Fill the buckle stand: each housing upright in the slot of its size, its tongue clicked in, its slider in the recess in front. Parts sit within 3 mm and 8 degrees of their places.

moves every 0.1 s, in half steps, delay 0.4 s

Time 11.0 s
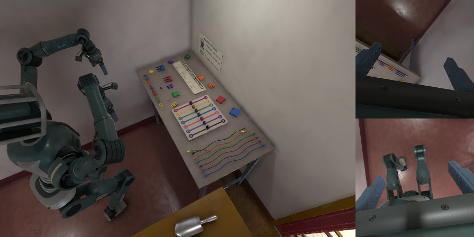C556 R403687383499600500575501434110e433646315 L372690467500600500425500567110e301649450

hold
B502499499
B508496495
B517492490
B527487484
B535483479
B542480475
B548477472
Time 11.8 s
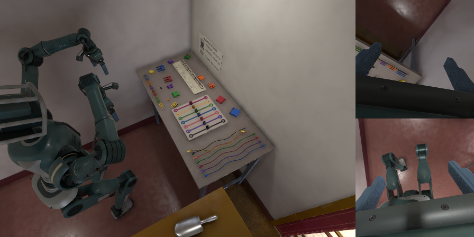C556 R407687383499600500574501433110e436646315 L377690467500600500426500568110e305649452

B554474468
B558471465
B561469463
B563468462
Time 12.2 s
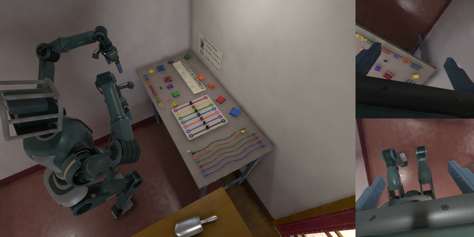C556 R427687384499600500569501428110e451646314 L403690470500600500431500573110e330649460

B564468461
B564468462
B562469463
B559471464
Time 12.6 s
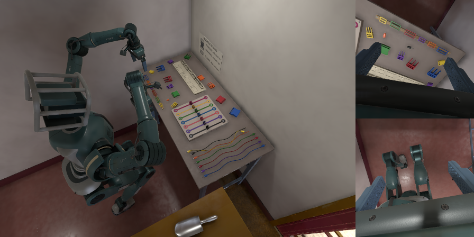C556 R457687384499600500561501421110e474646311 L442690472499600500439500579110e369649469

B555473466
B550475470
B545478474
B538482478
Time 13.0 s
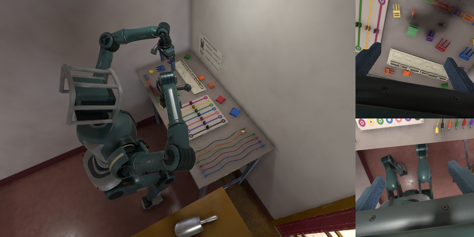C556 R488687379499600501552501415110e497646305 L483690469499600500448500586110e410649474

B530486482
B521490487
B513494492
hold
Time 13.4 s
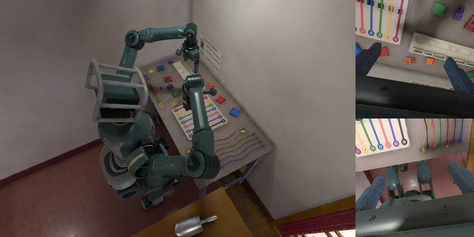C556 R511687374499600501545501411110e513646300 L513690463499600500455500589110e440649475

hold
hold
hold
hold
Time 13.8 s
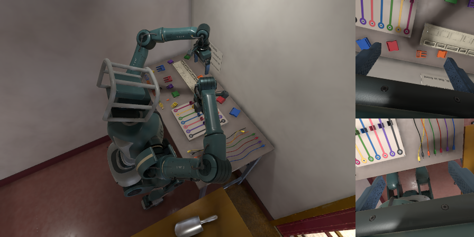C556 R518687372499600501543501410110e518646297 L523690461499600500458500591110e450649474

R509500490501504498500 L497500501501494498500
R522500478501508496500 L495500503501486498500
R544500455502516494500 L491500503503474497500
R564500437503524490500e494528439 L488500505504464493500
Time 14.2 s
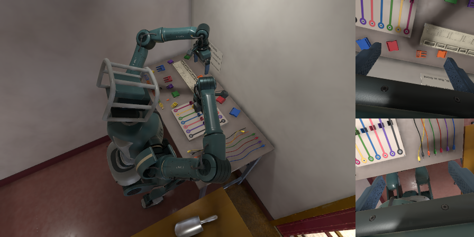C556 R517687372499600501543501410110e518646298 L522690461499600500458500591110e450649474

R580500414504530487500e488536425 L483498507507454492500
R589500400505534485500e485544422 L479498508507446490500
R591500395503536484500e484550426 L476498509509442492500
R585500393501536484500e483548436 L476500509509442492500
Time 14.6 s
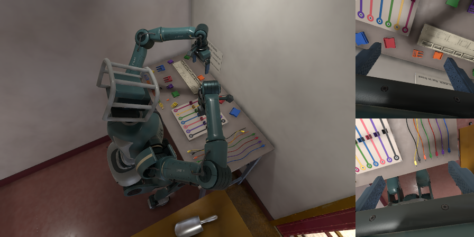C556 R526687364504600502532501405110e518650290 L520690462502600502443500582110e446648475

R578500393499536483500e483548442 L478500510510442495500e480494502
R572502393499536483500e485548449 L476500509512442495500
R566506393497536482500e483548455 L478500510511442497500
R559514395497536484500 L478498510511442497500e495496496
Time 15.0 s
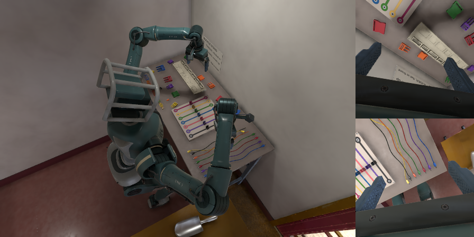C556 R544687342515599502508501400110e514660274 L516690464506599510415500553110e440645475

R548522408496532486500 L476500509511442499500e501498498
R536526426495528488500 L476502509513442500500
R523522449495520490500 L476500509514442502500
R513514466496512492500e501532490 L477498507511442504500
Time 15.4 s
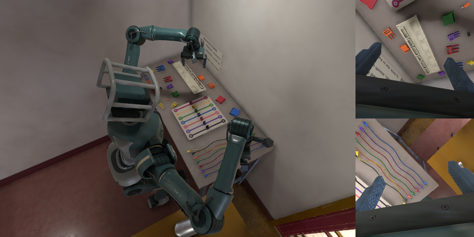C556 R558689320526596496482501402110e510670264 L511690466502598521401500513110e437643474

R507508485499506497500e503518497 L478500510511442504500
L477502512511442506500
L478502510511442506500
L476506509510442507460
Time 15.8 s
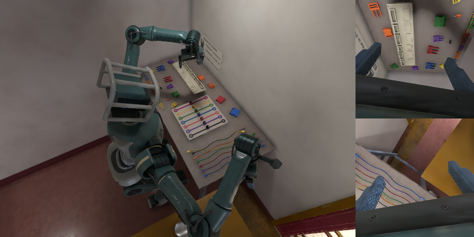C556 R563693308532594489468500405110e509678259 L506690468491595528404500471110e438641471

L476522509510442509460
L476540509507442511460
L475566511507442511466e523530526
L476586509507442511500e524540535
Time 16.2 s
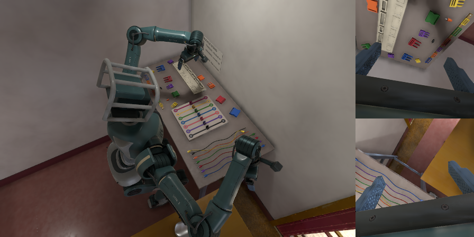C556 R564694307532594489467500406110e509679259 L501690470475592529425500434104e441639468

L475604511505442512500e524554543
L476610509503442511500e521568553
L476614509503442511500e516582560
L476616509500442513500e511584556
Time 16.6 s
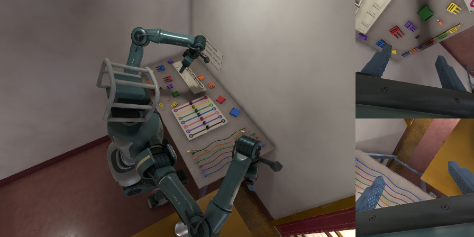C556 R564693308532594489467500406110e509679259 L496703472457588519459500409068e446645472

L476616509498442512500e504586552
L478610510498444512500e497590549
L480596508499450510500e491582541
R500500500 L484580505499456508500e491564529
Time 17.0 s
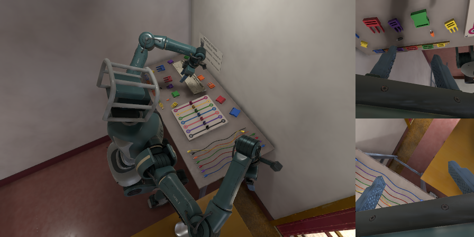C556 R564694308532594489467500406110e509679259 L491726474445583500500500400061e450660483

L488556505498468506500e490542518
L493534502499480504500e492530512
L497514501e494514506
hold
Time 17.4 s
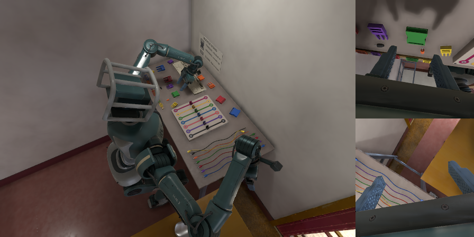C556 R564694308532594489467500406110e509679259 L487747476442579478536500407061e449677491

hold
hold
L497502497
L494506494
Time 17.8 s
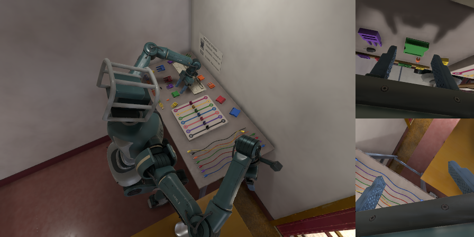C556 R564693308532594489467500406110e509679259 L486751477443578472544500410061e448681493

L492514491
L490518491498502499500e489514507
L490522493e491518508
L491522495500500500500e491520508
L495518496
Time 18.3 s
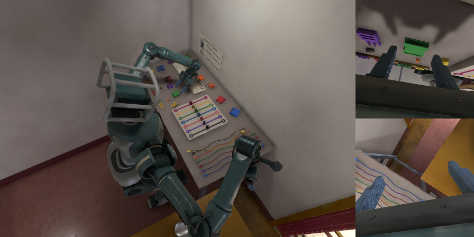C556 R564693308532594489467500406110e509679259 L486753475443578473544500410061e447681493

L498512499
hold
L500502500
L500500500500500500472
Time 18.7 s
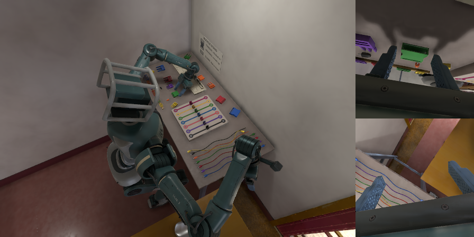C556 R564694308532594489467500406110e509679259 L484757474443578473544500410061e446685495

hold
hold
hold
hold
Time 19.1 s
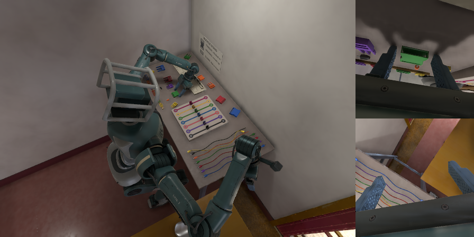C556 R564694308532594489467500406110e509679259 L484758474443578473544500410057e446685495

hold
hold
hold
L500490500
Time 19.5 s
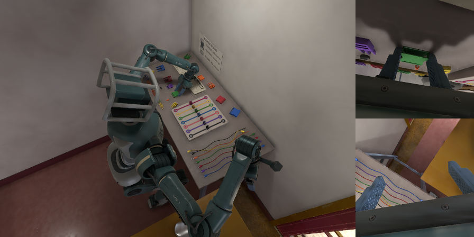C556 R564693308532594489467500406110e509679259 L484758474443578473544500410043e446685495

L503476499501500498500
L508456501503500490500
L517440505507500483500
L530438510515500471500
L542448513521500461500
L550464516524500453500
L557478518525500449500
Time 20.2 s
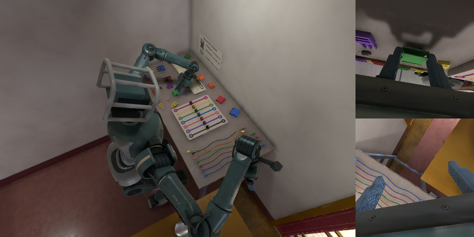C556 R564694308532594489467500406110e509679259 L485751474447581474543500410043e443681495

L562490518525500447500e465486504
L562496518526500445500e465490504
L559500519528500446500
L559500519528500446500
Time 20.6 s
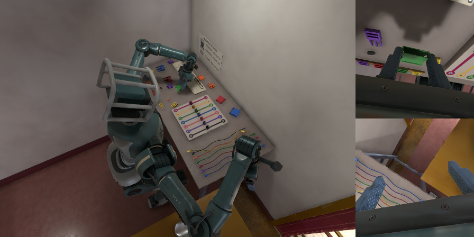C556 R564693308532594489467500406110e509679259 L494742477473595487543500410043e435676496

L560500517525502447500
L560500517525502447500e477532512
L559500519528500446500
L557500518527500448500
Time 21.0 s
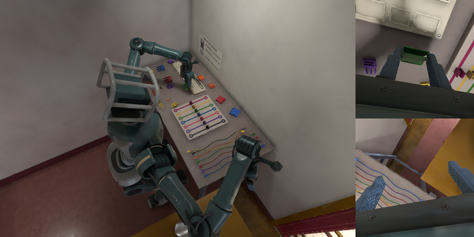C556 R564694308532594489467500406110e509679259 L506741481512599506544500410043e428675497

L550500514524500453500
L541500511520502458500
L529500509514502469500
L517498507510500482500
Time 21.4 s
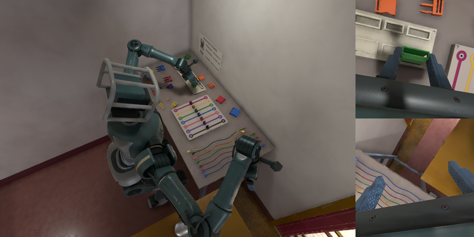C556 R564693308532594489467500406110e509679259 L519741485548584524544500410043e424681499

L510498503505500491500
hold
hold
hold
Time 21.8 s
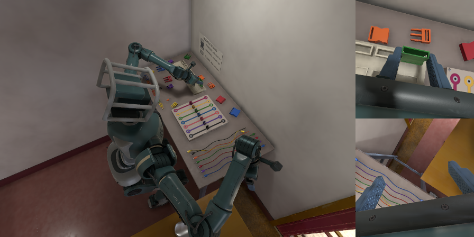C556 R564693308532594489467500406110e509679259 L527741487568566532543500410043e424686500

L499510504499500497500
L500520506497498497500
L501524504
L500518500
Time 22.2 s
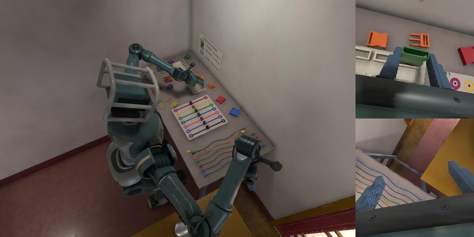C556 R564693308532594489467500406110e509679259 L528741487570563533543500410043e424686500

L500518500e506504500
L500526500e506502500
L500528500
hold
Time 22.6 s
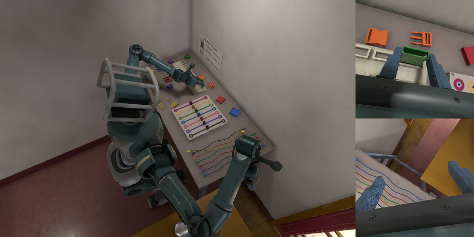C556 R564693307532594489467500406110e509679259 L528744488571562533544498410044e424688501

hold
L500524500
L500518500
L500508500
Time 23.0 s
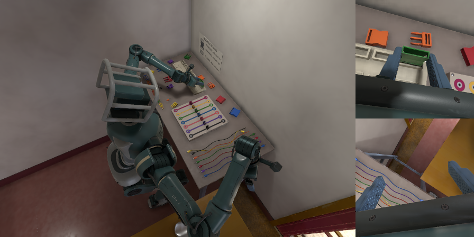C556 R563693307532594489467500406110e509679259 L528744488572561534544498410043e424688501

L500500500
L502494501
L502486501
L500490500
hold
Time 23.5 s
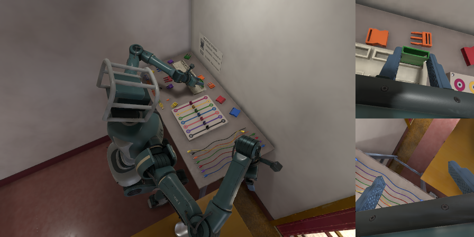C556 R564694308532594489467500406110e509679259 L528745488571563533544498410043e424688501

hold
hold
hold
hold
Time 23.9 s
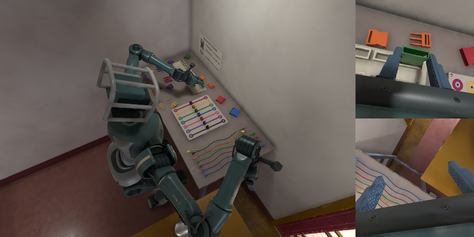C556 R564693308532594489467500406110e509679259 L528743488571563533544498410043e424687501

L498502499
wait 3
L500502500501500498500
L498504499501500496500
L498506499
L500506500
L500508500
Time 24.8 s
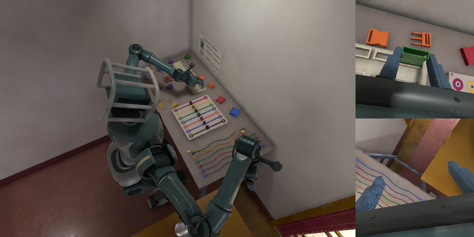C556 R564693308532594489467500406110e509679259 L527743488571563533544498410043e423687501

L500512500
L500518500
L500518500
L500512500
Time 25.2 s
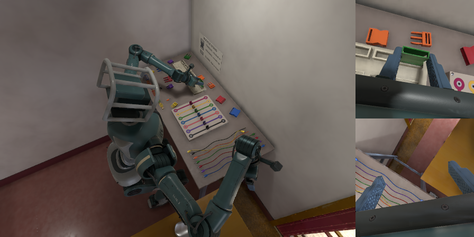C556 R564693308532594489467500406110e509679259 L527744488572561533544498410043e423688501

hold
hold
L498504499497500501510
L498504499497500501507
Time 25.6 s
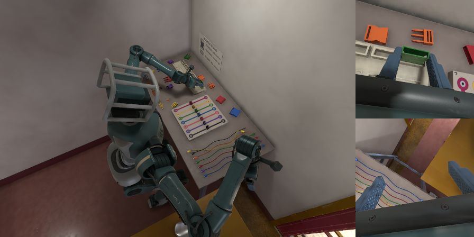C556 R564693308532594489467500406110e509679259 L527747488572561533544498410044e424690501

hold
hold
hold
hold
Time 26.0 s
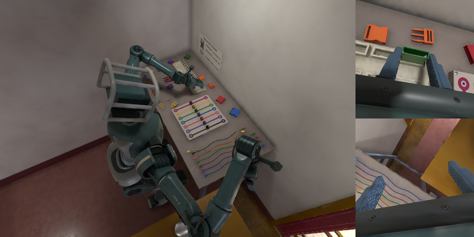C556 R564694308532594489467500406110e509679259 L527748488572562533544497410050e424690501

L498494499
L494490498
L487482496e485490500
L483476495499500502500e484486499
L486476506497500510500
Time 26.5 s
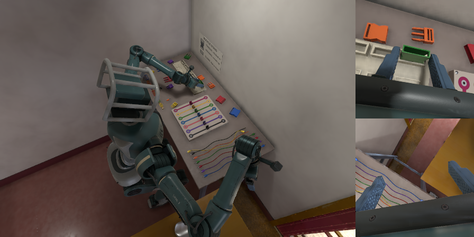C556 R564694308532594489467500406110e509679259 L527748488571562533544497410050e424690501

L493484521493498517509
L502492540487496527500
L509498556483494539500
L513508569479494546500
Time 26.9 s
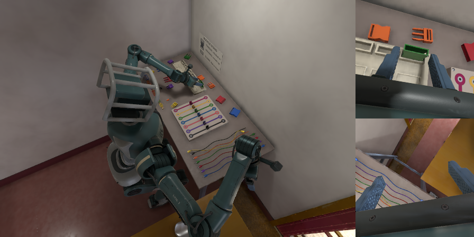C556 R564693308532594489467500406110e509679259 L524743487570564532544498410050e420687501

L514518574476492547500
L512528567478494543500
L510534554480496536500
L507530538486496525500
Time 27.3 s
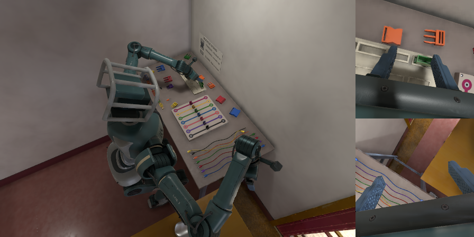C556 R564694307532594489467500406110e509679259 L526743498550583526547499412059e426681499

L503520522491496514500
L501508511
L501502504499500502500
hold
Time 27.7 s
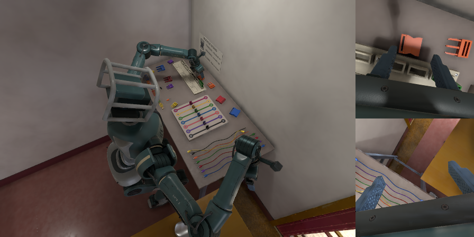C556 R564694308532594489467500406110e509679259 L528749509525596514550499414059e440682496

hold
L500506500
L500512500
L502520501
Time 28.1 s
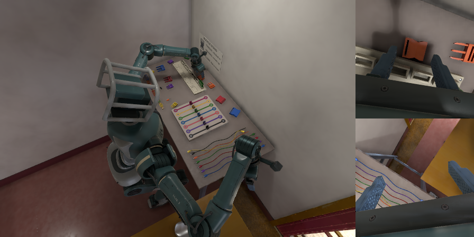C556 R564693308532594489467500406110e509679259 L528750511522597513551499414059e443683496

L504526499
L504528501
L502528501
L501522503
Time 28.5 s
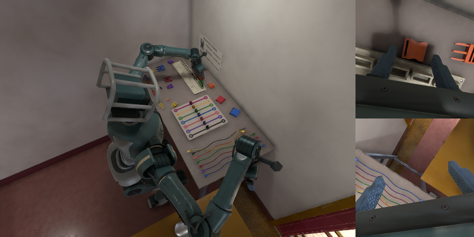C556 R564693308532594489467500406110e509679259 L529752511522597513551500414059e443684496

L501514503e505498497
hold
hold
L501500498
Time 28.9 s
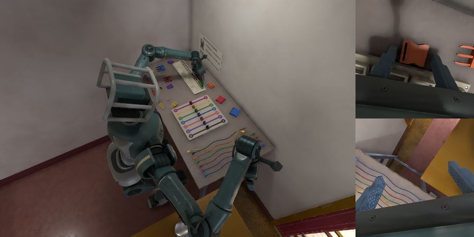C556 R564693308532594489467500406110e509679259 L529758511522597513551499414059e444686496

L500500500502500501472
hold
L500500500
hold
hold
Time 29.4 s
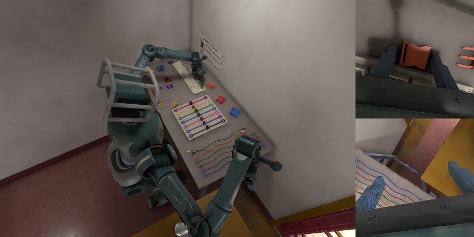C556 R564693308532594489467500406110e509679259 L529759511522597513551500414059e445686495

hold
hold
hold
L500488500
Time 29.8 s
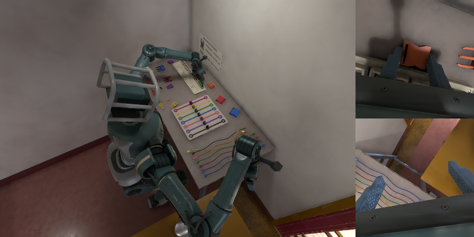C556 R564693308532594489467500406110e509679259 L529759511522597514551500414042e445686495

L499474497
L490450493498498499500
L478430484498494499500
L460410473500488500500
L444404459500484500500
L427408447500480500500
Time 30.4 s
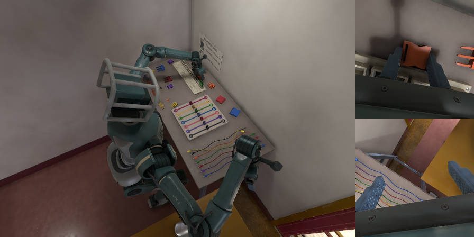C556 R564694308532594489467500406110e509679259 L529755511522597514551500414042e443683496

L413422436497476501500
L406454432499476502500e423484503
L406492432499476502500
L413536438497474501500e444532509
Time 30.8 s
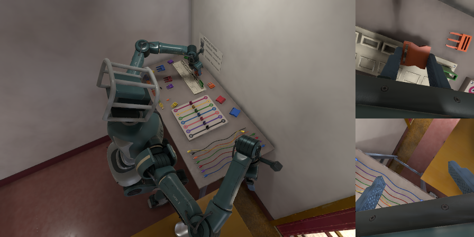C556 R564694307532594489467500406110e509679259 L519737504522596516559500419042e430675497

L424570448497474501500
L443592461499476502500
L460596473499476502500e495542509
L480584485499478502500
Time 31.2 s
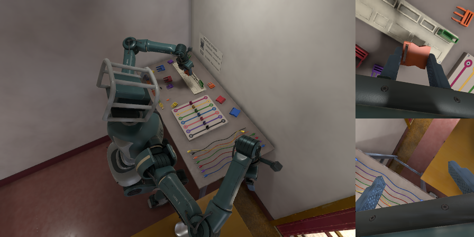C556 R564694307532594489467500406110e509679259 L500729491519596520572500430042e415676499

L492568493498482499500
L499546497500488500500
L500530500500494500500
L500518500
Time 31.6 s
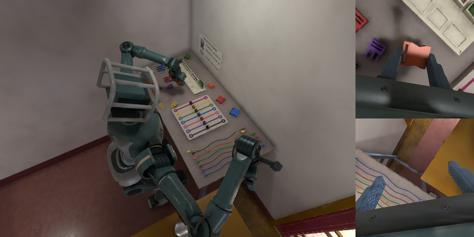C556 R564693307532594489467500406110e509679259 L489748484514597522583501444042e413685500

L500514500
L500512500
L500510500
hold
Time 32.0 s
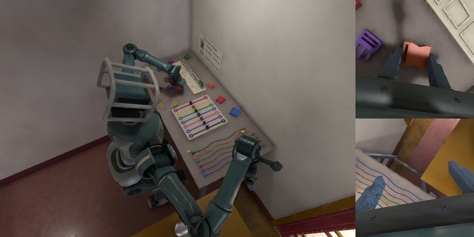C556 R564694308532594489467500406110e509679259 L489757483512597523587500451042e415687501

hold
L500502500500500500518
hold
hold
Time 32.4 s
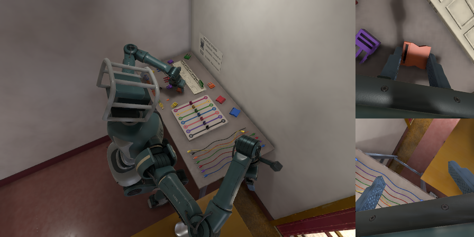C556 R564693307532594489467500406110e509679259 L489759483513596523587500451042e416687501

hold
hold
hold
L500494500
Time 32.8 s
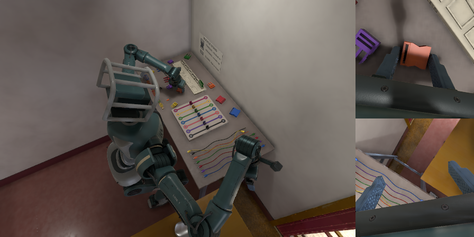C556 R564694308532594489467500406110e509679259 L489759483512596523587501451059e416687501

L500486500
L500474500
L500466500497502501500
L500466500495510503500
L502474501490520505500
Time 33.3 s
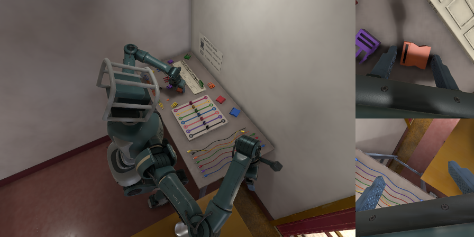C556 R564693308532594489467500406110e509679259 L489758483513596523587500451060e416687501

L504484499486532510500
L505492497483542513500
L503496497482548517500
L504498499483550520500
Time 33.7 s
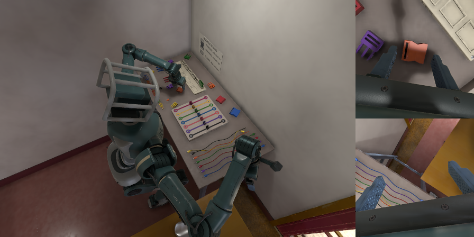C556 R564693307532594489467500406110e509679259 L489751483512597519583500445060e413686501

L505500497485552520500
L505500497486552523500
L505500497488552524500
L505500497490552524500
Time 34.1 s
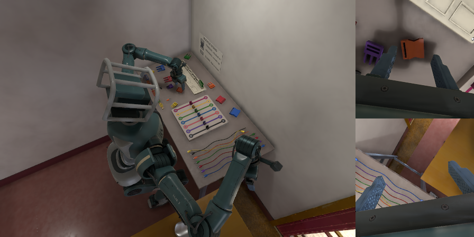C556 R564693308532594489467500406110e509679259 L490750483504600504561501421060e416685501

L503502497493552527500
L505500497495552528495
L505500497498552527500e562486484
L504500499500550525500
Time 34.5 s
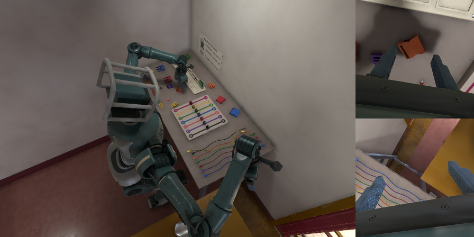C556 R564693308532594489467500406110e509679259 L491750482486599496527500404060e426684500

L504500499504550527500
L505500497506550527500
L503500497507546523500
L503500499507540519500
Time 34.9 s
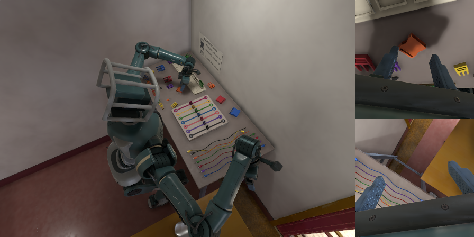C556 R564694308532594489467500406110e509679259 L492750482467594504490500401055e439682497

L503500499505528512500
L503500499504516508500
hold
L500502500501502503500
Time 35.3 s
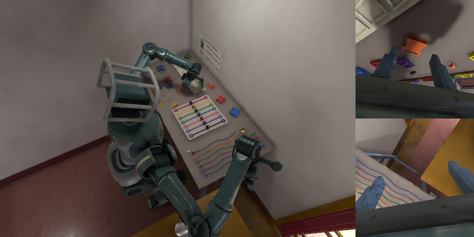C556 R564693307532594489467500406110e509679259 L493750481455587521458500409055e449681493

hold
L500500500
hold
hold
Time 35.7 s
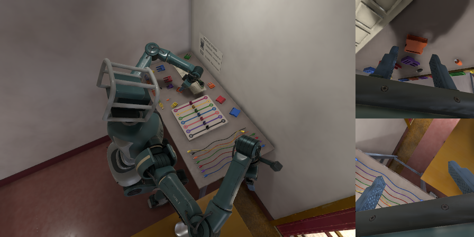C556 R564693308532594489467500406110e509679259 L493750481454585526451500413055e451681492

hold
L500498500
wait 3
L498504499
L497510501
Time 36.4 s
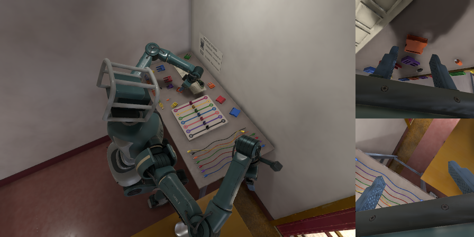C556 R564693308532594489467500406110e509679259 L493750481453585526451500413055e451681491

L496520501
L493526502
L493528502
L493526502
L495520503
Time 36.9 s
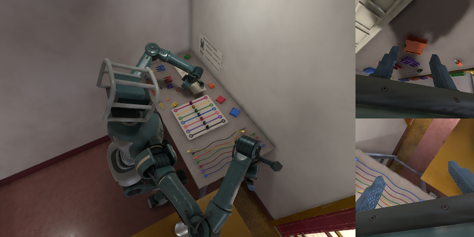C556 R564693308532594489467500406110e509679259 L492752481453585526451500413055e451682492

L497514503
hold
L500502500
L500500500501500498472
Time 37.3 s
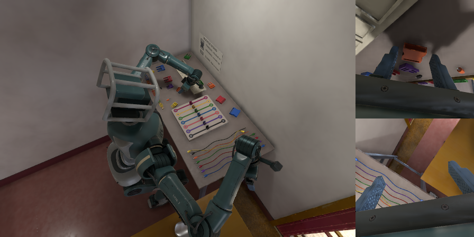C556 R564694308532594489467500406110e509679259 L491757482453584526451500413055e451684492

hold
hold
hold
hold
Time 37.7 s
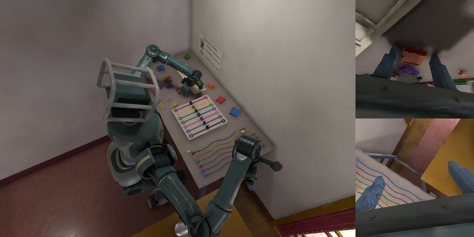C556 R564694308532594489467500406110e509679259 L491758482454585526451500413052e451685493

hold
hold
hold
L500490500
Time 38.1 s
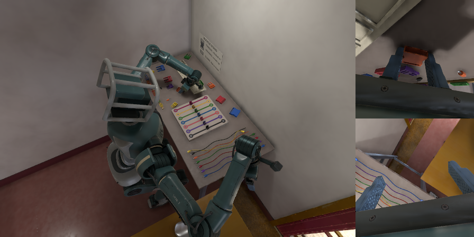C556 R564693308532594489467500406110e509679259 L491758482454585526451501413038e451685493

L499480502498498499500
L501464511494494492500
L502452526492490485500e456476513
L502448545488482473500
L502454559484476463500
L503466575484472457500
L505476582486470453500
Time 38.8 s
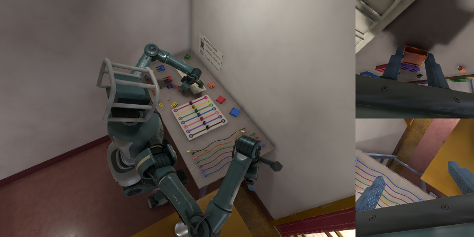C556 R564694308532594489467500406110e509679259 L491753483457587523454500411038e445681494

L504486585489468450500
L502496585491468449500
L504500585494468448500
L504502585498468449500
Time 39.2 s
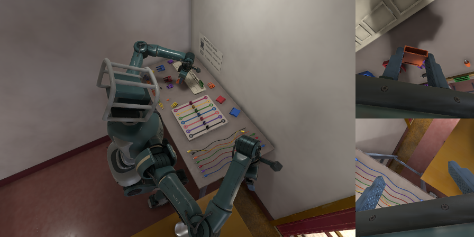C556 R564693308532594489467500406110e509679259 L492744497479598507470500405038e426683500

L504502585500468448500
L504500585504470447500
L504500585506470447500
L505500583508468448500
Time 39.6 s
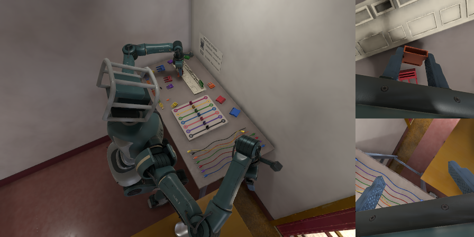C556 R564694308532594489467500406110e509679259 L493743514516599499493500400038e409690501

L505500583512468449500
L503500581516468450500
L503500570517472455500
L503502558514476463500
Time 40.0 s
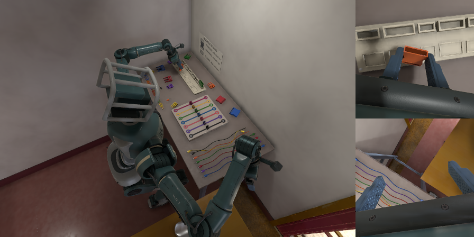C556 R564693308532594489467500406110e509679259 L494743532551586508516500401038e396696499

L504502541510482474500
L503502524507490483500
L503498511505496491500
hold
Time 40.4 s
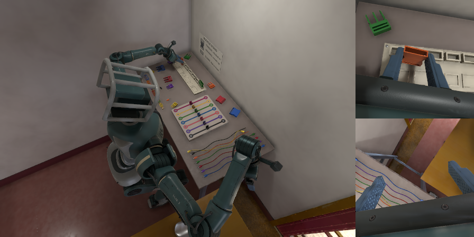C556 R564693308532594489467500406110e509679259 L495743548572563529537500407038e390699497

L500500500
hold
hold
hold
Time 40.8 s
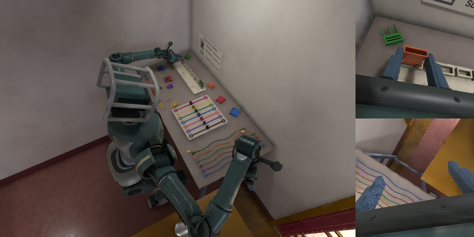C556 R564693308532594489467500406110e509679259 L496743553577553537543500410038e389699497

L503506499498500499500
L507512498494500498500
L507512498
L503506499
L500506500
L498512499
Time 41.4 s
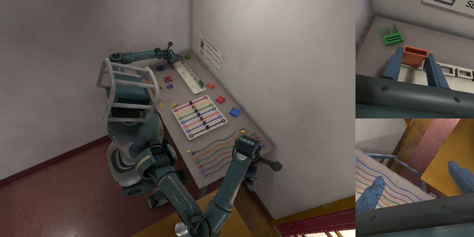C556 R564693308532594489467500406110e509679259 L496744553577553536543498410038e390699497

L500518500
L500520500
L500514500
hold
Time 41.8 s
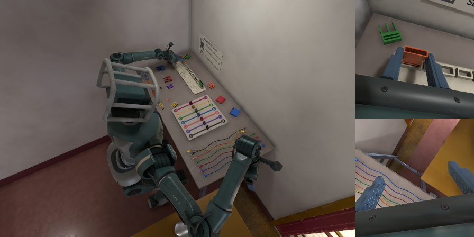C556 R564693308532594489467500406110e509679259 L497746553577553535543497410038e391699497

hold
L498502499500500500510
L498502499500500500507
hold
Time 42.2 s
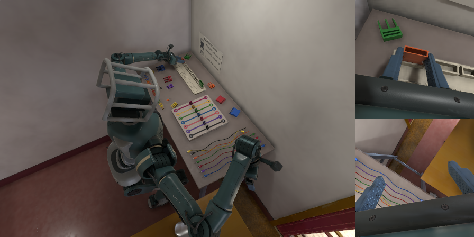C556 R564693307532594489467500406110e509679259 L497749553577553536543497410038e391699498

hold
hold
hold
L498496499
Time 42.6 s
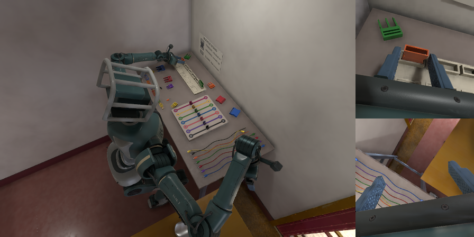C556 R564694308532594489467500406110e509679259 L497749553577553536543497410045e391699497

L492492498
L485484493
L477478493499498502500
L465478499498494506500
L451484509497490510504
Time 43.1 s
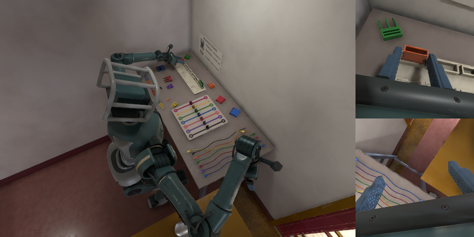C556 R564694308532594489467500406110e509679259 L496748552577553536543497410045e390699497

L436498522493484515500
L425508531490478518500e475510486
L424518534489476520500e481510488
L431524531490480518500e487510489
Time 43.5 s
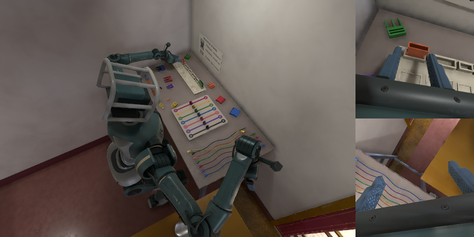C556 R564694307532594489467500406110e509679259 L489744553574556538547498412046e384700495

L451522522492486512500
L470518516496490507500
L486510506
L495502503499498502500
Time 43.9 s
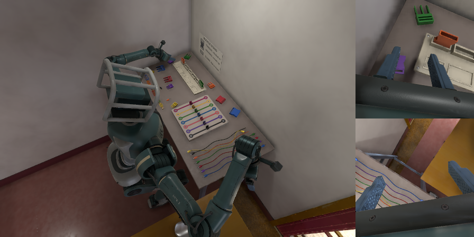C556 R564693308532594489467500406110e509679259 L474747559559568544560499420049e380702492

hold
hold
hold
hold
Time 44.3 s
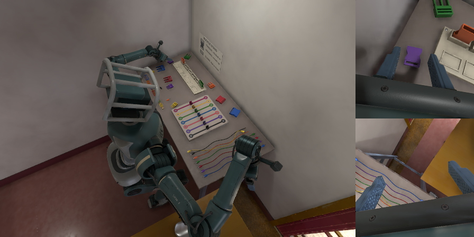C556 R564693308532594489467500406110e509679259 L469750561555571545564500423049e379702492

L504504501
L506510502
L508520502
L509526505
L511530506
L508528507
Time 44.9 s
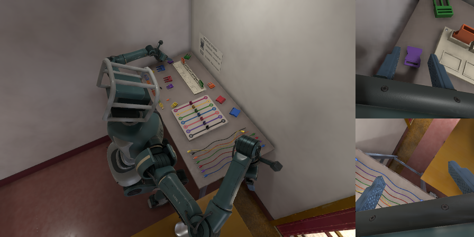C556 R564694307532594489467500406110e509679259 L470750561555571545564500423049e380702492

L505522504
L503514503
L503506503
hold
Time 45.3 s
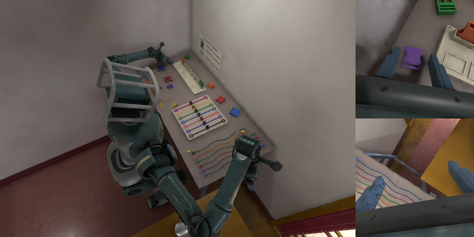C556 R564693308532594489467500406110e509679259 L472755562555571545564500423049e383701494

hold
L499500497500500500472
hold
L500500500
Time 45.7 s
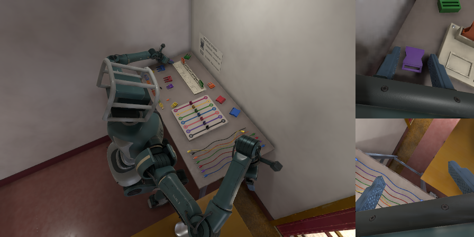C556 R564694308532594489467500406110e509679259 L473758563555571545564500423049e384701495

hold
hold
hold
hold
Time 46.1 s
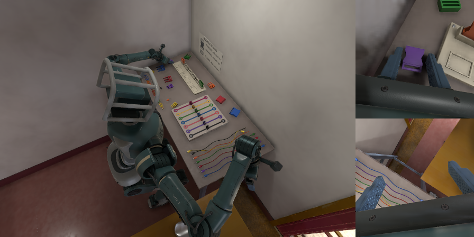C556 R564693308532594489467500406110e509679259 L473758563555571545564500423033e384701495

hold
L500492500
L499482497
L492468487
L484460472
L472464449
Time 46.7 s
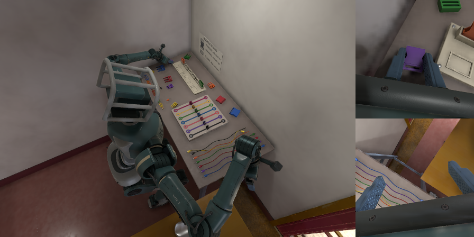C556 R564693308532594489467500406110e509679259 L473758563555571545564500423031e384701494

L462476429
L451488411e424530442
L443496398e423534431
L440500393e423530421
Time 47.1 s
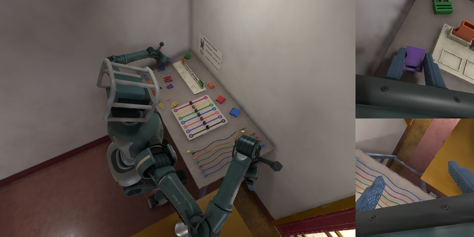C556 R564694308532594489467500406110e509679259 L469750557555571545564500423031e377703491

L441502395e428522416
L450508408e441516422
L457518423e455512431
L471526447498500499500
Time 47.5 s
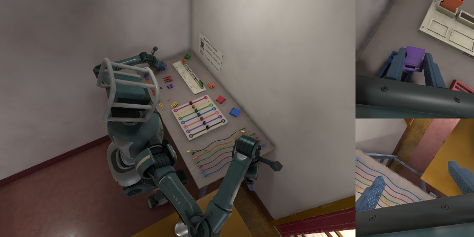C556 R564693308532594489467500406110e509679259 L457749537554570546564500423031e361709477

L481530467
L490528484
L497520495
L500516500
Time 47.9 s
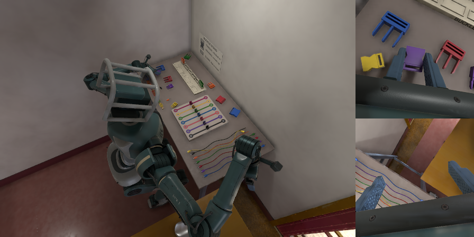C556 R564693307532594489467500406110e509679259 L448752521555570546564500423031e351712463

L500514500
L500510500
L500508500
hold
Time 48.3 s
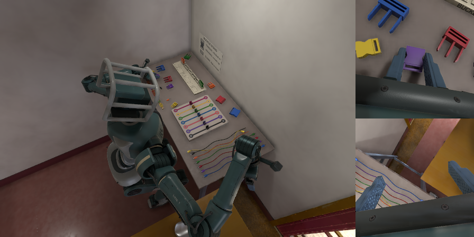C556 R564693308532594489467500406110e509679259 L447756519554571545564500423031e350712461

hold
hold
L500500500500500500517
hold
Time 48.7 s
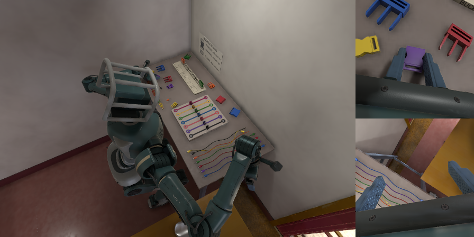C556 R564694308532594489467500406110e509679259 L447758519554570545564500423031e350712461

hold
hold
hold
hold
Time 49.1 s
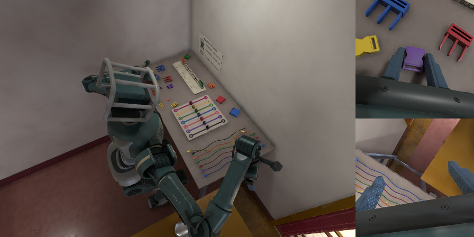C556 R564694308532594489467500406110e509679259 L447758519555570545564500423044e350712461

L500494500
L500484500
L500472500499500502500
L500466500497500503500
L501470503490500511500
L501480503483500522500e523480545
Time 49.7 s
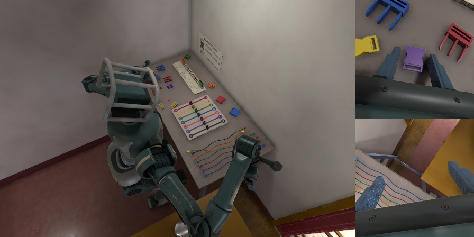C556 R564693308532594489467500406110e509679259 L447757519555570545564500423048e350712461

L503490505473500531500e541474568
L503496503466500540500e556472581
L503500503461500544500
L503500503460500546500
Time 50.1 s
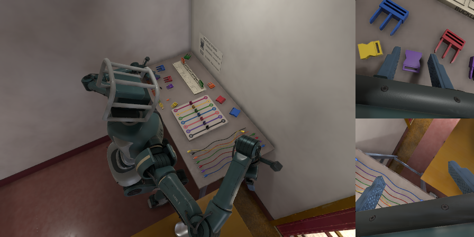C556 R564693307532594489467500406110e509679259 L447751519550576542564500423048e352708466

L503502503459500548500
L504500501461500549500
L503500503461500549500
L501500503459498548500
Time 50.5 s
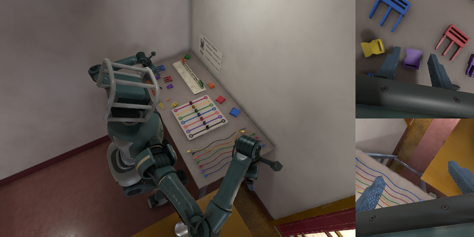C556 R564693308532594489467500406110e509679259 L447750520526595520564499423048e366702483

L501502503459498548500
L501502503463500545500
Re500500500 L501502503469500538500e589494522
Re500500500 L502502501476500530500e575480514
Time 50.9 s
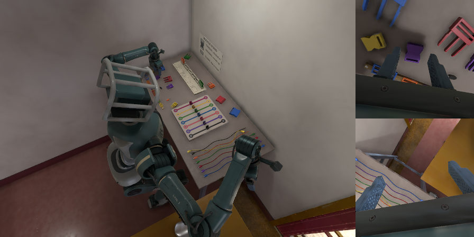C556 R564693308532594489467500406110e509679259 L448750520491599492564500423048e387698496

L501500503482500524500e567468509
L499498502486500519500e555470505
L499498502489500513500e540476500
L497500501
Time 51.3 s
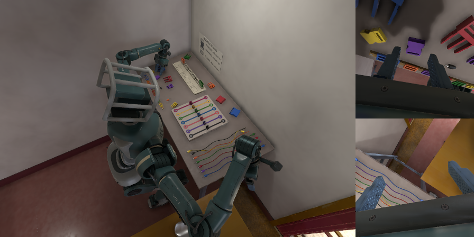C556 R564694308532594489467500406110e509679259 L449750521462587468564499423048e406696501

hold
hold
hold
hold
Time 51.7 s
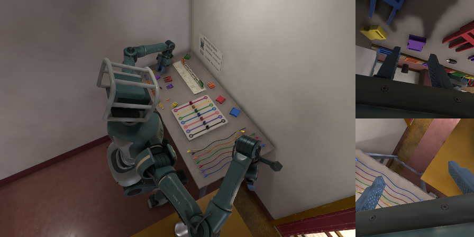C556 R564694308532594489467500406110e509679259 L449750521452578460564500423048e415692501

hold
L501504498
L499508497
L497516495
L496524492
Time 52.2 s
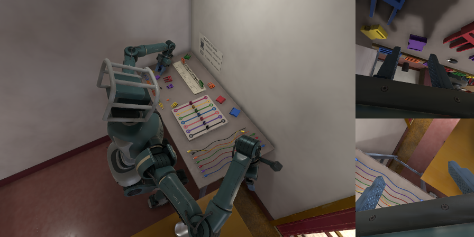C556 R564693308532594489467500406110e509679259 L449750521452578460564500423048e415692501

L494528492
L494526494
L495518496
L497512497
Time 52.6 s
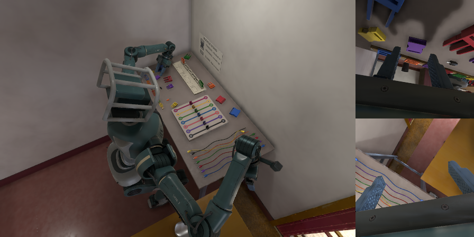C556 R564693308532594489467500406110e509679259 L448753520452578460564500423048e414693502

hold
L500502500
L502500501500500500472
hold
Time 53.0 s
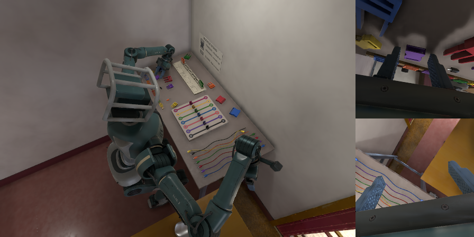C556 R564693308532594489467500406110e509679259 L447757519452578460564500423048e413694502

L500500500
hold
hold
hold
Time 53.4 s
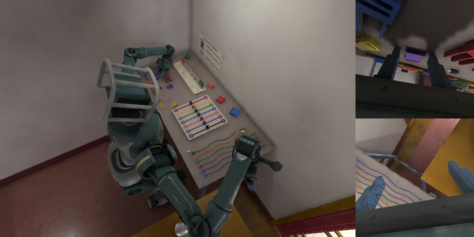C556 R564694308532594489467500406110e509679259 L448758519452578460564500423038e414694502

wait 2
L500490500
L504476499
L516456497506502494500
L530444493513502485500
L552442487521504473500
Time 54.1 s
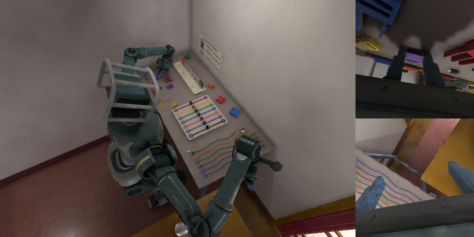C556 R564693308532594489467500406110e509679259 L447758519452578460564500423031e413694502

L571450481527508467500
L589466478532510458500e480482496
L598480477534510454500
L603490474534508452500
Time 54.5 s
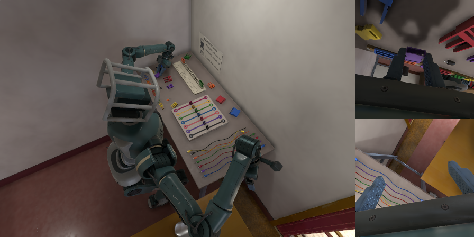C556 R564693307532594489467500406110e509679259 L452748518457584466563500422031e409691501

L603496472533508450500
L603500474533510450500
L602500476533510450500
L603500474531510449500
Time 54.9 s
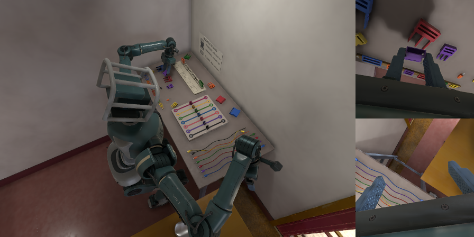C556 R564693308532594489467500406110e509679259 L470742513484598489558501418032e406689500

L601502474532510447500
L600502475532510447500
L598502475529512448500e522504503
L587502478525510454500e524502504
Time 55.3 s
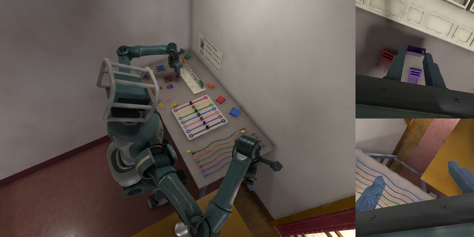C556 R564694308532594489467500406110e509679259 L492741507520597513552501415031e406689500

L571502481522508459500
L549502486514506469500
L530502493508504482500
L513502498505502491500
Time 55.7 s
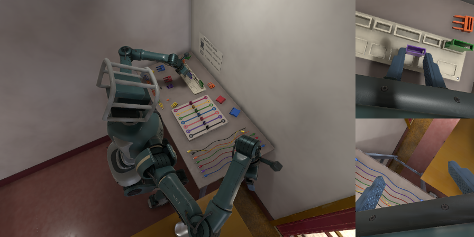C556 R564693308532594489467500406110e509679259 L512741502555579529546501411031e410690501

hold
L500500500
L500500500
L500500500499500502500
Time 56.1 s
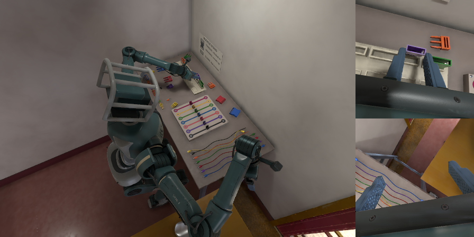C556 R564693308532594489467500406110e509679259 L521741499570563533543500410031e412692501

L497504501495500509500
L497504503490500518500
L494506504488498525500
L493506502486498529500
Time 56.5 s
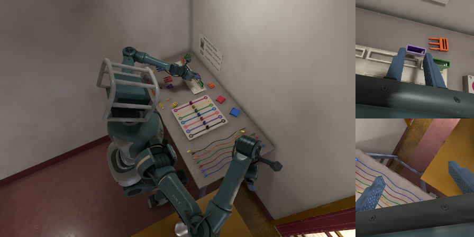C556 R564693308532594489467500406110e509679259 L522742499570563534543500410031e412692501

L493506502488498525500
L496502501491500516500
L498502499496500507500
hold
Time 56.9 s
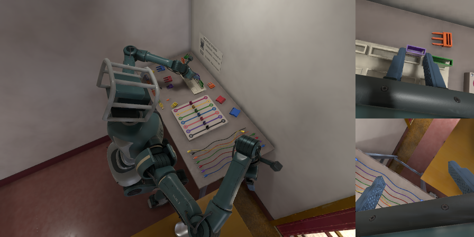C556 R564693308532594489467500406110e509679259 L521743499558576528544500410031e416689501

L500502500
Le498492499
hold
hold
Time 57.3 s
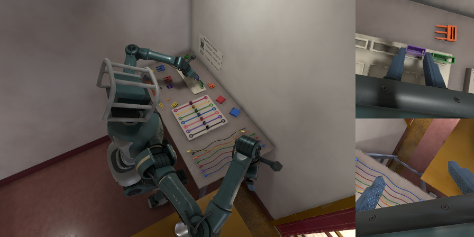C556 R564693308532594489467500406110e509679259 L520743499552581525544500410031e418688501

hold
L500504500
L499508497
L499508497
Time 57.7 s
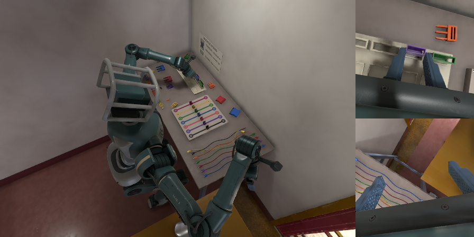C556 R564693308532594489467500406110e509679259 L520743499552581525544500410031e418687501

L501506498
L500508500
L500512500
L498516499
L500518500
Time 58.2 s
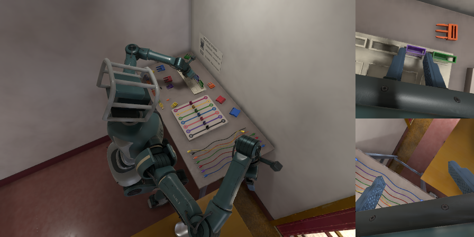C556 R564694308532594489467500406110e509679259 L520745499552581525544500410031e419687501

L500514500
hold
hold
L500502500499500502510
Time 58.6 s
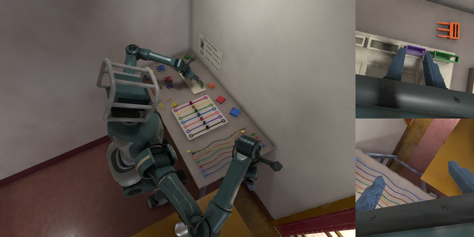C556 R564694308532594489467500406110e509679259 L520747499552581525544500410031e419688501

L500502500499500502507
hold
hold
hold
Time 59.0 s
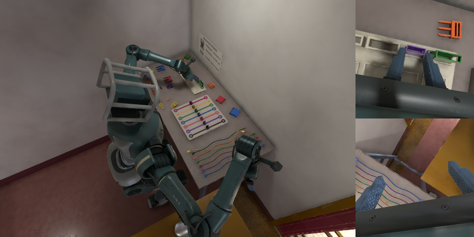C556 R564693307532594489467500406110e509679259 L520748499553581525544500410031e419688501

hold
L498494499
L494486498
L487476496
L480470496499496502500
L470472501497486503500
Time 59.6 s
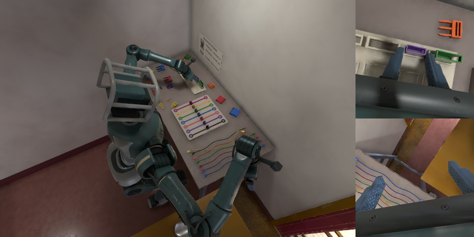C556 R564693308532594489467500406110e509679259 L520749499552582525544500410038e419688501

L462480509496474505500
L448492519493460508500
L437498526492450512500
L429500530490444511500
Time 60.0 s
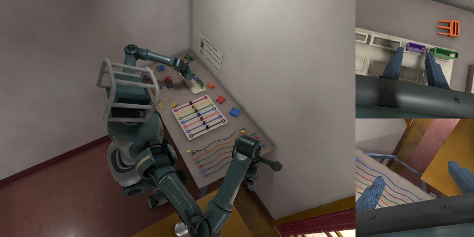C556 R564693308532594489467500406110e509679259 L517743498551582526546500411038e415688501

L424500532488442511500e480498498
L422500534486440510500e473498498
L421500536485440508500e472506497
L422502534486442506500e470512497
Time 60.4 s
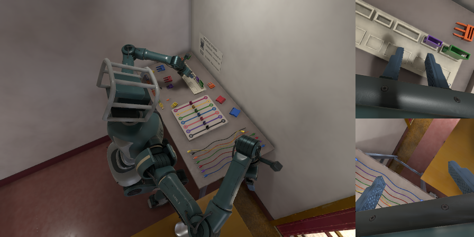C556 R564693308532594489467500406110e509679259 L505742503536586535570500429038e412688501

L420502533486442506500e466512495
L420500533484440505500
L422500534484440503500
L422500534485442500500
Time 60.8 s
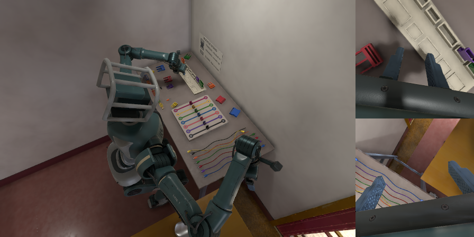C556 R564694308532594489467500406110e509679259 L489742510515592537594499465038e405689500

L420502533484442497500
L419506535484442497500
L422512534485442495506
L422518534487442494500
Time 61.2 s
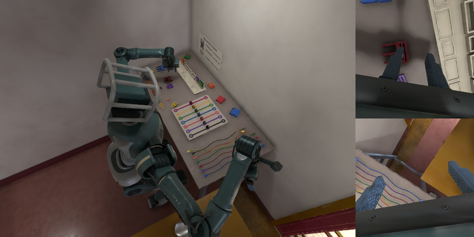C556 R564693308532594489467500406110e509679259 L472742517498596529600500507038e397693499

L420524533488440492500
L420526533489440490500
L423526532489442490500
L432522529490448491500e464532476
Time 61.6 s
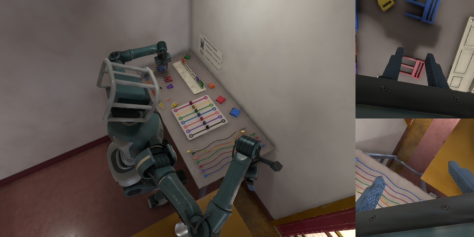C556 R564694308532594489467500406110e509679259 L456743524492599515588500548044e387699496

L444518524495456490500
L463514516496468492500
L476508509497480497500
L490502505
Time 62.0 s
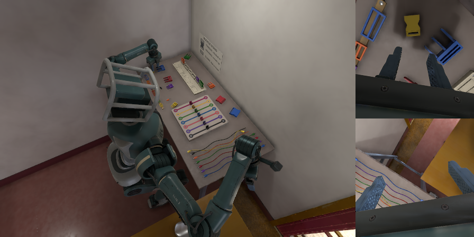C556 R564693308532594489467500406110e509679259 L440749532495600503560500580044e377705491

L497502503500498500500
hold
L500500500
hold
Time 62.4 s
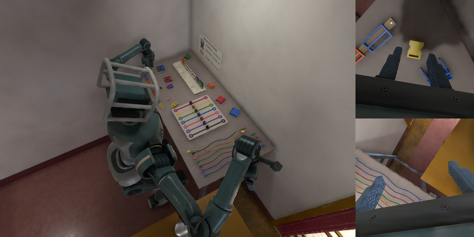C556 R564694308532594489467500406110e509679259 L432751535500600499542501591044e374708489

L500504500
L502510501
L502520501
L502526501
L502530501501498498500
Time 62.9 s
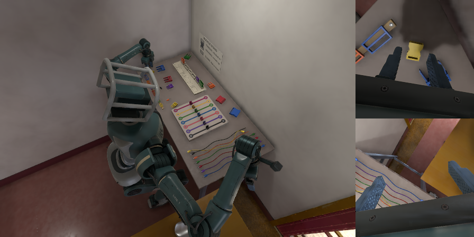C556 R564694308532594489467500406110e509679259 L432751535500600500542501591044e374708489

L500528500
L498522499500500500500
L500514500
hold
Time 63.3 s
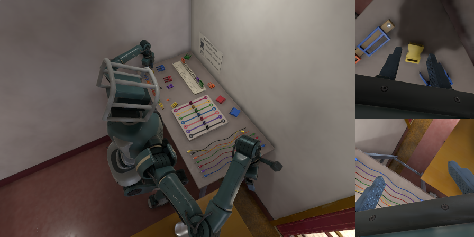C556 R564693308532594489467500406110e509679259 L433755535500600500542501591044e374708488

L500502500
L500500500500500500472
hold
hold
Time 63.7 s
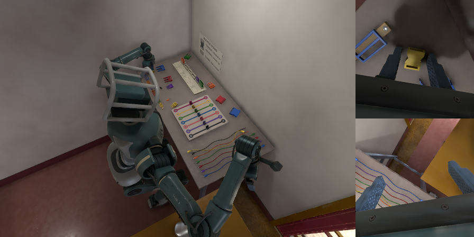C556 R564693308532594489467500406110e509679259 L433760535500600500542500591044e374708488

hold
hold
hold
hold
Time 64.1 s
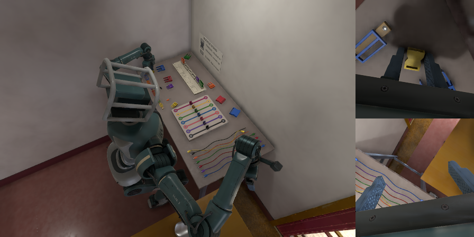C556 R564693308532594489467500406110e509679259 L433760535500600500542500591027e374708488

hold
L500498500
L501494498
L507488490
L515486480
L526488464
L537494449e502506501
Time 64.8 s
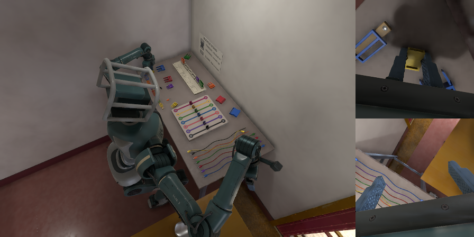C556 R564693308532594489467500406110e509679259 L433759535500600500542500591026e374708488

L541500444
L538502447
L527504460
L518504476
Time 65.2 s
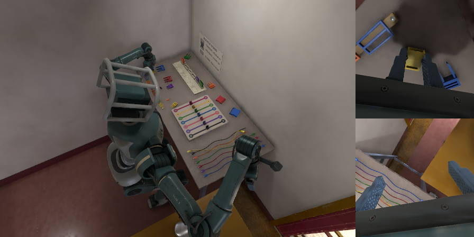C556 R564693308532594489467500406110e509679259 L437757529500600500542500591026e374708488

L508506488
L503510497
L500512500
L499510502
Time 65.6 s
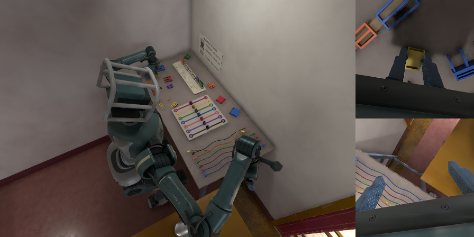C556 R564693307532594489467500406110e509679259 L443757520500600500542500591026e375707489

hold
hold
hold
L500500500500500500517
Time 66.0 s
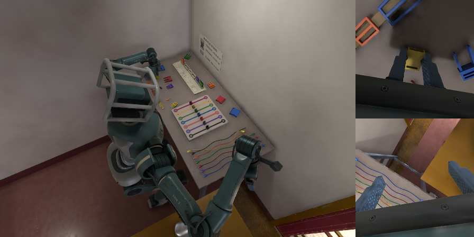C556 R564693308532594489467500406110e509679259 L444759519500600500542500591026e375707489

hold
hold
hold
hold
hold
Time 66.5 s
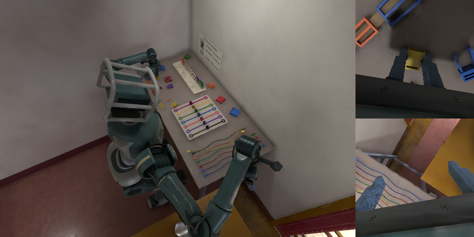C556 R564693308532594489467500406110e509679259 L444760519500600500542500591032e375707489

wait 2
L500490500
L500478500
L500464500499500497500
L500456500497500495500
L500464500494500486500
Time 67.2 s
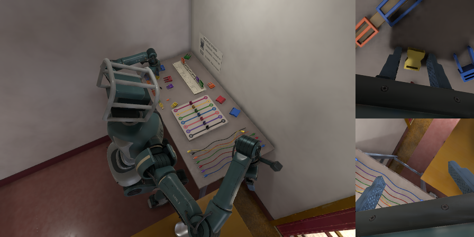C556 R564693308532594489467500406110e509679259 L444759519500600500542500591043e375707489

L497480501491500476500e481530481
L495492503484500463500
L492498504479500453500
L492502504479500453500
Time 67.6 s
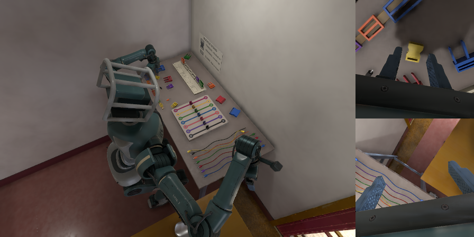C556 R564694307532594489467500406110e509679259 L444751519504600498542500591043e374708488

L494502504482498457500
L497500503487498469500
L497500501492500480500
hold
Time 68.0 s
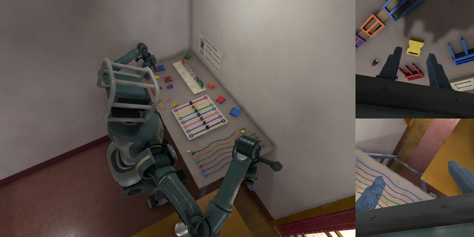C556 R564693308532594489467500406110e509679259 L442750519533593484542500591043e368717481

L500500500499500497500
hold
hold
L501504498
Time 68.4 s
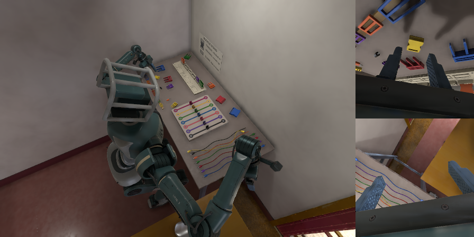C556 R564694308532594489467500406110e509679259 L442750520548585478542500591043e366721478

L503510499e503508499
L503518497499502502500
L506524496
L506528496
L505526497
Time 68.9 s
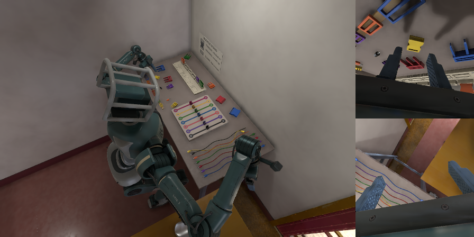C556 R564693307532594489467500406110e509679259 L442751520548585478542500591043e366721478

L504520499
L504514499
hold
hold
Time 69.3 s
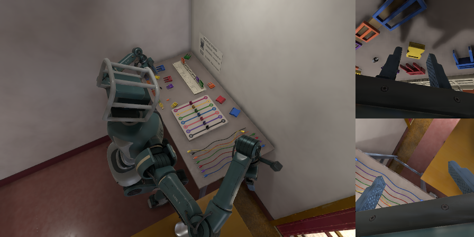C556 R564693308532594489467500406110e509679259 L443756519548585477542500591043e366722478

hold
L500500500500500500472
hold
hold
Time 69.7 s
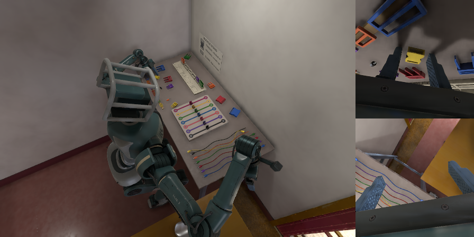C556 R564694308532594489467500406110e509679259 L444758519548585477542500591043e366722478

hold
hold
hold
hold
hold
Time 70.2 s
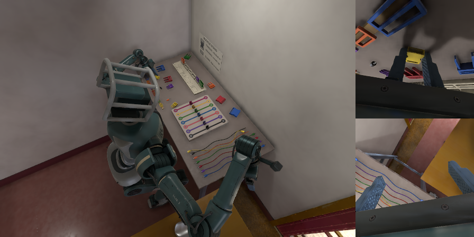C556 R564694308532594489467500406110e509679259 L444758519548585477542500591027e366722478

L500492500
L502484501502502501500
L508474501503508505500e512494514
L515466500505516510500
L526464504509528518500
L536468505514540523500
L544474506519546525500
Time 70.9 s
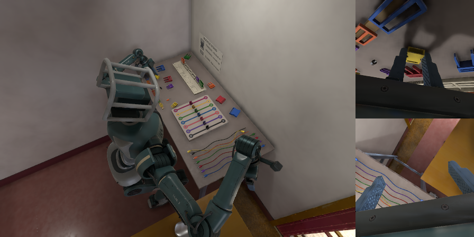C556 R564693308532594489467500406110e509679259 L444756519547585478543500590026e367721479

L551476506524548524500
L551480506526550523500
L553482506529550522500
L551488506529550520500
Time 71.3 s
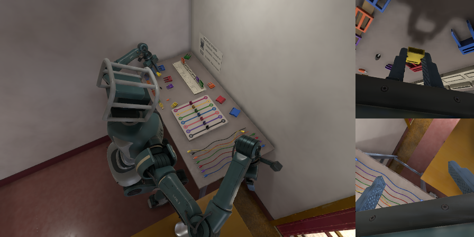C556 R564693308532594489467500406110e509679259 L450749520530592476563500578026e376709490

L553492504531550516500
L553496504532550512500
L553498506533550508500
L551500506534550507500
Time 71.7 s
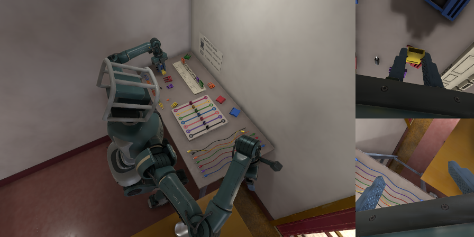C556 R564693308532594489467500406110e509679259 L461745521507599489586500551026e390696497

L551500506535550503500
L551500504535550501500
L551500504537550497500
L553500506535550495500
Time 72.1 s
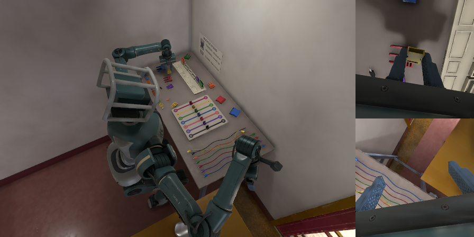C556 R564693308532594489467500406110e509679259 L472744522498599512599500516026e400690500

L551500506532550491500
L551500506531552487500
L551500506533552483500
L551500506531550481500
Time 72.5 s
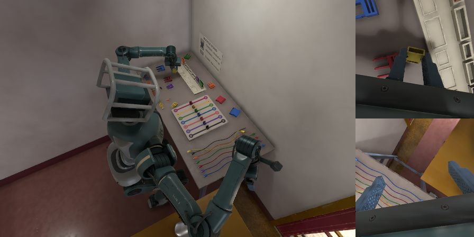C556 R564694308532594489467500406110e509679259 L483744522507593537598500480026e404689500

L551500504528550479500
L551500506526550477500
L549500505523550474500
L542500505519546474500
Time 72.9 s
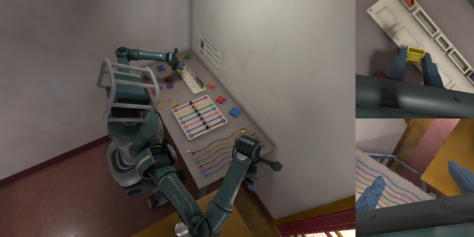C556 R564693308532594489467500406110e509679259 L494745524532580550584500445026e401692500

L534500505516538478500
L524500504510528482500
L514500502506518489500
hold
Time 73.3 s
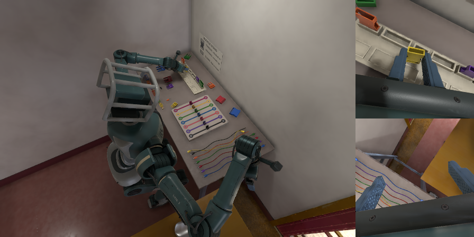C556 R564693308532594489467500406110e509679259 L504745524562563546559500419026e396696499

L503500499501502498500
L500500500
hold
L500500500
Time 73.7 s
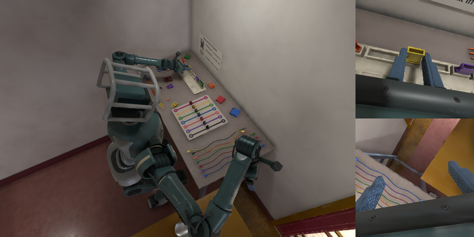C556 R564693308532594489467500406110e509679259 L509744525576553537543500410026e394697498

L502508501
L503514503
L503512503
L502506501
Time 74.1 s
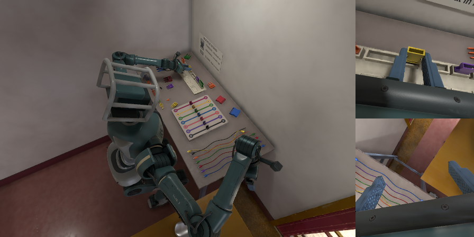C556 R564693308532594489467500406110e509679259 L509745525577553537543500410026e394697498

L500506500
L500512500
L500518500
L498526499
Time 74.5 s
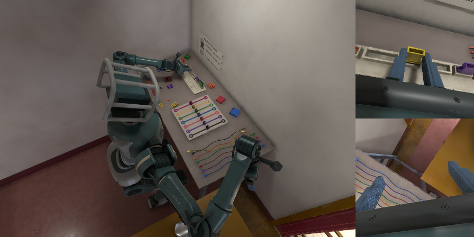C556 R564693308532594489467500406110e509679259 L510747525577553537543500410026e395697499

L501516498
hold
hold
L501502498500500500510
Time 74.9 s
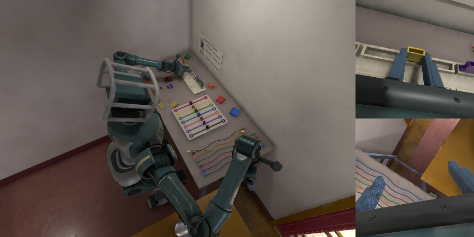C556 R564694308532594489467500406110e509679259 L510750526577553537543500410026e396698499

L501502498500500500507
L500502500
hold
hold
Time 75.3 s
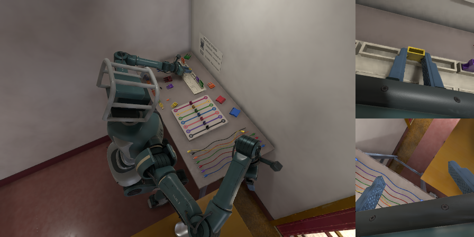C556 R564693308532594489467500406110e509679259 L510750525577552537544500410029e396698499

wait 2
L496492499
L491484495
L487470489
L487462483499502502500
L501458471499508504500
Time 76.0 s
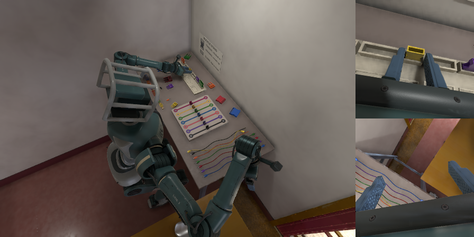C556 R564693308532594489467500406110e509679259 L510751525577552537544500410033e396698499

L520462456496512505500
L546468435496518507500
L567474416497524510500
L579480405496526511500
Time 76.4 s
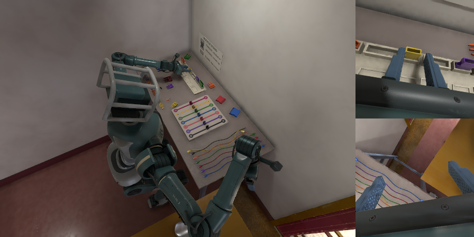C556 R564693308532594489467500406110e509679259 L507744523576553536543501410033e392698498

L583486398496528511500e594462513
L584492397496528511500e601458507
L583496398498528512500
L583500398498528512500
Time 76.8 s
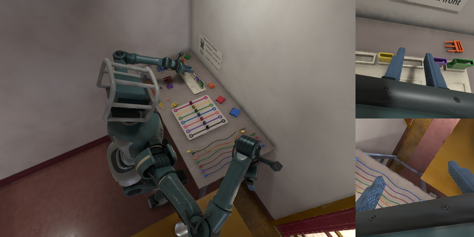C556 R564693308532594489467500406110e509679259 L517738508578558524529500404033e403694500

L584500397498528512500
L585498397500528513500e614468473
L584500397500528513539e615472463
L583500398500528513500e611482456
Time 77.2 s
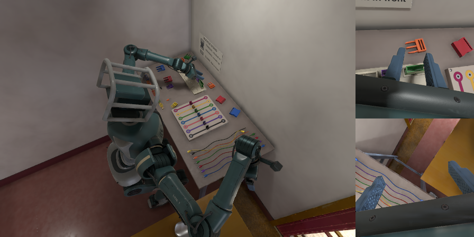C556 R564694308532594489467500406110e509679259 L534736486575566507509500400033e424686500

L583504398502528513500
L585508397503528511500
L584518397503528511500
L579526404505528512500
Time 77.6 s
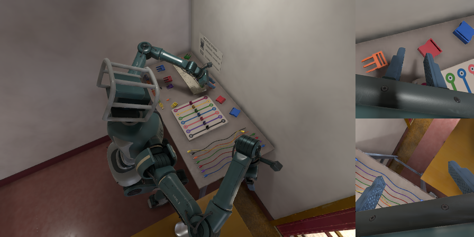C556 R564693307532594489467500406110e509679259 L552736464568573492488500401041e448681493

L572532412505528510500
L559536428505528510500
L543538451507526511500
L524534472508524509500
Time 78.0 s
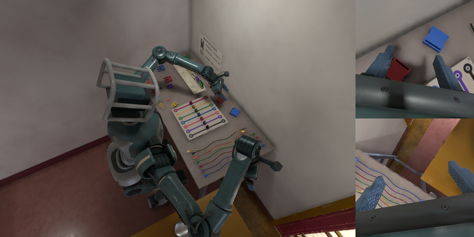C556 R564693308532594489467500406110e509679259 L569739442558579480468500405072e471685478

L510528489506522508500
L503520499503516505500
L502512501501508503500
L501504503502504501500
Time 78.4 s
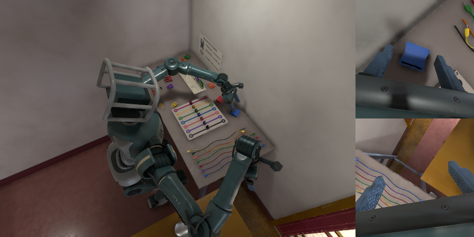C556 R564694308532594489467500406110e509679259 L580746428546584473450500414072e483694464

hold
hold
hold
L498506499
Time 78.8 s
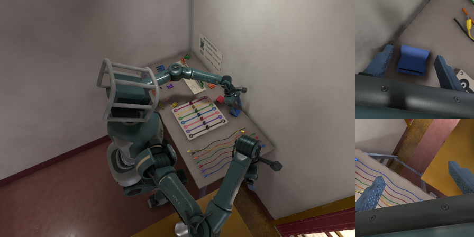C556 R564693308532594489467500406110e509679259 L581750427541586470441500419072e485696460

L497510497
L497520497
L499524497
L501528496
L504526495
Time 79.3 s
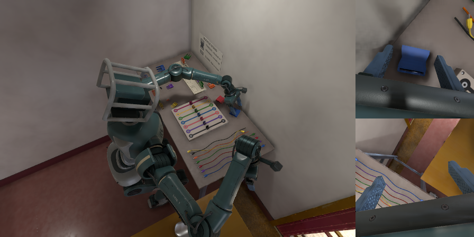C556 R564693308532594489467500406110e509679259 L580751427540587470441500419072e485697461

L503522497
L503514499500502500500
hold
hold
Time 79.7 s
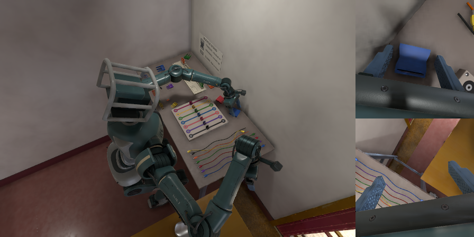C556 R564693308532594489467500406110e509679259 L580756426540587470441500419072e486700460

hold
L500500500500500500472
hold
hold
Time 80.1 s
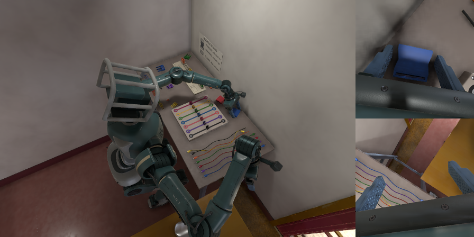C556 R564693308532594489467500406110e509679259 L581758426540587470440500420072e486701459

hold
hold
hold
hold
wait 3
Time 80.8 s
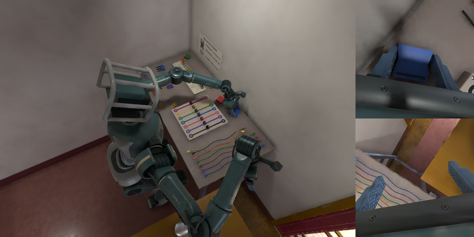C556 R564693308532594489467500406110e509679259 L581758426540587470440500420056e486701459

L500494500
L497486501
L485474508500496500500
L467468517500494500500
L443466532500490500500
L421470542500488500500
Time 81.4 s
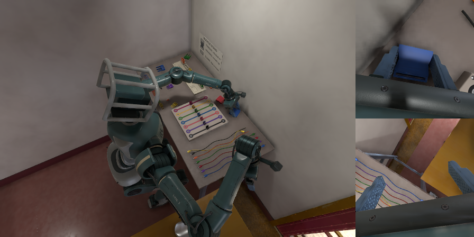C556 R564694308532594489467500406110e509679259 L581758426540587470440500420055e486700460

L401478552499484502500e417448587
L389486557497484501500
L384494560497484501500
L384498561499482502500
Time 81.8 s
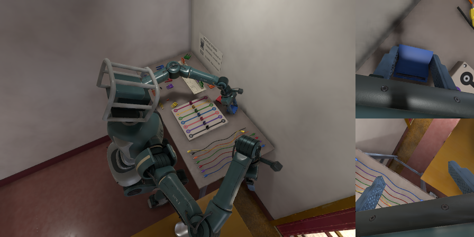C556 R564694307532594489467500406110e509679259 L572751431542587473445501416055e477692473

L384500561499482502500
L386500562499482502500
L386502562499482502500e380498541
L386502562499482502500e372502532
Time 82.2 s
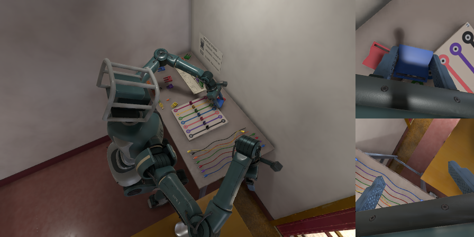C556 R564694308532594489467500406110e509679259 L549749443545586478455500411055e456685490

L386506562500482500500
L388512561501482503500
L401520554501482503500
L418526545499484502500
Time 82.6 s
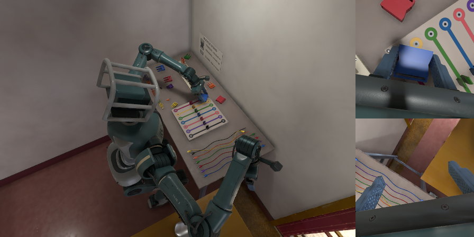C556 R564694308532594489467500406110e509679259 L526749456548586484468500405055e431684499

L443526532500484500500
L466524521501486503500
L484518510501490503500
L495512503
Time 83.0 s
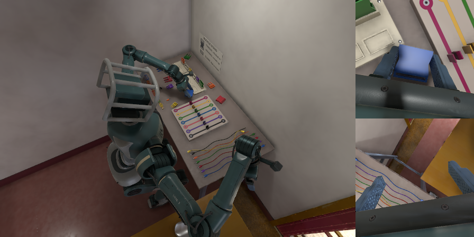C556 R564693308532594489467500406110e509679259 L504751468549586490480500402055e406692501

L500510500500498500500
L500512500
L499512502
L500508500
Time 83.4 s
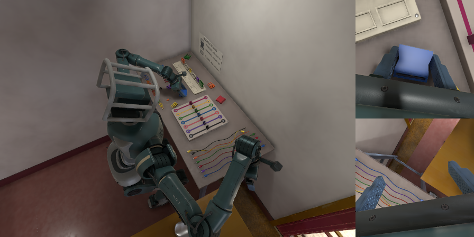C556 R564694307532594489467500406110e509679259 L498756472549587494489500401055e401694500

L500504500
hold
hold
L500500500500500500517
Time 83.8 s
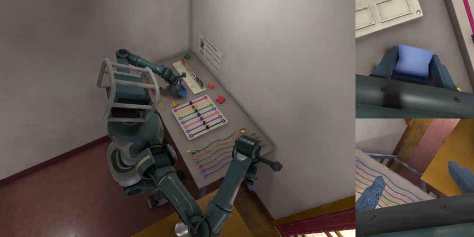C556 R564693308532594489467500406110e509679259 L498758472549587495489500401055e401695500

hold
hold
hold
hold
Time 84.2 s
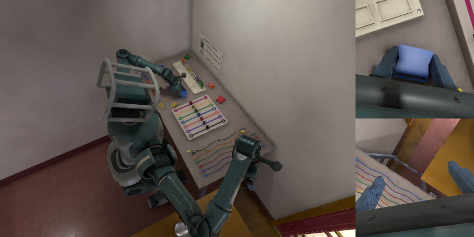C556 R564693308532594489467500406110e509679259 L498758472549587495489500401058e401695500

hold
L500494500
L500486500
L502472501
L502464501499500502500
L502468501501500511500
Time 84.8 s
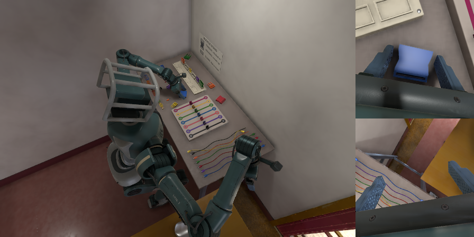C556 R564693308532594489467500406110e509679259 L498758472549587495489500401072e401695500

L502476501502500520500
L504488499504500533500e565458506
L504496501505500544500e592448502
L504500501504498552500
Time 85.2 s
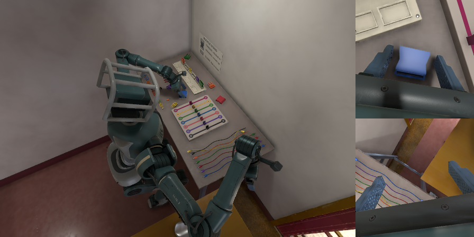C556 R564693308532594489467500406110e509679259 L498752472548587494489500401072e402693500

L504500499505498556500
L504502499505500556500
L504500499505500556500
L502500501505500556500
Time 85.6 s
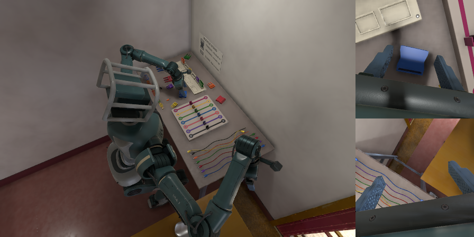C556 R564693308532594489467500406110e509679259 L498750472524597497489500401072e419684500

L503500499506500554500
L503502499506500548500
L503502499504500541500
L502500501503500528500
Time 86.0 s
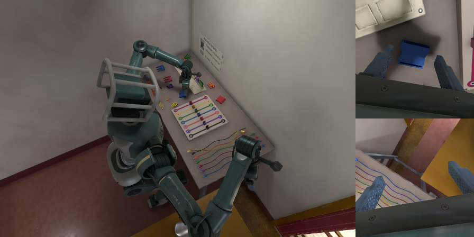C556 R564693308532594489467500406110e509679259 L499750472483599501490500401072e442679495

L502500501503502518500
hold
L500500500501500503500
hold
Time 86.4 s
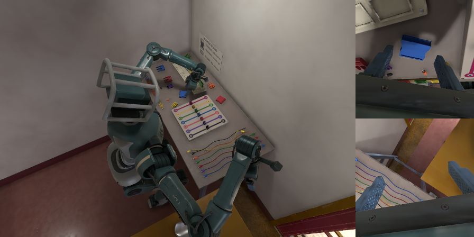C556 R564694308532594489467500406110e509679259 L500750472452588504490499401072e458680488

hold
L497504501
L496510501
L494518500e500502500
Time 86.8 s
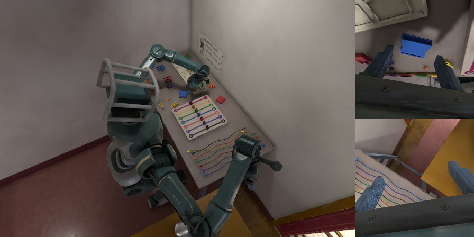C556 R564693308532594489467500406110e509679259 L500750471447585506489500401072e460681486

L492524498500502500500e500502500
L492528498
L492528499
L493522502
L496514501
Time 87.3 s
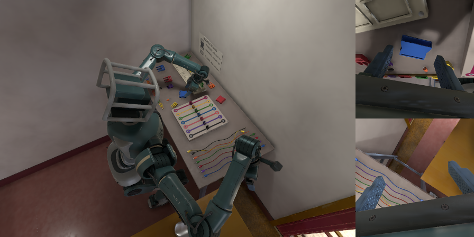C556 R564694308532594489467500406110e509679259 L499753472447585506489500401072e459681487

hold
hold
L500500500500500500472
hold
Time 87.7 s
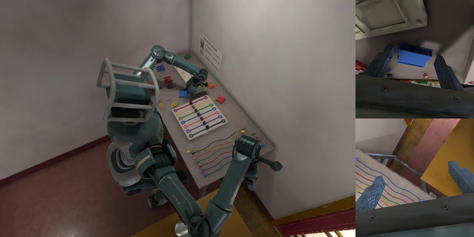C556 R564693308532594489467500406110e509679259 L498758472447585506489500401072e459683487

hold
hold
hold
hold
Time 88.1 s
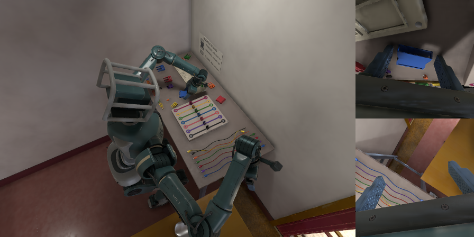C556 R564693308532594489467500406110e509679259 L497758471447585506489500401064e459683487

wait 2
L500488500
L499474502499498497500
L491452508499496489500
L482438517498492480500
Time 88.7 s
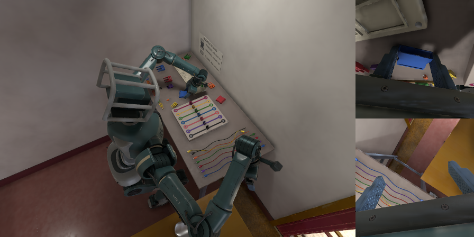C556 R564694308532594489467500406110e509679259 L497758471447585506489500401055e459683487

L471436531498488468500
L464446545498484455500
L464462560498482447500
L468476567501480444500
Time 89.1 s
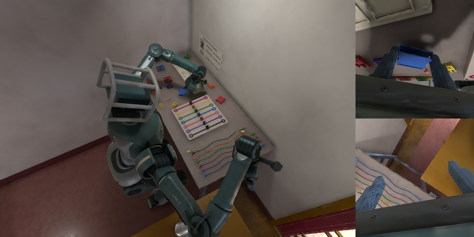C556 R564694308532594489467500406110e509679259 L496749473454589504491500400055e452678490

L478490575504478442500
L485498579506478441500
L495502587510480442500
L506500592512480443500
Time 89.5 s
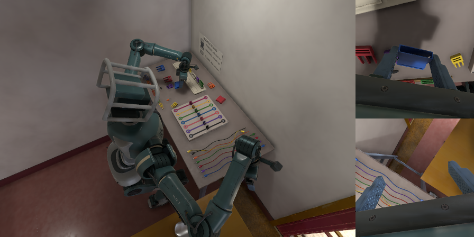C556 R564693308532594489467500406110e509679259 L489741485489599499504500400055e421679499

L518500596514480444500
L525502600516478444500
L535502606518478445500
L545500609520480445500
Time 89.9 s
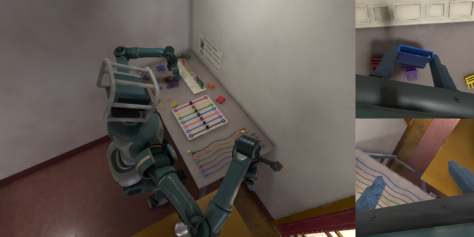C556 R564693308532594489467500406110e509679259 L488740503530595506520500402055e396693499

L548500599520482450500
L544502586518484456500
L535502560514488469500
L524502535510492482500
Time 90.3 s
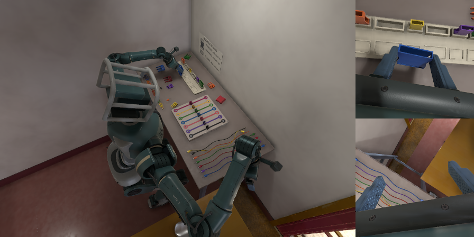C556 R564693308532594489467500406110e509679259 L496740524563574523534500406055e387699496

L513500517505496491500
hold
hold
hold
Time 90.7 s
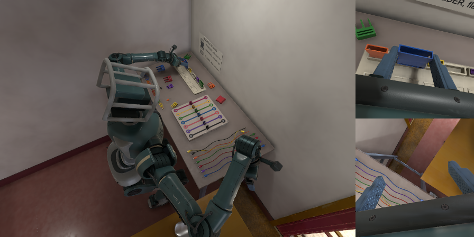C556 R564693308532594489467500406110e509679259 L503740538576554536543500410055e390698497

hold
hold
L502502501
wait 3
L497508501497500503500
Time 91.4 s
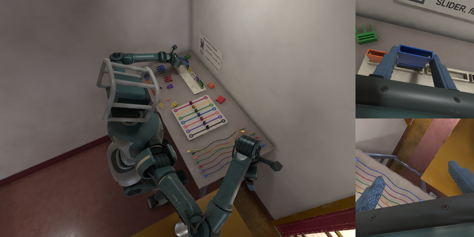C556 R564693308532594489467500406110e509679259 L504740539576553537543500410055e391698497

L497514501494500504500
L497512501495502503500
L500506500
L500508500
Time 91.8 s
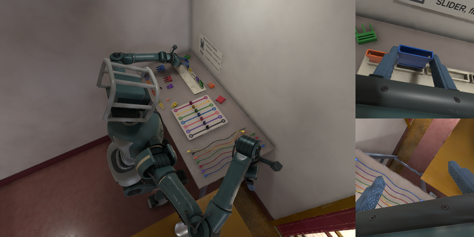C556 R564693308532594489467500406110e509679259 L504741539576553537543500410055e391698497

L500512500
L500518500
L500520500
L501514498
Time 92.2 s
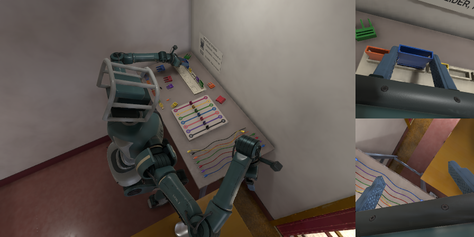C556 R564693308532594489467500406110e509679259 L504743539576555534543498410055e391698498

hold
hold
hold
L500504500497500501510
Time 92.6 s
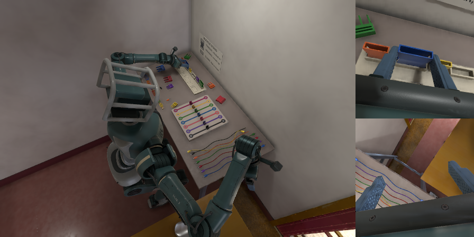C556 R564693307532594489467500406110e509679259 L504746539576555535543498410055e392698498

L500504500497500501507
hold
hold
hold
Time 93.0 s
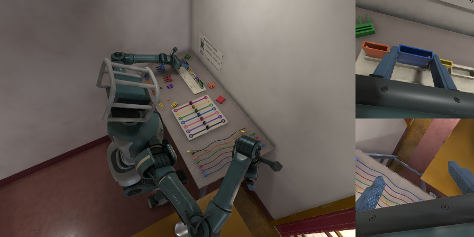C556 R564694307532594489467500406110e509679259 L504747539576555535543498410057e392698498

hold
L496494499
L490488497
L483480493
L478476491499504502500
L475482494497512510500
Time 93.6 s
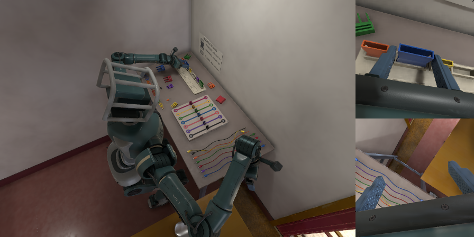C556 R564694308532594489467500406110e509679259 L503747539576556534543498410062e392698498

L475488500495522515500
L475494505493534521500
L475498507493542527500
L475500507494548532500
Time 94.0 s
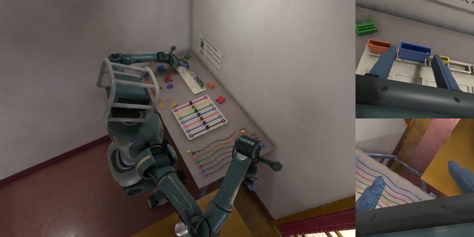C556 R564693307532594489467500406110e509679259 L499743537575558531539498408062e387700496

L477500507498552533500
L478500510500554534500
L482500511502554534500
L483502513506554533500
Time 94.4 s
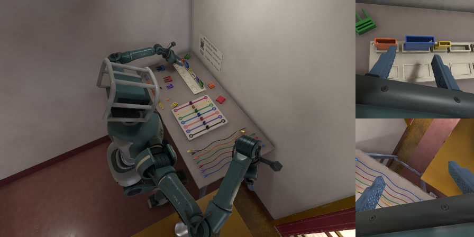C556 R564693308532594489467500406110e509679259 L494742538569572507512499401062e390698497

L485502514510552535500
L488500517512552533500
L490500518515552532500e588474501
L493500521520552530500
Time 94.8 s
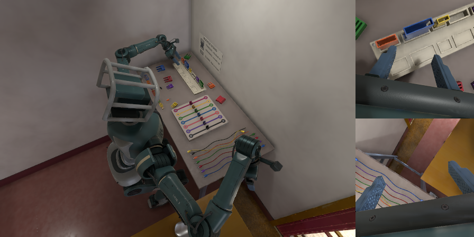C556 R564693308532594489467500406110e509679259 L490742541548586486473499404062e405692501

L497498522523552526500
L499500523524552524500
L503502524526552523500
L507502525527552521500
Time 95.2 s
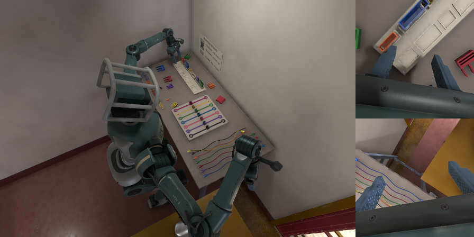C556 R564693308532594489467500406110e509679259 L488741544521596483440499420062e423687501

L508502528530552518500
L512504529531552514500
L514508530532552512500
L517512531533552508500
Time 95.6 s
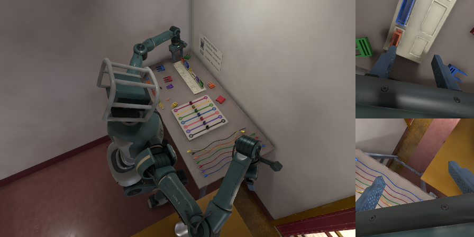C556 R564694308532594489467500406110e509679259 L488742549501600497414500448062e433686499

L521516534534552507500
L524516535533552502500
L527516534532552498500
L528518536533552494500
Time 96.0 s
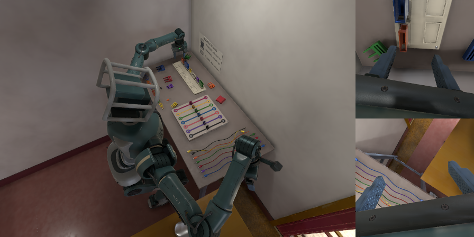C556 R564694307532594489467500406110e509679259 L491743555496598521401500484062e433685499

L531518535532552491500
L529516533528548490500
L526512529524542491500
L520508521518530491500
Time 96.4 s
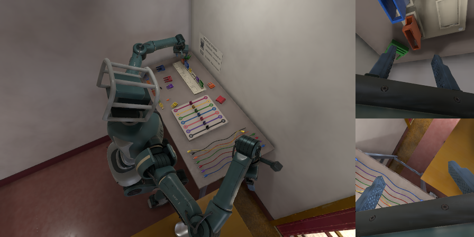C556 R564693308532594489467500406110e509679259 L497747563509590544402500521062e428686500

L513504513513518494500
L504502506
L501500503503502499500
hold
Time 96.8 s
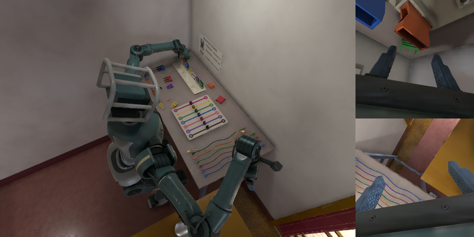C556 R564693308532594489467500406110e509679259 L502750569530580553413500549062e424690501

hold
hold
hold
L500502500498502499500
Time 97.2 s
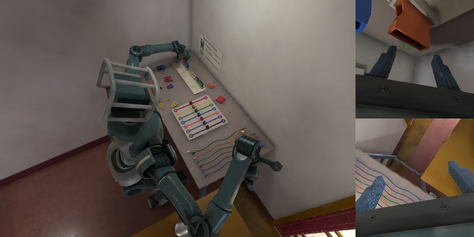C556 R564693308532594489467500406110e509679259 L503750570533577554415500552062e423691501

hold
hold
hold
hold
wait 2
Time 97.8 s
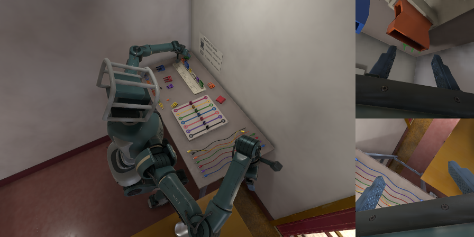C556 R564693308532594489467500406110e509679259 L503750570534578553415500553062e423691501

L500498500
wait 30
L500500500501500503500
hold
hold
hold
hold
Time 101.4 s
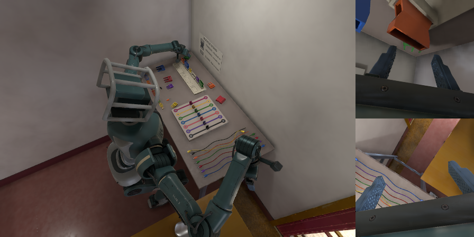C556 R564693308532594489467500406110e509679259 L503750570533578553415500553062e423691501

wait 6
L502506501501498498500
L504510501
L503518503
L504524506
L506528506
L506528506
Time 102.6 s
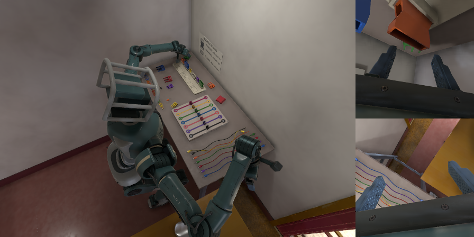C556 R564693308532594489467500406110e509679259 L503751570533577554415500553062e424691501

L503520505
L501514503
hold
hold
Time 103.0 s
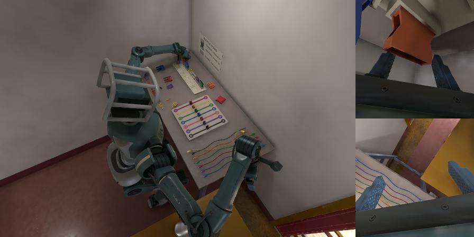C556 R564693308532594489467500406110e509679259 L505756571533577554415500552062e427693501

L500500500
L500500500500500500471
hold
hold
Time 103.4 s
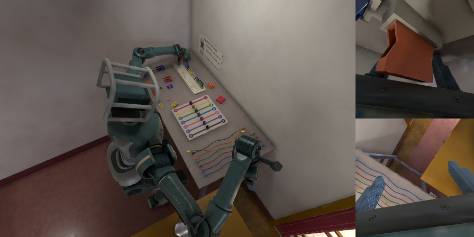C556 R564693308532594489467500406110e509679259 L505758572533577554415500552062e427694501

hold
hold
hold
hold
hold
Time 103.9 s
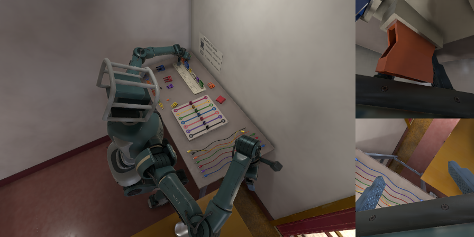C556 R564693308532594489467500406110e509679259 L505758572533577554415500552044e427694501

L500490500
L501478498497498501500
L503460490495490503500
L507448483490482505500
L512442470483470507500
L513442458476458509500
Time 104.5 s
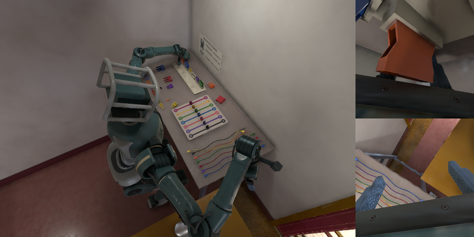C556 R564693308532594489467500406110e509679259 L505757571533578554415500552043e427693501

L517444447472452508500
L519446441470448507500
L517450440469446505500
L518454438468446502500
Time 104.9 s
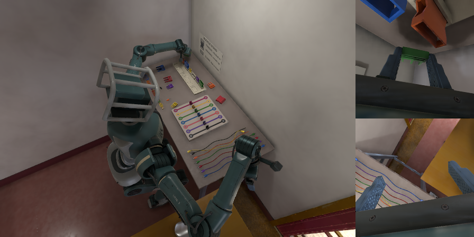C556 R564693308532594489467500406110e509679259 L506746567521584551407501538043e433688499

L518464438467448498500
L518476438468448494500
L517488440470446490500
L517496440470446488500
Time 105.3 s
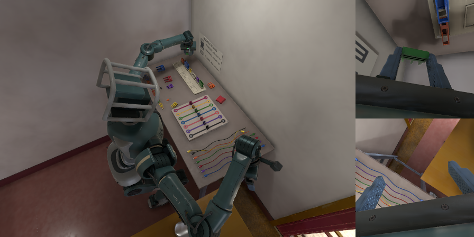C556 R564694308532594489467500406110e509679259 L510735554501594535400500501043e448683493

L518500438471448486500
L518502438472448483500
L517502440473448479500
L517500440476446476500
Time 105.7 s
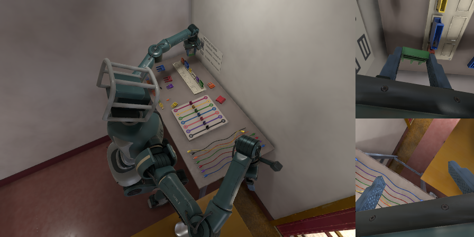C556 R564694308532594489467500406110e509679259 L513730541496599511407501463043e457683489

L518500438479446474500e421494531
L518500437479448472500
L518500438482448471500
L520498439484446470500
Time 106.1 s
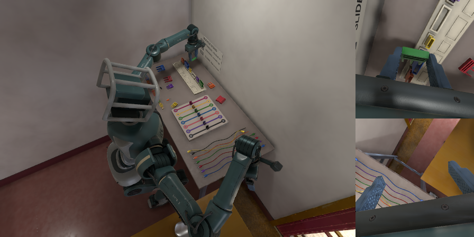C556 R564693308532594489467500406110e509679259 L517731529508599492427500431043e447683494

L520500439490446467500
L518500438491448468500
L518500438494448467500
L518500437496448467500
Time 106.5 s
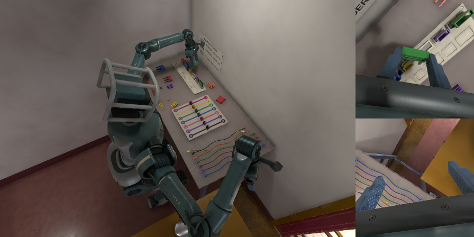C556 R564693308532594489467500406110e509679259 L520730516531594486459500409043e430684499

L518500437500450468500
L516500438502452469500
L516500444505454472500e512508502
L515498452506458475500e529506501
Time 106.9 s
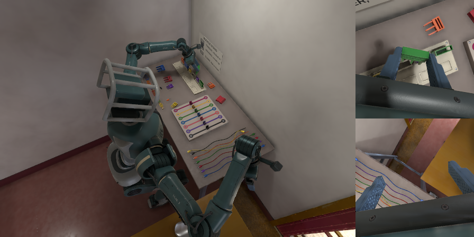C556 R564693308532594489467500406110e509679259 L524731503555583499497501400043e417686501

L512498468504468480500
L506498481504480487500
L502498492502490494500
hold
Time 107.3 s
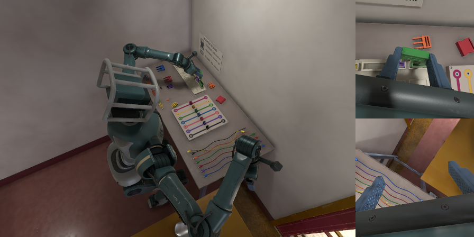C556 R564693308532594489467500406110e509679259 L527731491568570522531501405043e419687501

hold
hold
L496510501498500499500
L493516502
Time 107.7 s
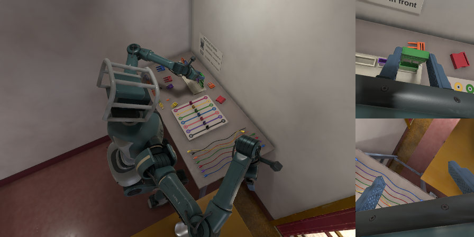C556 R564694308532594489467500406110e509679259 L528730487570563533543500410043e422687501

L496514501
L500506500
L500508500
L500514500
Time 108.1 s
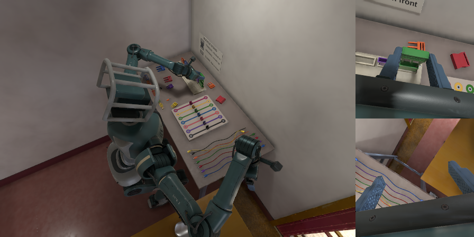C556 R564694308532594489467500406110e509679259 L528732488570564532543499410043e421688501

L498526499
L498534499
L500536500
L500534500
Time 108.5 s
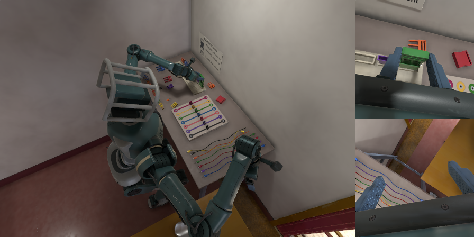C556 R564693308532594489467500406110e509679259 L527734488570564532543499410043e421689501

L502532501497500501500
L500530500497500503500
L502538501496500507500
L502546501e515502499
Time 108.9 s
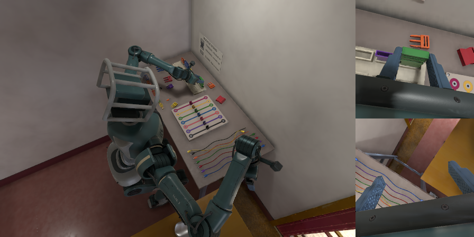C556 R564693308532594489467500406110e509679259 L528741488570563533543499410043e422691501

L502548501
L502548501493500510500
hold
hold
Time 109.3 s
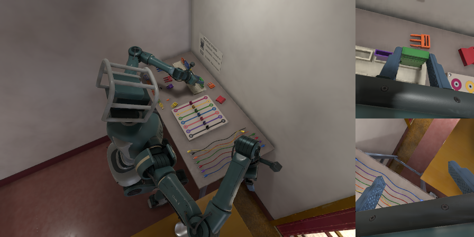C556 R563693307532594489467500406110e509679259 L528741488571562533543499410043e422691501

L500536500493500508500
L500522500496500507500
L498508499496500505500
L498496499497500503500
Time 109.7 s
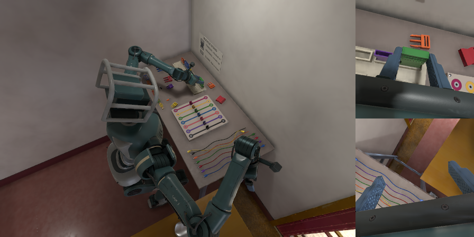C556 R563693307532594489467500406110e509679259 L528741488571562533543499410043e423691501

L499494497497500501500
hold
hold
hold
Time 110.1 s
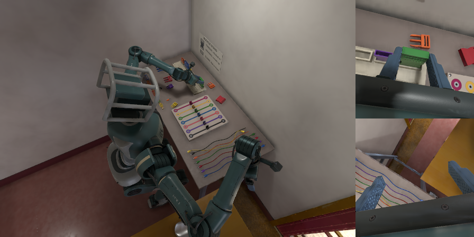C556 R564694307532594489467500406110e509679259 L528741488570563533543499410043e422691501

L499504497
L499508497500500500510
L499508497497500501507
hold
L499500502500500500500
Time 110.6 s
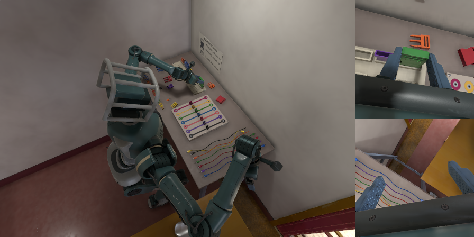C556 R564693308532594489467500406110e509679259 L528740488571563533543499410043e422691501

hold
hold
hold
hold
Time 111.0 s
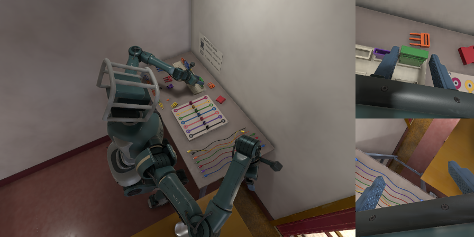C556 R564693308532594489467500406110e509679259 L527741487570563532543498410050e422691501

hold
L496494499
L491488495
L484478491499500502500
L478474489496498505500
L472478483492496512500
L466484474488494524500
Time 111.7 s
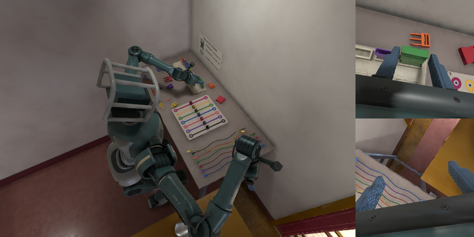C556 R564693308532594489467500406110e509679259 L526740487570563532543499410050e421691501

L457492465482490536500e516464495
L451498457475488546500
L446500451471486552500
L441502448468486553500
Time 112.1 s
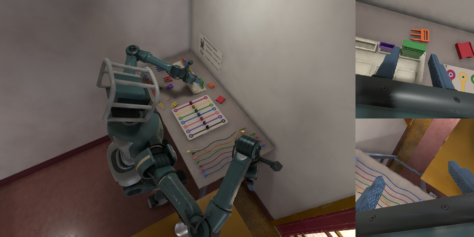C556 R564693308532594489467500406110e509679259 L520736484563571531545498411050e419688501

L439502447467484550500
L439502449465484550493
L441508449463484549500
L441516449461484549500e522500497
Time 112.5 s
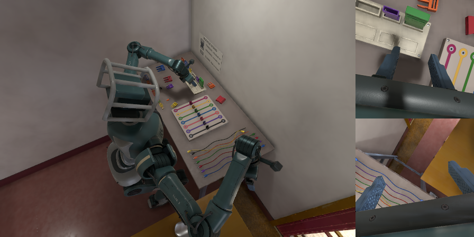C556 R564693308532594489467500406110e509679259 L509736474532593519553499415050e425681499

L439532447459484548500
L439546449460486546500
L445554455464486541500
L457550463468488534500
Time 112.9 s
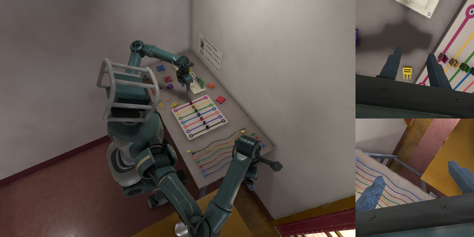C556 R564693308532594489467500406110e509679259 L496737463496600496563499422043e430680498

L471538474476492524500
L480524483484494516500
hold
hold
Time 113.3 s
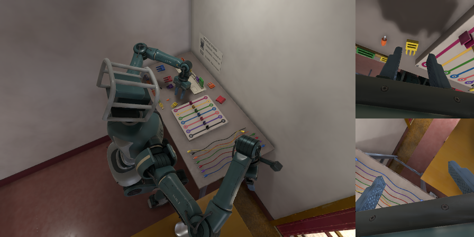C556 R564693308532594489467500406110e509679259 L485747454469590469571500429043e433687499

L500500500
hold
hold
L500504500
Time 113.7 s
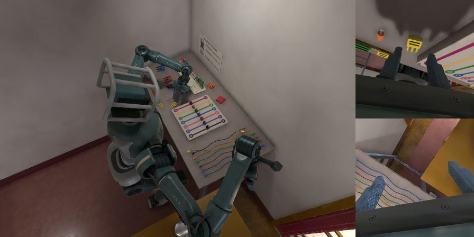C556 R564693308532594489467500406110e509679259 L482750452463585462572500431043e433689499

L498510499
L494518498
L495524496
L495528496
L495528496
L495522496
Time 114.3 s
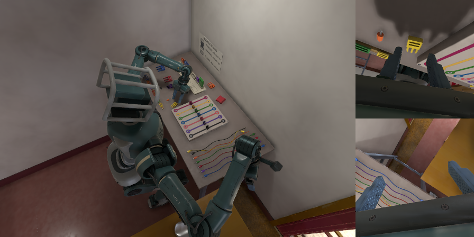C556 R564694308532594489467500406110e509679259 L482751452463585462572500431043e433690500

L497512497
L499506497
L500502500
hold
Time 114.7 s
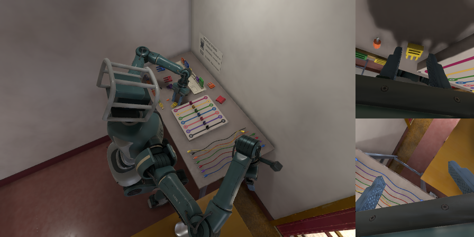C556 R564693308532594489467500406110e509679259 L481757451463585462572500431043e433692500

L500500500498500499472
hold
hold
hold
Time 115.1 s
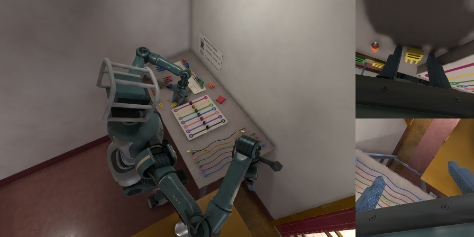C556 R564693308532594489467500406110e509679259 L481758451463585462572500431043e433692500

hold
hold
hold
hold
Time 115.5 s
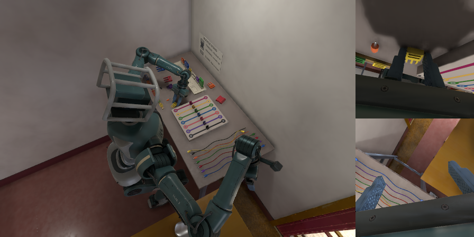C556 R564693308532594489467500406110e509679259 L481758450464585461572500431027e433693500

L502486501
L503468505503500499500e496480499
L506442514508502494500
L510424528514506488500
L520420550522508478500
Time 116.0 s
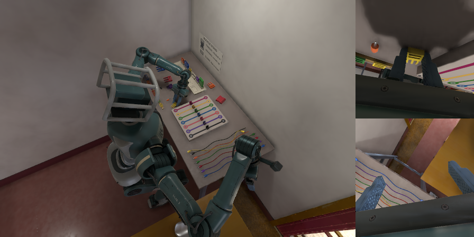C556 R564693308532594489467500406110e509679259 L481757451464585461572500431026e433692500

L527428572531510468500
L533448588538512462500
L536468598539514458500
L536488604539514456500
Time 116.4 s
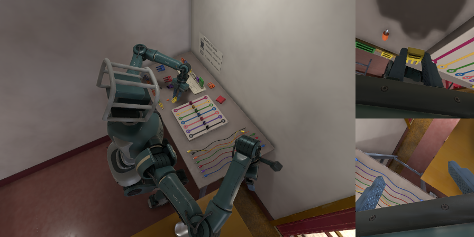C556 R564694307532594489467500406110e509679259 L483743457471591471570500429026e429686500

L536498604540514454500
L537500602538514453500
L538500603536514453500
L538502603535514450500
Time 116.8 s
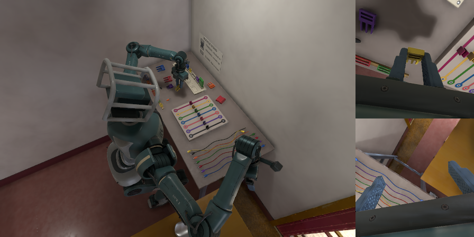C556 R564694308532594489467500406110e509679259 L490736476499600498563499422026e419684500

L537502602533514450500
L537502602533514450500
L535504600531514449500
L531504586528514452500
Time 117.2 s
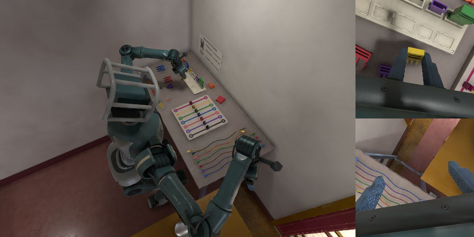C556 R564694308532594489467500406110e509679259 L499736498534592522555500416026e406690501

L524502571522512459500
L516502549514508469500
L509504530508504482500
L506502514505502491500
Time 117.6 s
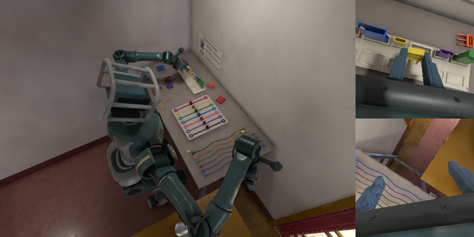C556 R564693308532594489467500406110e509679259 L507736518566567534546500411026e395696499

hold
hold
hold
L503508499
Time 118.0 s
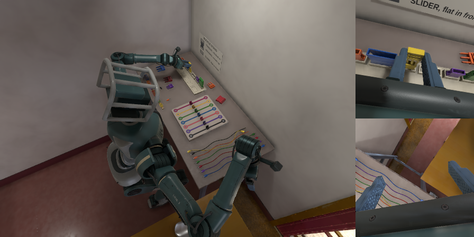C556 R564693308532594489467500406110e509679259 L509736525576553536543500410026e393698498

L503514499
L502512501
hold
L500506500
L500512500
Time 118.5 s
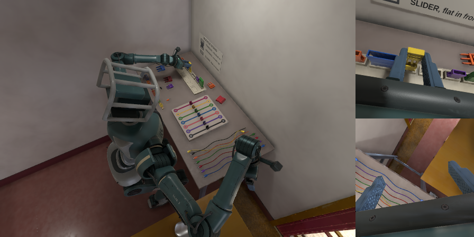C556 R564693307532594489467500406110e509679259 L510737525577553536542500409026e393698498

L500522500
L500530500
L500532500
L500528500499500502500
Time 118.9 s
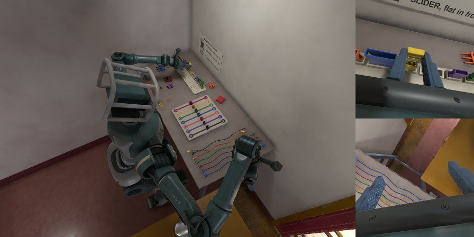C556 R564693308532594489467500406110e509679259 L510739525577553536543500410026e393698498

L500524500499500504500
L500532500
L502540501496500507500
Re500502500 L502546501495500509500e519494506
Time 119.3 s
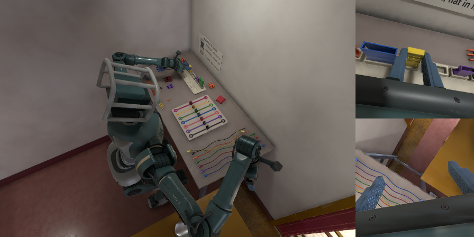C556 R564693308532594489467500406110e509679259 L510744526577553536543500410026e394699499

L502548501
R504500506498500499500 L502548501494500511500
hold
hold
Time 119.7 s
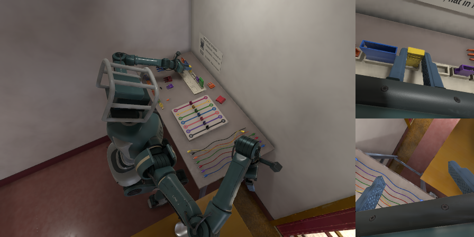C556 R563693307532594489467500406110e509679259 L510744526577552537543500410026e395698499

L502534501495500509500
L500522500496500507500
L500508500496500505500
L500496500499500504500
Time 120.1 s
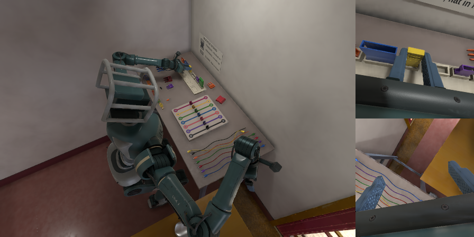C556 R563693307533594489467500406110e509679259 L510744526577552537543500410026e395698499

L501494498499500502500
hold
hold
hold
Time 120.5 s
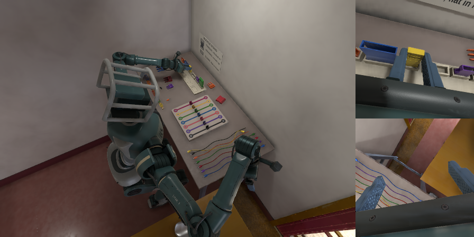C556 R564694307532594488467500406110e509679259 L510744526577553536543500410026e395698499

hold
hold
L500504500
L498508499500500500510
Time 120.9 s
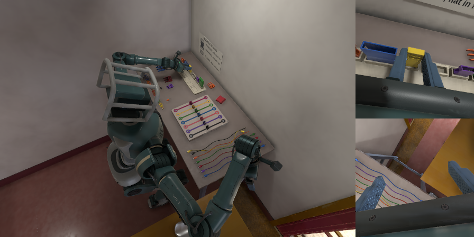C556 R564693308532594488467500406110e509679259 L510743526576553536543500410026e394698498

L498508499500500500507
hold
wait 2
L500500500
hold
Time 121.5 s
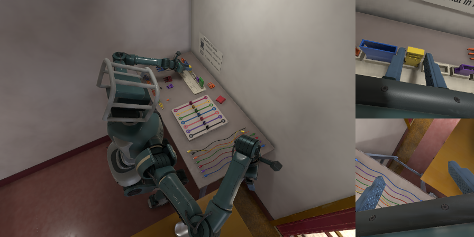C556 R564693308532594488467500406110e509679259 L510744525577553536543500410033e394698498

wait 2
L496496499
L493490496
L485482493
L477478493499500502500
L469480498494500511500
L464486507489500520500
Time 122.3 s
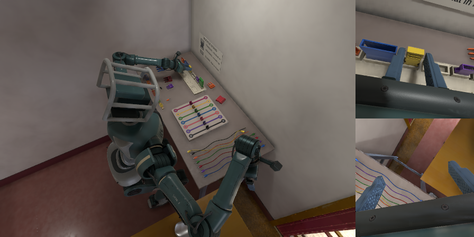C556 R564693308532594488467500406110e509679259 L509744525576553536543500410033e393698498

L459492516483502532500
L450498524480502544500
L444500524478504550500
L439502527475504553539
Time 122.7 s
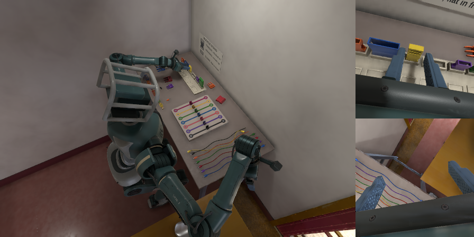C556 R564693308532594488467500406110e509679259 L504740524574558535543500410033e389699497

L436502528475502553500
L436502530476502555500
L436502530478504556500
L436502528476504555500e566468511
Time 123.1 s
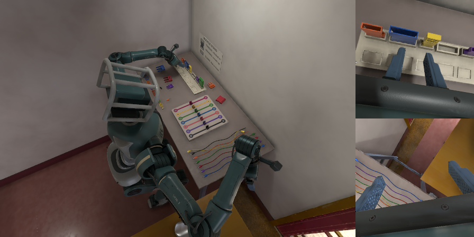C556 R564693308532594488467500406110e509679259 L493739529552582523540500409033e392697498

L434510529476502555500
L434516529478502556500
L434530529480502557500
L436536528480504555500
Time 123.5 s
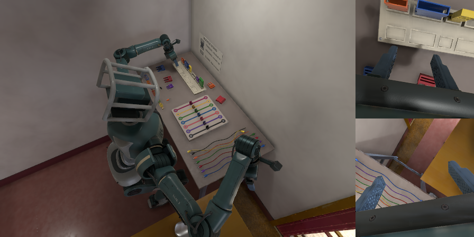C556 R564693308532594488467500406110e509679259 L480739535517598506537500407068e404691500

L444536524482504549500
L453532521487502542500
L468524515490502530500
L480514510494502519500
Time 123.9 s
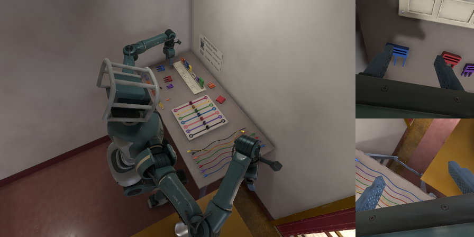C556 R564693308532594488467500406110e509679259 L466744541477597491536499407072e421689501

hold
L497502501501500503500
hold
hold
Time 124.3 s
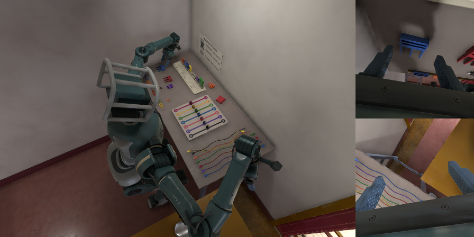C556 R564693308532594488467500406110e509679259 L458750545452586482534499406072e435694499

L500504500
L499510497500498500500
L497520495
L498526493
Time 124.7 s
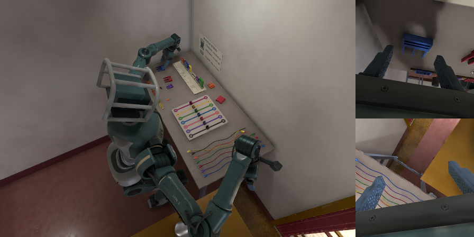C556 R564693308532594488467500406110e509679259 L458750545450585482534500406072e435694499

L496530494
L495528496
L494522498
L496514499
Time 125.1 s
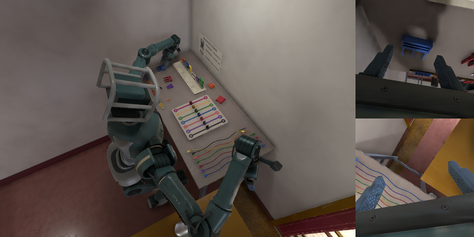C556 R564693308532594488467500406110e509679259 L457753545450585482535500406072e435695500

L498506499
hold
L500500500500500500472
hold
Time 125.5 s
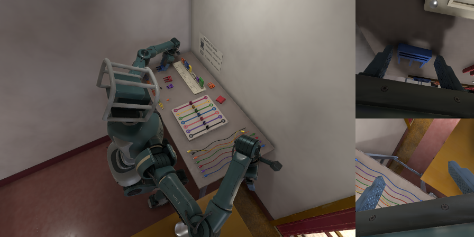C556 R564693308532594488467500406110e509679259 L456758544450585482535500406072e433697500

hold
L500500500
hold
hold
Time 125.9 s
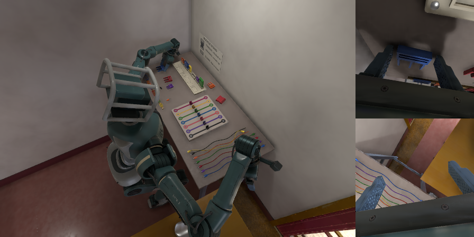C556 R564693308532594488467500406110e509679259 L456759544450585482535500406062e433697500

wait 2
L502486501
L503466499501500498500
L511438499503500490500
L519416500505498483500
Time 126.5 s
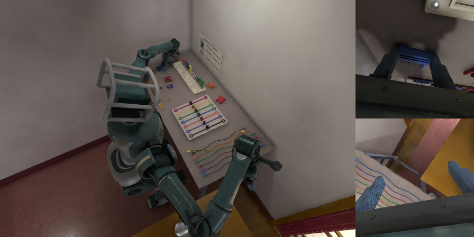C556 R564693308532594488467500406110e509679259 L456759544450585482535500406055e433697500

L532402498512498470500
L545402496517496459500
L556418495520496452500e437470499
L563442495521496448500e434484496
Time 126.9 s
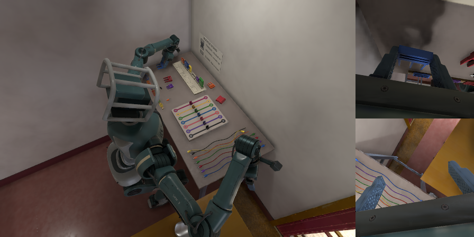C556 R564693308532594488467500406110e509679259 L458747544456588483535500406055e429691500

L565468494522498444500
L568486492522498444500
L567496494522496444500
L567500494524496445500
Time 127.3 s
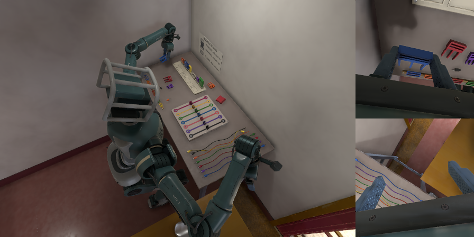C556 R564694308532594488467500406110e509679259 L469730543488599496537501407055e416685501

L565502494524498445500
L565502494524498445500
L564502495526496445500
L563500495526496445500
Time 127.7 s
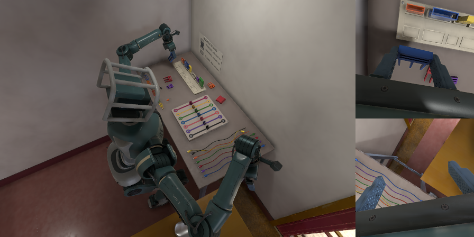C556 R564693308532594488467500406110e509679259 L483728541528595512540500408055e402690500

L554502494524498451500
L544502495520500458500
L531502495514500471500
L520502498510500482500
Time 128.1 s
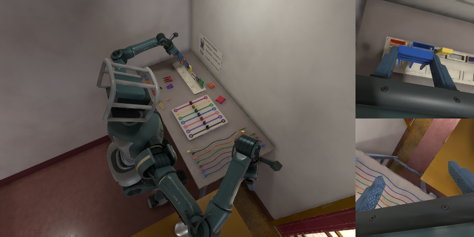C556 R564693308532594488467500406110e509679259 L496728540561574529543500409055e393696498

L511502499505500491500
hold
hold
hold
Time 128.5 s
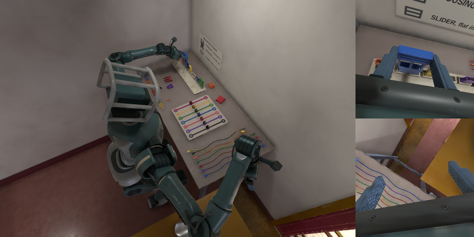C556 R564693308532594488467500406110e509679259 L504728539576554536543500410055e390698497

L500508500
L500518500499498502500
L500520500
L501516498
L501520498
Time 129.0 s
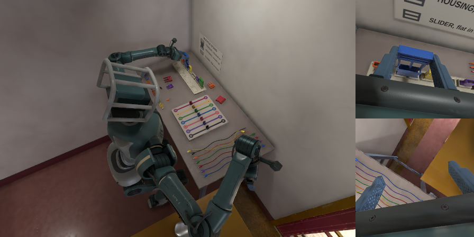C556 R564693308532594488467500406110e509679259 L504728539577553536543500410055e390698497

L500528500
L500536500
L498538499
L500534500
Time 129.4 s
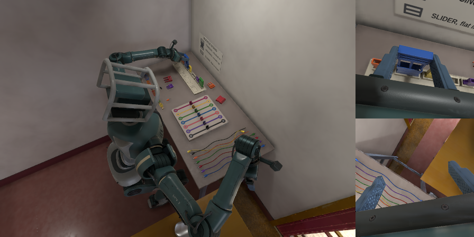C556 R564693308532594488467500406110e509679259 L504732539576554537544500410055e390698497

L500530500497500501500
L500526500497500503500
L500532500498500506500
L502540501498500508500
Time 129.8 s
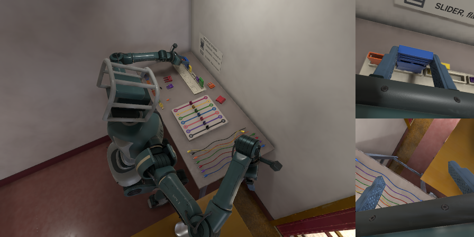C556 R564693308532594488467500406110e509679259 L504740539576554537544500410055e391699497

L502548501495500509500
hold
hold
hold
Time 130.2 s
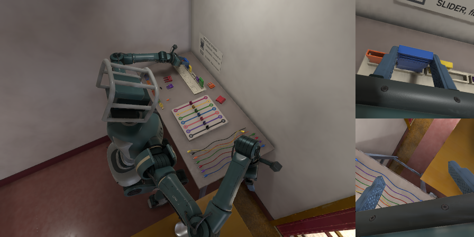C556 R563693307533594489467500406110e509679259 L504740539576553537544499410055e391699498

L502536501
L500522500498500508500
L500508500499500504500
L500498500499500502500
L501494498
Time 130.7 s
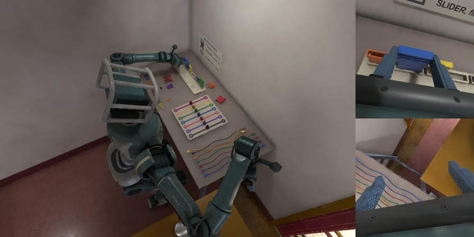C556 R563694307533594489467500406110e509679259 L504740539576553537544499410054e391699498

hold
hold
hold
L500504500
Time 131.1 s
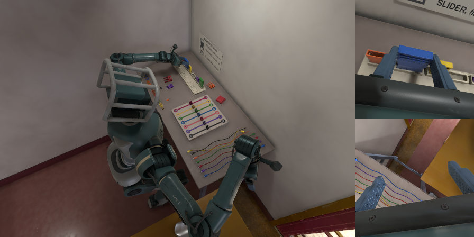C556 R564693308532594488467500406110e509679259 L504740539576554537544499410054e391699497

L500508500500502500510
L498508499500500500507
hold
hold
hold
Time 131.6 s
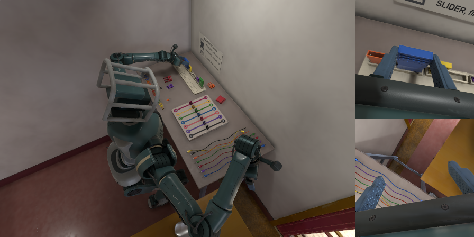C556 R564693308532594488467500406110e509679259 L504740539576554537544500410054e391699497

hold
L496496499
L493490496
L486482491
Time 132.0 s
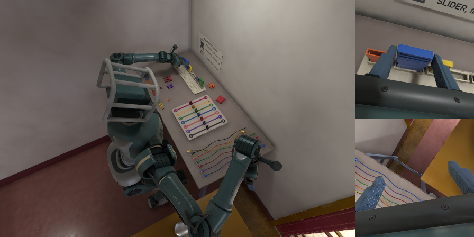C556 R564693308532594488467500406110e509679259 L504741539576554537544500410061e391699497

L481478488497500503500
L476480482494500511500
L476486476489500520500
L477492467484498531500
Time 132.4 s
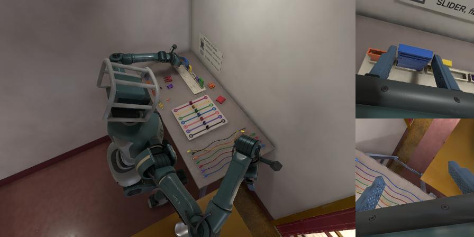C556 R564693308532594488467500406110e509679259 L502739538576554537544500410061e389699497

L475498459478496541500
L474500450474496548500
L472500445473498552500e548474515
Re497498497 L468500443473498552500e552466515
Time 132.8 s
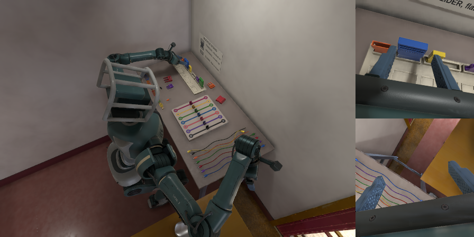C556 R564693308532594488467500406110e509679259 L497736533567566533545499411061e387699496

L468502443471496552500
L468502443471494552500
L470506444470496553487
L468514443471496552500
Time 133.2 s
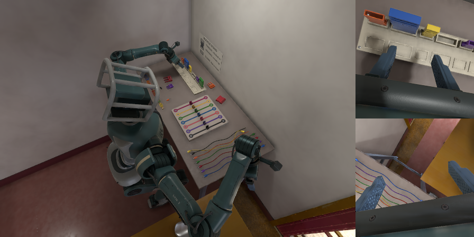C556 R564693308532594488467500406110e509678259 L491736522538590519546500411061e396694499

L468524443471496552500
L468538443471496552500
L469548446470498549500e563496501
L473550454473498544500
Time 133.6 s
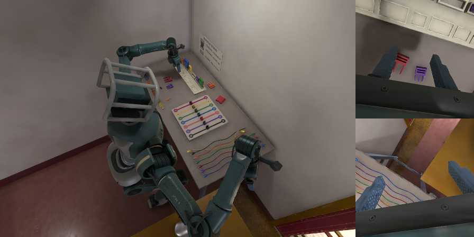C556 R564693308532594488467500406110e509678259 L484737510502600500549500413048e408689501

L479542462478496537500
L484532472483498526500
L490520484491498516500
L496508492496500507500
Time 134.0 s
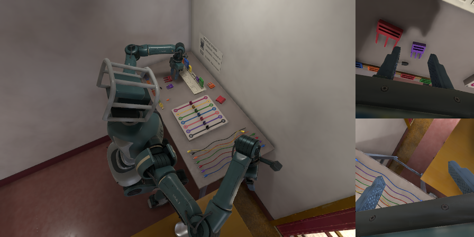C556 R564694308532594488467500406110e509678259 L477745499467592480551500414048e421688501

L499502497
hold
hold
L498504499
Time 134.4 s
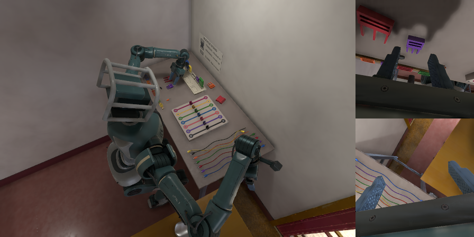C556 R564693308532594488467500406110e509678259 L475750495455585473552500414048e426690501

L496510499
L494518498
L493524496
L493528496
L493528496
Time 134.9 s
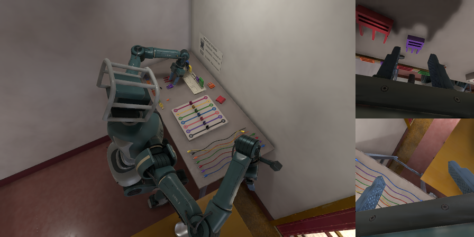C556 R564693308532594488467500406110e509678259 L475751495455585473552500414048e426690501

L494522498
L498512499
L501506498
L501502498
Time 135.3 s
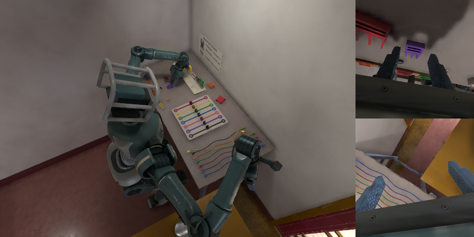C556 R564693308532594488467500406110e509678259 L473756494455585473552500414048e425692501

hold
L500500500500500500472
hold
hold
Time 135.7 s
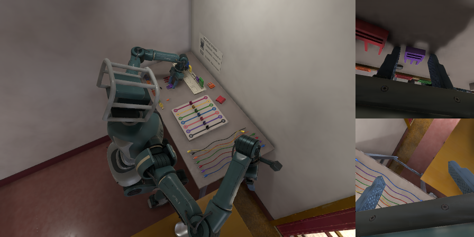C556 R564693308532594488467500406110e509678259 L473758494455585473552500414048e425693501

hold
hold
hold
hold
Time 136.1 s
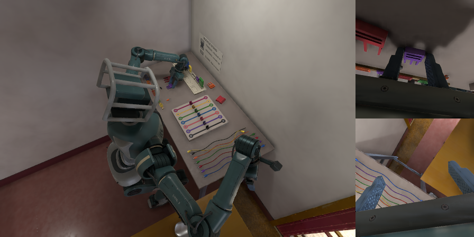C556 R564693308532594488467500406110e509678259 L473758493455585473552500414032e425693501

hold
L500484500
L502466501
L510440501504500493500
L520420502509502484500
L534412505517502472500
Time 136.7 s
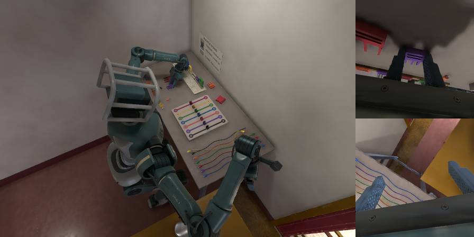C556 R564693308532594488467500406110e509678259 L473757494455585473552500414031e425692501

L546422506523502461500e470468497
L556444508527504454500
L564466510529504450500
L568486509529504448500
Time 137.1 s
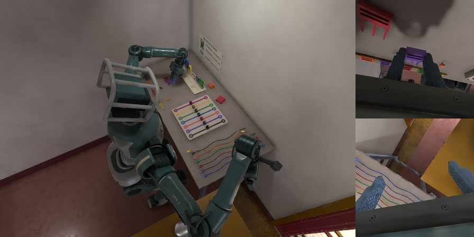C556 R564693308532594488467500406110e509678259 L477742494465591479551500414031e421688501

L568496509529504448500
L567500509529504448500
L567500509530504447500
L567500509528504446500
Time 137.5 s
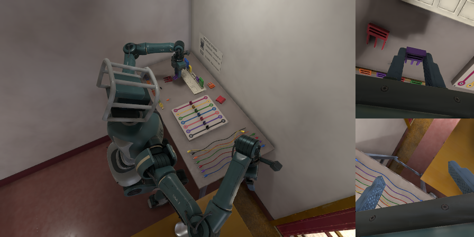C556 R564693308532594488467500406110e509678259 L490734496499600499549500413031e415685501

L567500509528504446500
L566500511528504446500
L565502508527504448500e489514501
L554502507524504453500
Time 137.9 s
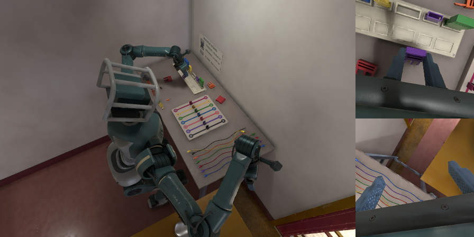C556 R564693308532594488467500406110e509678259 L504734497536591519546500411031e410689501

L545502504520504458500
L530504503514502471500
L520502502510500482500
L510498501505500491500
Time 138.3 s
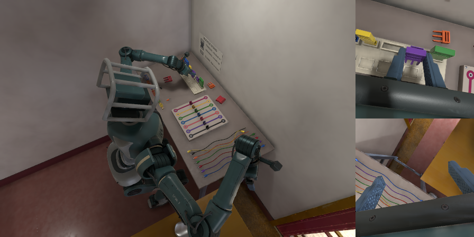C556 R564693308532594488467500406110e509678259 L517734499567567532544500410031e408692501

hold
L499500502
hold
L499502502
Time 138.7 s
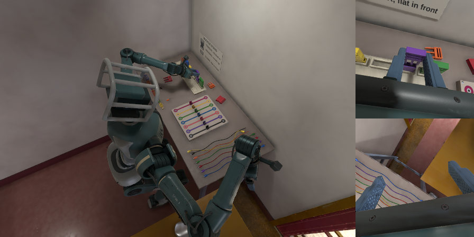C556 R564693308532594488467500406110e509678259 L522734499577553536543499410031e408694501

L499510504502498501500
L497518503
L497520503502498501500
L499518502
L500522500
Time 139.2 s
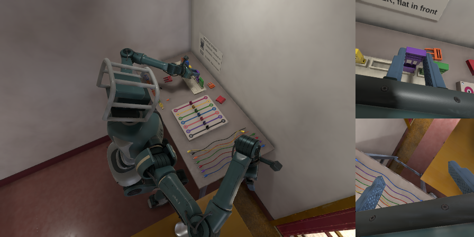C556 R564693308532594488467500406110e509678259 L522735500577553537543500410031e408695501

L501530498
L500532500
L500530500499502502500
L500528500499500504500
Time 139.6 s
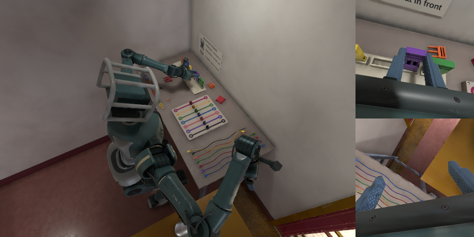C556 R564693308532594488467500406110e509678259 L522739500576553538544500410031e409696501

L500530500498500506500
L502538501498500508500
L501546503e515500500
R503502503 L499546502495500509500
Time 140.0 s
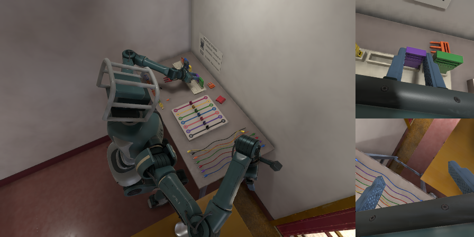C556 R564693307532594488467500406110e509678259 L522744500577552538544501410031e410697502

hold
hold
hold
L500534500497500510500
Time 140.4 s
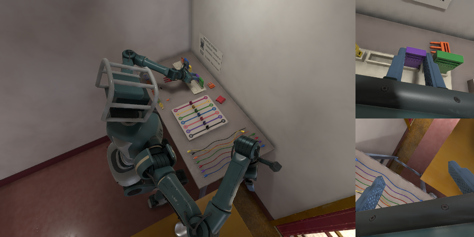C556 R563693307533594489467500406110e509678259 L522744500577551538544500410031e411697502

L500520500498500508500
L498506499498500506500
L498494499499500504500
L498492499499500502500
hold
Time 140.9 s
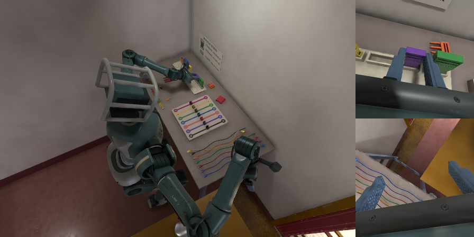C556 R563694307533594489467500406110e509678259 L522744500577552538544501410031e410697502

hold
hold
hold
hold
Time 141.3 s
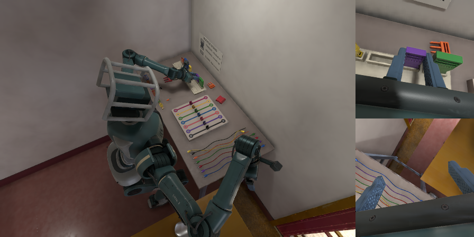C556 R564693307532594488467500406110e509678259 L522743500576553538544501410031e410697501

L498504499
L498508499500500500510
L498508499500500500507
hold
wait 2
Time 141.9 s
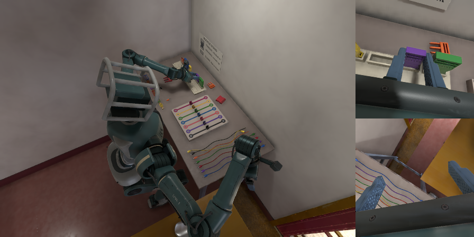C556 R564693307532594488467500406110e509678259 L522743500576552538544501410031e410697501

hold
L497496497
L493490496
L485480493499502502500
L482474490499502504500
L489476488497508510500
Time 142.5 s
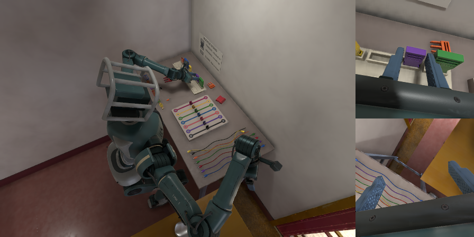C556 R564693307532594488467500406110e509678259 L521744500576552538544501410038e410697501

L499482491495516517500
L513488494491524527500
L521492494489532534500
L528494492492536539500e550460501
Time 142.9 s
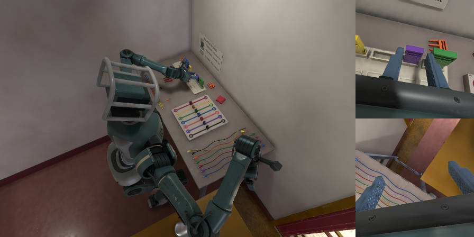C556 R564693307532594488467500406110e509678259 L518739498575555535541501409038e406696501

L528496490493538542500e568460499
L529496488497538543500
L529498488499540544500
L529500488502540545500
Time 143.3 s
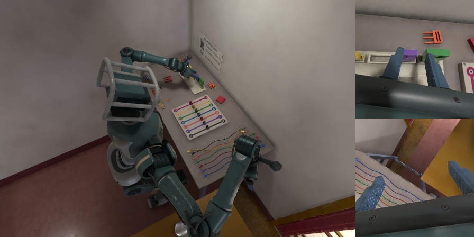C556 R564694308532594488467500406110e509678259 L522737497566574516521503402038e412690501

L528500486507540544500
L530500486511538544500
L529500488514538542500
L528502490516538541500
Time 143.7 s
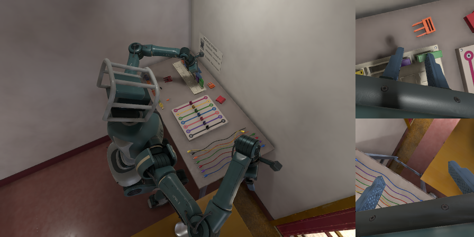C556 R564693308532594488467500406110e509679259 L528736494541591500491504400038e430683499

L528500492519536540500
L528500492524536537500
L528502490526536536500
L528506490527536534500
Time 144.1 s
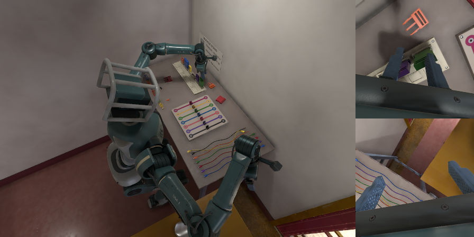C556 R564693307532594488467500406110e509679259 L534736491512599501462506408038e452680491

L530510491529536533517
L530516491533536529500
L529520488532534525500
L526526490526526519500
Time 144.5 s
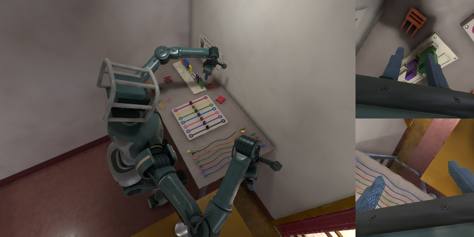C556 R564693307532594488467500406110e509679259 L540737489488597519438508422038e471680476

L524530491519518512500
L521530494512512508500
L514530496
L507526498
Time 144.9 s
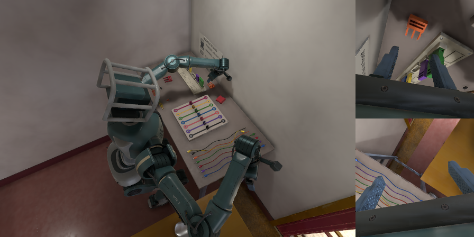C556 R564693307532594488467500406110e509679259 L546741487478588543420509441055e483685462

L503522499
L502514501
L502510501
hold
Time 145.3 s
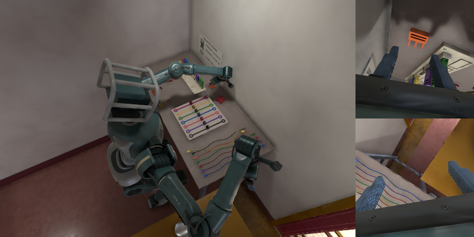C556 R564694307532594488467500406110e509679259 L549747486477584549416509446055e487691457

hold
hold
hold
L497504501
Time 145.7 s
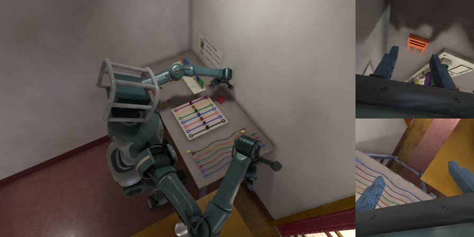C556 R564693307532594488467500406110e509679259 L549750486478584549417509446055e487692456

L495510503
L494518506
L494526506
L494530506
L496530507
L496524505
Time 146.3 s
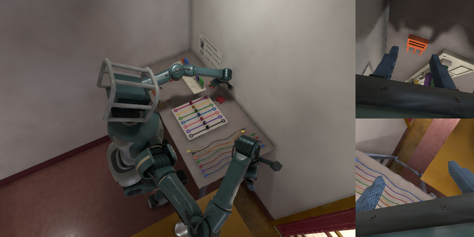C556 R564693307532594488467500406110e509679259 L549751486478584549417509446055e487692457

L499514504
L499506502
hold
hold
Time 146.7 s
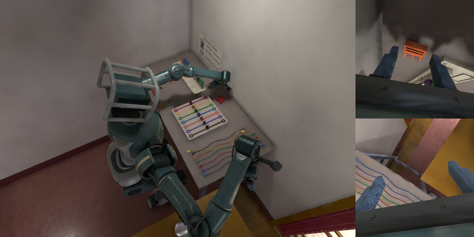C556 R564693307532594488467500406110e509679259 L547757487478584549417509446055e486695459

L500500500500500500472
hold
hold
hold
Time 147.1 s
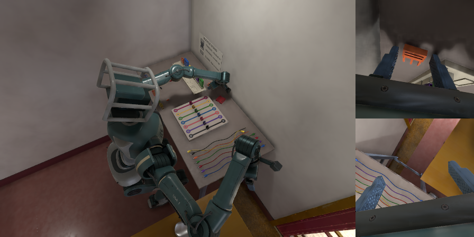C556 R564693307532594488467500406110e509679259 L547758488478584549417509446055e486696459

hold
hold
hold
hold
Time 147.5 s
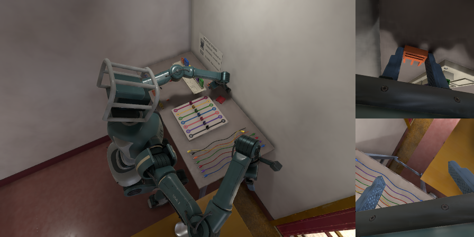C556 R564694307532594488467500406110e509679259 L547758488478584549417509446038e486696459

L500488500
L497472501
L488446505495496496500
L474424510492490493500
L454406519485482489500
L437398526478476484500e426420573
L421396538473470481500
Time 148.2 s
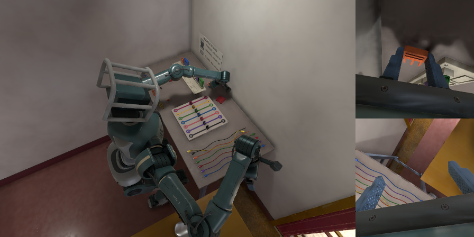C556 R564694307532594488467500406110e509679259 L547754488478585549417509446037e485691461

L412400545470466476500
L410416551471464472500
L415434555474464471500
L423456557476464469500
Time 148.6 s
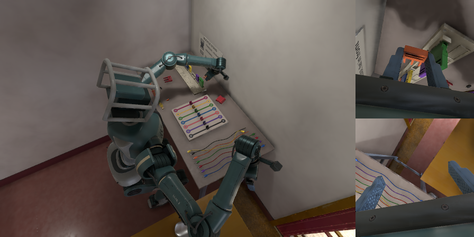C556 R564694307532594488467500406110e509679259 L537734493481592535426510434037e469676476

L429474559479464468500
L436488563481464467500
L441496567484464465500
L448502571486464464500
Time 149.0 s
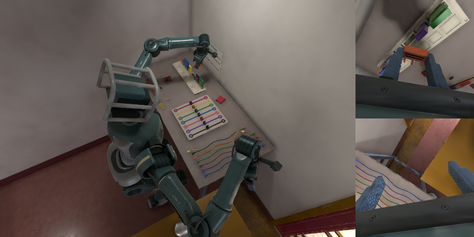C556 R564694307532594488467500406110e509679259 L519718503494599512447508416037e444671491

L453502573489464463500
L459502575493464462500e415536509
L466504579496464461500e423534503
L472512581498464461500
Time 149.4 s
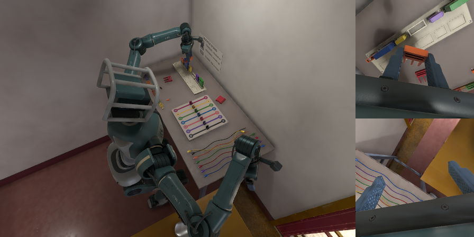C556 R564694307532594488467500406110e509679259 L506715517518598500472505404037e422678499

L478522583500464460500
L486534577504462461500
L491542568506462462500
L496546553510462461500
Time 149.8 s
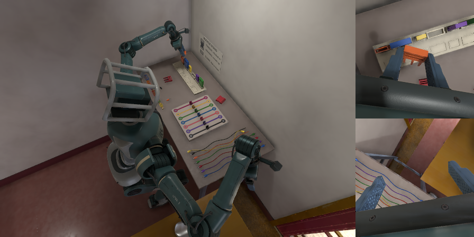C556 R564693307532594488467500406110e509679259 L498716533544590503500503400037e406686500

L498548539512464462500
L500542519512468468500
L500532506510474474500
L501520498508482482500
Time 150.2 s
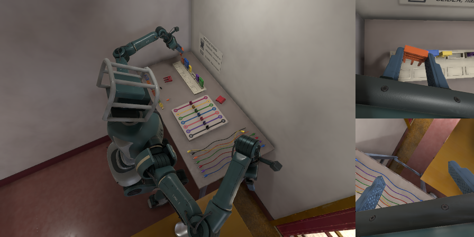C556 R564694307532594488467500406110e509679259 L496724549564574520528501404037e395694499

L501514498506490487500
hold
L500502500501498498500
L500500500
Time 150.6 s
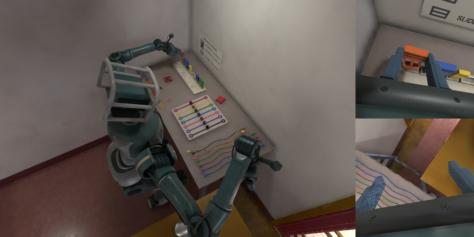C556 R564694307532594488467500406110e509678259 L495732553572557540548500413037e388699496

hold
L502502501
L504506499499504502500
L506512500499506502500
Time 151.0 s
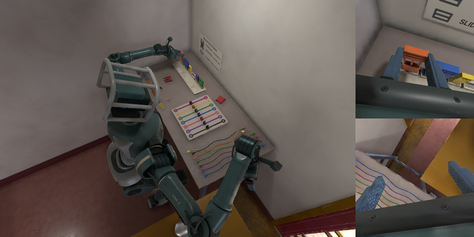C556 R564693307532594488467500406110e509678259 L495733553573553544552500414037e388699496

L504510501
L502506501
L500508500
L500514500
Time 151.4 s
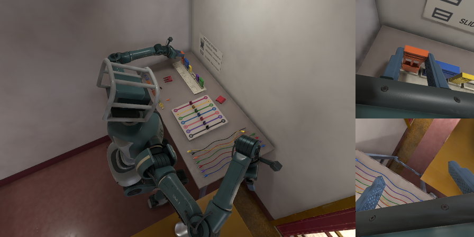C556 R564693307532594488467500406110e509678259 L496734553573554542550500413037e389699497

L500524500
L500532500
L500534500499500502500
L500532500
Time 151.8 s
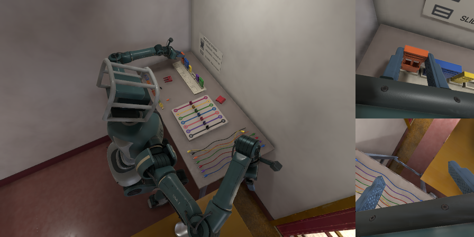C556 R564694307532594488467500406110e509678259 L496736553573554542549500413037e389699497

L501528498499500504500
L501530498
L500538500496500507500
L502546501
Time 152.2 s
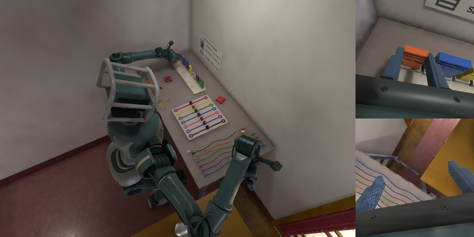C556 R564693307532594488467500406110e509678259 L497742553573554542549500413037e390699497

L502546501495500509500
L500548500
hold
hold
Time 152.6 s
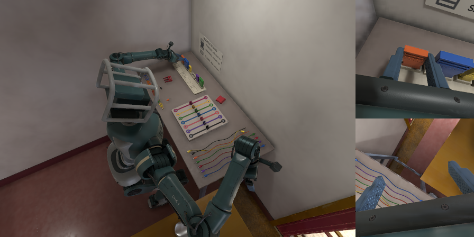C556 R563693307533594489467500406110e509678259 L497743553574553542549501413037e391699497

L500534500495500509500
L500520500
L498506499496500505500
L498496499
L499492497499500502500
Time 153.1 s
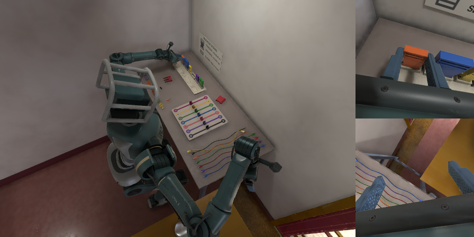C556 R563694307533594489467500406110e509679259 L497743553574552542549501413037e390699497

hold
hold
hold
L498504499
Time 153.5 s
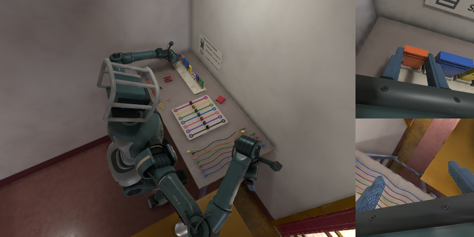C556 R564694307532594488467500406110e509679259 L497742553573554542549501413037e390699497

L498508499498500499510
L498508499498500499507
L498504499
hold
hold
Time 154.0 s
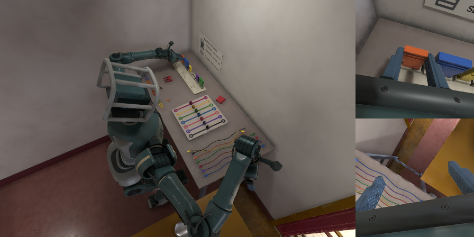C556 R564693307532594488467500406110e509678259 L497742553573554542549501413043e390699497

hold
L497496497
L494490494
L485480489499498502500
L479476481499496502500
L476480463496490507500
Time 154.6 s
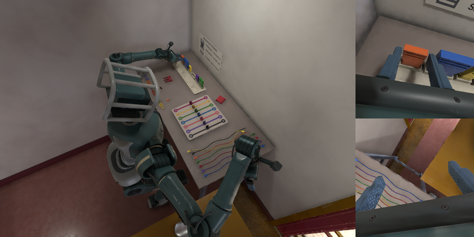C556 R564693307532594488467500406110e509678259 L496743553573554541549500413044e389699497

L478486445490482511500
L481494421484470516500
L483498402479460520500
L489498391476454522500
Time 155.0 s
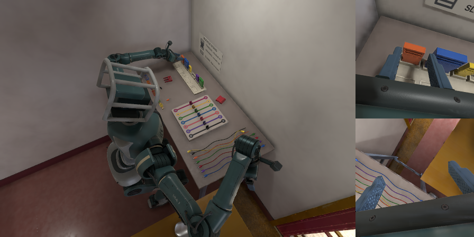C556 R564693307532594488467500406110e509678259 L493739549572555543551500414044e384700495

L497500386472450521500
L507502387470450520500e585458529
L515502389467452517500e603448527
L525500395466452514500e609442520
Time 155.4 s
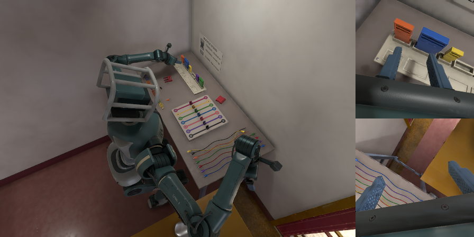C556 R564693307532594488467500406110e509678259 L488738532553569550570499428044e386699495

L532502399465452512500e612448511
L545500405463452509500
L555502408463452505500
L564504413464452501500
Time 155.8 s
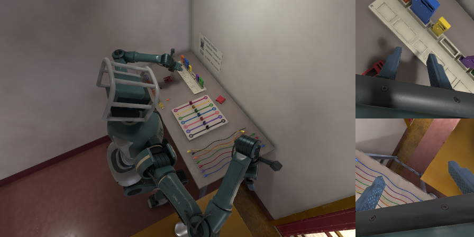C556 R564694307532594488467500406110e509679259 L489737509526584548590497457044e405690500

L572504420465452499522
L585508426464452495500e591490479
L593516431465452491500
L602524436468454488500
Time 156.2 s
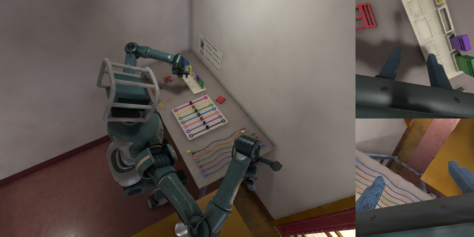C556 R564693307532594488467500406110e509678259 L499737489507595530600496492044e427683499

L611530441469454484500
L622534447470454482500
L628534455471454478500
L619532464476458478500
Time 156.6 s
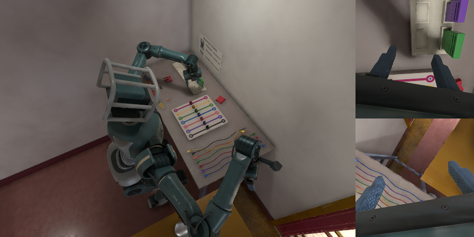C556 R564694307532594488467500406110e509678259 L516740473503600507596495528066e446683494

L603526474481464479500
L574518484488476484500
L549510492493484489500
L523504499
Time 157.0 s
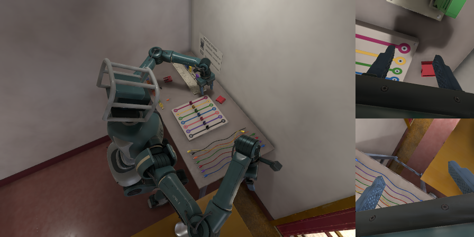C556 R564693307532594488467500406110e509678259 L541746462516598488581494559066e461690487

hold
hold
hold
hold
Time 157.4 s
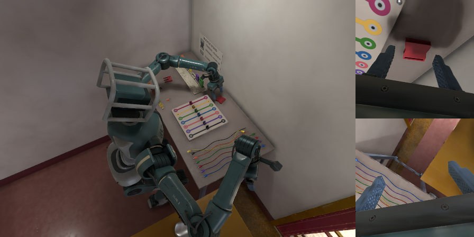C556 R564693307532594488467500406110e509678259 L555750458526595483569493572066e467693483

L502504501
L502510501
L503518499
L503524499
L503528499
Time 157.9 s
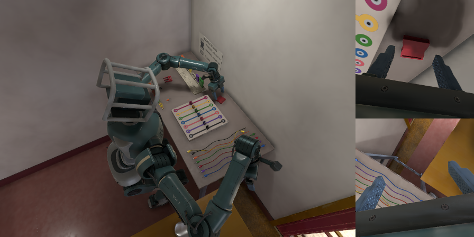C556 R564693307532594488467500406110e509678259 L556750458527595484569493572066e467693483

L503528499
L503522499501500498500
L503514499
hold
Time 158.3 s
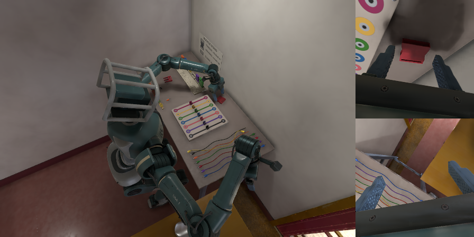C556 R564694307532594488467500406110e509678259 L556755458527595484569493572066e468695482

L500502500
L500500500500500500472
hold
hold
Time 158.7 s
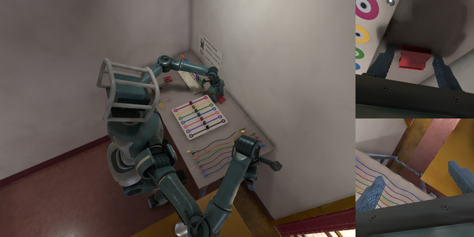C556 R564693307532594488467500406110e509678259 L557758458528595484569492572066e468697482

hold
hold
hold
hold
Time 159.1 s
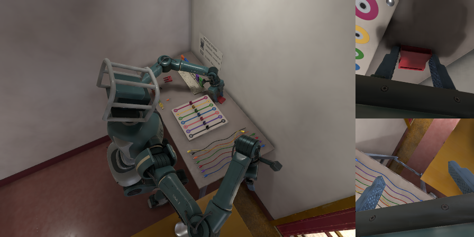C556 R564693307532594488467500406110e509678259 L557758458528595484569492572050e468697482

hold
L500490500
L496476501502502501500
L480454502504508506500
L460438502507516511500
L434430502514526515500e474448515
L412430505521536519500e465438516
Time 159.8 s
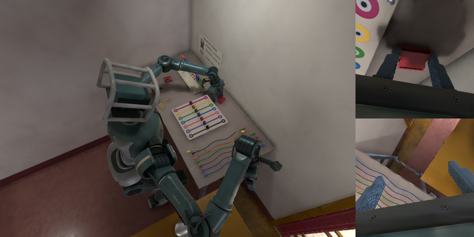C556 R564694307532594488467500406110e509678259 L556756458528595484570492571049e468696482

L398434509529542522500e458444518
L395438514531544522500e457452518
L401450521534546519500e455456515
L408462525536546518500
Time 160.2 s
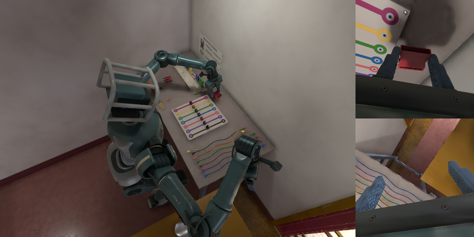C556 R564694307532594488467500406110e509679259 L544742459516598490582492557049e463686485

L419478531537546514500
L428488536537548510500
L438498541538548506500
L448500544539546502500
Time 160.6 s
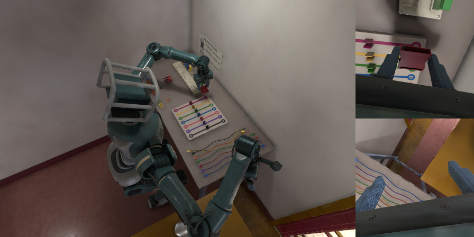C556 R564694307532594488467500406110e509679259 L523731463504599512596493526049e453677489

L459500550538546500500
L470500555537546495500
L480500561538546491500
L488502563537548489500e424522522
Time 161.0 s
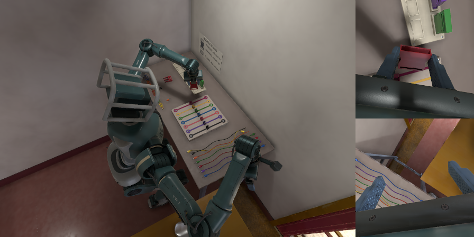C556 R564693307532594488467500406110e509679259 L510730472509592537599495490049e443674493

L499504569536548486500e414528521
L510508575533548481500
L521514580532548479500
L528516583531548476500
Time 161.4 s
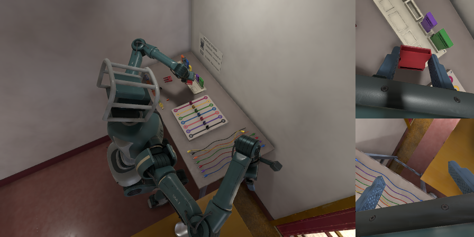C556 R564693307532594488467500406110e509679259 L506730484530579554590496456049e429677498

L532518577528548473500
L531516569524546472500
L519512544517532478500
L510508520508516488500
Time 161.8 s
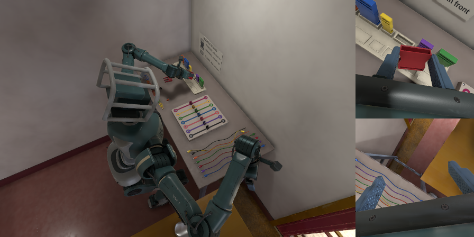C556 R564694307532594488467500406110e509679259 L510733500559559555569498428049e409688501

L506504506504508493500
Re500500500 L505504504502508494500e490522499
Re500500500 L505504504502508494500e486532498
Re500500500 L502504507502508494500e485532495
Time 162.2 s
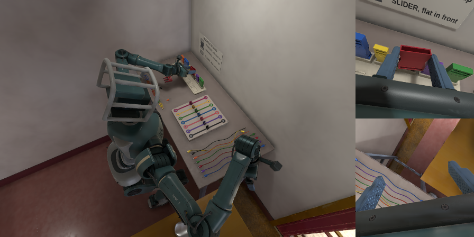C556 R564693308532594488467500406110e509679259 L514735510579542545550499413049e399695500

L499500508
Re500498500 L500500506503504499500e492516498
L501496503503502499500e493516496
Le497514497
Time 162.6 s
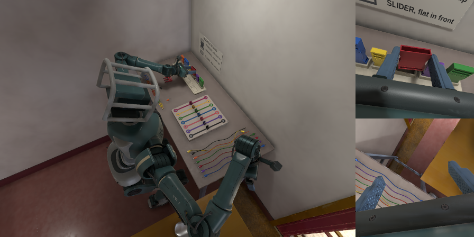C556 R564694308532594488467500406110e509679259 L515736511583538541545499411049e397700499

L500498500501500498500
hold
hold
hold
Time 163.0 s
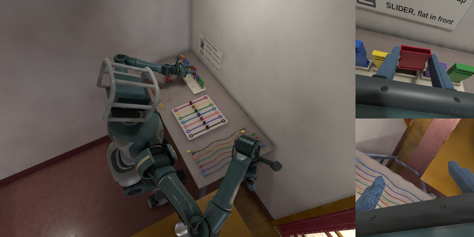C556 R564693308532594488467500406110e509678259 L515736512584537540543499410049e395703499

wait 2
Le499510497
hold
Re500498500 Le499518497
L502498501
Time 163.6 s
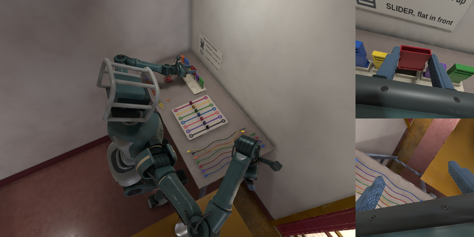C556 R564693307532594488467500406110e509678259 L515736512584537540543499410049e395703499

Le497518497
Le497520497
L501500498e495524496
Le499526496
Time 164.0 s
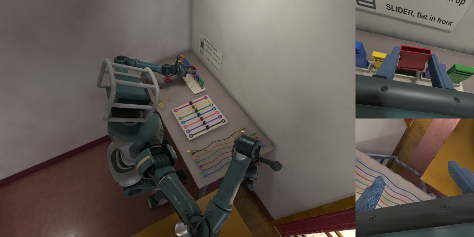C556 R564693307532594488467500406110e509678259 L515736512584537540543499410049e395706498

Le499526496
Le500528494
Le501534492
Le499540489
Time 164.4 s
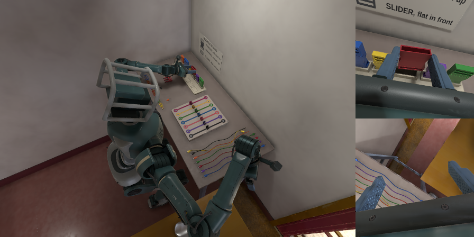C556 R564694307532594488467500406110e509678259 L515736512584537540543499410049e394711497

Le500548487
L502500501e503554484
Le506560481
Le510564476
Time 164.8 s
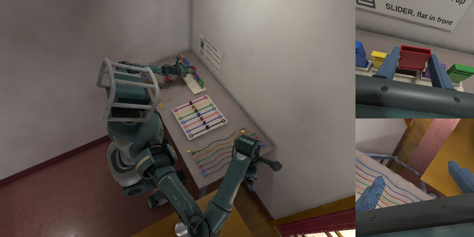C556 R564693307532594488467500406110e509678259 L515736512584537540543499410049e394718496

Le513568473
L500498500e519570468
Le522572463
Le527570460
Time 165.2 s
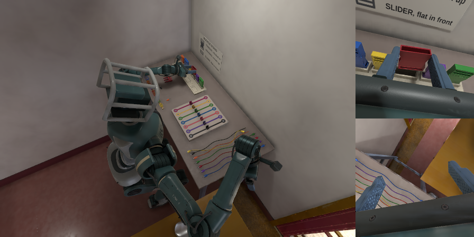C556 R564694307532594488467500406110e509678259 L515736512584537539543499410049e395730492

Le532568458
Le538564453
Le539556456
L502500501
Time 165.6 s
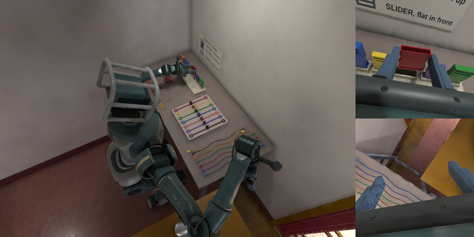C556 R564693307532594488467500406110e509678259 L515736512584537539543499410049e400744485

L504500501503500499500
L503502503504506495500
L501504503504510493500
L501506504504510493500
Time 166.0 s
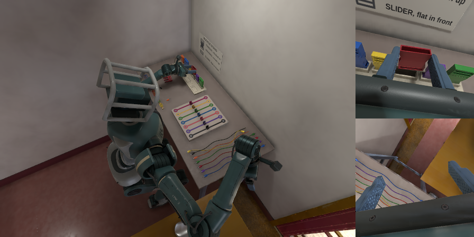C556 R564694307532594488467500406110e509678259 L515736512584537539543499410049e406755477

L501504503502508494500
hold
L499500502501502498500
hold
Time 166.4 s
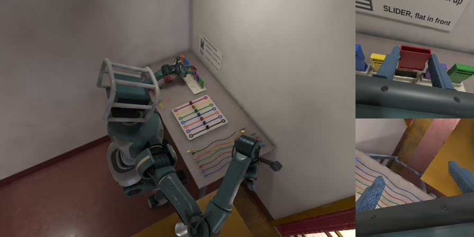C556 R564693308532594488467500406110e509678259 L516737512588533536538500407049e403754476

L500500500
hold
hold
L501498498
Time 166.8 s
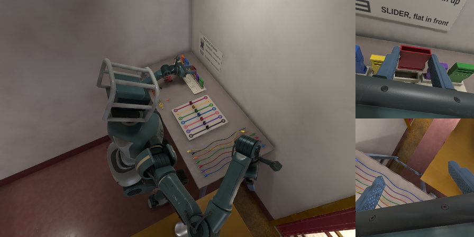C556 R564693307532594488467500406110e509678259 L516737513589531534536500407049e402754477

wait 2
L500502500
L497514503499500502500
L496528505499502502500
L497534503
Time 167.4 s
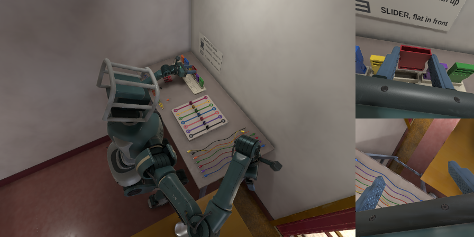C556 R564694307532594488467500406110e509678259 L516737512589531534536500407049e402754477

L497532501
L498524499
L500518500
L500518500
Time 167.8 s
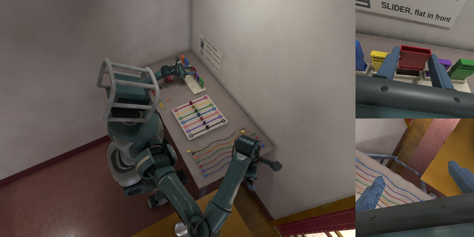C556 R564693308532594488467500406110e509678259 L516741513589532533535500406049e401755476

L501524498
L501520498
hold
hold
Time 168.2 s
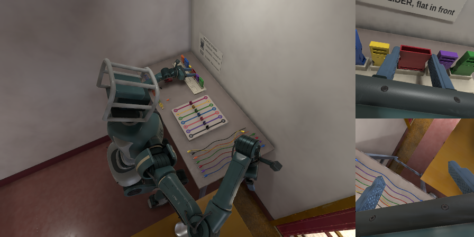C556 R564693307532594488467500406110e509678259 L515745513589531533535500406049e400756474

L501502498499500502510
L501502498499500502507
hold
hold
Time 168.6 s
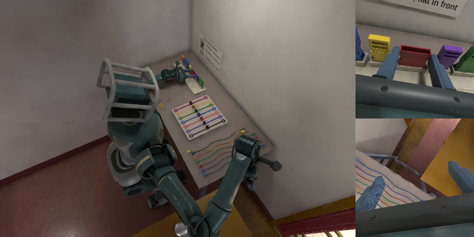C556 R564693307532594488467500406110e509678259 L515747513589531533535500406049e399757473

hold
hold
hold
hold
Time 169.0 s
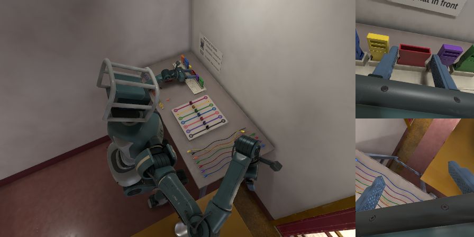C556 R564693307532594488467500406110e509678259 L515748513589532533535500406056e400757473

L499500502
hold
L499500502
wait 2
L494488498
L489472496
L478454491
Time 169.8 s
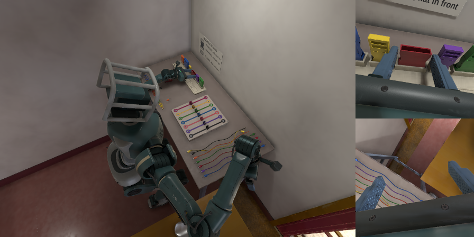C556 R564693307532594488467500406110e509678259 L515748513589532533535500406056e399756473

L468448488499500502500
L460458487498500508500
L458476487494500513500
L465490491494500511500
L477498495498500508500
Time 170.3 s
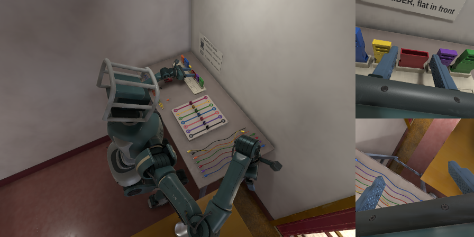C556 R564694308532594488467500406110e509678259 L512741512589532533535500406056e397754475

L489500496
L496500499499500502500
hold
hold
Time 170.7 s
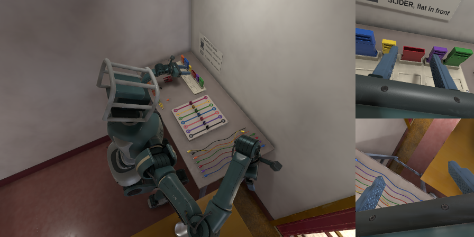C556 R564694307532594488467500406110e509678259 L504736510586539532535500406056e392750477

B497498500
B489491500
B479483500
B471475500
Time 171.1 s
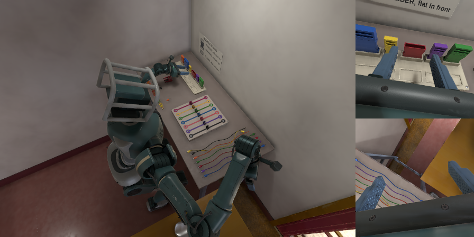C556 R564694307532594488467500406110e509678259 L503736509586541532535500406056e391750477

B468472500
B470474500
B476480499
B486488499
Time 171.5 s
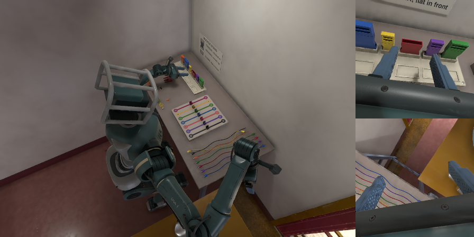C556 R560694301532594488467500406110e505678251 L500736503586541532535500406056e387750468

L501502503
hold
hold
hold
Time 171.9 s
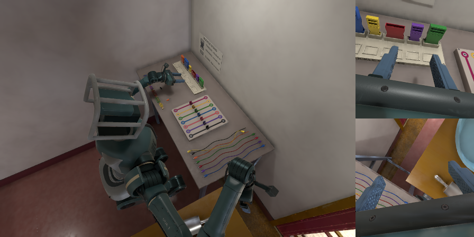C556 R554693286532594488467500406110e499678238 L494736488586540532535500406056e382750455

hold
hold
hold
L503500499
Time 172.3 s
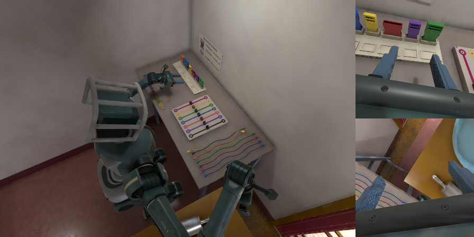C556 R554693286532594488467500406110e499678238 L494736488586541532535500406056e382750456

L508502496499502502500
L515502492497506503500
L523502488496508505500
L528504484496510505500
L534506479498512508500
L536506478496512511500
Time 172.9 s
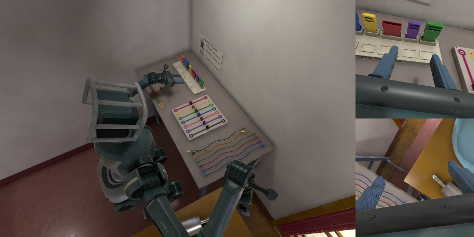C556 R554694286532594488467500406110e499678238 L495736488586541531534500406056e383749457

L536504478496514513500
L536506478495516515500e536470532
L533506481496514518500e535462534
L528506486500514519500e535454536
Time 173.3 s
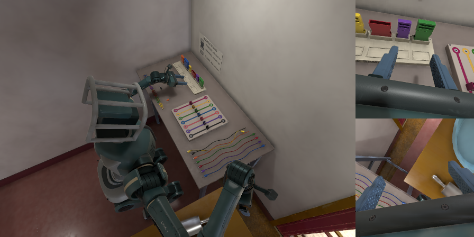C556 R554693286532594488467500406110e499678238 L501737484586546523527499404056e389746462

L521506492500512521500e531452535
L514506502501510523500e529448533
L505504510500506525500e526444529
L496504520500504527500e521440528
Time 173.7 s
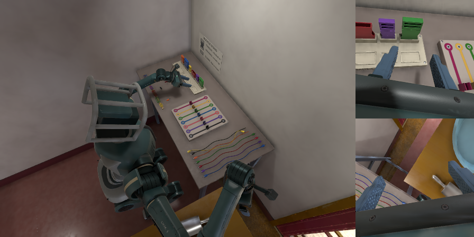C556 R554693286532594488467500406110e499678238 L509738480581557513517499401056e397739469

L486502529500502527500e513438525
L477498539500498525500e508440521
L469494545500494525500e503442518
L461492549499492523500e498444514
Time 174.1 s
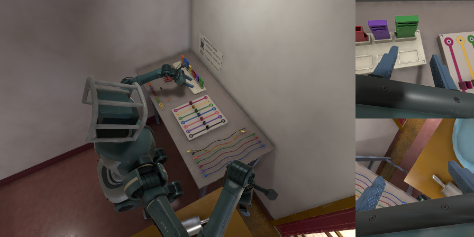C556 R554693286532594488467500406110e499678238 L511740480571570509510502401056e402727475

L456490551497490522500e488444511
L450490551498488520500e485448508
L448488551496486518500e486460504
L447488546495486515500e480464502
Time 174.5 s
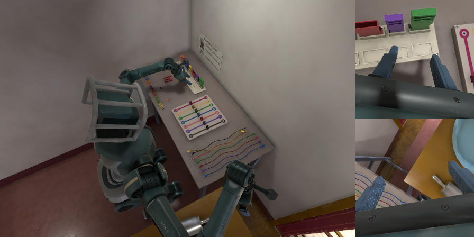C556 R554694286532594488467500406110e499678238 L506739488556582510511504401056e403715479

L449488542494486513500e485470501
L452488537494488511500e481474500
L457492530493488510500e485478500
L462492526493490508500e485482500
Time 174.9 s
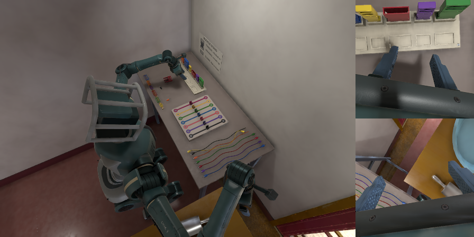C556 R554693286532594488467500406110e499678238 L496737499543589512519504402056e400705480

L469494519496492505500e488490498
L476496515497494503500e487492500
L484498510
L494498504499498502500
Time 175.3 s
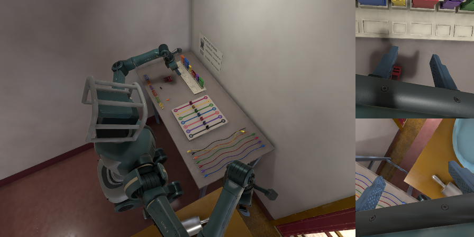C556 R554694286532594488467500406110e499678238 L486735507535593512528501404056e396701480

hold
hold
hold
hold
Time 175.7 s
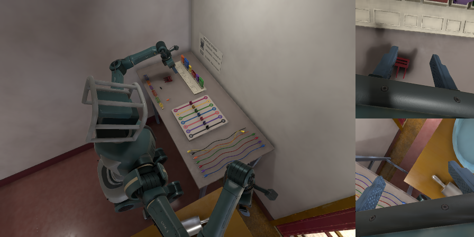C556 R554693286532594488467500406110e499678238 L482734510533594511531500405056e395700480

hold
hold
L503500499
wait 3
L495500503496500505500
L492502504494500513510
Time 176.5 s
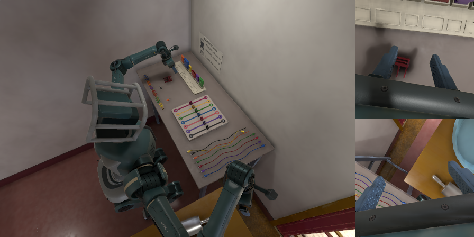C556 R554693286532594488467500406110e499678238 L482734509532594511532500405056e395700480

L486504504492502525500
L477512505488502538500
L470528509484502550500
L465546510482502555500
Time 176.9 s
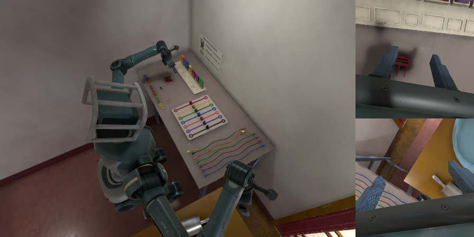C556 R554693286532594488467500406110e499678238 L481734510528595509532500405061e397700480

L468560509484502551500
L472564508486502544500
L479552506490502532500
L487534502493502521500
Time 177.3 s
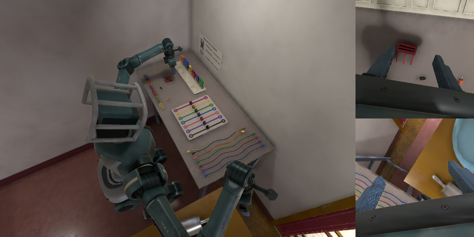C556 R554694286532594488467500406110e499678238 L476739511496600499530500405066e411700481

L493514502
hold
L500500500
hold
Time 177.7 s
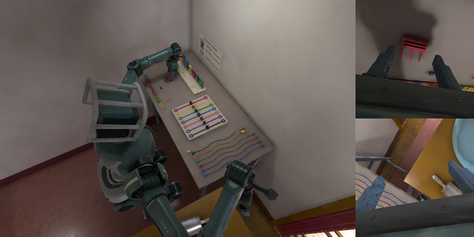C556 R554694286532594488467500406110e499678238 L471750513472595491528499404066e422703479

hold
L502504501
L502510501
L501520498
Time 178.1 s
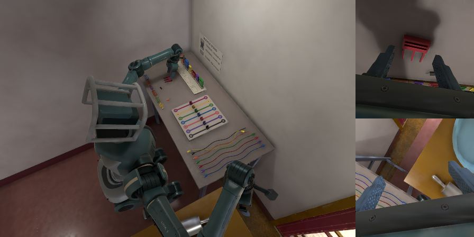C556 R554694286532594488467500406110e499678238 L471751513471595491528499404066e423703479

L499526497
L496528499
L496526499
L496522499
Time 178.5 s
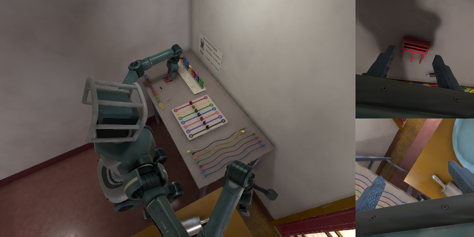C556 R554694286532594488467500406110e499678238 L472753513471595491528499404066e423704479

L498514499
L500506500
hold
L500500500500500500472
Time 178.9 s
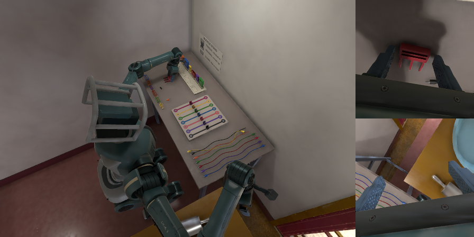C556 R554693286532594488467500406110e499678238 L471758512471595491528499404066e422706479

hold
hold
hold
hold
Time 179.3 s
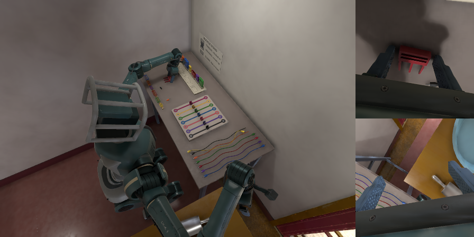C556 R554693286532594488467500406110e499678238 L471759512471595491528499404061e422706479

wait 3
L500486500
L502466501501498498500
L510436501503498490500
L519414500505498483500
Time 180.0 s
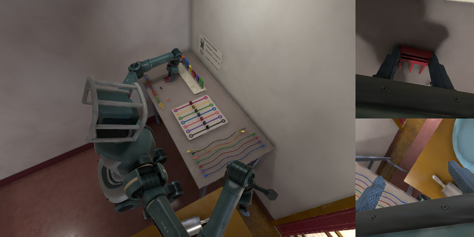C556 R554693286532594488467500406110e499678238 L471759512471595491528499404049e422706479

L532402500512498470500
L542404501515496459500
L552424502516494449500
L560448502518494445500
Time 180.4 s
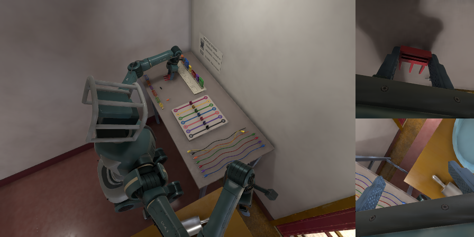C556 R554693286532594488467500406110e499678238 L472750512475597492529499404049e420702480

L565472502520496443500
L563488501520496443500
L563498501522496444500
L563500501522494444500
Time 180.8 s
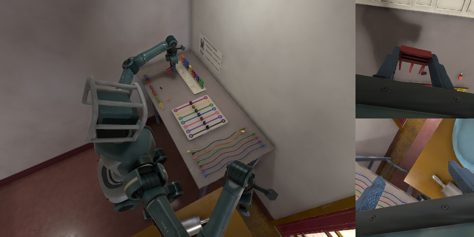C556 R554694286532594488467500406110e499678238 L481732512506600502533500405049e411699481

L563500501522494444500
L562500503524496445500
L560502502524496445500
L559502500524496445500e480508496
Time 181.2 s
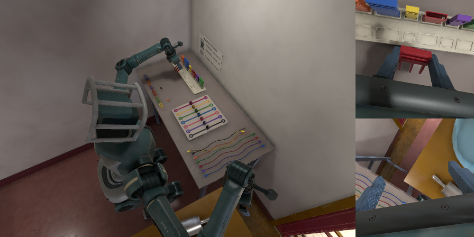C556 R554693286532594488467500406110e499678238 L494729513545588518536500407049e400701480

L553502498522496450500e494510498
L545502498520498458500
L530502497515500471500
L518502497510500482500
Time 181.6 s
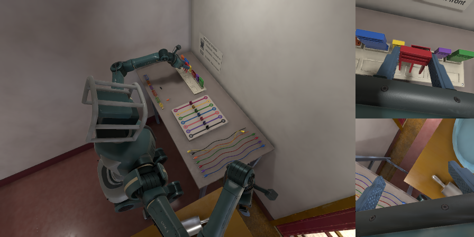C556 R554693286532594488467500406110e499678238 L507729513574559532540500408049e393704479

L509500499
L504500501501500496500
hold
hold
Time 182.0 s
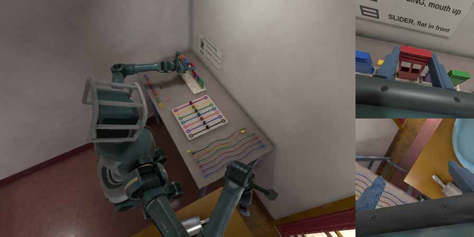C556 R554694286532594488467500406110e499678238 L515729513586533540542500409049e394707479

hold
hold
L499510502499496502500
L501518504499494502500
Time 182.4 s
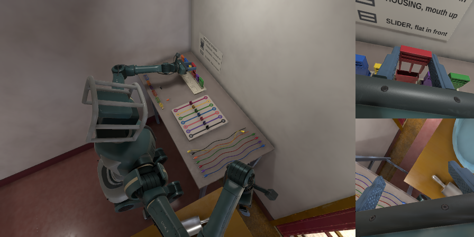C556 R554693286532594488467500406110e499678238 L516729513586530540542500409049e394708479

L501514503
L501508503
L500508500
L500516500
L500526500
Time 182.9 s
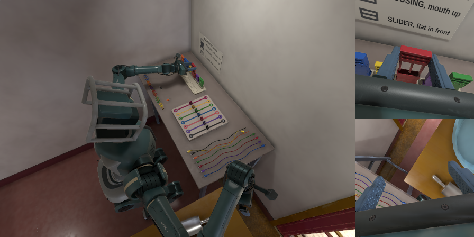C556 R554694286532594488467500406110e499678238 L516731513585531542544500410049e395709479

L500536500
L500540500499500502500
L500538500
L500532500499500502500
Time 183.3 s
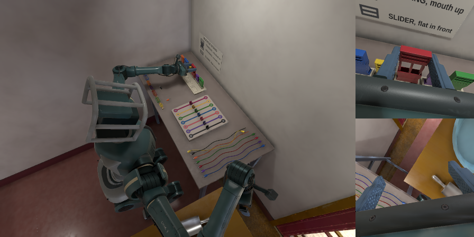C556 R554693286532594488467500406110e499678238 L516734514585531542544500410049e395710479

L502530501497500503500
L500536500496500507500
L502544501497500510500
L500546500
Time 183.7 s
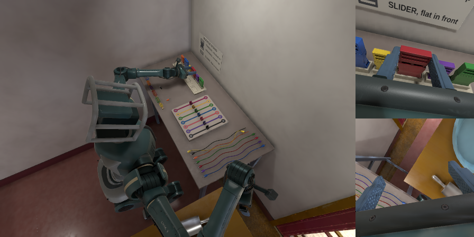C556 R554693286532594488467500406110e499678238 L517741514585531542544500410049e396713479

hold
hold
L500534500497500510500
L500520500498500508500
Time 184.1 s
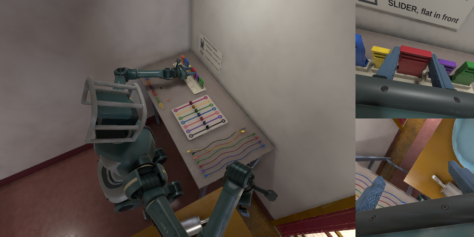C556 R554693286533594489467500406110e499678238 L517741514585531542544499410049e397713479

L499506497498500506500
L499494497501500503500
L499492497
hold
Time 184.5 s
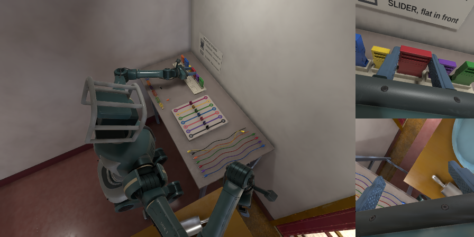C556 R554694286532594489467500406110e499679238 L517741514585531542544499410049e396713479

hold
hold
hold
hold
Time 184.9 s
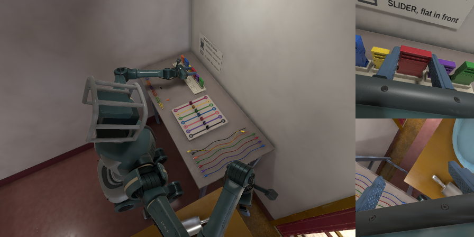C556 R554693286532594488467500406110e499678238 L517740513585531542544500410049e396713479

L498504499
L498508499500500500510
L498508499500500500507
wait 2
L500500500
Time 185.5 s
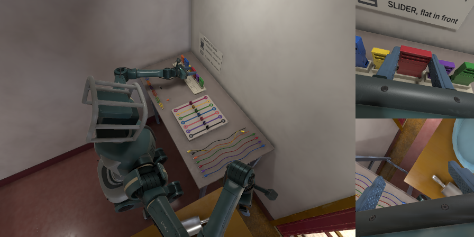C556 R554693286532594488467500406110e499678238 L517741514585531542544500410051e396713479

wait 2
L496496499
L491492495
L482486490497500501500
L473484485497502503500
L465484485498510508500
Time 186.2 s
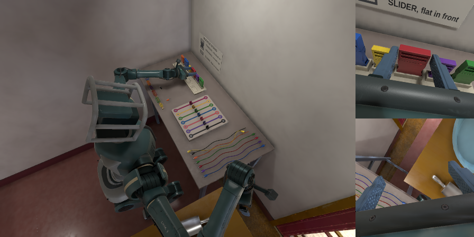C556 R554693286532594488467500406110e499678238 L516741513585531542544500410056e396713479

L461490483496518513500
L463494484493520515500
L467498485493520515500
L469500486495522517500
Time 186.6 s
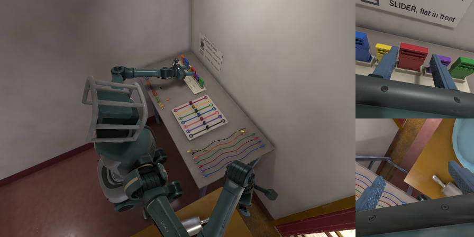C556 R554693286532594488467500406110e499678238 L511738511585534539542500409056e390708478

L465500485496524520500
L457502478495530523500
L448502473496534526500
L441500468497538530500
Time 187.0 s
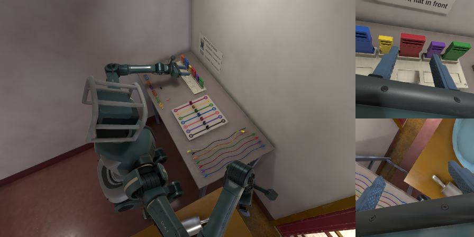C556 R554694286532594488467500406110e499678238 L503737508586546525528500404056e384702477

L436500465497544535500
L433500462501548536500
L431500461503548537500
L430500463507546538500
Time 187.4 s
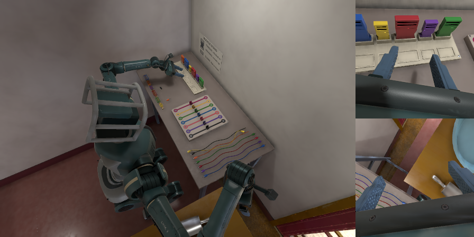C556 R554693286532594488467500406110e499678238 L493737502579561504504501400056e378699475

L430502463511546537486
L430506463514546534500
L428510462516546535500
L428520462519546533500
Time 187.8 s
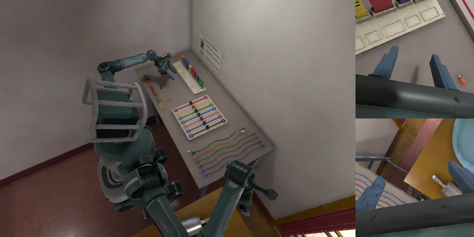C556 R554693286532594488467500406110e499678238 L478737494558579482470500405056e377698475

L430530463522548530500
L429538465524548529500
L429542465527546528500e476496488
L437540467526542523500e475496488
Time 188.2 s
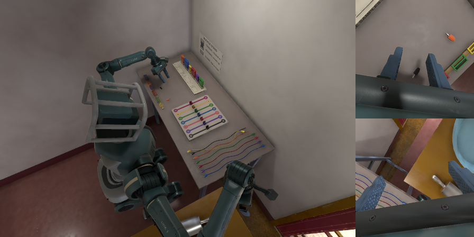C556 R554693286532594488467500406110e499678238 L463739487530593478440500420042e376697474

L448534473524536518500e478496489
L462524480517528512500
L477516486510518507500
L487508494505510504500
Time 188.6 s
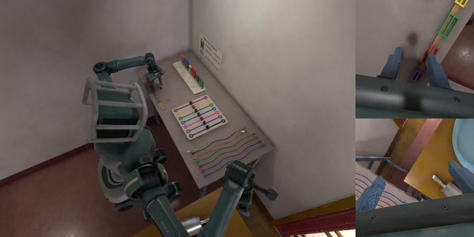C556 R554694286532594488467500406110e499679238 L449748480507599490417500444042e371696471

hold
hold
hold
L502504501
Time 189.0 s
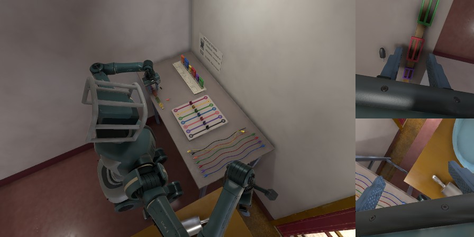C556 R554694286532594488467500406110e499678238 L443751477500600500410500457042e368695470

L499508502
L499514502
L499520502
L499522502
L499520502
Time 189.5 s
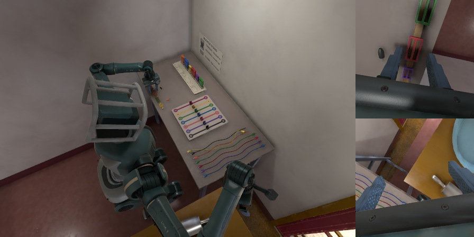C556 R554694286532594488467500406110e499678238 L443752477500600500410500457042e368694470

L500516500
L500512500
hold
hold
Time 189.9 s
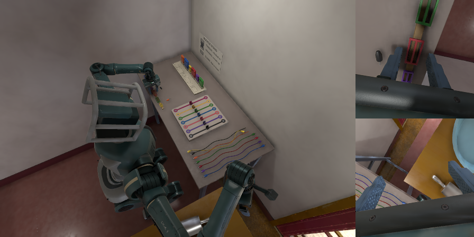C556 R554693286532594488467500406110e499678238 L443756477500600499410500457042e368694470

L500500500500500500478
hold
hold
hold
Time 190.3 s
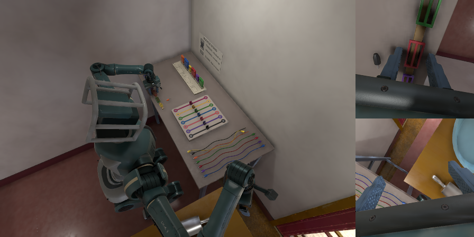C556 R554693286532594488467500406110e499678238 L443758477500600499410500457042e368694470

hold
hold
hold
hold
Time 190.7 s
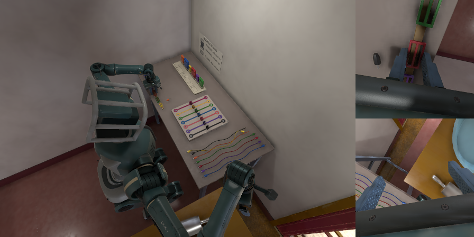C556 R554693286532594488467500406110e499678238 L443758477500600499410500457024e368694470

L500494500
L504488501
L517480507
L534478517
L558484529
L580492540
L597496550
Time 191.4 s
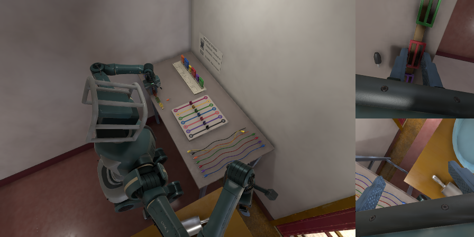C556 R554693286532594488467500406110e499678238 L443756478500600499410500457024e369695471

L610498556
L616500558e622528525
L618502559e624516514
L617500561e629512504
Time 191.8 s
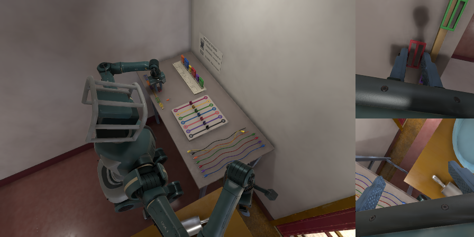C556 R554693286532594488467500406110e499678238 L457753484500600499410499457024e385701477

L611500559
L599502553
L581502543
L557500531
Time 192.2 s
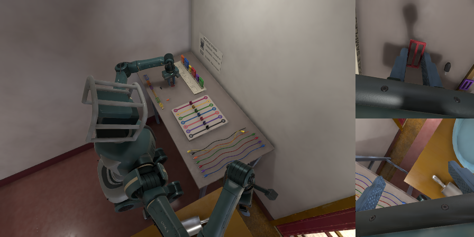C556 R554694286532594488467500406110e499679238 L481753496500600498410499457024e411706480

L533500521
L515500511
L504500506502500501500
hold
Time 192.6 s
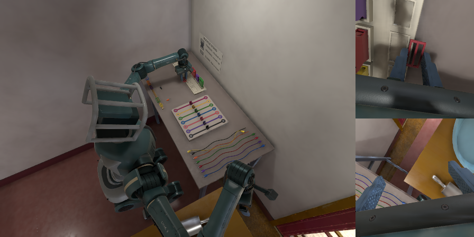C556 R554694286532594488467500406110e499678238 L500753505500600498410499457024e433706476

L498500499
hold
hold
L500506500
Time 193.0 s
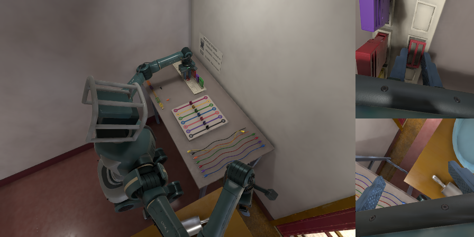C556 R554694286532594488467500406110e499678238 L504753507500600499410500457024e436705475

L501512503
hold
L500504500
L500506500
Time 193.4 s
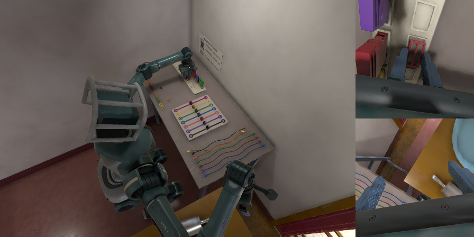C556 R554694286532594488467500406110e499678238 L503753507500600499410500457024e436705475

L500508500
L500506500
hold
hold
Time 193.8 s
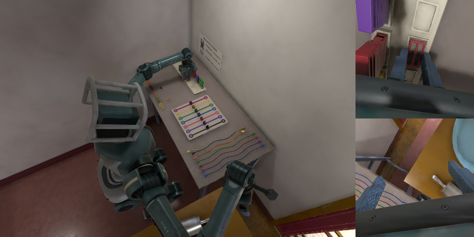C556 R554694286532594488467500406110e499678238 L504755507500600499410500457024e436706475

L500502500500500500510
L500502500500500500507
hold
hold
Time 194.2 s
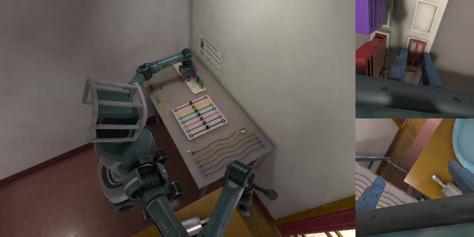C556 R554693286532594488467500406110e499678238 L504756507500600499410500457024e436706475

hold
hold
L500496500
L500490500
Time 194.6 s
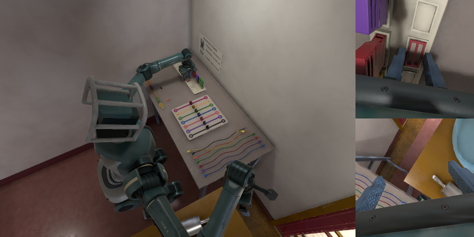C556 R554694286532594488467500406110e499678238 L504756507500600499410500457031e436706475

L498480499
L492476498
L477480495
L456488488
L428496481
L405500476
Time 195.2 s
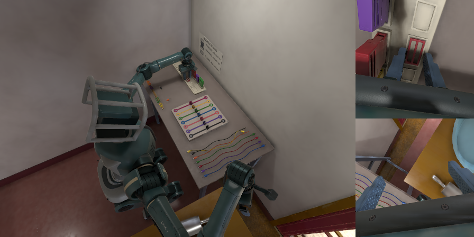C556 R554694286532594488467500406110e499678238 L503752507500600499410500457031e435705475

L387500472
L378500467498500499507
L374500466
L374500468
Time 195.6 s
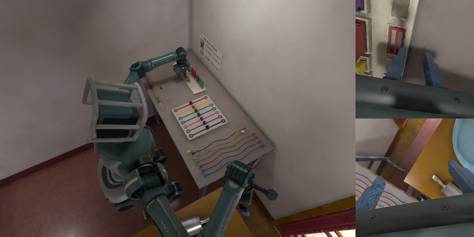C556 R554694286532594488467500406110e499678238 L489751504500600500410500457031e418705480

L376500469
L380502468
L393502472
L412504478
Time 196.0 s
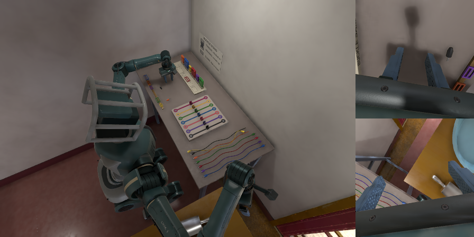C556 R554694286532594488467500406110e499678238 L463751497500600500410500457038e390702479

L440502485500500500500
L463502490e469492479
L483502495
hold
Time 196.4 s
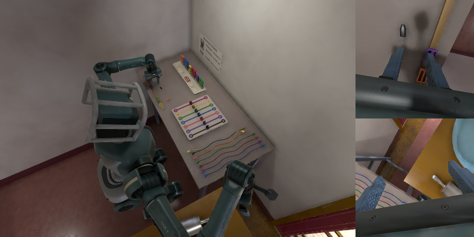C556 R554693286532594488467500406110e499678238 L441752492500600500410500457038e369694470

L500500500
hold
hold
L501502503
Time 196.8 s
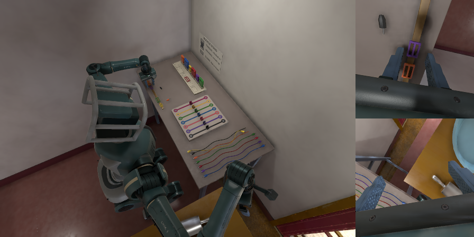C556 R554694286532594488467500406110e499678238 L436752491501600500410500457038e364693467

L501508503
L500514500
L500518500
L500520500
L500520500
L500516500
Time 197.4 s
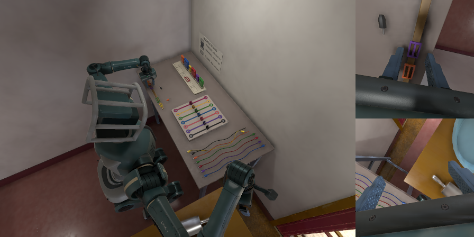C556 R554693286532594488467500406110e499678238 L436753491500600500410500457038e364693468

L500510500
hold
hold
L500500500500500500478
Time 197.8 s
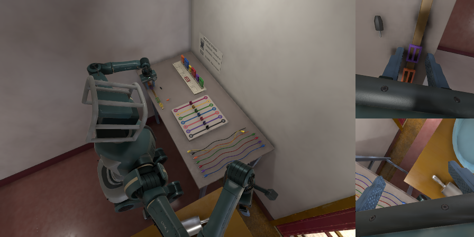C556 R554693286532594488467500406110e499678238 L436757491500600500410500457038e365693468

hold
hold
hold
hold
hold
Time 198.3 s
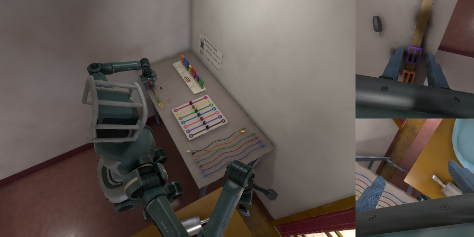C556 R554693286532594488467500406110e499678238 L436758491500600500410500457034e365693468

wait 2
L502494501
L506488500
L523480501
L543478503
L574484505
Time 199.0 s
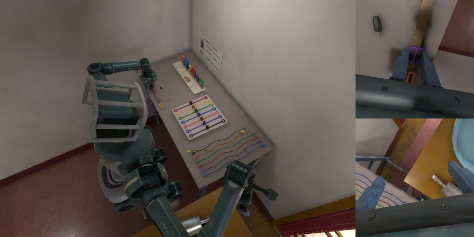C556 R554694286532594488467500406110e499678238 L436758491500600500410500457020e365693468

L601492505
L622498506
L632498507
L636500508e632530528
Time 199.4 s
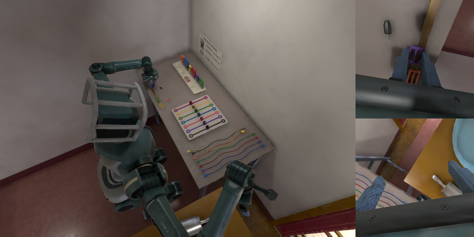C556 R554693286532594488467500406110e499678238 L443754491500600500410500457020e372696472

L638500509
L638500509
L634502507
L619500509
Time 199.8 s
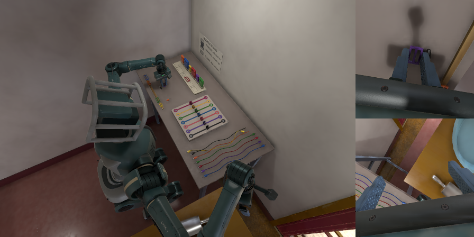C556 R554693286532594488467500406110e499678238 L468753492500600499410500457020e398704480

L598500508
L570500506
L542500505
L518500504
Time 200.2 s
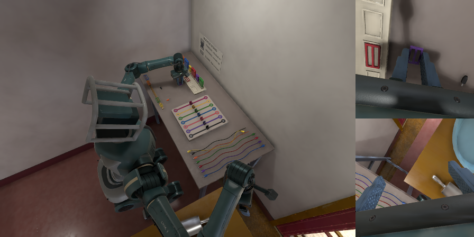C556 R554693286532594488467500406110e499678238 L497753493500600499410499457020e426707478

hold
hold
L501508503
L501514503
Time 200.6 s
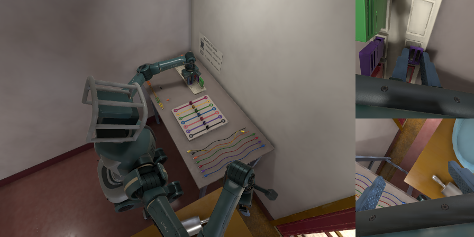C556 R554694286532594488467500406110e499678238 L510753494500600499410500457020e437706474

L501516503497500501500
L500512500
L500508500500500500500
hold
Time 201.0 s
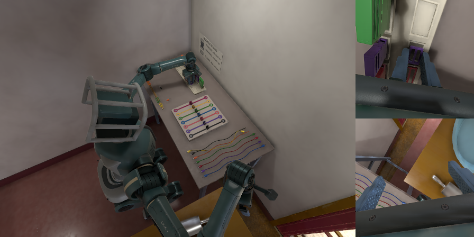C556 R554694286532594488467500406110e499678238 L510754494500600499410500457020e438707474

hold
L500502500500500500510
L500502500500500500507
hold
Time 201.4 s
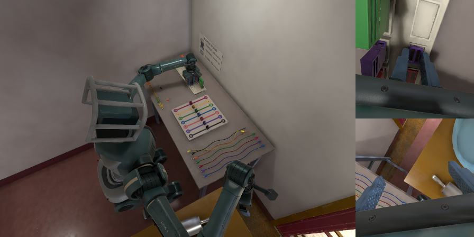C556 R554693286532594488467500406110e499678238 L510755494500600499410500457020e438707474

hold
hold
hold
L498496499
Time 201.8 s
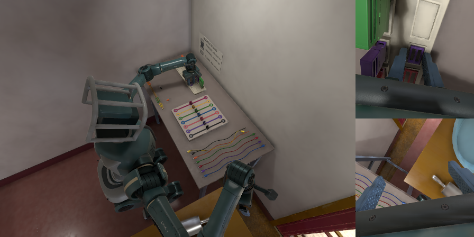C556 R554694286532594488467500406110e499678238 L510756494500600499410500457027e438707474

L498490499
L498480499
L495476496
L481480488
L461488477
L436494465
L417498452
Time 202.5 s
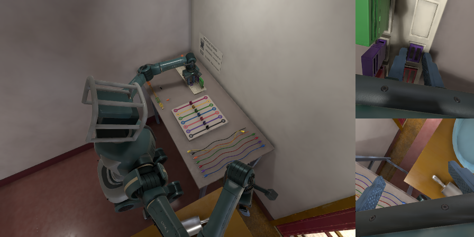C556 R554694286532594488467500406110e499678238 L510753494500600499410500457027e437706475

L401500441
L394500437499502502513
L390500435
L389500435
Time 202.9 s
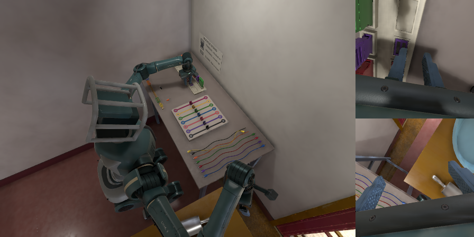C556 R554694286532594488467500406110e499678238 L500751488500600500410500457027e423707479

L389502433498500499500
L392502436
L406502445
L422504454
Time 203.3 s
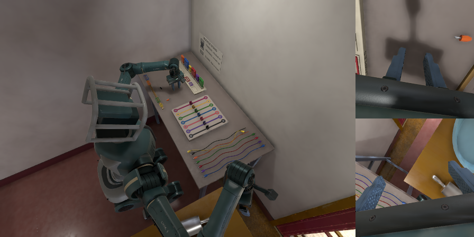C556 R554694286532594488467500406110e499678238 L477751476500600500409500458040e400705480

L447504468
L466502481
L486500491
hold
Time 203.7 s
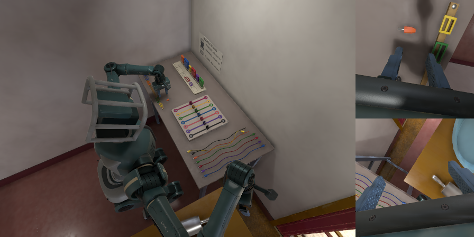C556 R554693286532594488467500406110e499678238 L456751464501600501409501458040e380699476

hold
L500500500
L500502500
L499504502
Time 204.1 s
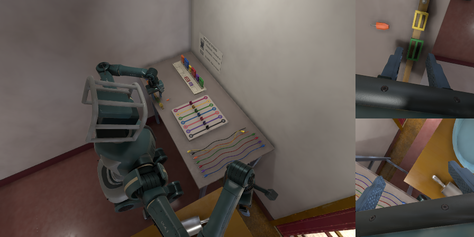C556 R554693286532594488467500406110e499678238 L450752460500600500409500458040e376697474

L499508502
L499514504
L497518501
L497522501
L500522500
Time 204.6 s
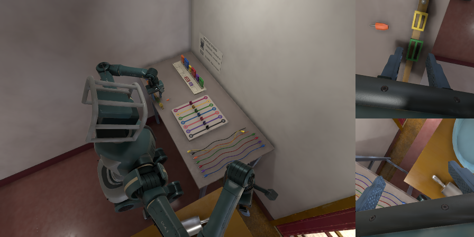C556 R554693286532594488467500406110e499678238 L450752461500600500409500458040e376697474

L500516500
L500510500
hold
hold
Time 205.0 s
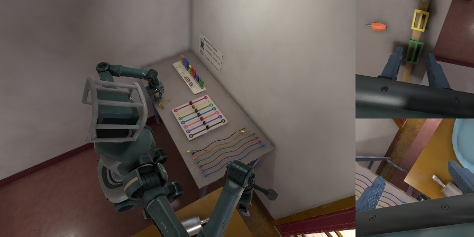C556 R554693286532594488467500406110e499678238 L449756461500600500409500458040e375697474

hold
L500500500500502500478
hold
hold
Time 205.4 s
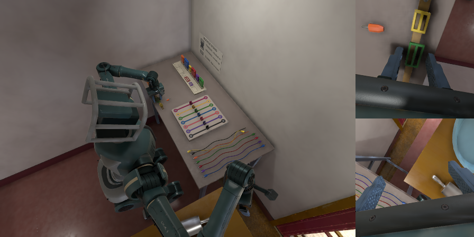C556 R554694286532594488467500406110e499678238 L450758461500600500409500458040e375697474

hold
hold
hold
hold
hold
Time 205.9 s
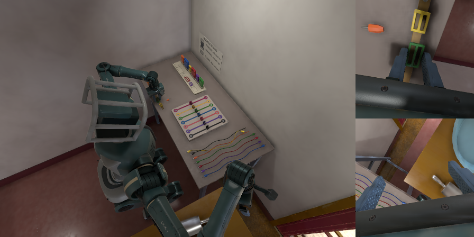C556 R554694286532594488467500406110e499678238 L450758461500600500409500459023e375697474

L500494500
L504488501
L519480506
L538478512
L563482520
L588490528500498500500e590528529
L609496535e607528526
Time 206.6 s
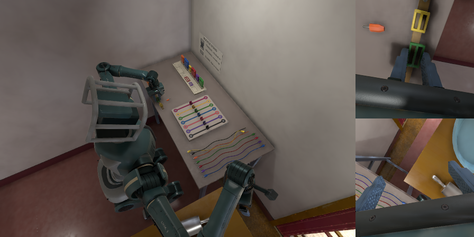C556 R554693286532594488467500406110e499678238 L450756461500600500409500459023e377698474

L619498540
L623502542
L627502543503500499500
L625500542
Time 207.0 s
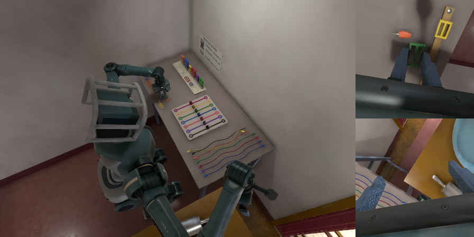C556 R554693286532594488467500406110e499678238 L465753466500600499409499458023e394703479

L621500541
L606500536
L589500531503498499500
L562500522
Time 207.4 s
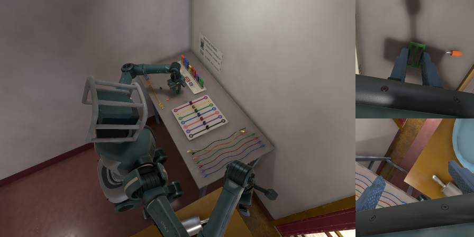C556 R554693286532594488467500406110e499678238 L491753474500600499409499458023e420708479

L537502514
L517502507
hold
hold
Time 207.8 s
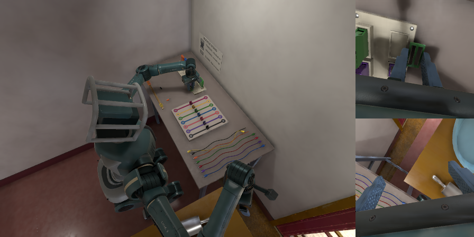C556 R554693286532594488467500406110e499678238 L512752480499600499410499457023e439707473

hold
L499508502
L501514503497500501500
L501516503
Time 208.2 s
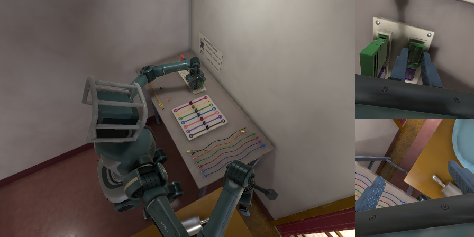C556 R554693286532594488467500406110e499678238 L516753481500600500410500457023e441707472

L502512501
L500508500
hold
hold
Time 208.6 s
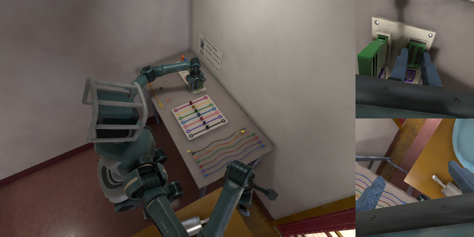C556 R554694286532594488467500406110e499678238 L516755482499600499410499457023e442708472

hold
L500500500500500500510
L500500500500500500507
hold
L500500500
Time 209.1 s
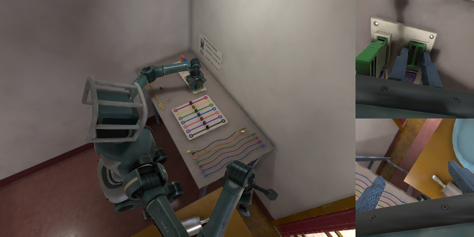C556 R554693286532594488467500406110e499678238 L516756482500600499410499457023e442708472

hold
hold
L500496500
L500490500
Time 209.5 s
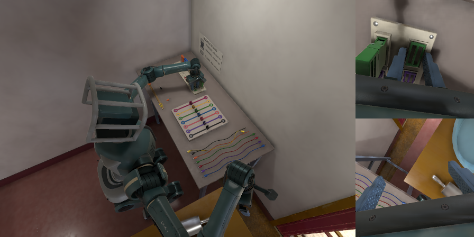C556 R554694286532594488467500406110e499678238 L516756482500600499410499457030e442708472

L498480499
L495476496
L481480488
L461488477
L438496465
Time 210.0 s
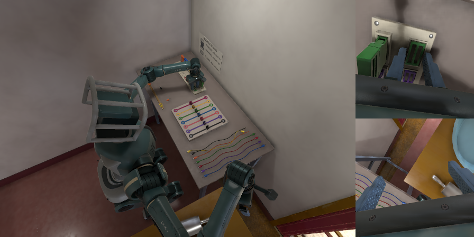C556 R554694286532594488467500406110e499678238 L516754482500600499410499457030e442708472

L419498453
L403500444
L392500438498500499507
L388500437
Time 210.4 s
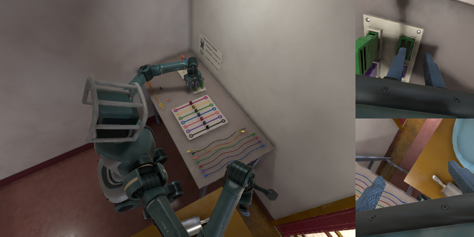C556 R554694286532594488467500406110e499678238 L508751477500600500410500457030e434707476

L388500437
L390502435
L394504439
L406504445
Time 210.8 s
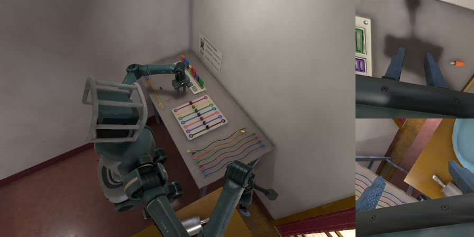C556 R554693286532594488467500406110e499678238 L486751466501600500410501457037e413708480

L422504454
L447504468
L468502481
L485502493
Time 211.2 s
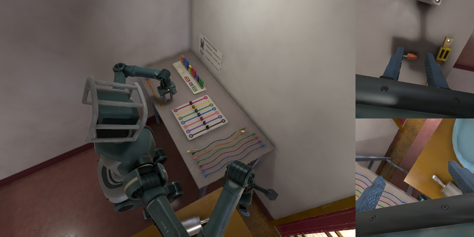C556 R554693286532594488467500406110e499678238 L464751454501600500410501457037e394704479

hold
L500500500
hold
L500500500
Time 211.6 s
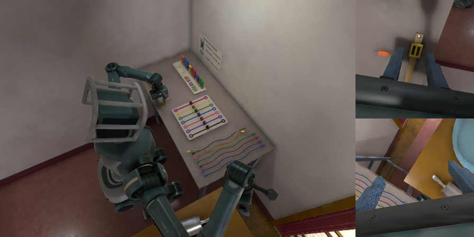C556 R554694286532594488467500406110e499678238 L456752449500600500410500457037e387702478

L500504500
L499508502
L499512502
L497516501
L497520501502500501500
L498520499
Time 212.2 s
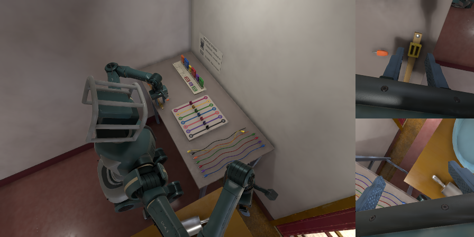C556 R554693286532594488467500406110e499678238 L456753449500600500410500457037e386702478

L500514500
L500508500
L500504500
hold
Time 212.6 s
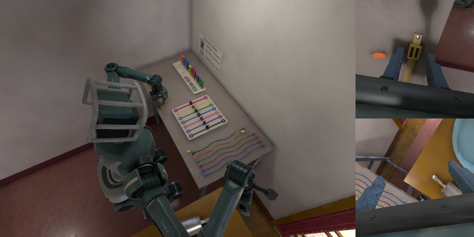C556 R554693286532594488467500406110e499678238 L456756449500600500410500457037e386702478

hold
L500500500500500500478
hold
hold
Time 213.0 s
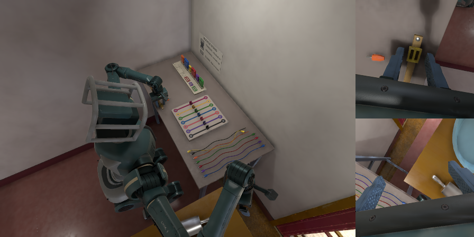C556 R554694286532594488467500406110e499678238 L456758449500600500410500457037e386703478

hold
hold
hold
hold
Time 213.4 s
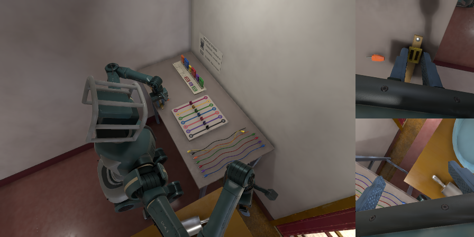C556 R554694286532594488467500406110e499678238 L456758449500600500410500457020e386703478

hold
L500494500
L501486503
L508474513
L518466529
L530468552
L539478569e521500507
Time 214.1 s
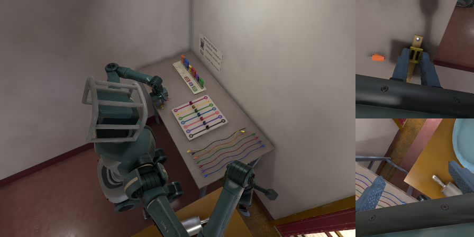C556 R554693286532594488467500406110e499678238 L456756449500600500410500457020e386702478

L549486589e533498508
L557492602e541504509
L562496608
L561500610
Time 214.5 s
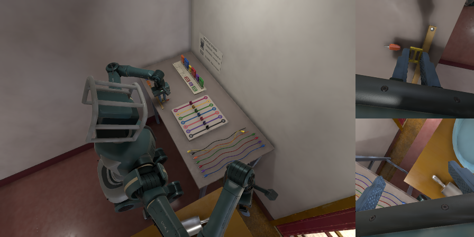C556 R554693286532594488467500406110e499678238 L462750459500600500410500457020e389702479

L561502610
L561502610504500499500
L563502611
L561506610
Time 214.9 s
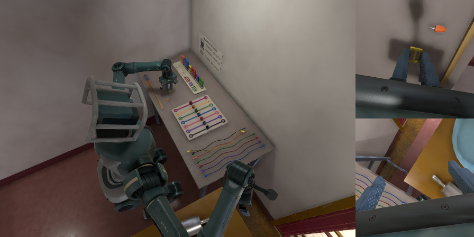C556 R554694286532594488467500406110e499678238 L474749481500600499410499457020e400704480

L556510602
L551514590
L540514572
L528514551504500501500
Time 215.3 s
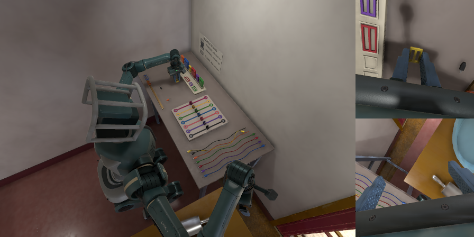C556 R554693286532594488467500406110e499678238 L488749503500600499410500457020e417705480

L514512528
L508508513
hold
hold
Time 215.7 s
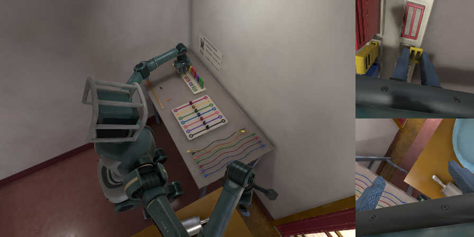C556 R554694286532594488467500406110e499678238 L496752518500600499410500457020e435704476

hold
L503508499498500499500
L504514499496500499500
L504516499
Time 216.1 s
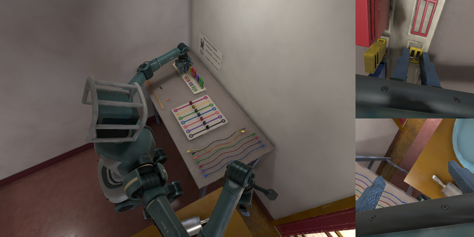C556 R554693286532594488467500406110e499678238 L497753520500600500410500457020e438704474

L500510500
L500506500
hold
hold
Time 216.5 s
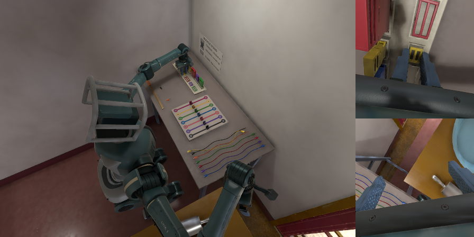C556 R554694286532594488467500406110e499678238 L498755520500600499410500457020e439705474

L500502500500502500510
L500502500500502500507
hold
hold
hold
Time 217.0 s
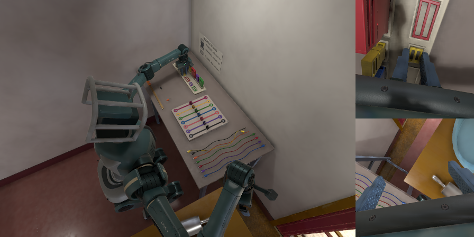C556 R554693286532594488467500406110e499678238 L498756520500600499410500457020e439705474

hold
L502486501
L502464501
L502426501
L498406499
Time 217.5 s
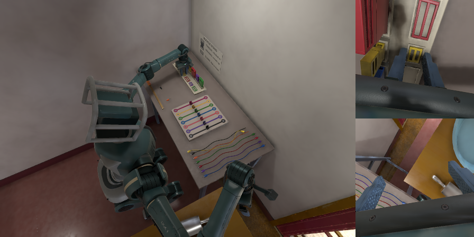C556 R554693286532594488467500406110e499678238 L498756519500600499409500458028e439705474

L499436502
L500476500
hold
hold
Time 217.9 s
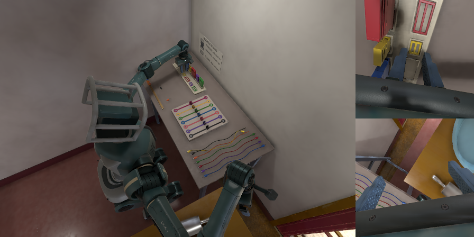C556 R554693286532594488467500406110e499678238 L498743520501600499409500458027e440699474

L500500500
B502501500
B504503500
B505505500
B505505500
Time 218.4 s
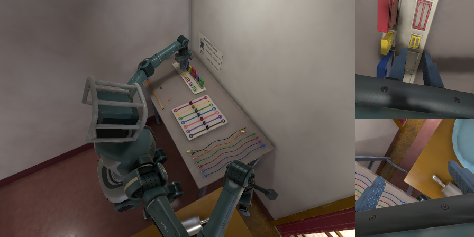C556 R554693286532594488467500406110e499678238 L498740520500600499409500458027e440698473

hold
B501501500
hold
B501501500
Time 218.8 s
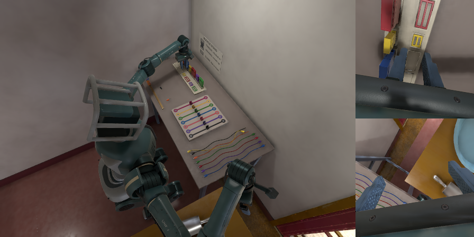C556 R555694288532594488467500406110e500678240 L499740521500600499409500458027e441697476

hold
hold
B501501500
B502502500
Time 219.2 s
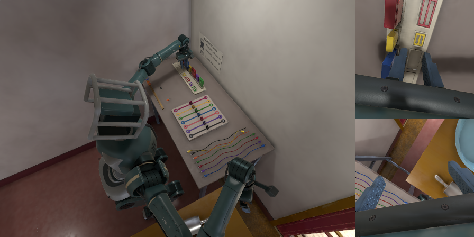C556 R555693289532594488467500406110e500678241 L499740522500600499409500458027e441697476

hold
B502502500
B503502500
B503503500
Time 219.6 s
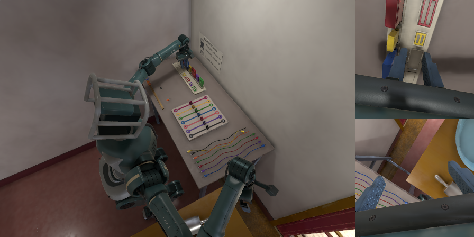C556 R555693289532594488467500406110e501678242 L499740523500600499409500458027e442697477

B503503500
B503503500
B503503500
B503503500
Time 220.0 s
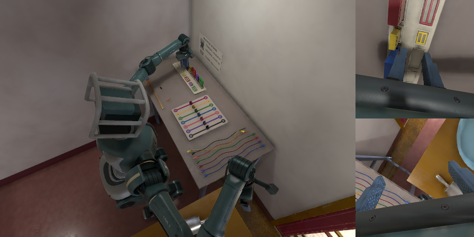C556 R556693291532594488467500406110e501678243 L500740524500600499409500458027e442698478

B504503500
B504503500
B504503500
B504504500
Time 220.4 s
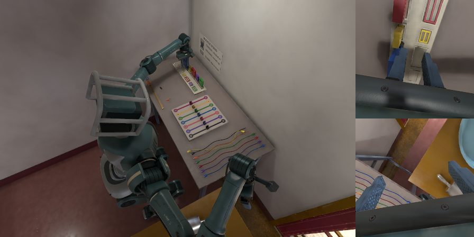C556 R557694292532594488467500406110e502678245 L501740526500600499409500458027e443698480

B504504500
B504504500
B504503500
B504504500
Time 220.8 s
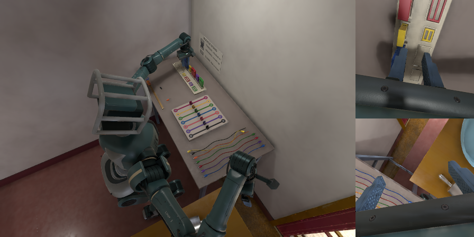C556 R557693294532594488467500406110e503678246 L502740527500600499409500458026e444697482

B504504500
B505504500
B505504500
B504504500
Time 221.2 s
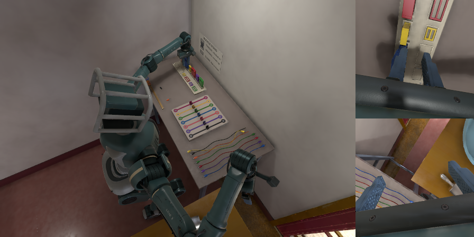C556 R558694296532594488467500406110e504678248 L502739528500600498409499459026e444698484

B504504501
B504504500
B504504500
B504503500
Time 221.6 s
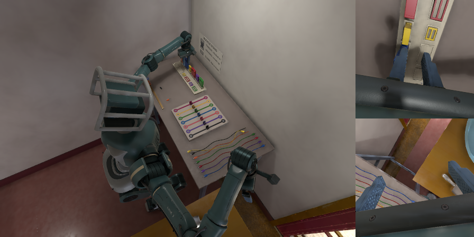C556 R559694298532594489467500406110e504678251 L503739529499600496409498459025e446697486

B504503500
B504503500
B504503500
B503503500
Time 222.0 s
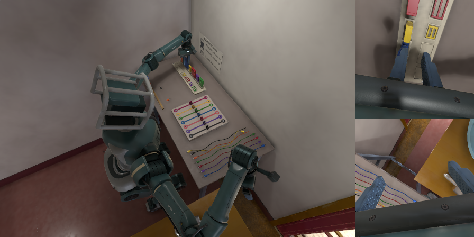C556 R560694300533594489467500406110e505678253 L503739530498600495409496460024e446697488

B503503500
L504510508500500500500 B499499500
L505512510
hold
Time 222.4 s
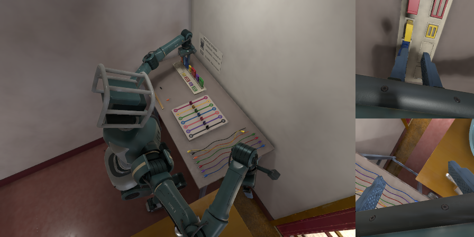C556 R560693301533594489467500406110e506678255 L503738531497600493409494460023e447697490

hold
hold
hold
hold
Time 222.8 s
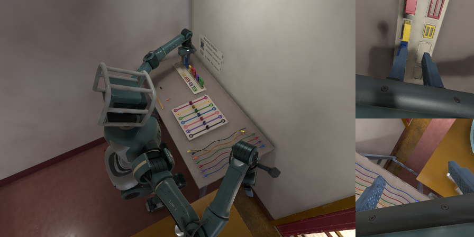C556 R561693302532594489467500406110e506678254 L503738530496599490408492461026e447697489

hold
hold
hold
L501504503500500500500
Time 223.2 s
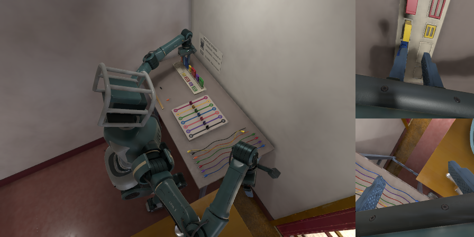C556 R561693302532594489467500406110e506678254 L503738530496600492408493460025e447697490

hold
hold
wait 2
L498504499
L494502494503500499500
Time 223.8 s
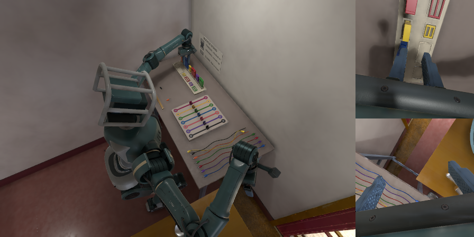C556 R561693302532594488467500406110e506678254 L502738530496600491408493460026e446697490

L485500487505500497500
L479496481506500496500
L477496480505500497500
L480496483505500497500
L489498490
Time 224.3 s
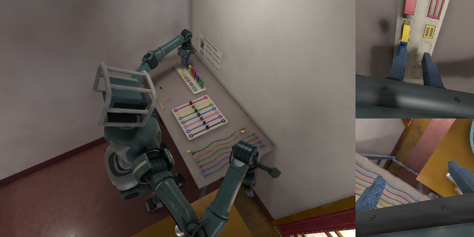C556 R561694302532594488467500406110e506678254 L502738529496600492408494460027e441699492

hold
hold
hold
L496488505500500500507
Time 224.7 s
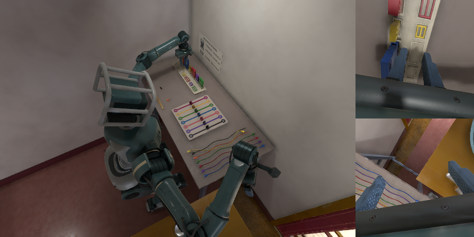C556 R561693302532594488467500406110e506678254 L497737526499600497408497460027e432700495

L490472511503498499500
L484452522504496499500
L480440529504496499500
L483448526504496499500
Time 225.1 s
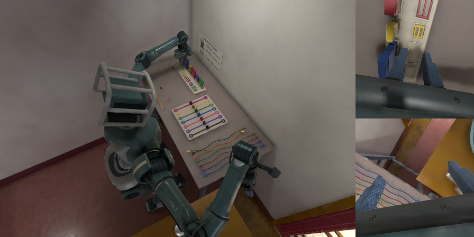C556 R561693302532594488467500406110e506678254 L497737525499600497408497460027e432700495

L488468519
L494486511
hold
hold
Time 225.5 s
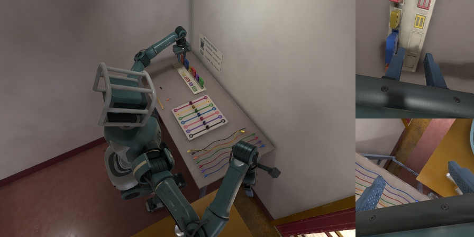C556 R561693302532594488467500406110e506678254 L494727530500600499409499458034e432695495

hold
hold
B504501500
B516504500
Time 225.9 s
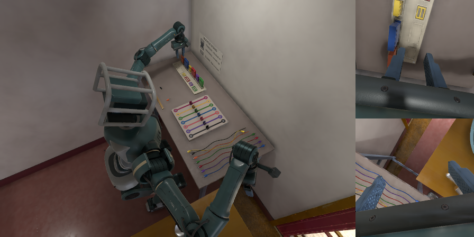C556 R561693302532594488467500406110e506678254 L492724532500600500410500457034e433694494

L502502501 B530508500
L503504503500500500500 B536509500
B530507500
L499498497 B515504500
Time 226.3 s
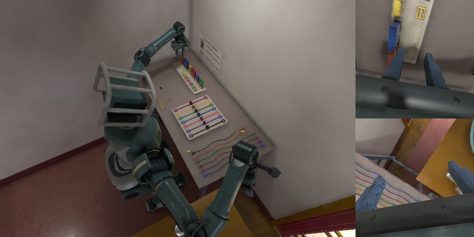C556 R561693303533594488467500406110e508678256 L493724533500600500410500457034e434694496

hold
hold
hold
hold
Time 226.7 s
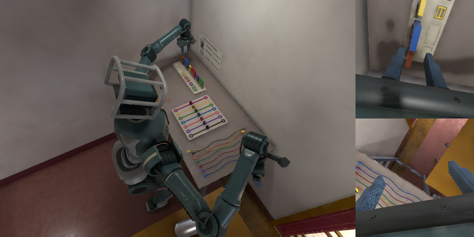C556 R572694312532594488467500406110e518678264 L504724542500600500410500457034e444694504

hold
hold
L500506500497500501500
L500512500494500500500
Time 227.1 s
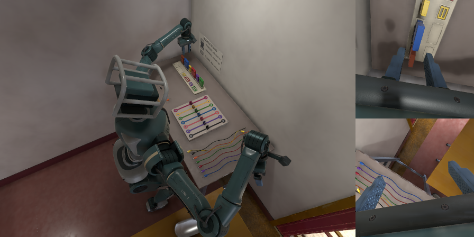C556 R572694311532594488467500406110e517678263 L504724541500600500410500457034e443694504

L502522501489500501500
L502530501485500501500
L503536499482500503500
L500534500483500501500
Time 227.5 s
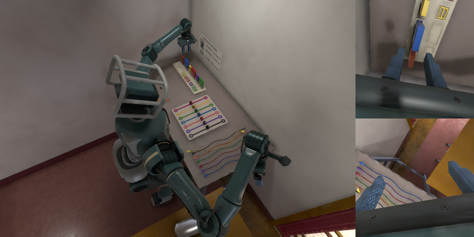C556 R572693311532594488467500406110e517678263 L504725541500600498410499457034e444695503

L500524500487500500500
L502516501494500500500
L502508501497500501500
hold
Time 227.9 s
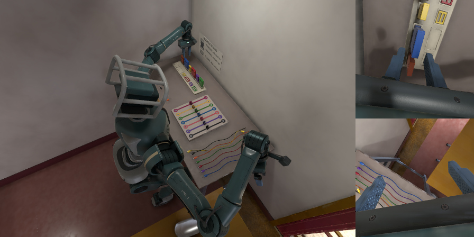C556 R572694311532594488467500406110e517678263 L504732541498599486410493458034e449696502

hold
L500500500500500500474
hold
hold
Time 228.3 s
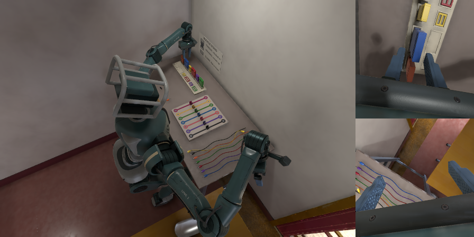C556 R572694311532594488467500406110e517678263 L504734541498599483410491458034e451696501

hold
hold
hold
hold
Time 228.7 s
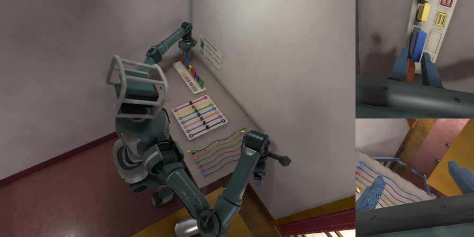C556 R572694311532594488467500406110e517678263 L504734541498599483410491458015e451696501

hold
L500500500500500500526
hold
hold
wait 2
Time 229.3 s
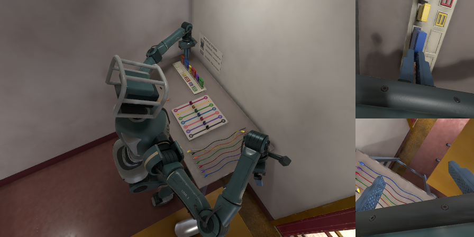C556 R572693311532594488467500406110e517678263 L504734541498599483410491458007e451696501

hold
L500502500
L499506497
L499512497
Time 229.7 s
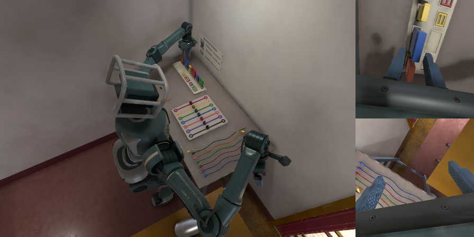C556 R572693311532594488467500406110e517678263 L504734541498599483410491458031e451696501

L499518497
L499524496
L499526496
L499522496
L501514498
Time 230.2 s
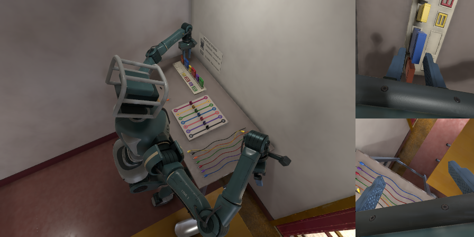C556 R572693311532594488467500406110e517678263 L504736541498599483410491458031e450698502

L501510498
hold
hold
hold
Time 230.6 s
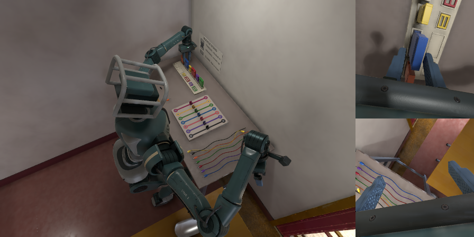C556 R572693311532594488467500406110e517678263 L504741540498599483410491458031e448700502

L500498500500500500476
hold
hold
hold
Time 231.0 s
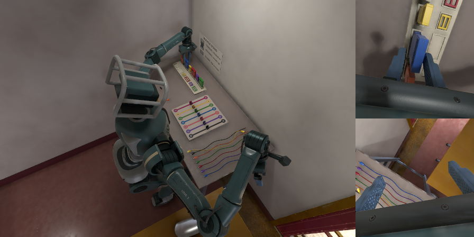C556 R572694311532594488467500406110e517678263 L504742540498599483410491458031e448701502

hold
hold
hold
hold
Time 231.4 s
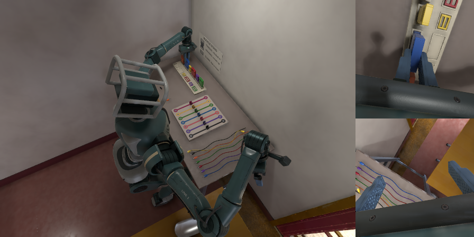C556 R572693311532594488467500406110e517678263 L504741540498599483410491458013e448700502

hold
hold
L498500499
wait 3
L499502497502500501500
L499502497506500500500
L499504496511500499500
L498508493513500500500
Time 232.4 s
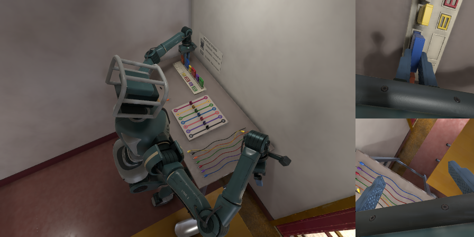C556 R572694311532594488467500406110e517678263 L504741540498599483410491458013e447701503

L498510493515500500500
L500512494513500500500
L500514494510500501500
L499516496508500502500
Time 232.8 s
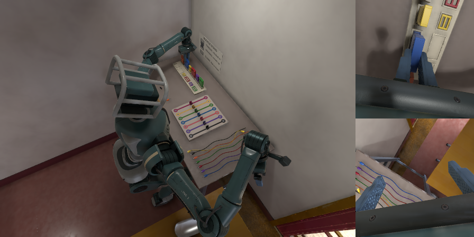C556 R572693311532594488467500406110e517678263 L504741539500599490410495458013e443701504

L499518496506500502500
hold
hold
hold
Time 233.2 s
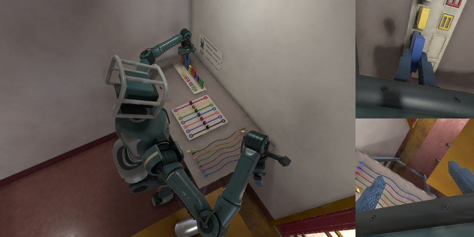C556 R572694311532594488467500406110e517678263 L504741538501600498410500457013e438702505

L500514500
L500510500
L499504502
L499500502
hold
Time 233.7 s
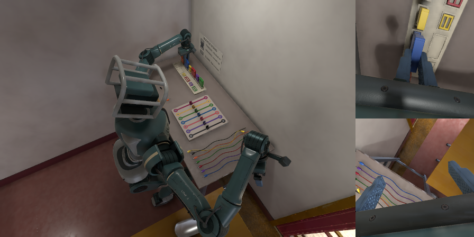C556 R572694311532594488467500406110e517678263 L503741538501600499410500457013e438702505

hold
L499500502498500499500
L499500504494500498500
L496500505491500495500
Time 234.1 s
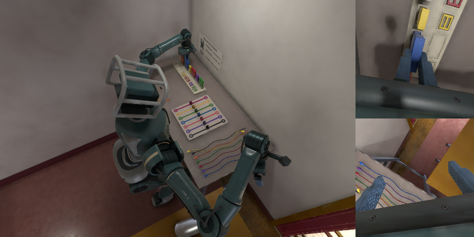C556 R572694311532594488467500406110e517678263 L504741538500600498410499457013e438702505

L496498507489500494500
L496498507489500494500
L496500505492500498500
hold
hold
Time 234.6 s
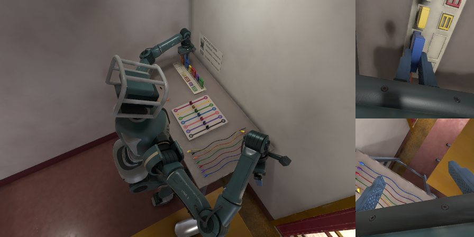C556 R572693312532594488467500406110e517678263 L503740539503600493409500457013e438702505

hold
L499502502
L499504502
L500506500
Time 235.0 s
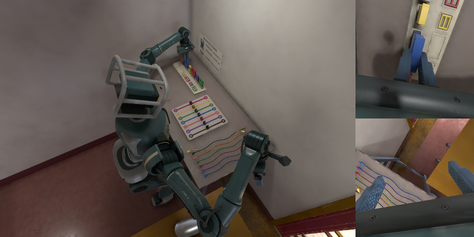C556 R572693311532594488467500406110e517678263 L503740539505599488409500458013e439702505

L500506500500500500527
hold
L500502500
hold
hold
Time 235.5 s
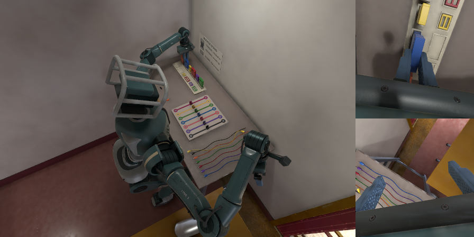C556 R572694311532594488467500406110e517678263 L503741539505599488409499458013e439702505

hold
hold
hold
L500494500
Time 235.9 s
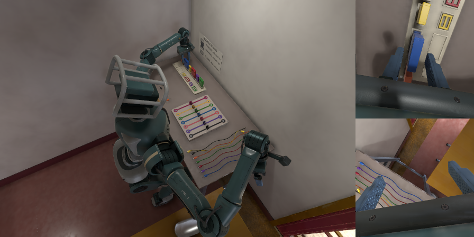C556 R572693311532594488467500406110e517678263 L503741539505599488409499458040e439702505

L500488500
L500476500
L498466499
L487462494502500501500
L473464487
L453472476502500501500
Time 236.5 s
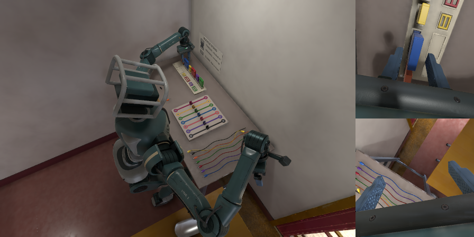C556 R572693311532594488467500406110e517678263 L503739539505599488409499458040e439701504

L437482467502500501500
L417494459503500503500
L404498452503500503500
L399500449503500503500
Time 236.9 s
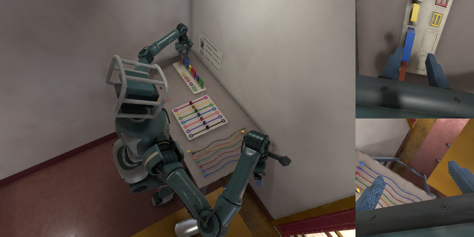C556 R572694311532594488467500406110e517678263 L497732537505599490409500458040e433700505

L398500446
L396502446501500503500
L395506447504500501500
L395520447504500501500
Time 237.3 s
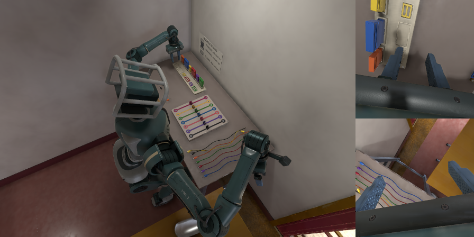C556 R572693311532594488467500406110e517678263 L478731528503600493409500458040e410700505

L395536447503500503500e392476432
L396554450503500503500e397480421
L404566452e407480416
L417568459501500503500e428482424
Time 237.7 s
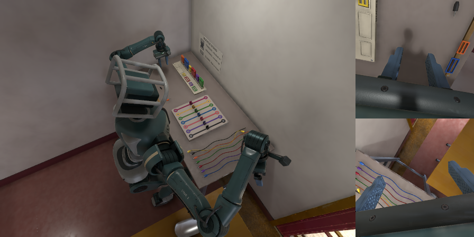C556 R572694311532594488467500406110e517678263 L457733517502600496409500458040e386695495

L435558467503500503500
L455542477
L473526485
L487512494
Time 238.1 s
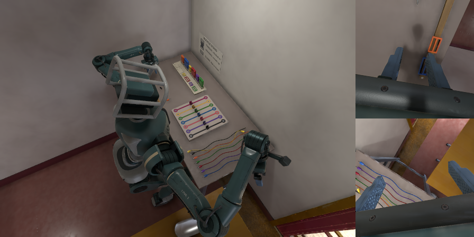C556 R572693311532594488467500406110e517678263 L436745507501600499410500457040e367691479

hold
hold
hold
L502502501
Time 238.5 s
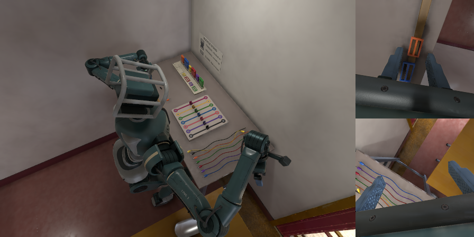C556 R572694311532594488467500406110e517678263 L430752504500600500410500457040e362689473

L503508499
L501514498
L501518496
L501520498
L500520500
L500516500
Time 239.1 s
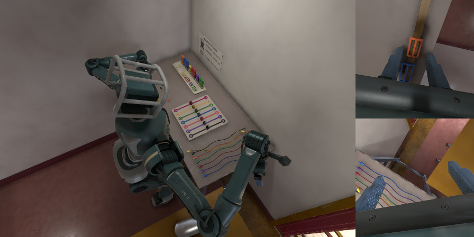C556 R572694311532594488467500406110e517678263 L430753504500600500410500457040e362689473

L500510500
L500504500
hold
L500500500500500500477
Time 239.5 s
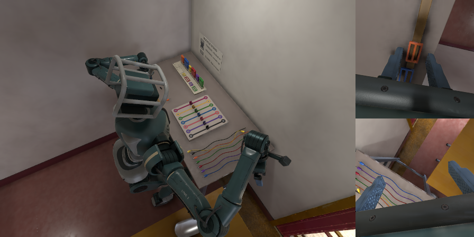C556 R572693311532594488467500406110e517678263 L430757504500600500410499457040e363689474

hold
hold
hold
hold
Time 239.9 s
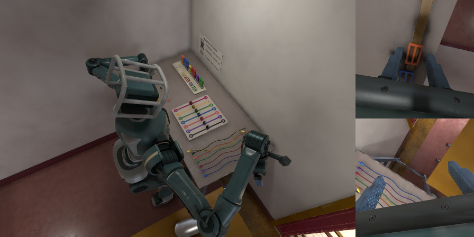C556 R572693311532594488467500406110e517678263 L430758504500600500410500457040e363689474

hold
hold
hold
L502494501
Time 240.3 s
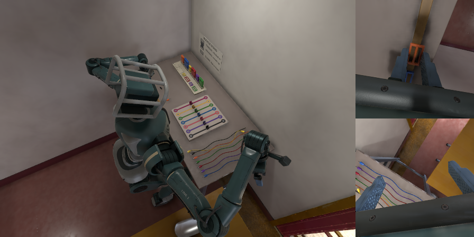C556 R572693311532594488467500406110e517678263 L430758504500600500410499457022e363689474

L503488503
L515482511
L530480524
L553484544e543520556
L571492561e560524570
L587498574e583528581
L596502581
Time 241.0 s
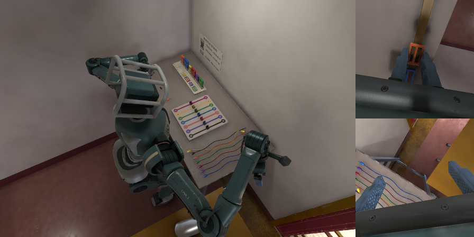C556 R572693311532594488467500406110e517678263 L432755505500600500410500457022e365689477

L600500587
L600502587
L600502587
L599502584
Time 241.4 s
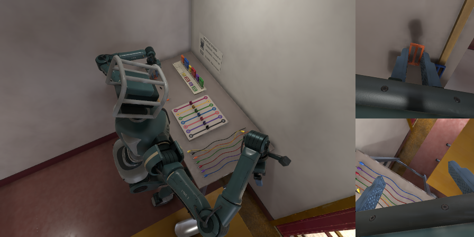C556 R572693311532594488467500406110e517678263 L448753518500600499410499457022e381695492

L587502574
L570500562
L549500545504500501500
L529498528
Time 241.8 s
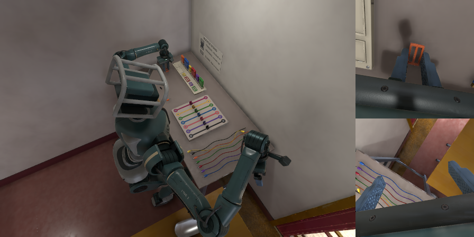C556 R572693312532594488467500406110e517678263 L469754536500600498410499457022e406701503

L512500514
hold
hold
hold
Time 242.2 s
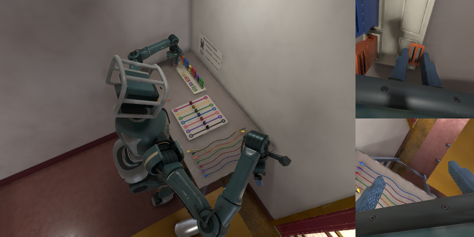C556 R572694312532594488467500406110e517678263 L483754547499600499410499457022e422704506

L502506501499500497500
L504512499497500497500
L503514499
L501510498
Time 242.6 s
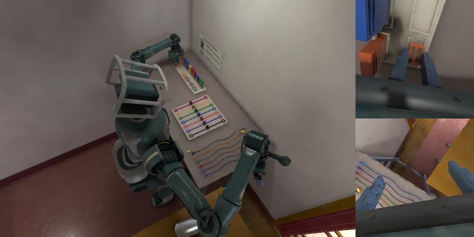C556 R572694311532594488467500406110e517678263 L484754548499600500410499457022e422704506

L500506500
hold
hold
L500500500
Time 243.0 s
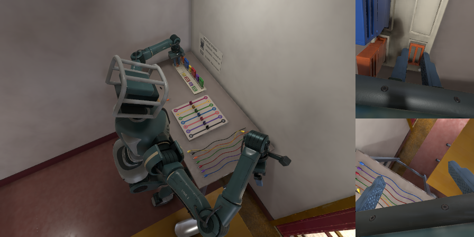C556 R572694311532594488467500406110e517678263 L485756547501600498410500457022e422704506

hold
hold
hold
L500500500500500500510
L500500500500500500507
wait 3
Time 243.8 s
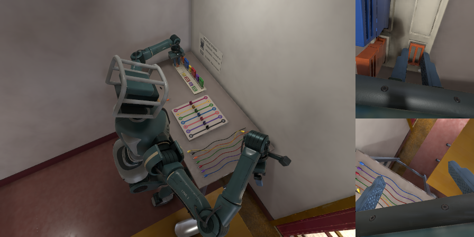C556 R572694311532594488467500406110e517678263 L485756547501600498410500457028e422704506

hold
L500498500
L499492502
L498482499
L494478498
L478482489
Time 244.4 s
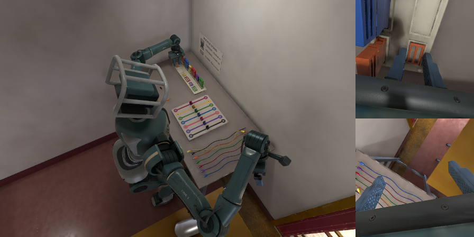C556 R572693311532594488467500406110e517678263 L485756547501600498410500457029e422704506

L462488481
L436494469
L417498459
L400500451
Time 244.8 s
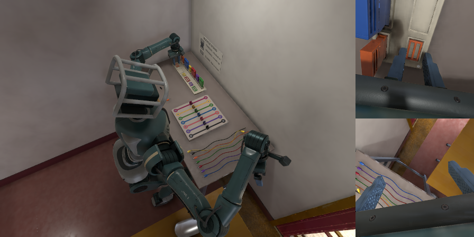C556 R572694311532594488467500406110e517678263 L483752547501600499410500457029e420703506

L391500446500500500514
L386498442
L384498442
L386500442e397468427
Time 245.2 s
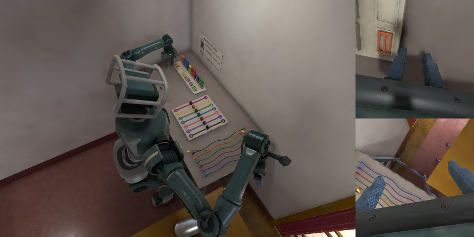C556 R572694312532594488467500406110e517678263 L466751539501600499410500457029e401700502

L391502446499500502500e413474426
L406504453e426478428
L422504462e446480439
L447502475
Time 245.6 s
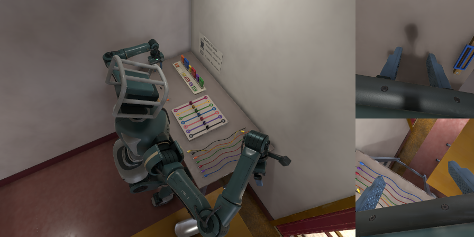C556 R572694311532594488467500406110e517678263 L442751528501600500410500457043e377692489

L468502483
L486502491
hold
L500500500
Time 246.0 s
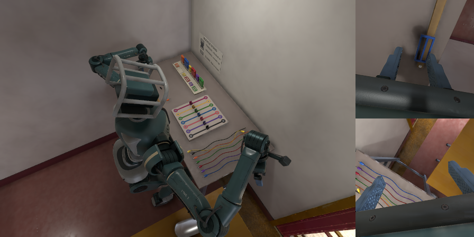C556 R572694311532594488467500406110e517678263 L426752520500600500410500457043e365688476

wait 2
L500504500
L500508500
L502514501
L503518499
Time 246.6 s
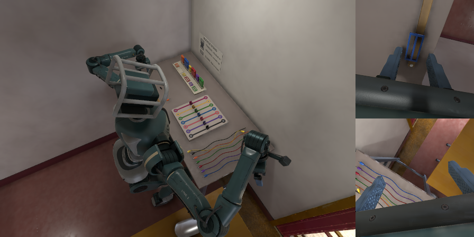C556 R572693311532594488467500406110e517678263 L424752519500600500410500457043e364688475

L501520498
L500520500
L500516500
L500510500
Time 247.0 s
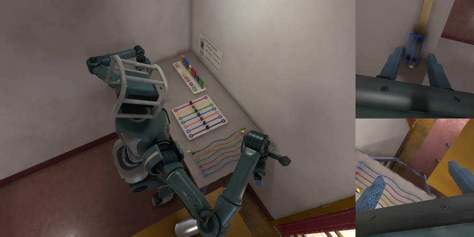C556 R572693311532594488467500406110e517678263 L424754519500600499410500457043e364688475

hold
L500502500
L500500500500500500478
hold
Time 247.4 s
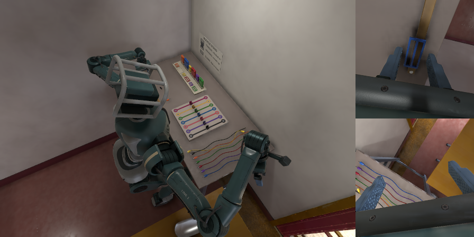C556 R572693312532594488467500406110e517678263 L424758519500600500410500457043e365688476

hold
hold
hold
hold
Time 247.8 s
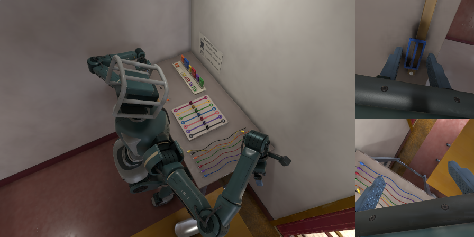C556 R572693311532594488467500406110e517678263 L424758519500600500410500457034e365688476

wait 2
L500494500
L504488501
L518482504
L537478508
L565482514e534520545
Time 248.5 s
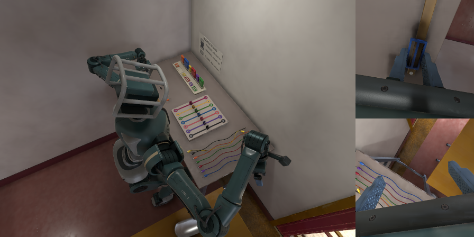C556 R572693311532594488467500406110e517678263 L424758519500600500410500457025e364687476

L589490522
L611496527
L621500528
L627500528
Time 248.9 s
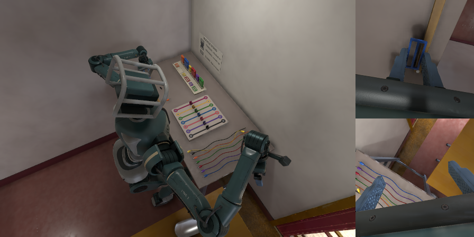C556 R572693311532594488467500406110e517678263 L432754520500600499410500457025e368689481

L629500529
L629500529
L623500529
L610500525
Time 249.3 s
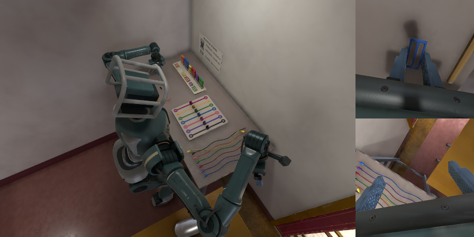C556 R572693311532594488467500406110e517678263 L456753525499600499410499457025e387696496

L590500520e589514516
L562498516e563504508
L537498510e535502503
L516500503e516502501
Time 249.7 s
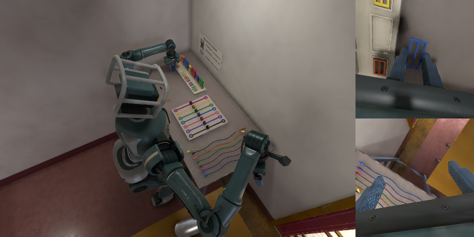C556 R572694312532594488467500406110e517678263 L482753531499600499410499457025e412703505

Le504498501
hold
hold
L500500500
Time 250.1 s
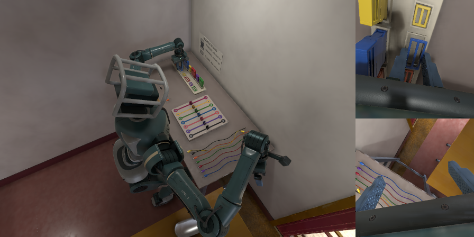C556 R572694311532594488467500406110e517678263 L491753533500600499410499457025e421704506

hold
L499508502
L499516502
L500516500
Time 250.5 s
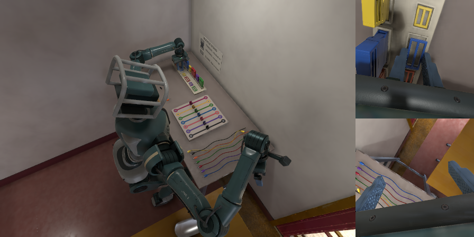C556 R572693311532594488467500406110e517679263 L491753533500600500410500457025e421704506

L500512500
hold
hold
hold
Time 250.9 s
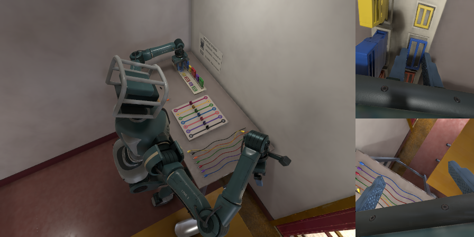C556 R572693312532594488467500406110e517679263 L491755533500600499410500457025e421704506

L500500500498498499510
L500500500498498499507
L500500500500500500500
hold
hold
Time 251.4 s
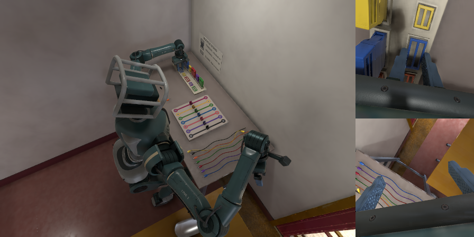C556 R572694311532594488467500406110e517679263 L491756533500600499410500457025e421704506

hold
L500486500
L500468500
L500438500
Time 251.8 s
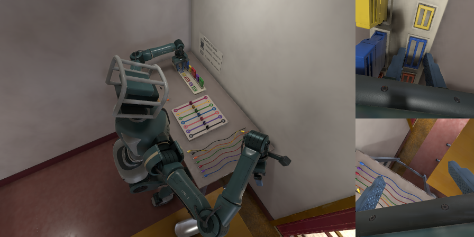C556 R572694311532594488467500406110e517679263 L491756533500600499410500457032e421704506

L495416496
L480408489
L462414480500500500537
L438436470
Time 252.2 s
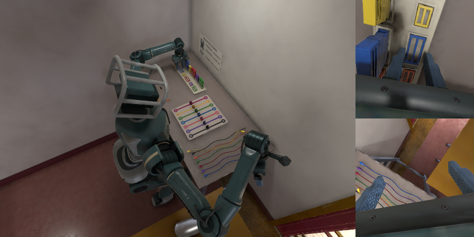C556 R572694312532594488467500406110e517679263 L491749533500600499410500457032e422703506

L422458460
L419480459
L426494464
L446500472
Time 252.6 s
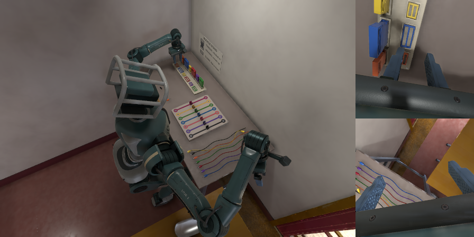C556 R572694311532594488467500406110e517679263 L484732529500600500410500457046e415699505

L468500483
L486502491497500501500
hold
hold
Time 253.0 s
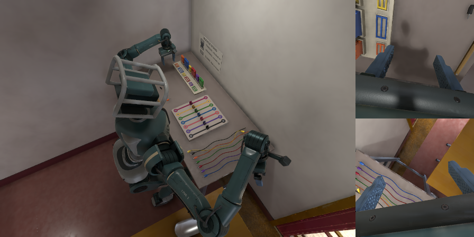C556 R572693311532594488467500406110e517679263 L468729522500600500410500457069e400698502

hold
hold
L508500496
L516498488
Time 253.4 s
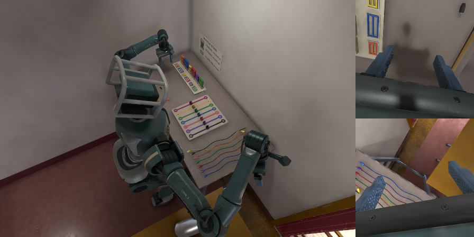C556 R572693311532594488467500406110e517679263 L467729521500600499410499457069e398698501

L531498476
L545498466500500500469
L561500452
L575500442
L584506435
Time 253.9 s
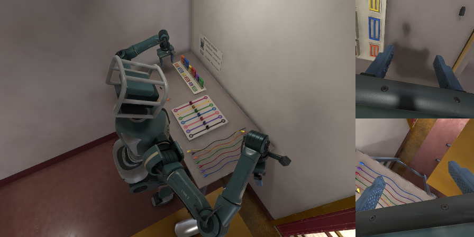C556 R572693311532594488467500406110e517679263 L470729518500600499410499457069e400698502

L587514431501500498500e577502514
L589530432e577504508
L588544434
L584564435
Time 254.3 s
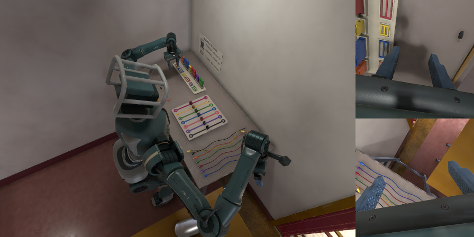C556 R572693311532594488467500406110e517679263 L484729507499600499410499457041e414699505

L579574437500500500500
L567570448
L553558458
L536540472
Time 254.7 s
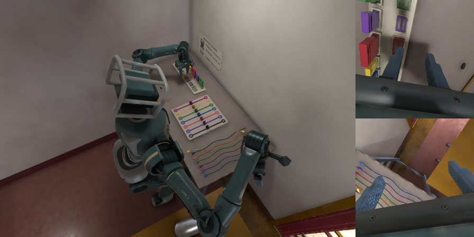C556 R572694311532594488467500406110e517678263 L502738492500600500410500457038e431702506

L523522482
L509510492
hold
hold
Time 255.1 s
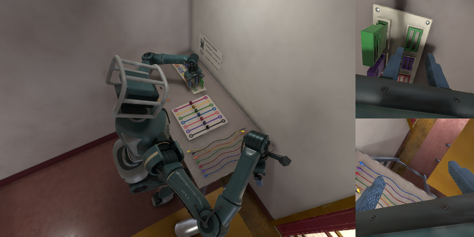C556 R572694311532594488467500406110e517678263 L514751483499600500410499457038e442707503

hold
L499502502
L499508504
L497514503
L497516503
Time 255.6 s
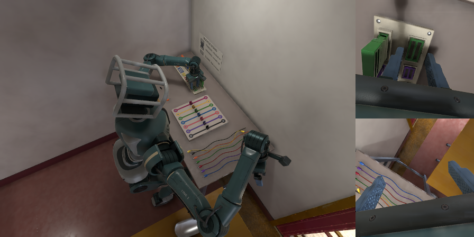C556 R572693311532594488467500406110e517678263 L515752482500600500410500457038e444707503

L499516502
L500512500
hold
L500500500
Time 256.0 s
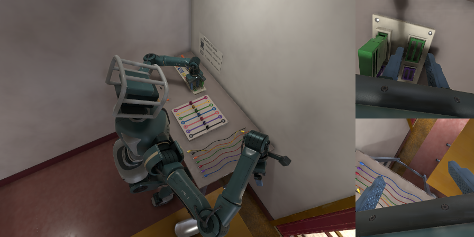C556 R572693311532594488467500406110e517678263 L515754483500600500410500457038e443708503

L500500500500500500482
hold
L500500500
hold
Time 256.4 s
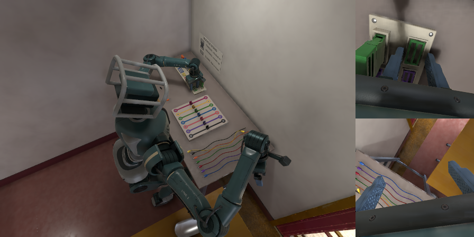C556 R572693311532594488467500406110e517678263 L515756483500600500410500457038e443709503

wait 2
L498500499499500502510
L498500499499500502504
L498498499
L498496499
L498494499
hold
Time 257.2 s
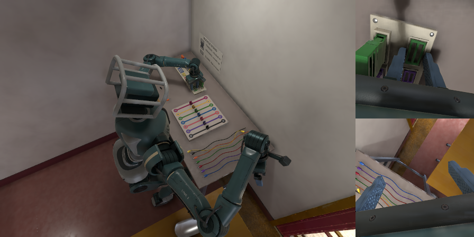C556 R572694312532594488467500406110e517678263 L515756483500600500410500457031e443709503

L500496500499500502487
hold
hold
hold
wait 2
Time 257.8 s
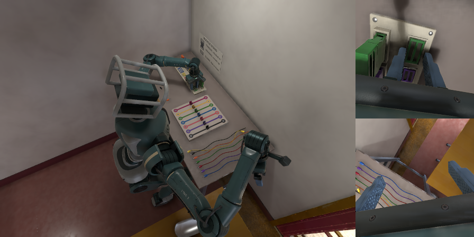C556 R572693311532594488467500406110e517678263 L515755483499600500410499457022e443708503

L498500499500500500516
hold
hold
hold
hold
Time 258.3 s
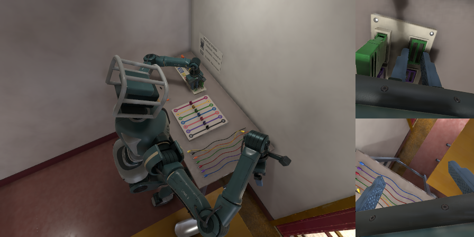C556 R572694312532594488467500406110e517678263 L515755483499600500410499457022e443708503

hold
L500486500
L501466498
L499438497
L495416496
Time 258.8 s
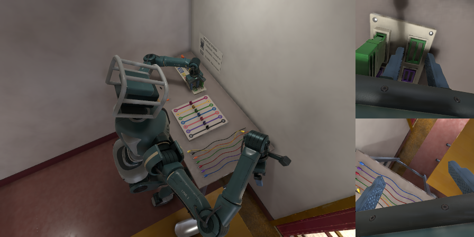C556 R572693311532594488467500406110e517678263 L515755483499600500410499457038e443708503

L480408489
L462416480498500499532e481458507
L438438470e459468510
L422462462e443478509
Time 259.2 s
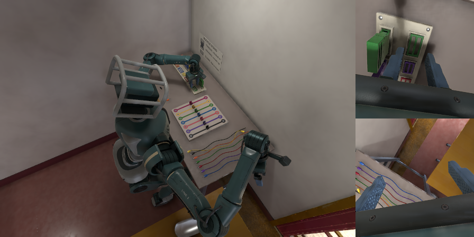C556 R572694311532594488467500406110e517678263 L514743482499600500410499457038e444704503

L419482459e441492508
L426494464
L446500472
L468502483
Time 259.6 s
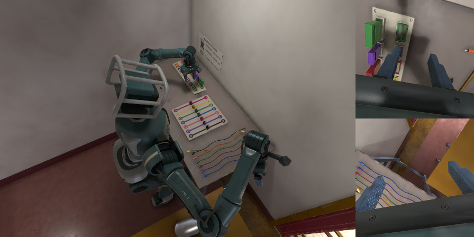C556 R572694311532594488467500406110e517678263 L502730477500600500410500457057e436698505

L486502491
hold
hold
hold
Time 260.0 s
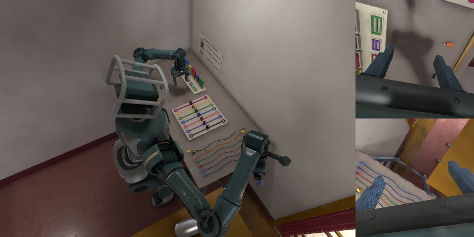C556 R572694311532594488467500406110e517678263 L491729471500600500410500457070e428698506

hold
hold
hold
hold
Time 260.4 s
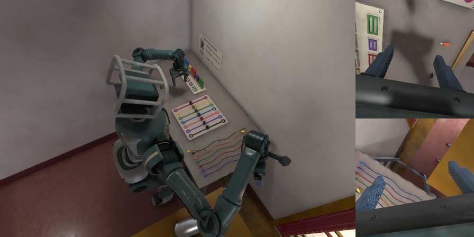C556 R572693311532594488467500406110e517678263 L490729471500600499410499457070e427698506

hold
hold
hold
hold
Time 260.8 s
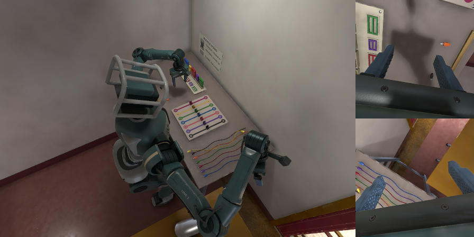C556 R572693311532594488467500406110e517678263 L490729471500600499410499457070e427698506

hold
hold
hold
hold
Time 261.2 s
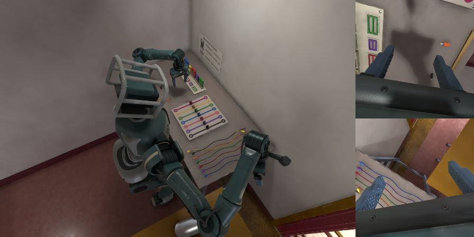C556 R572693311532594488467500406110e517678263 L490729471500600499410499457070e427698506

done
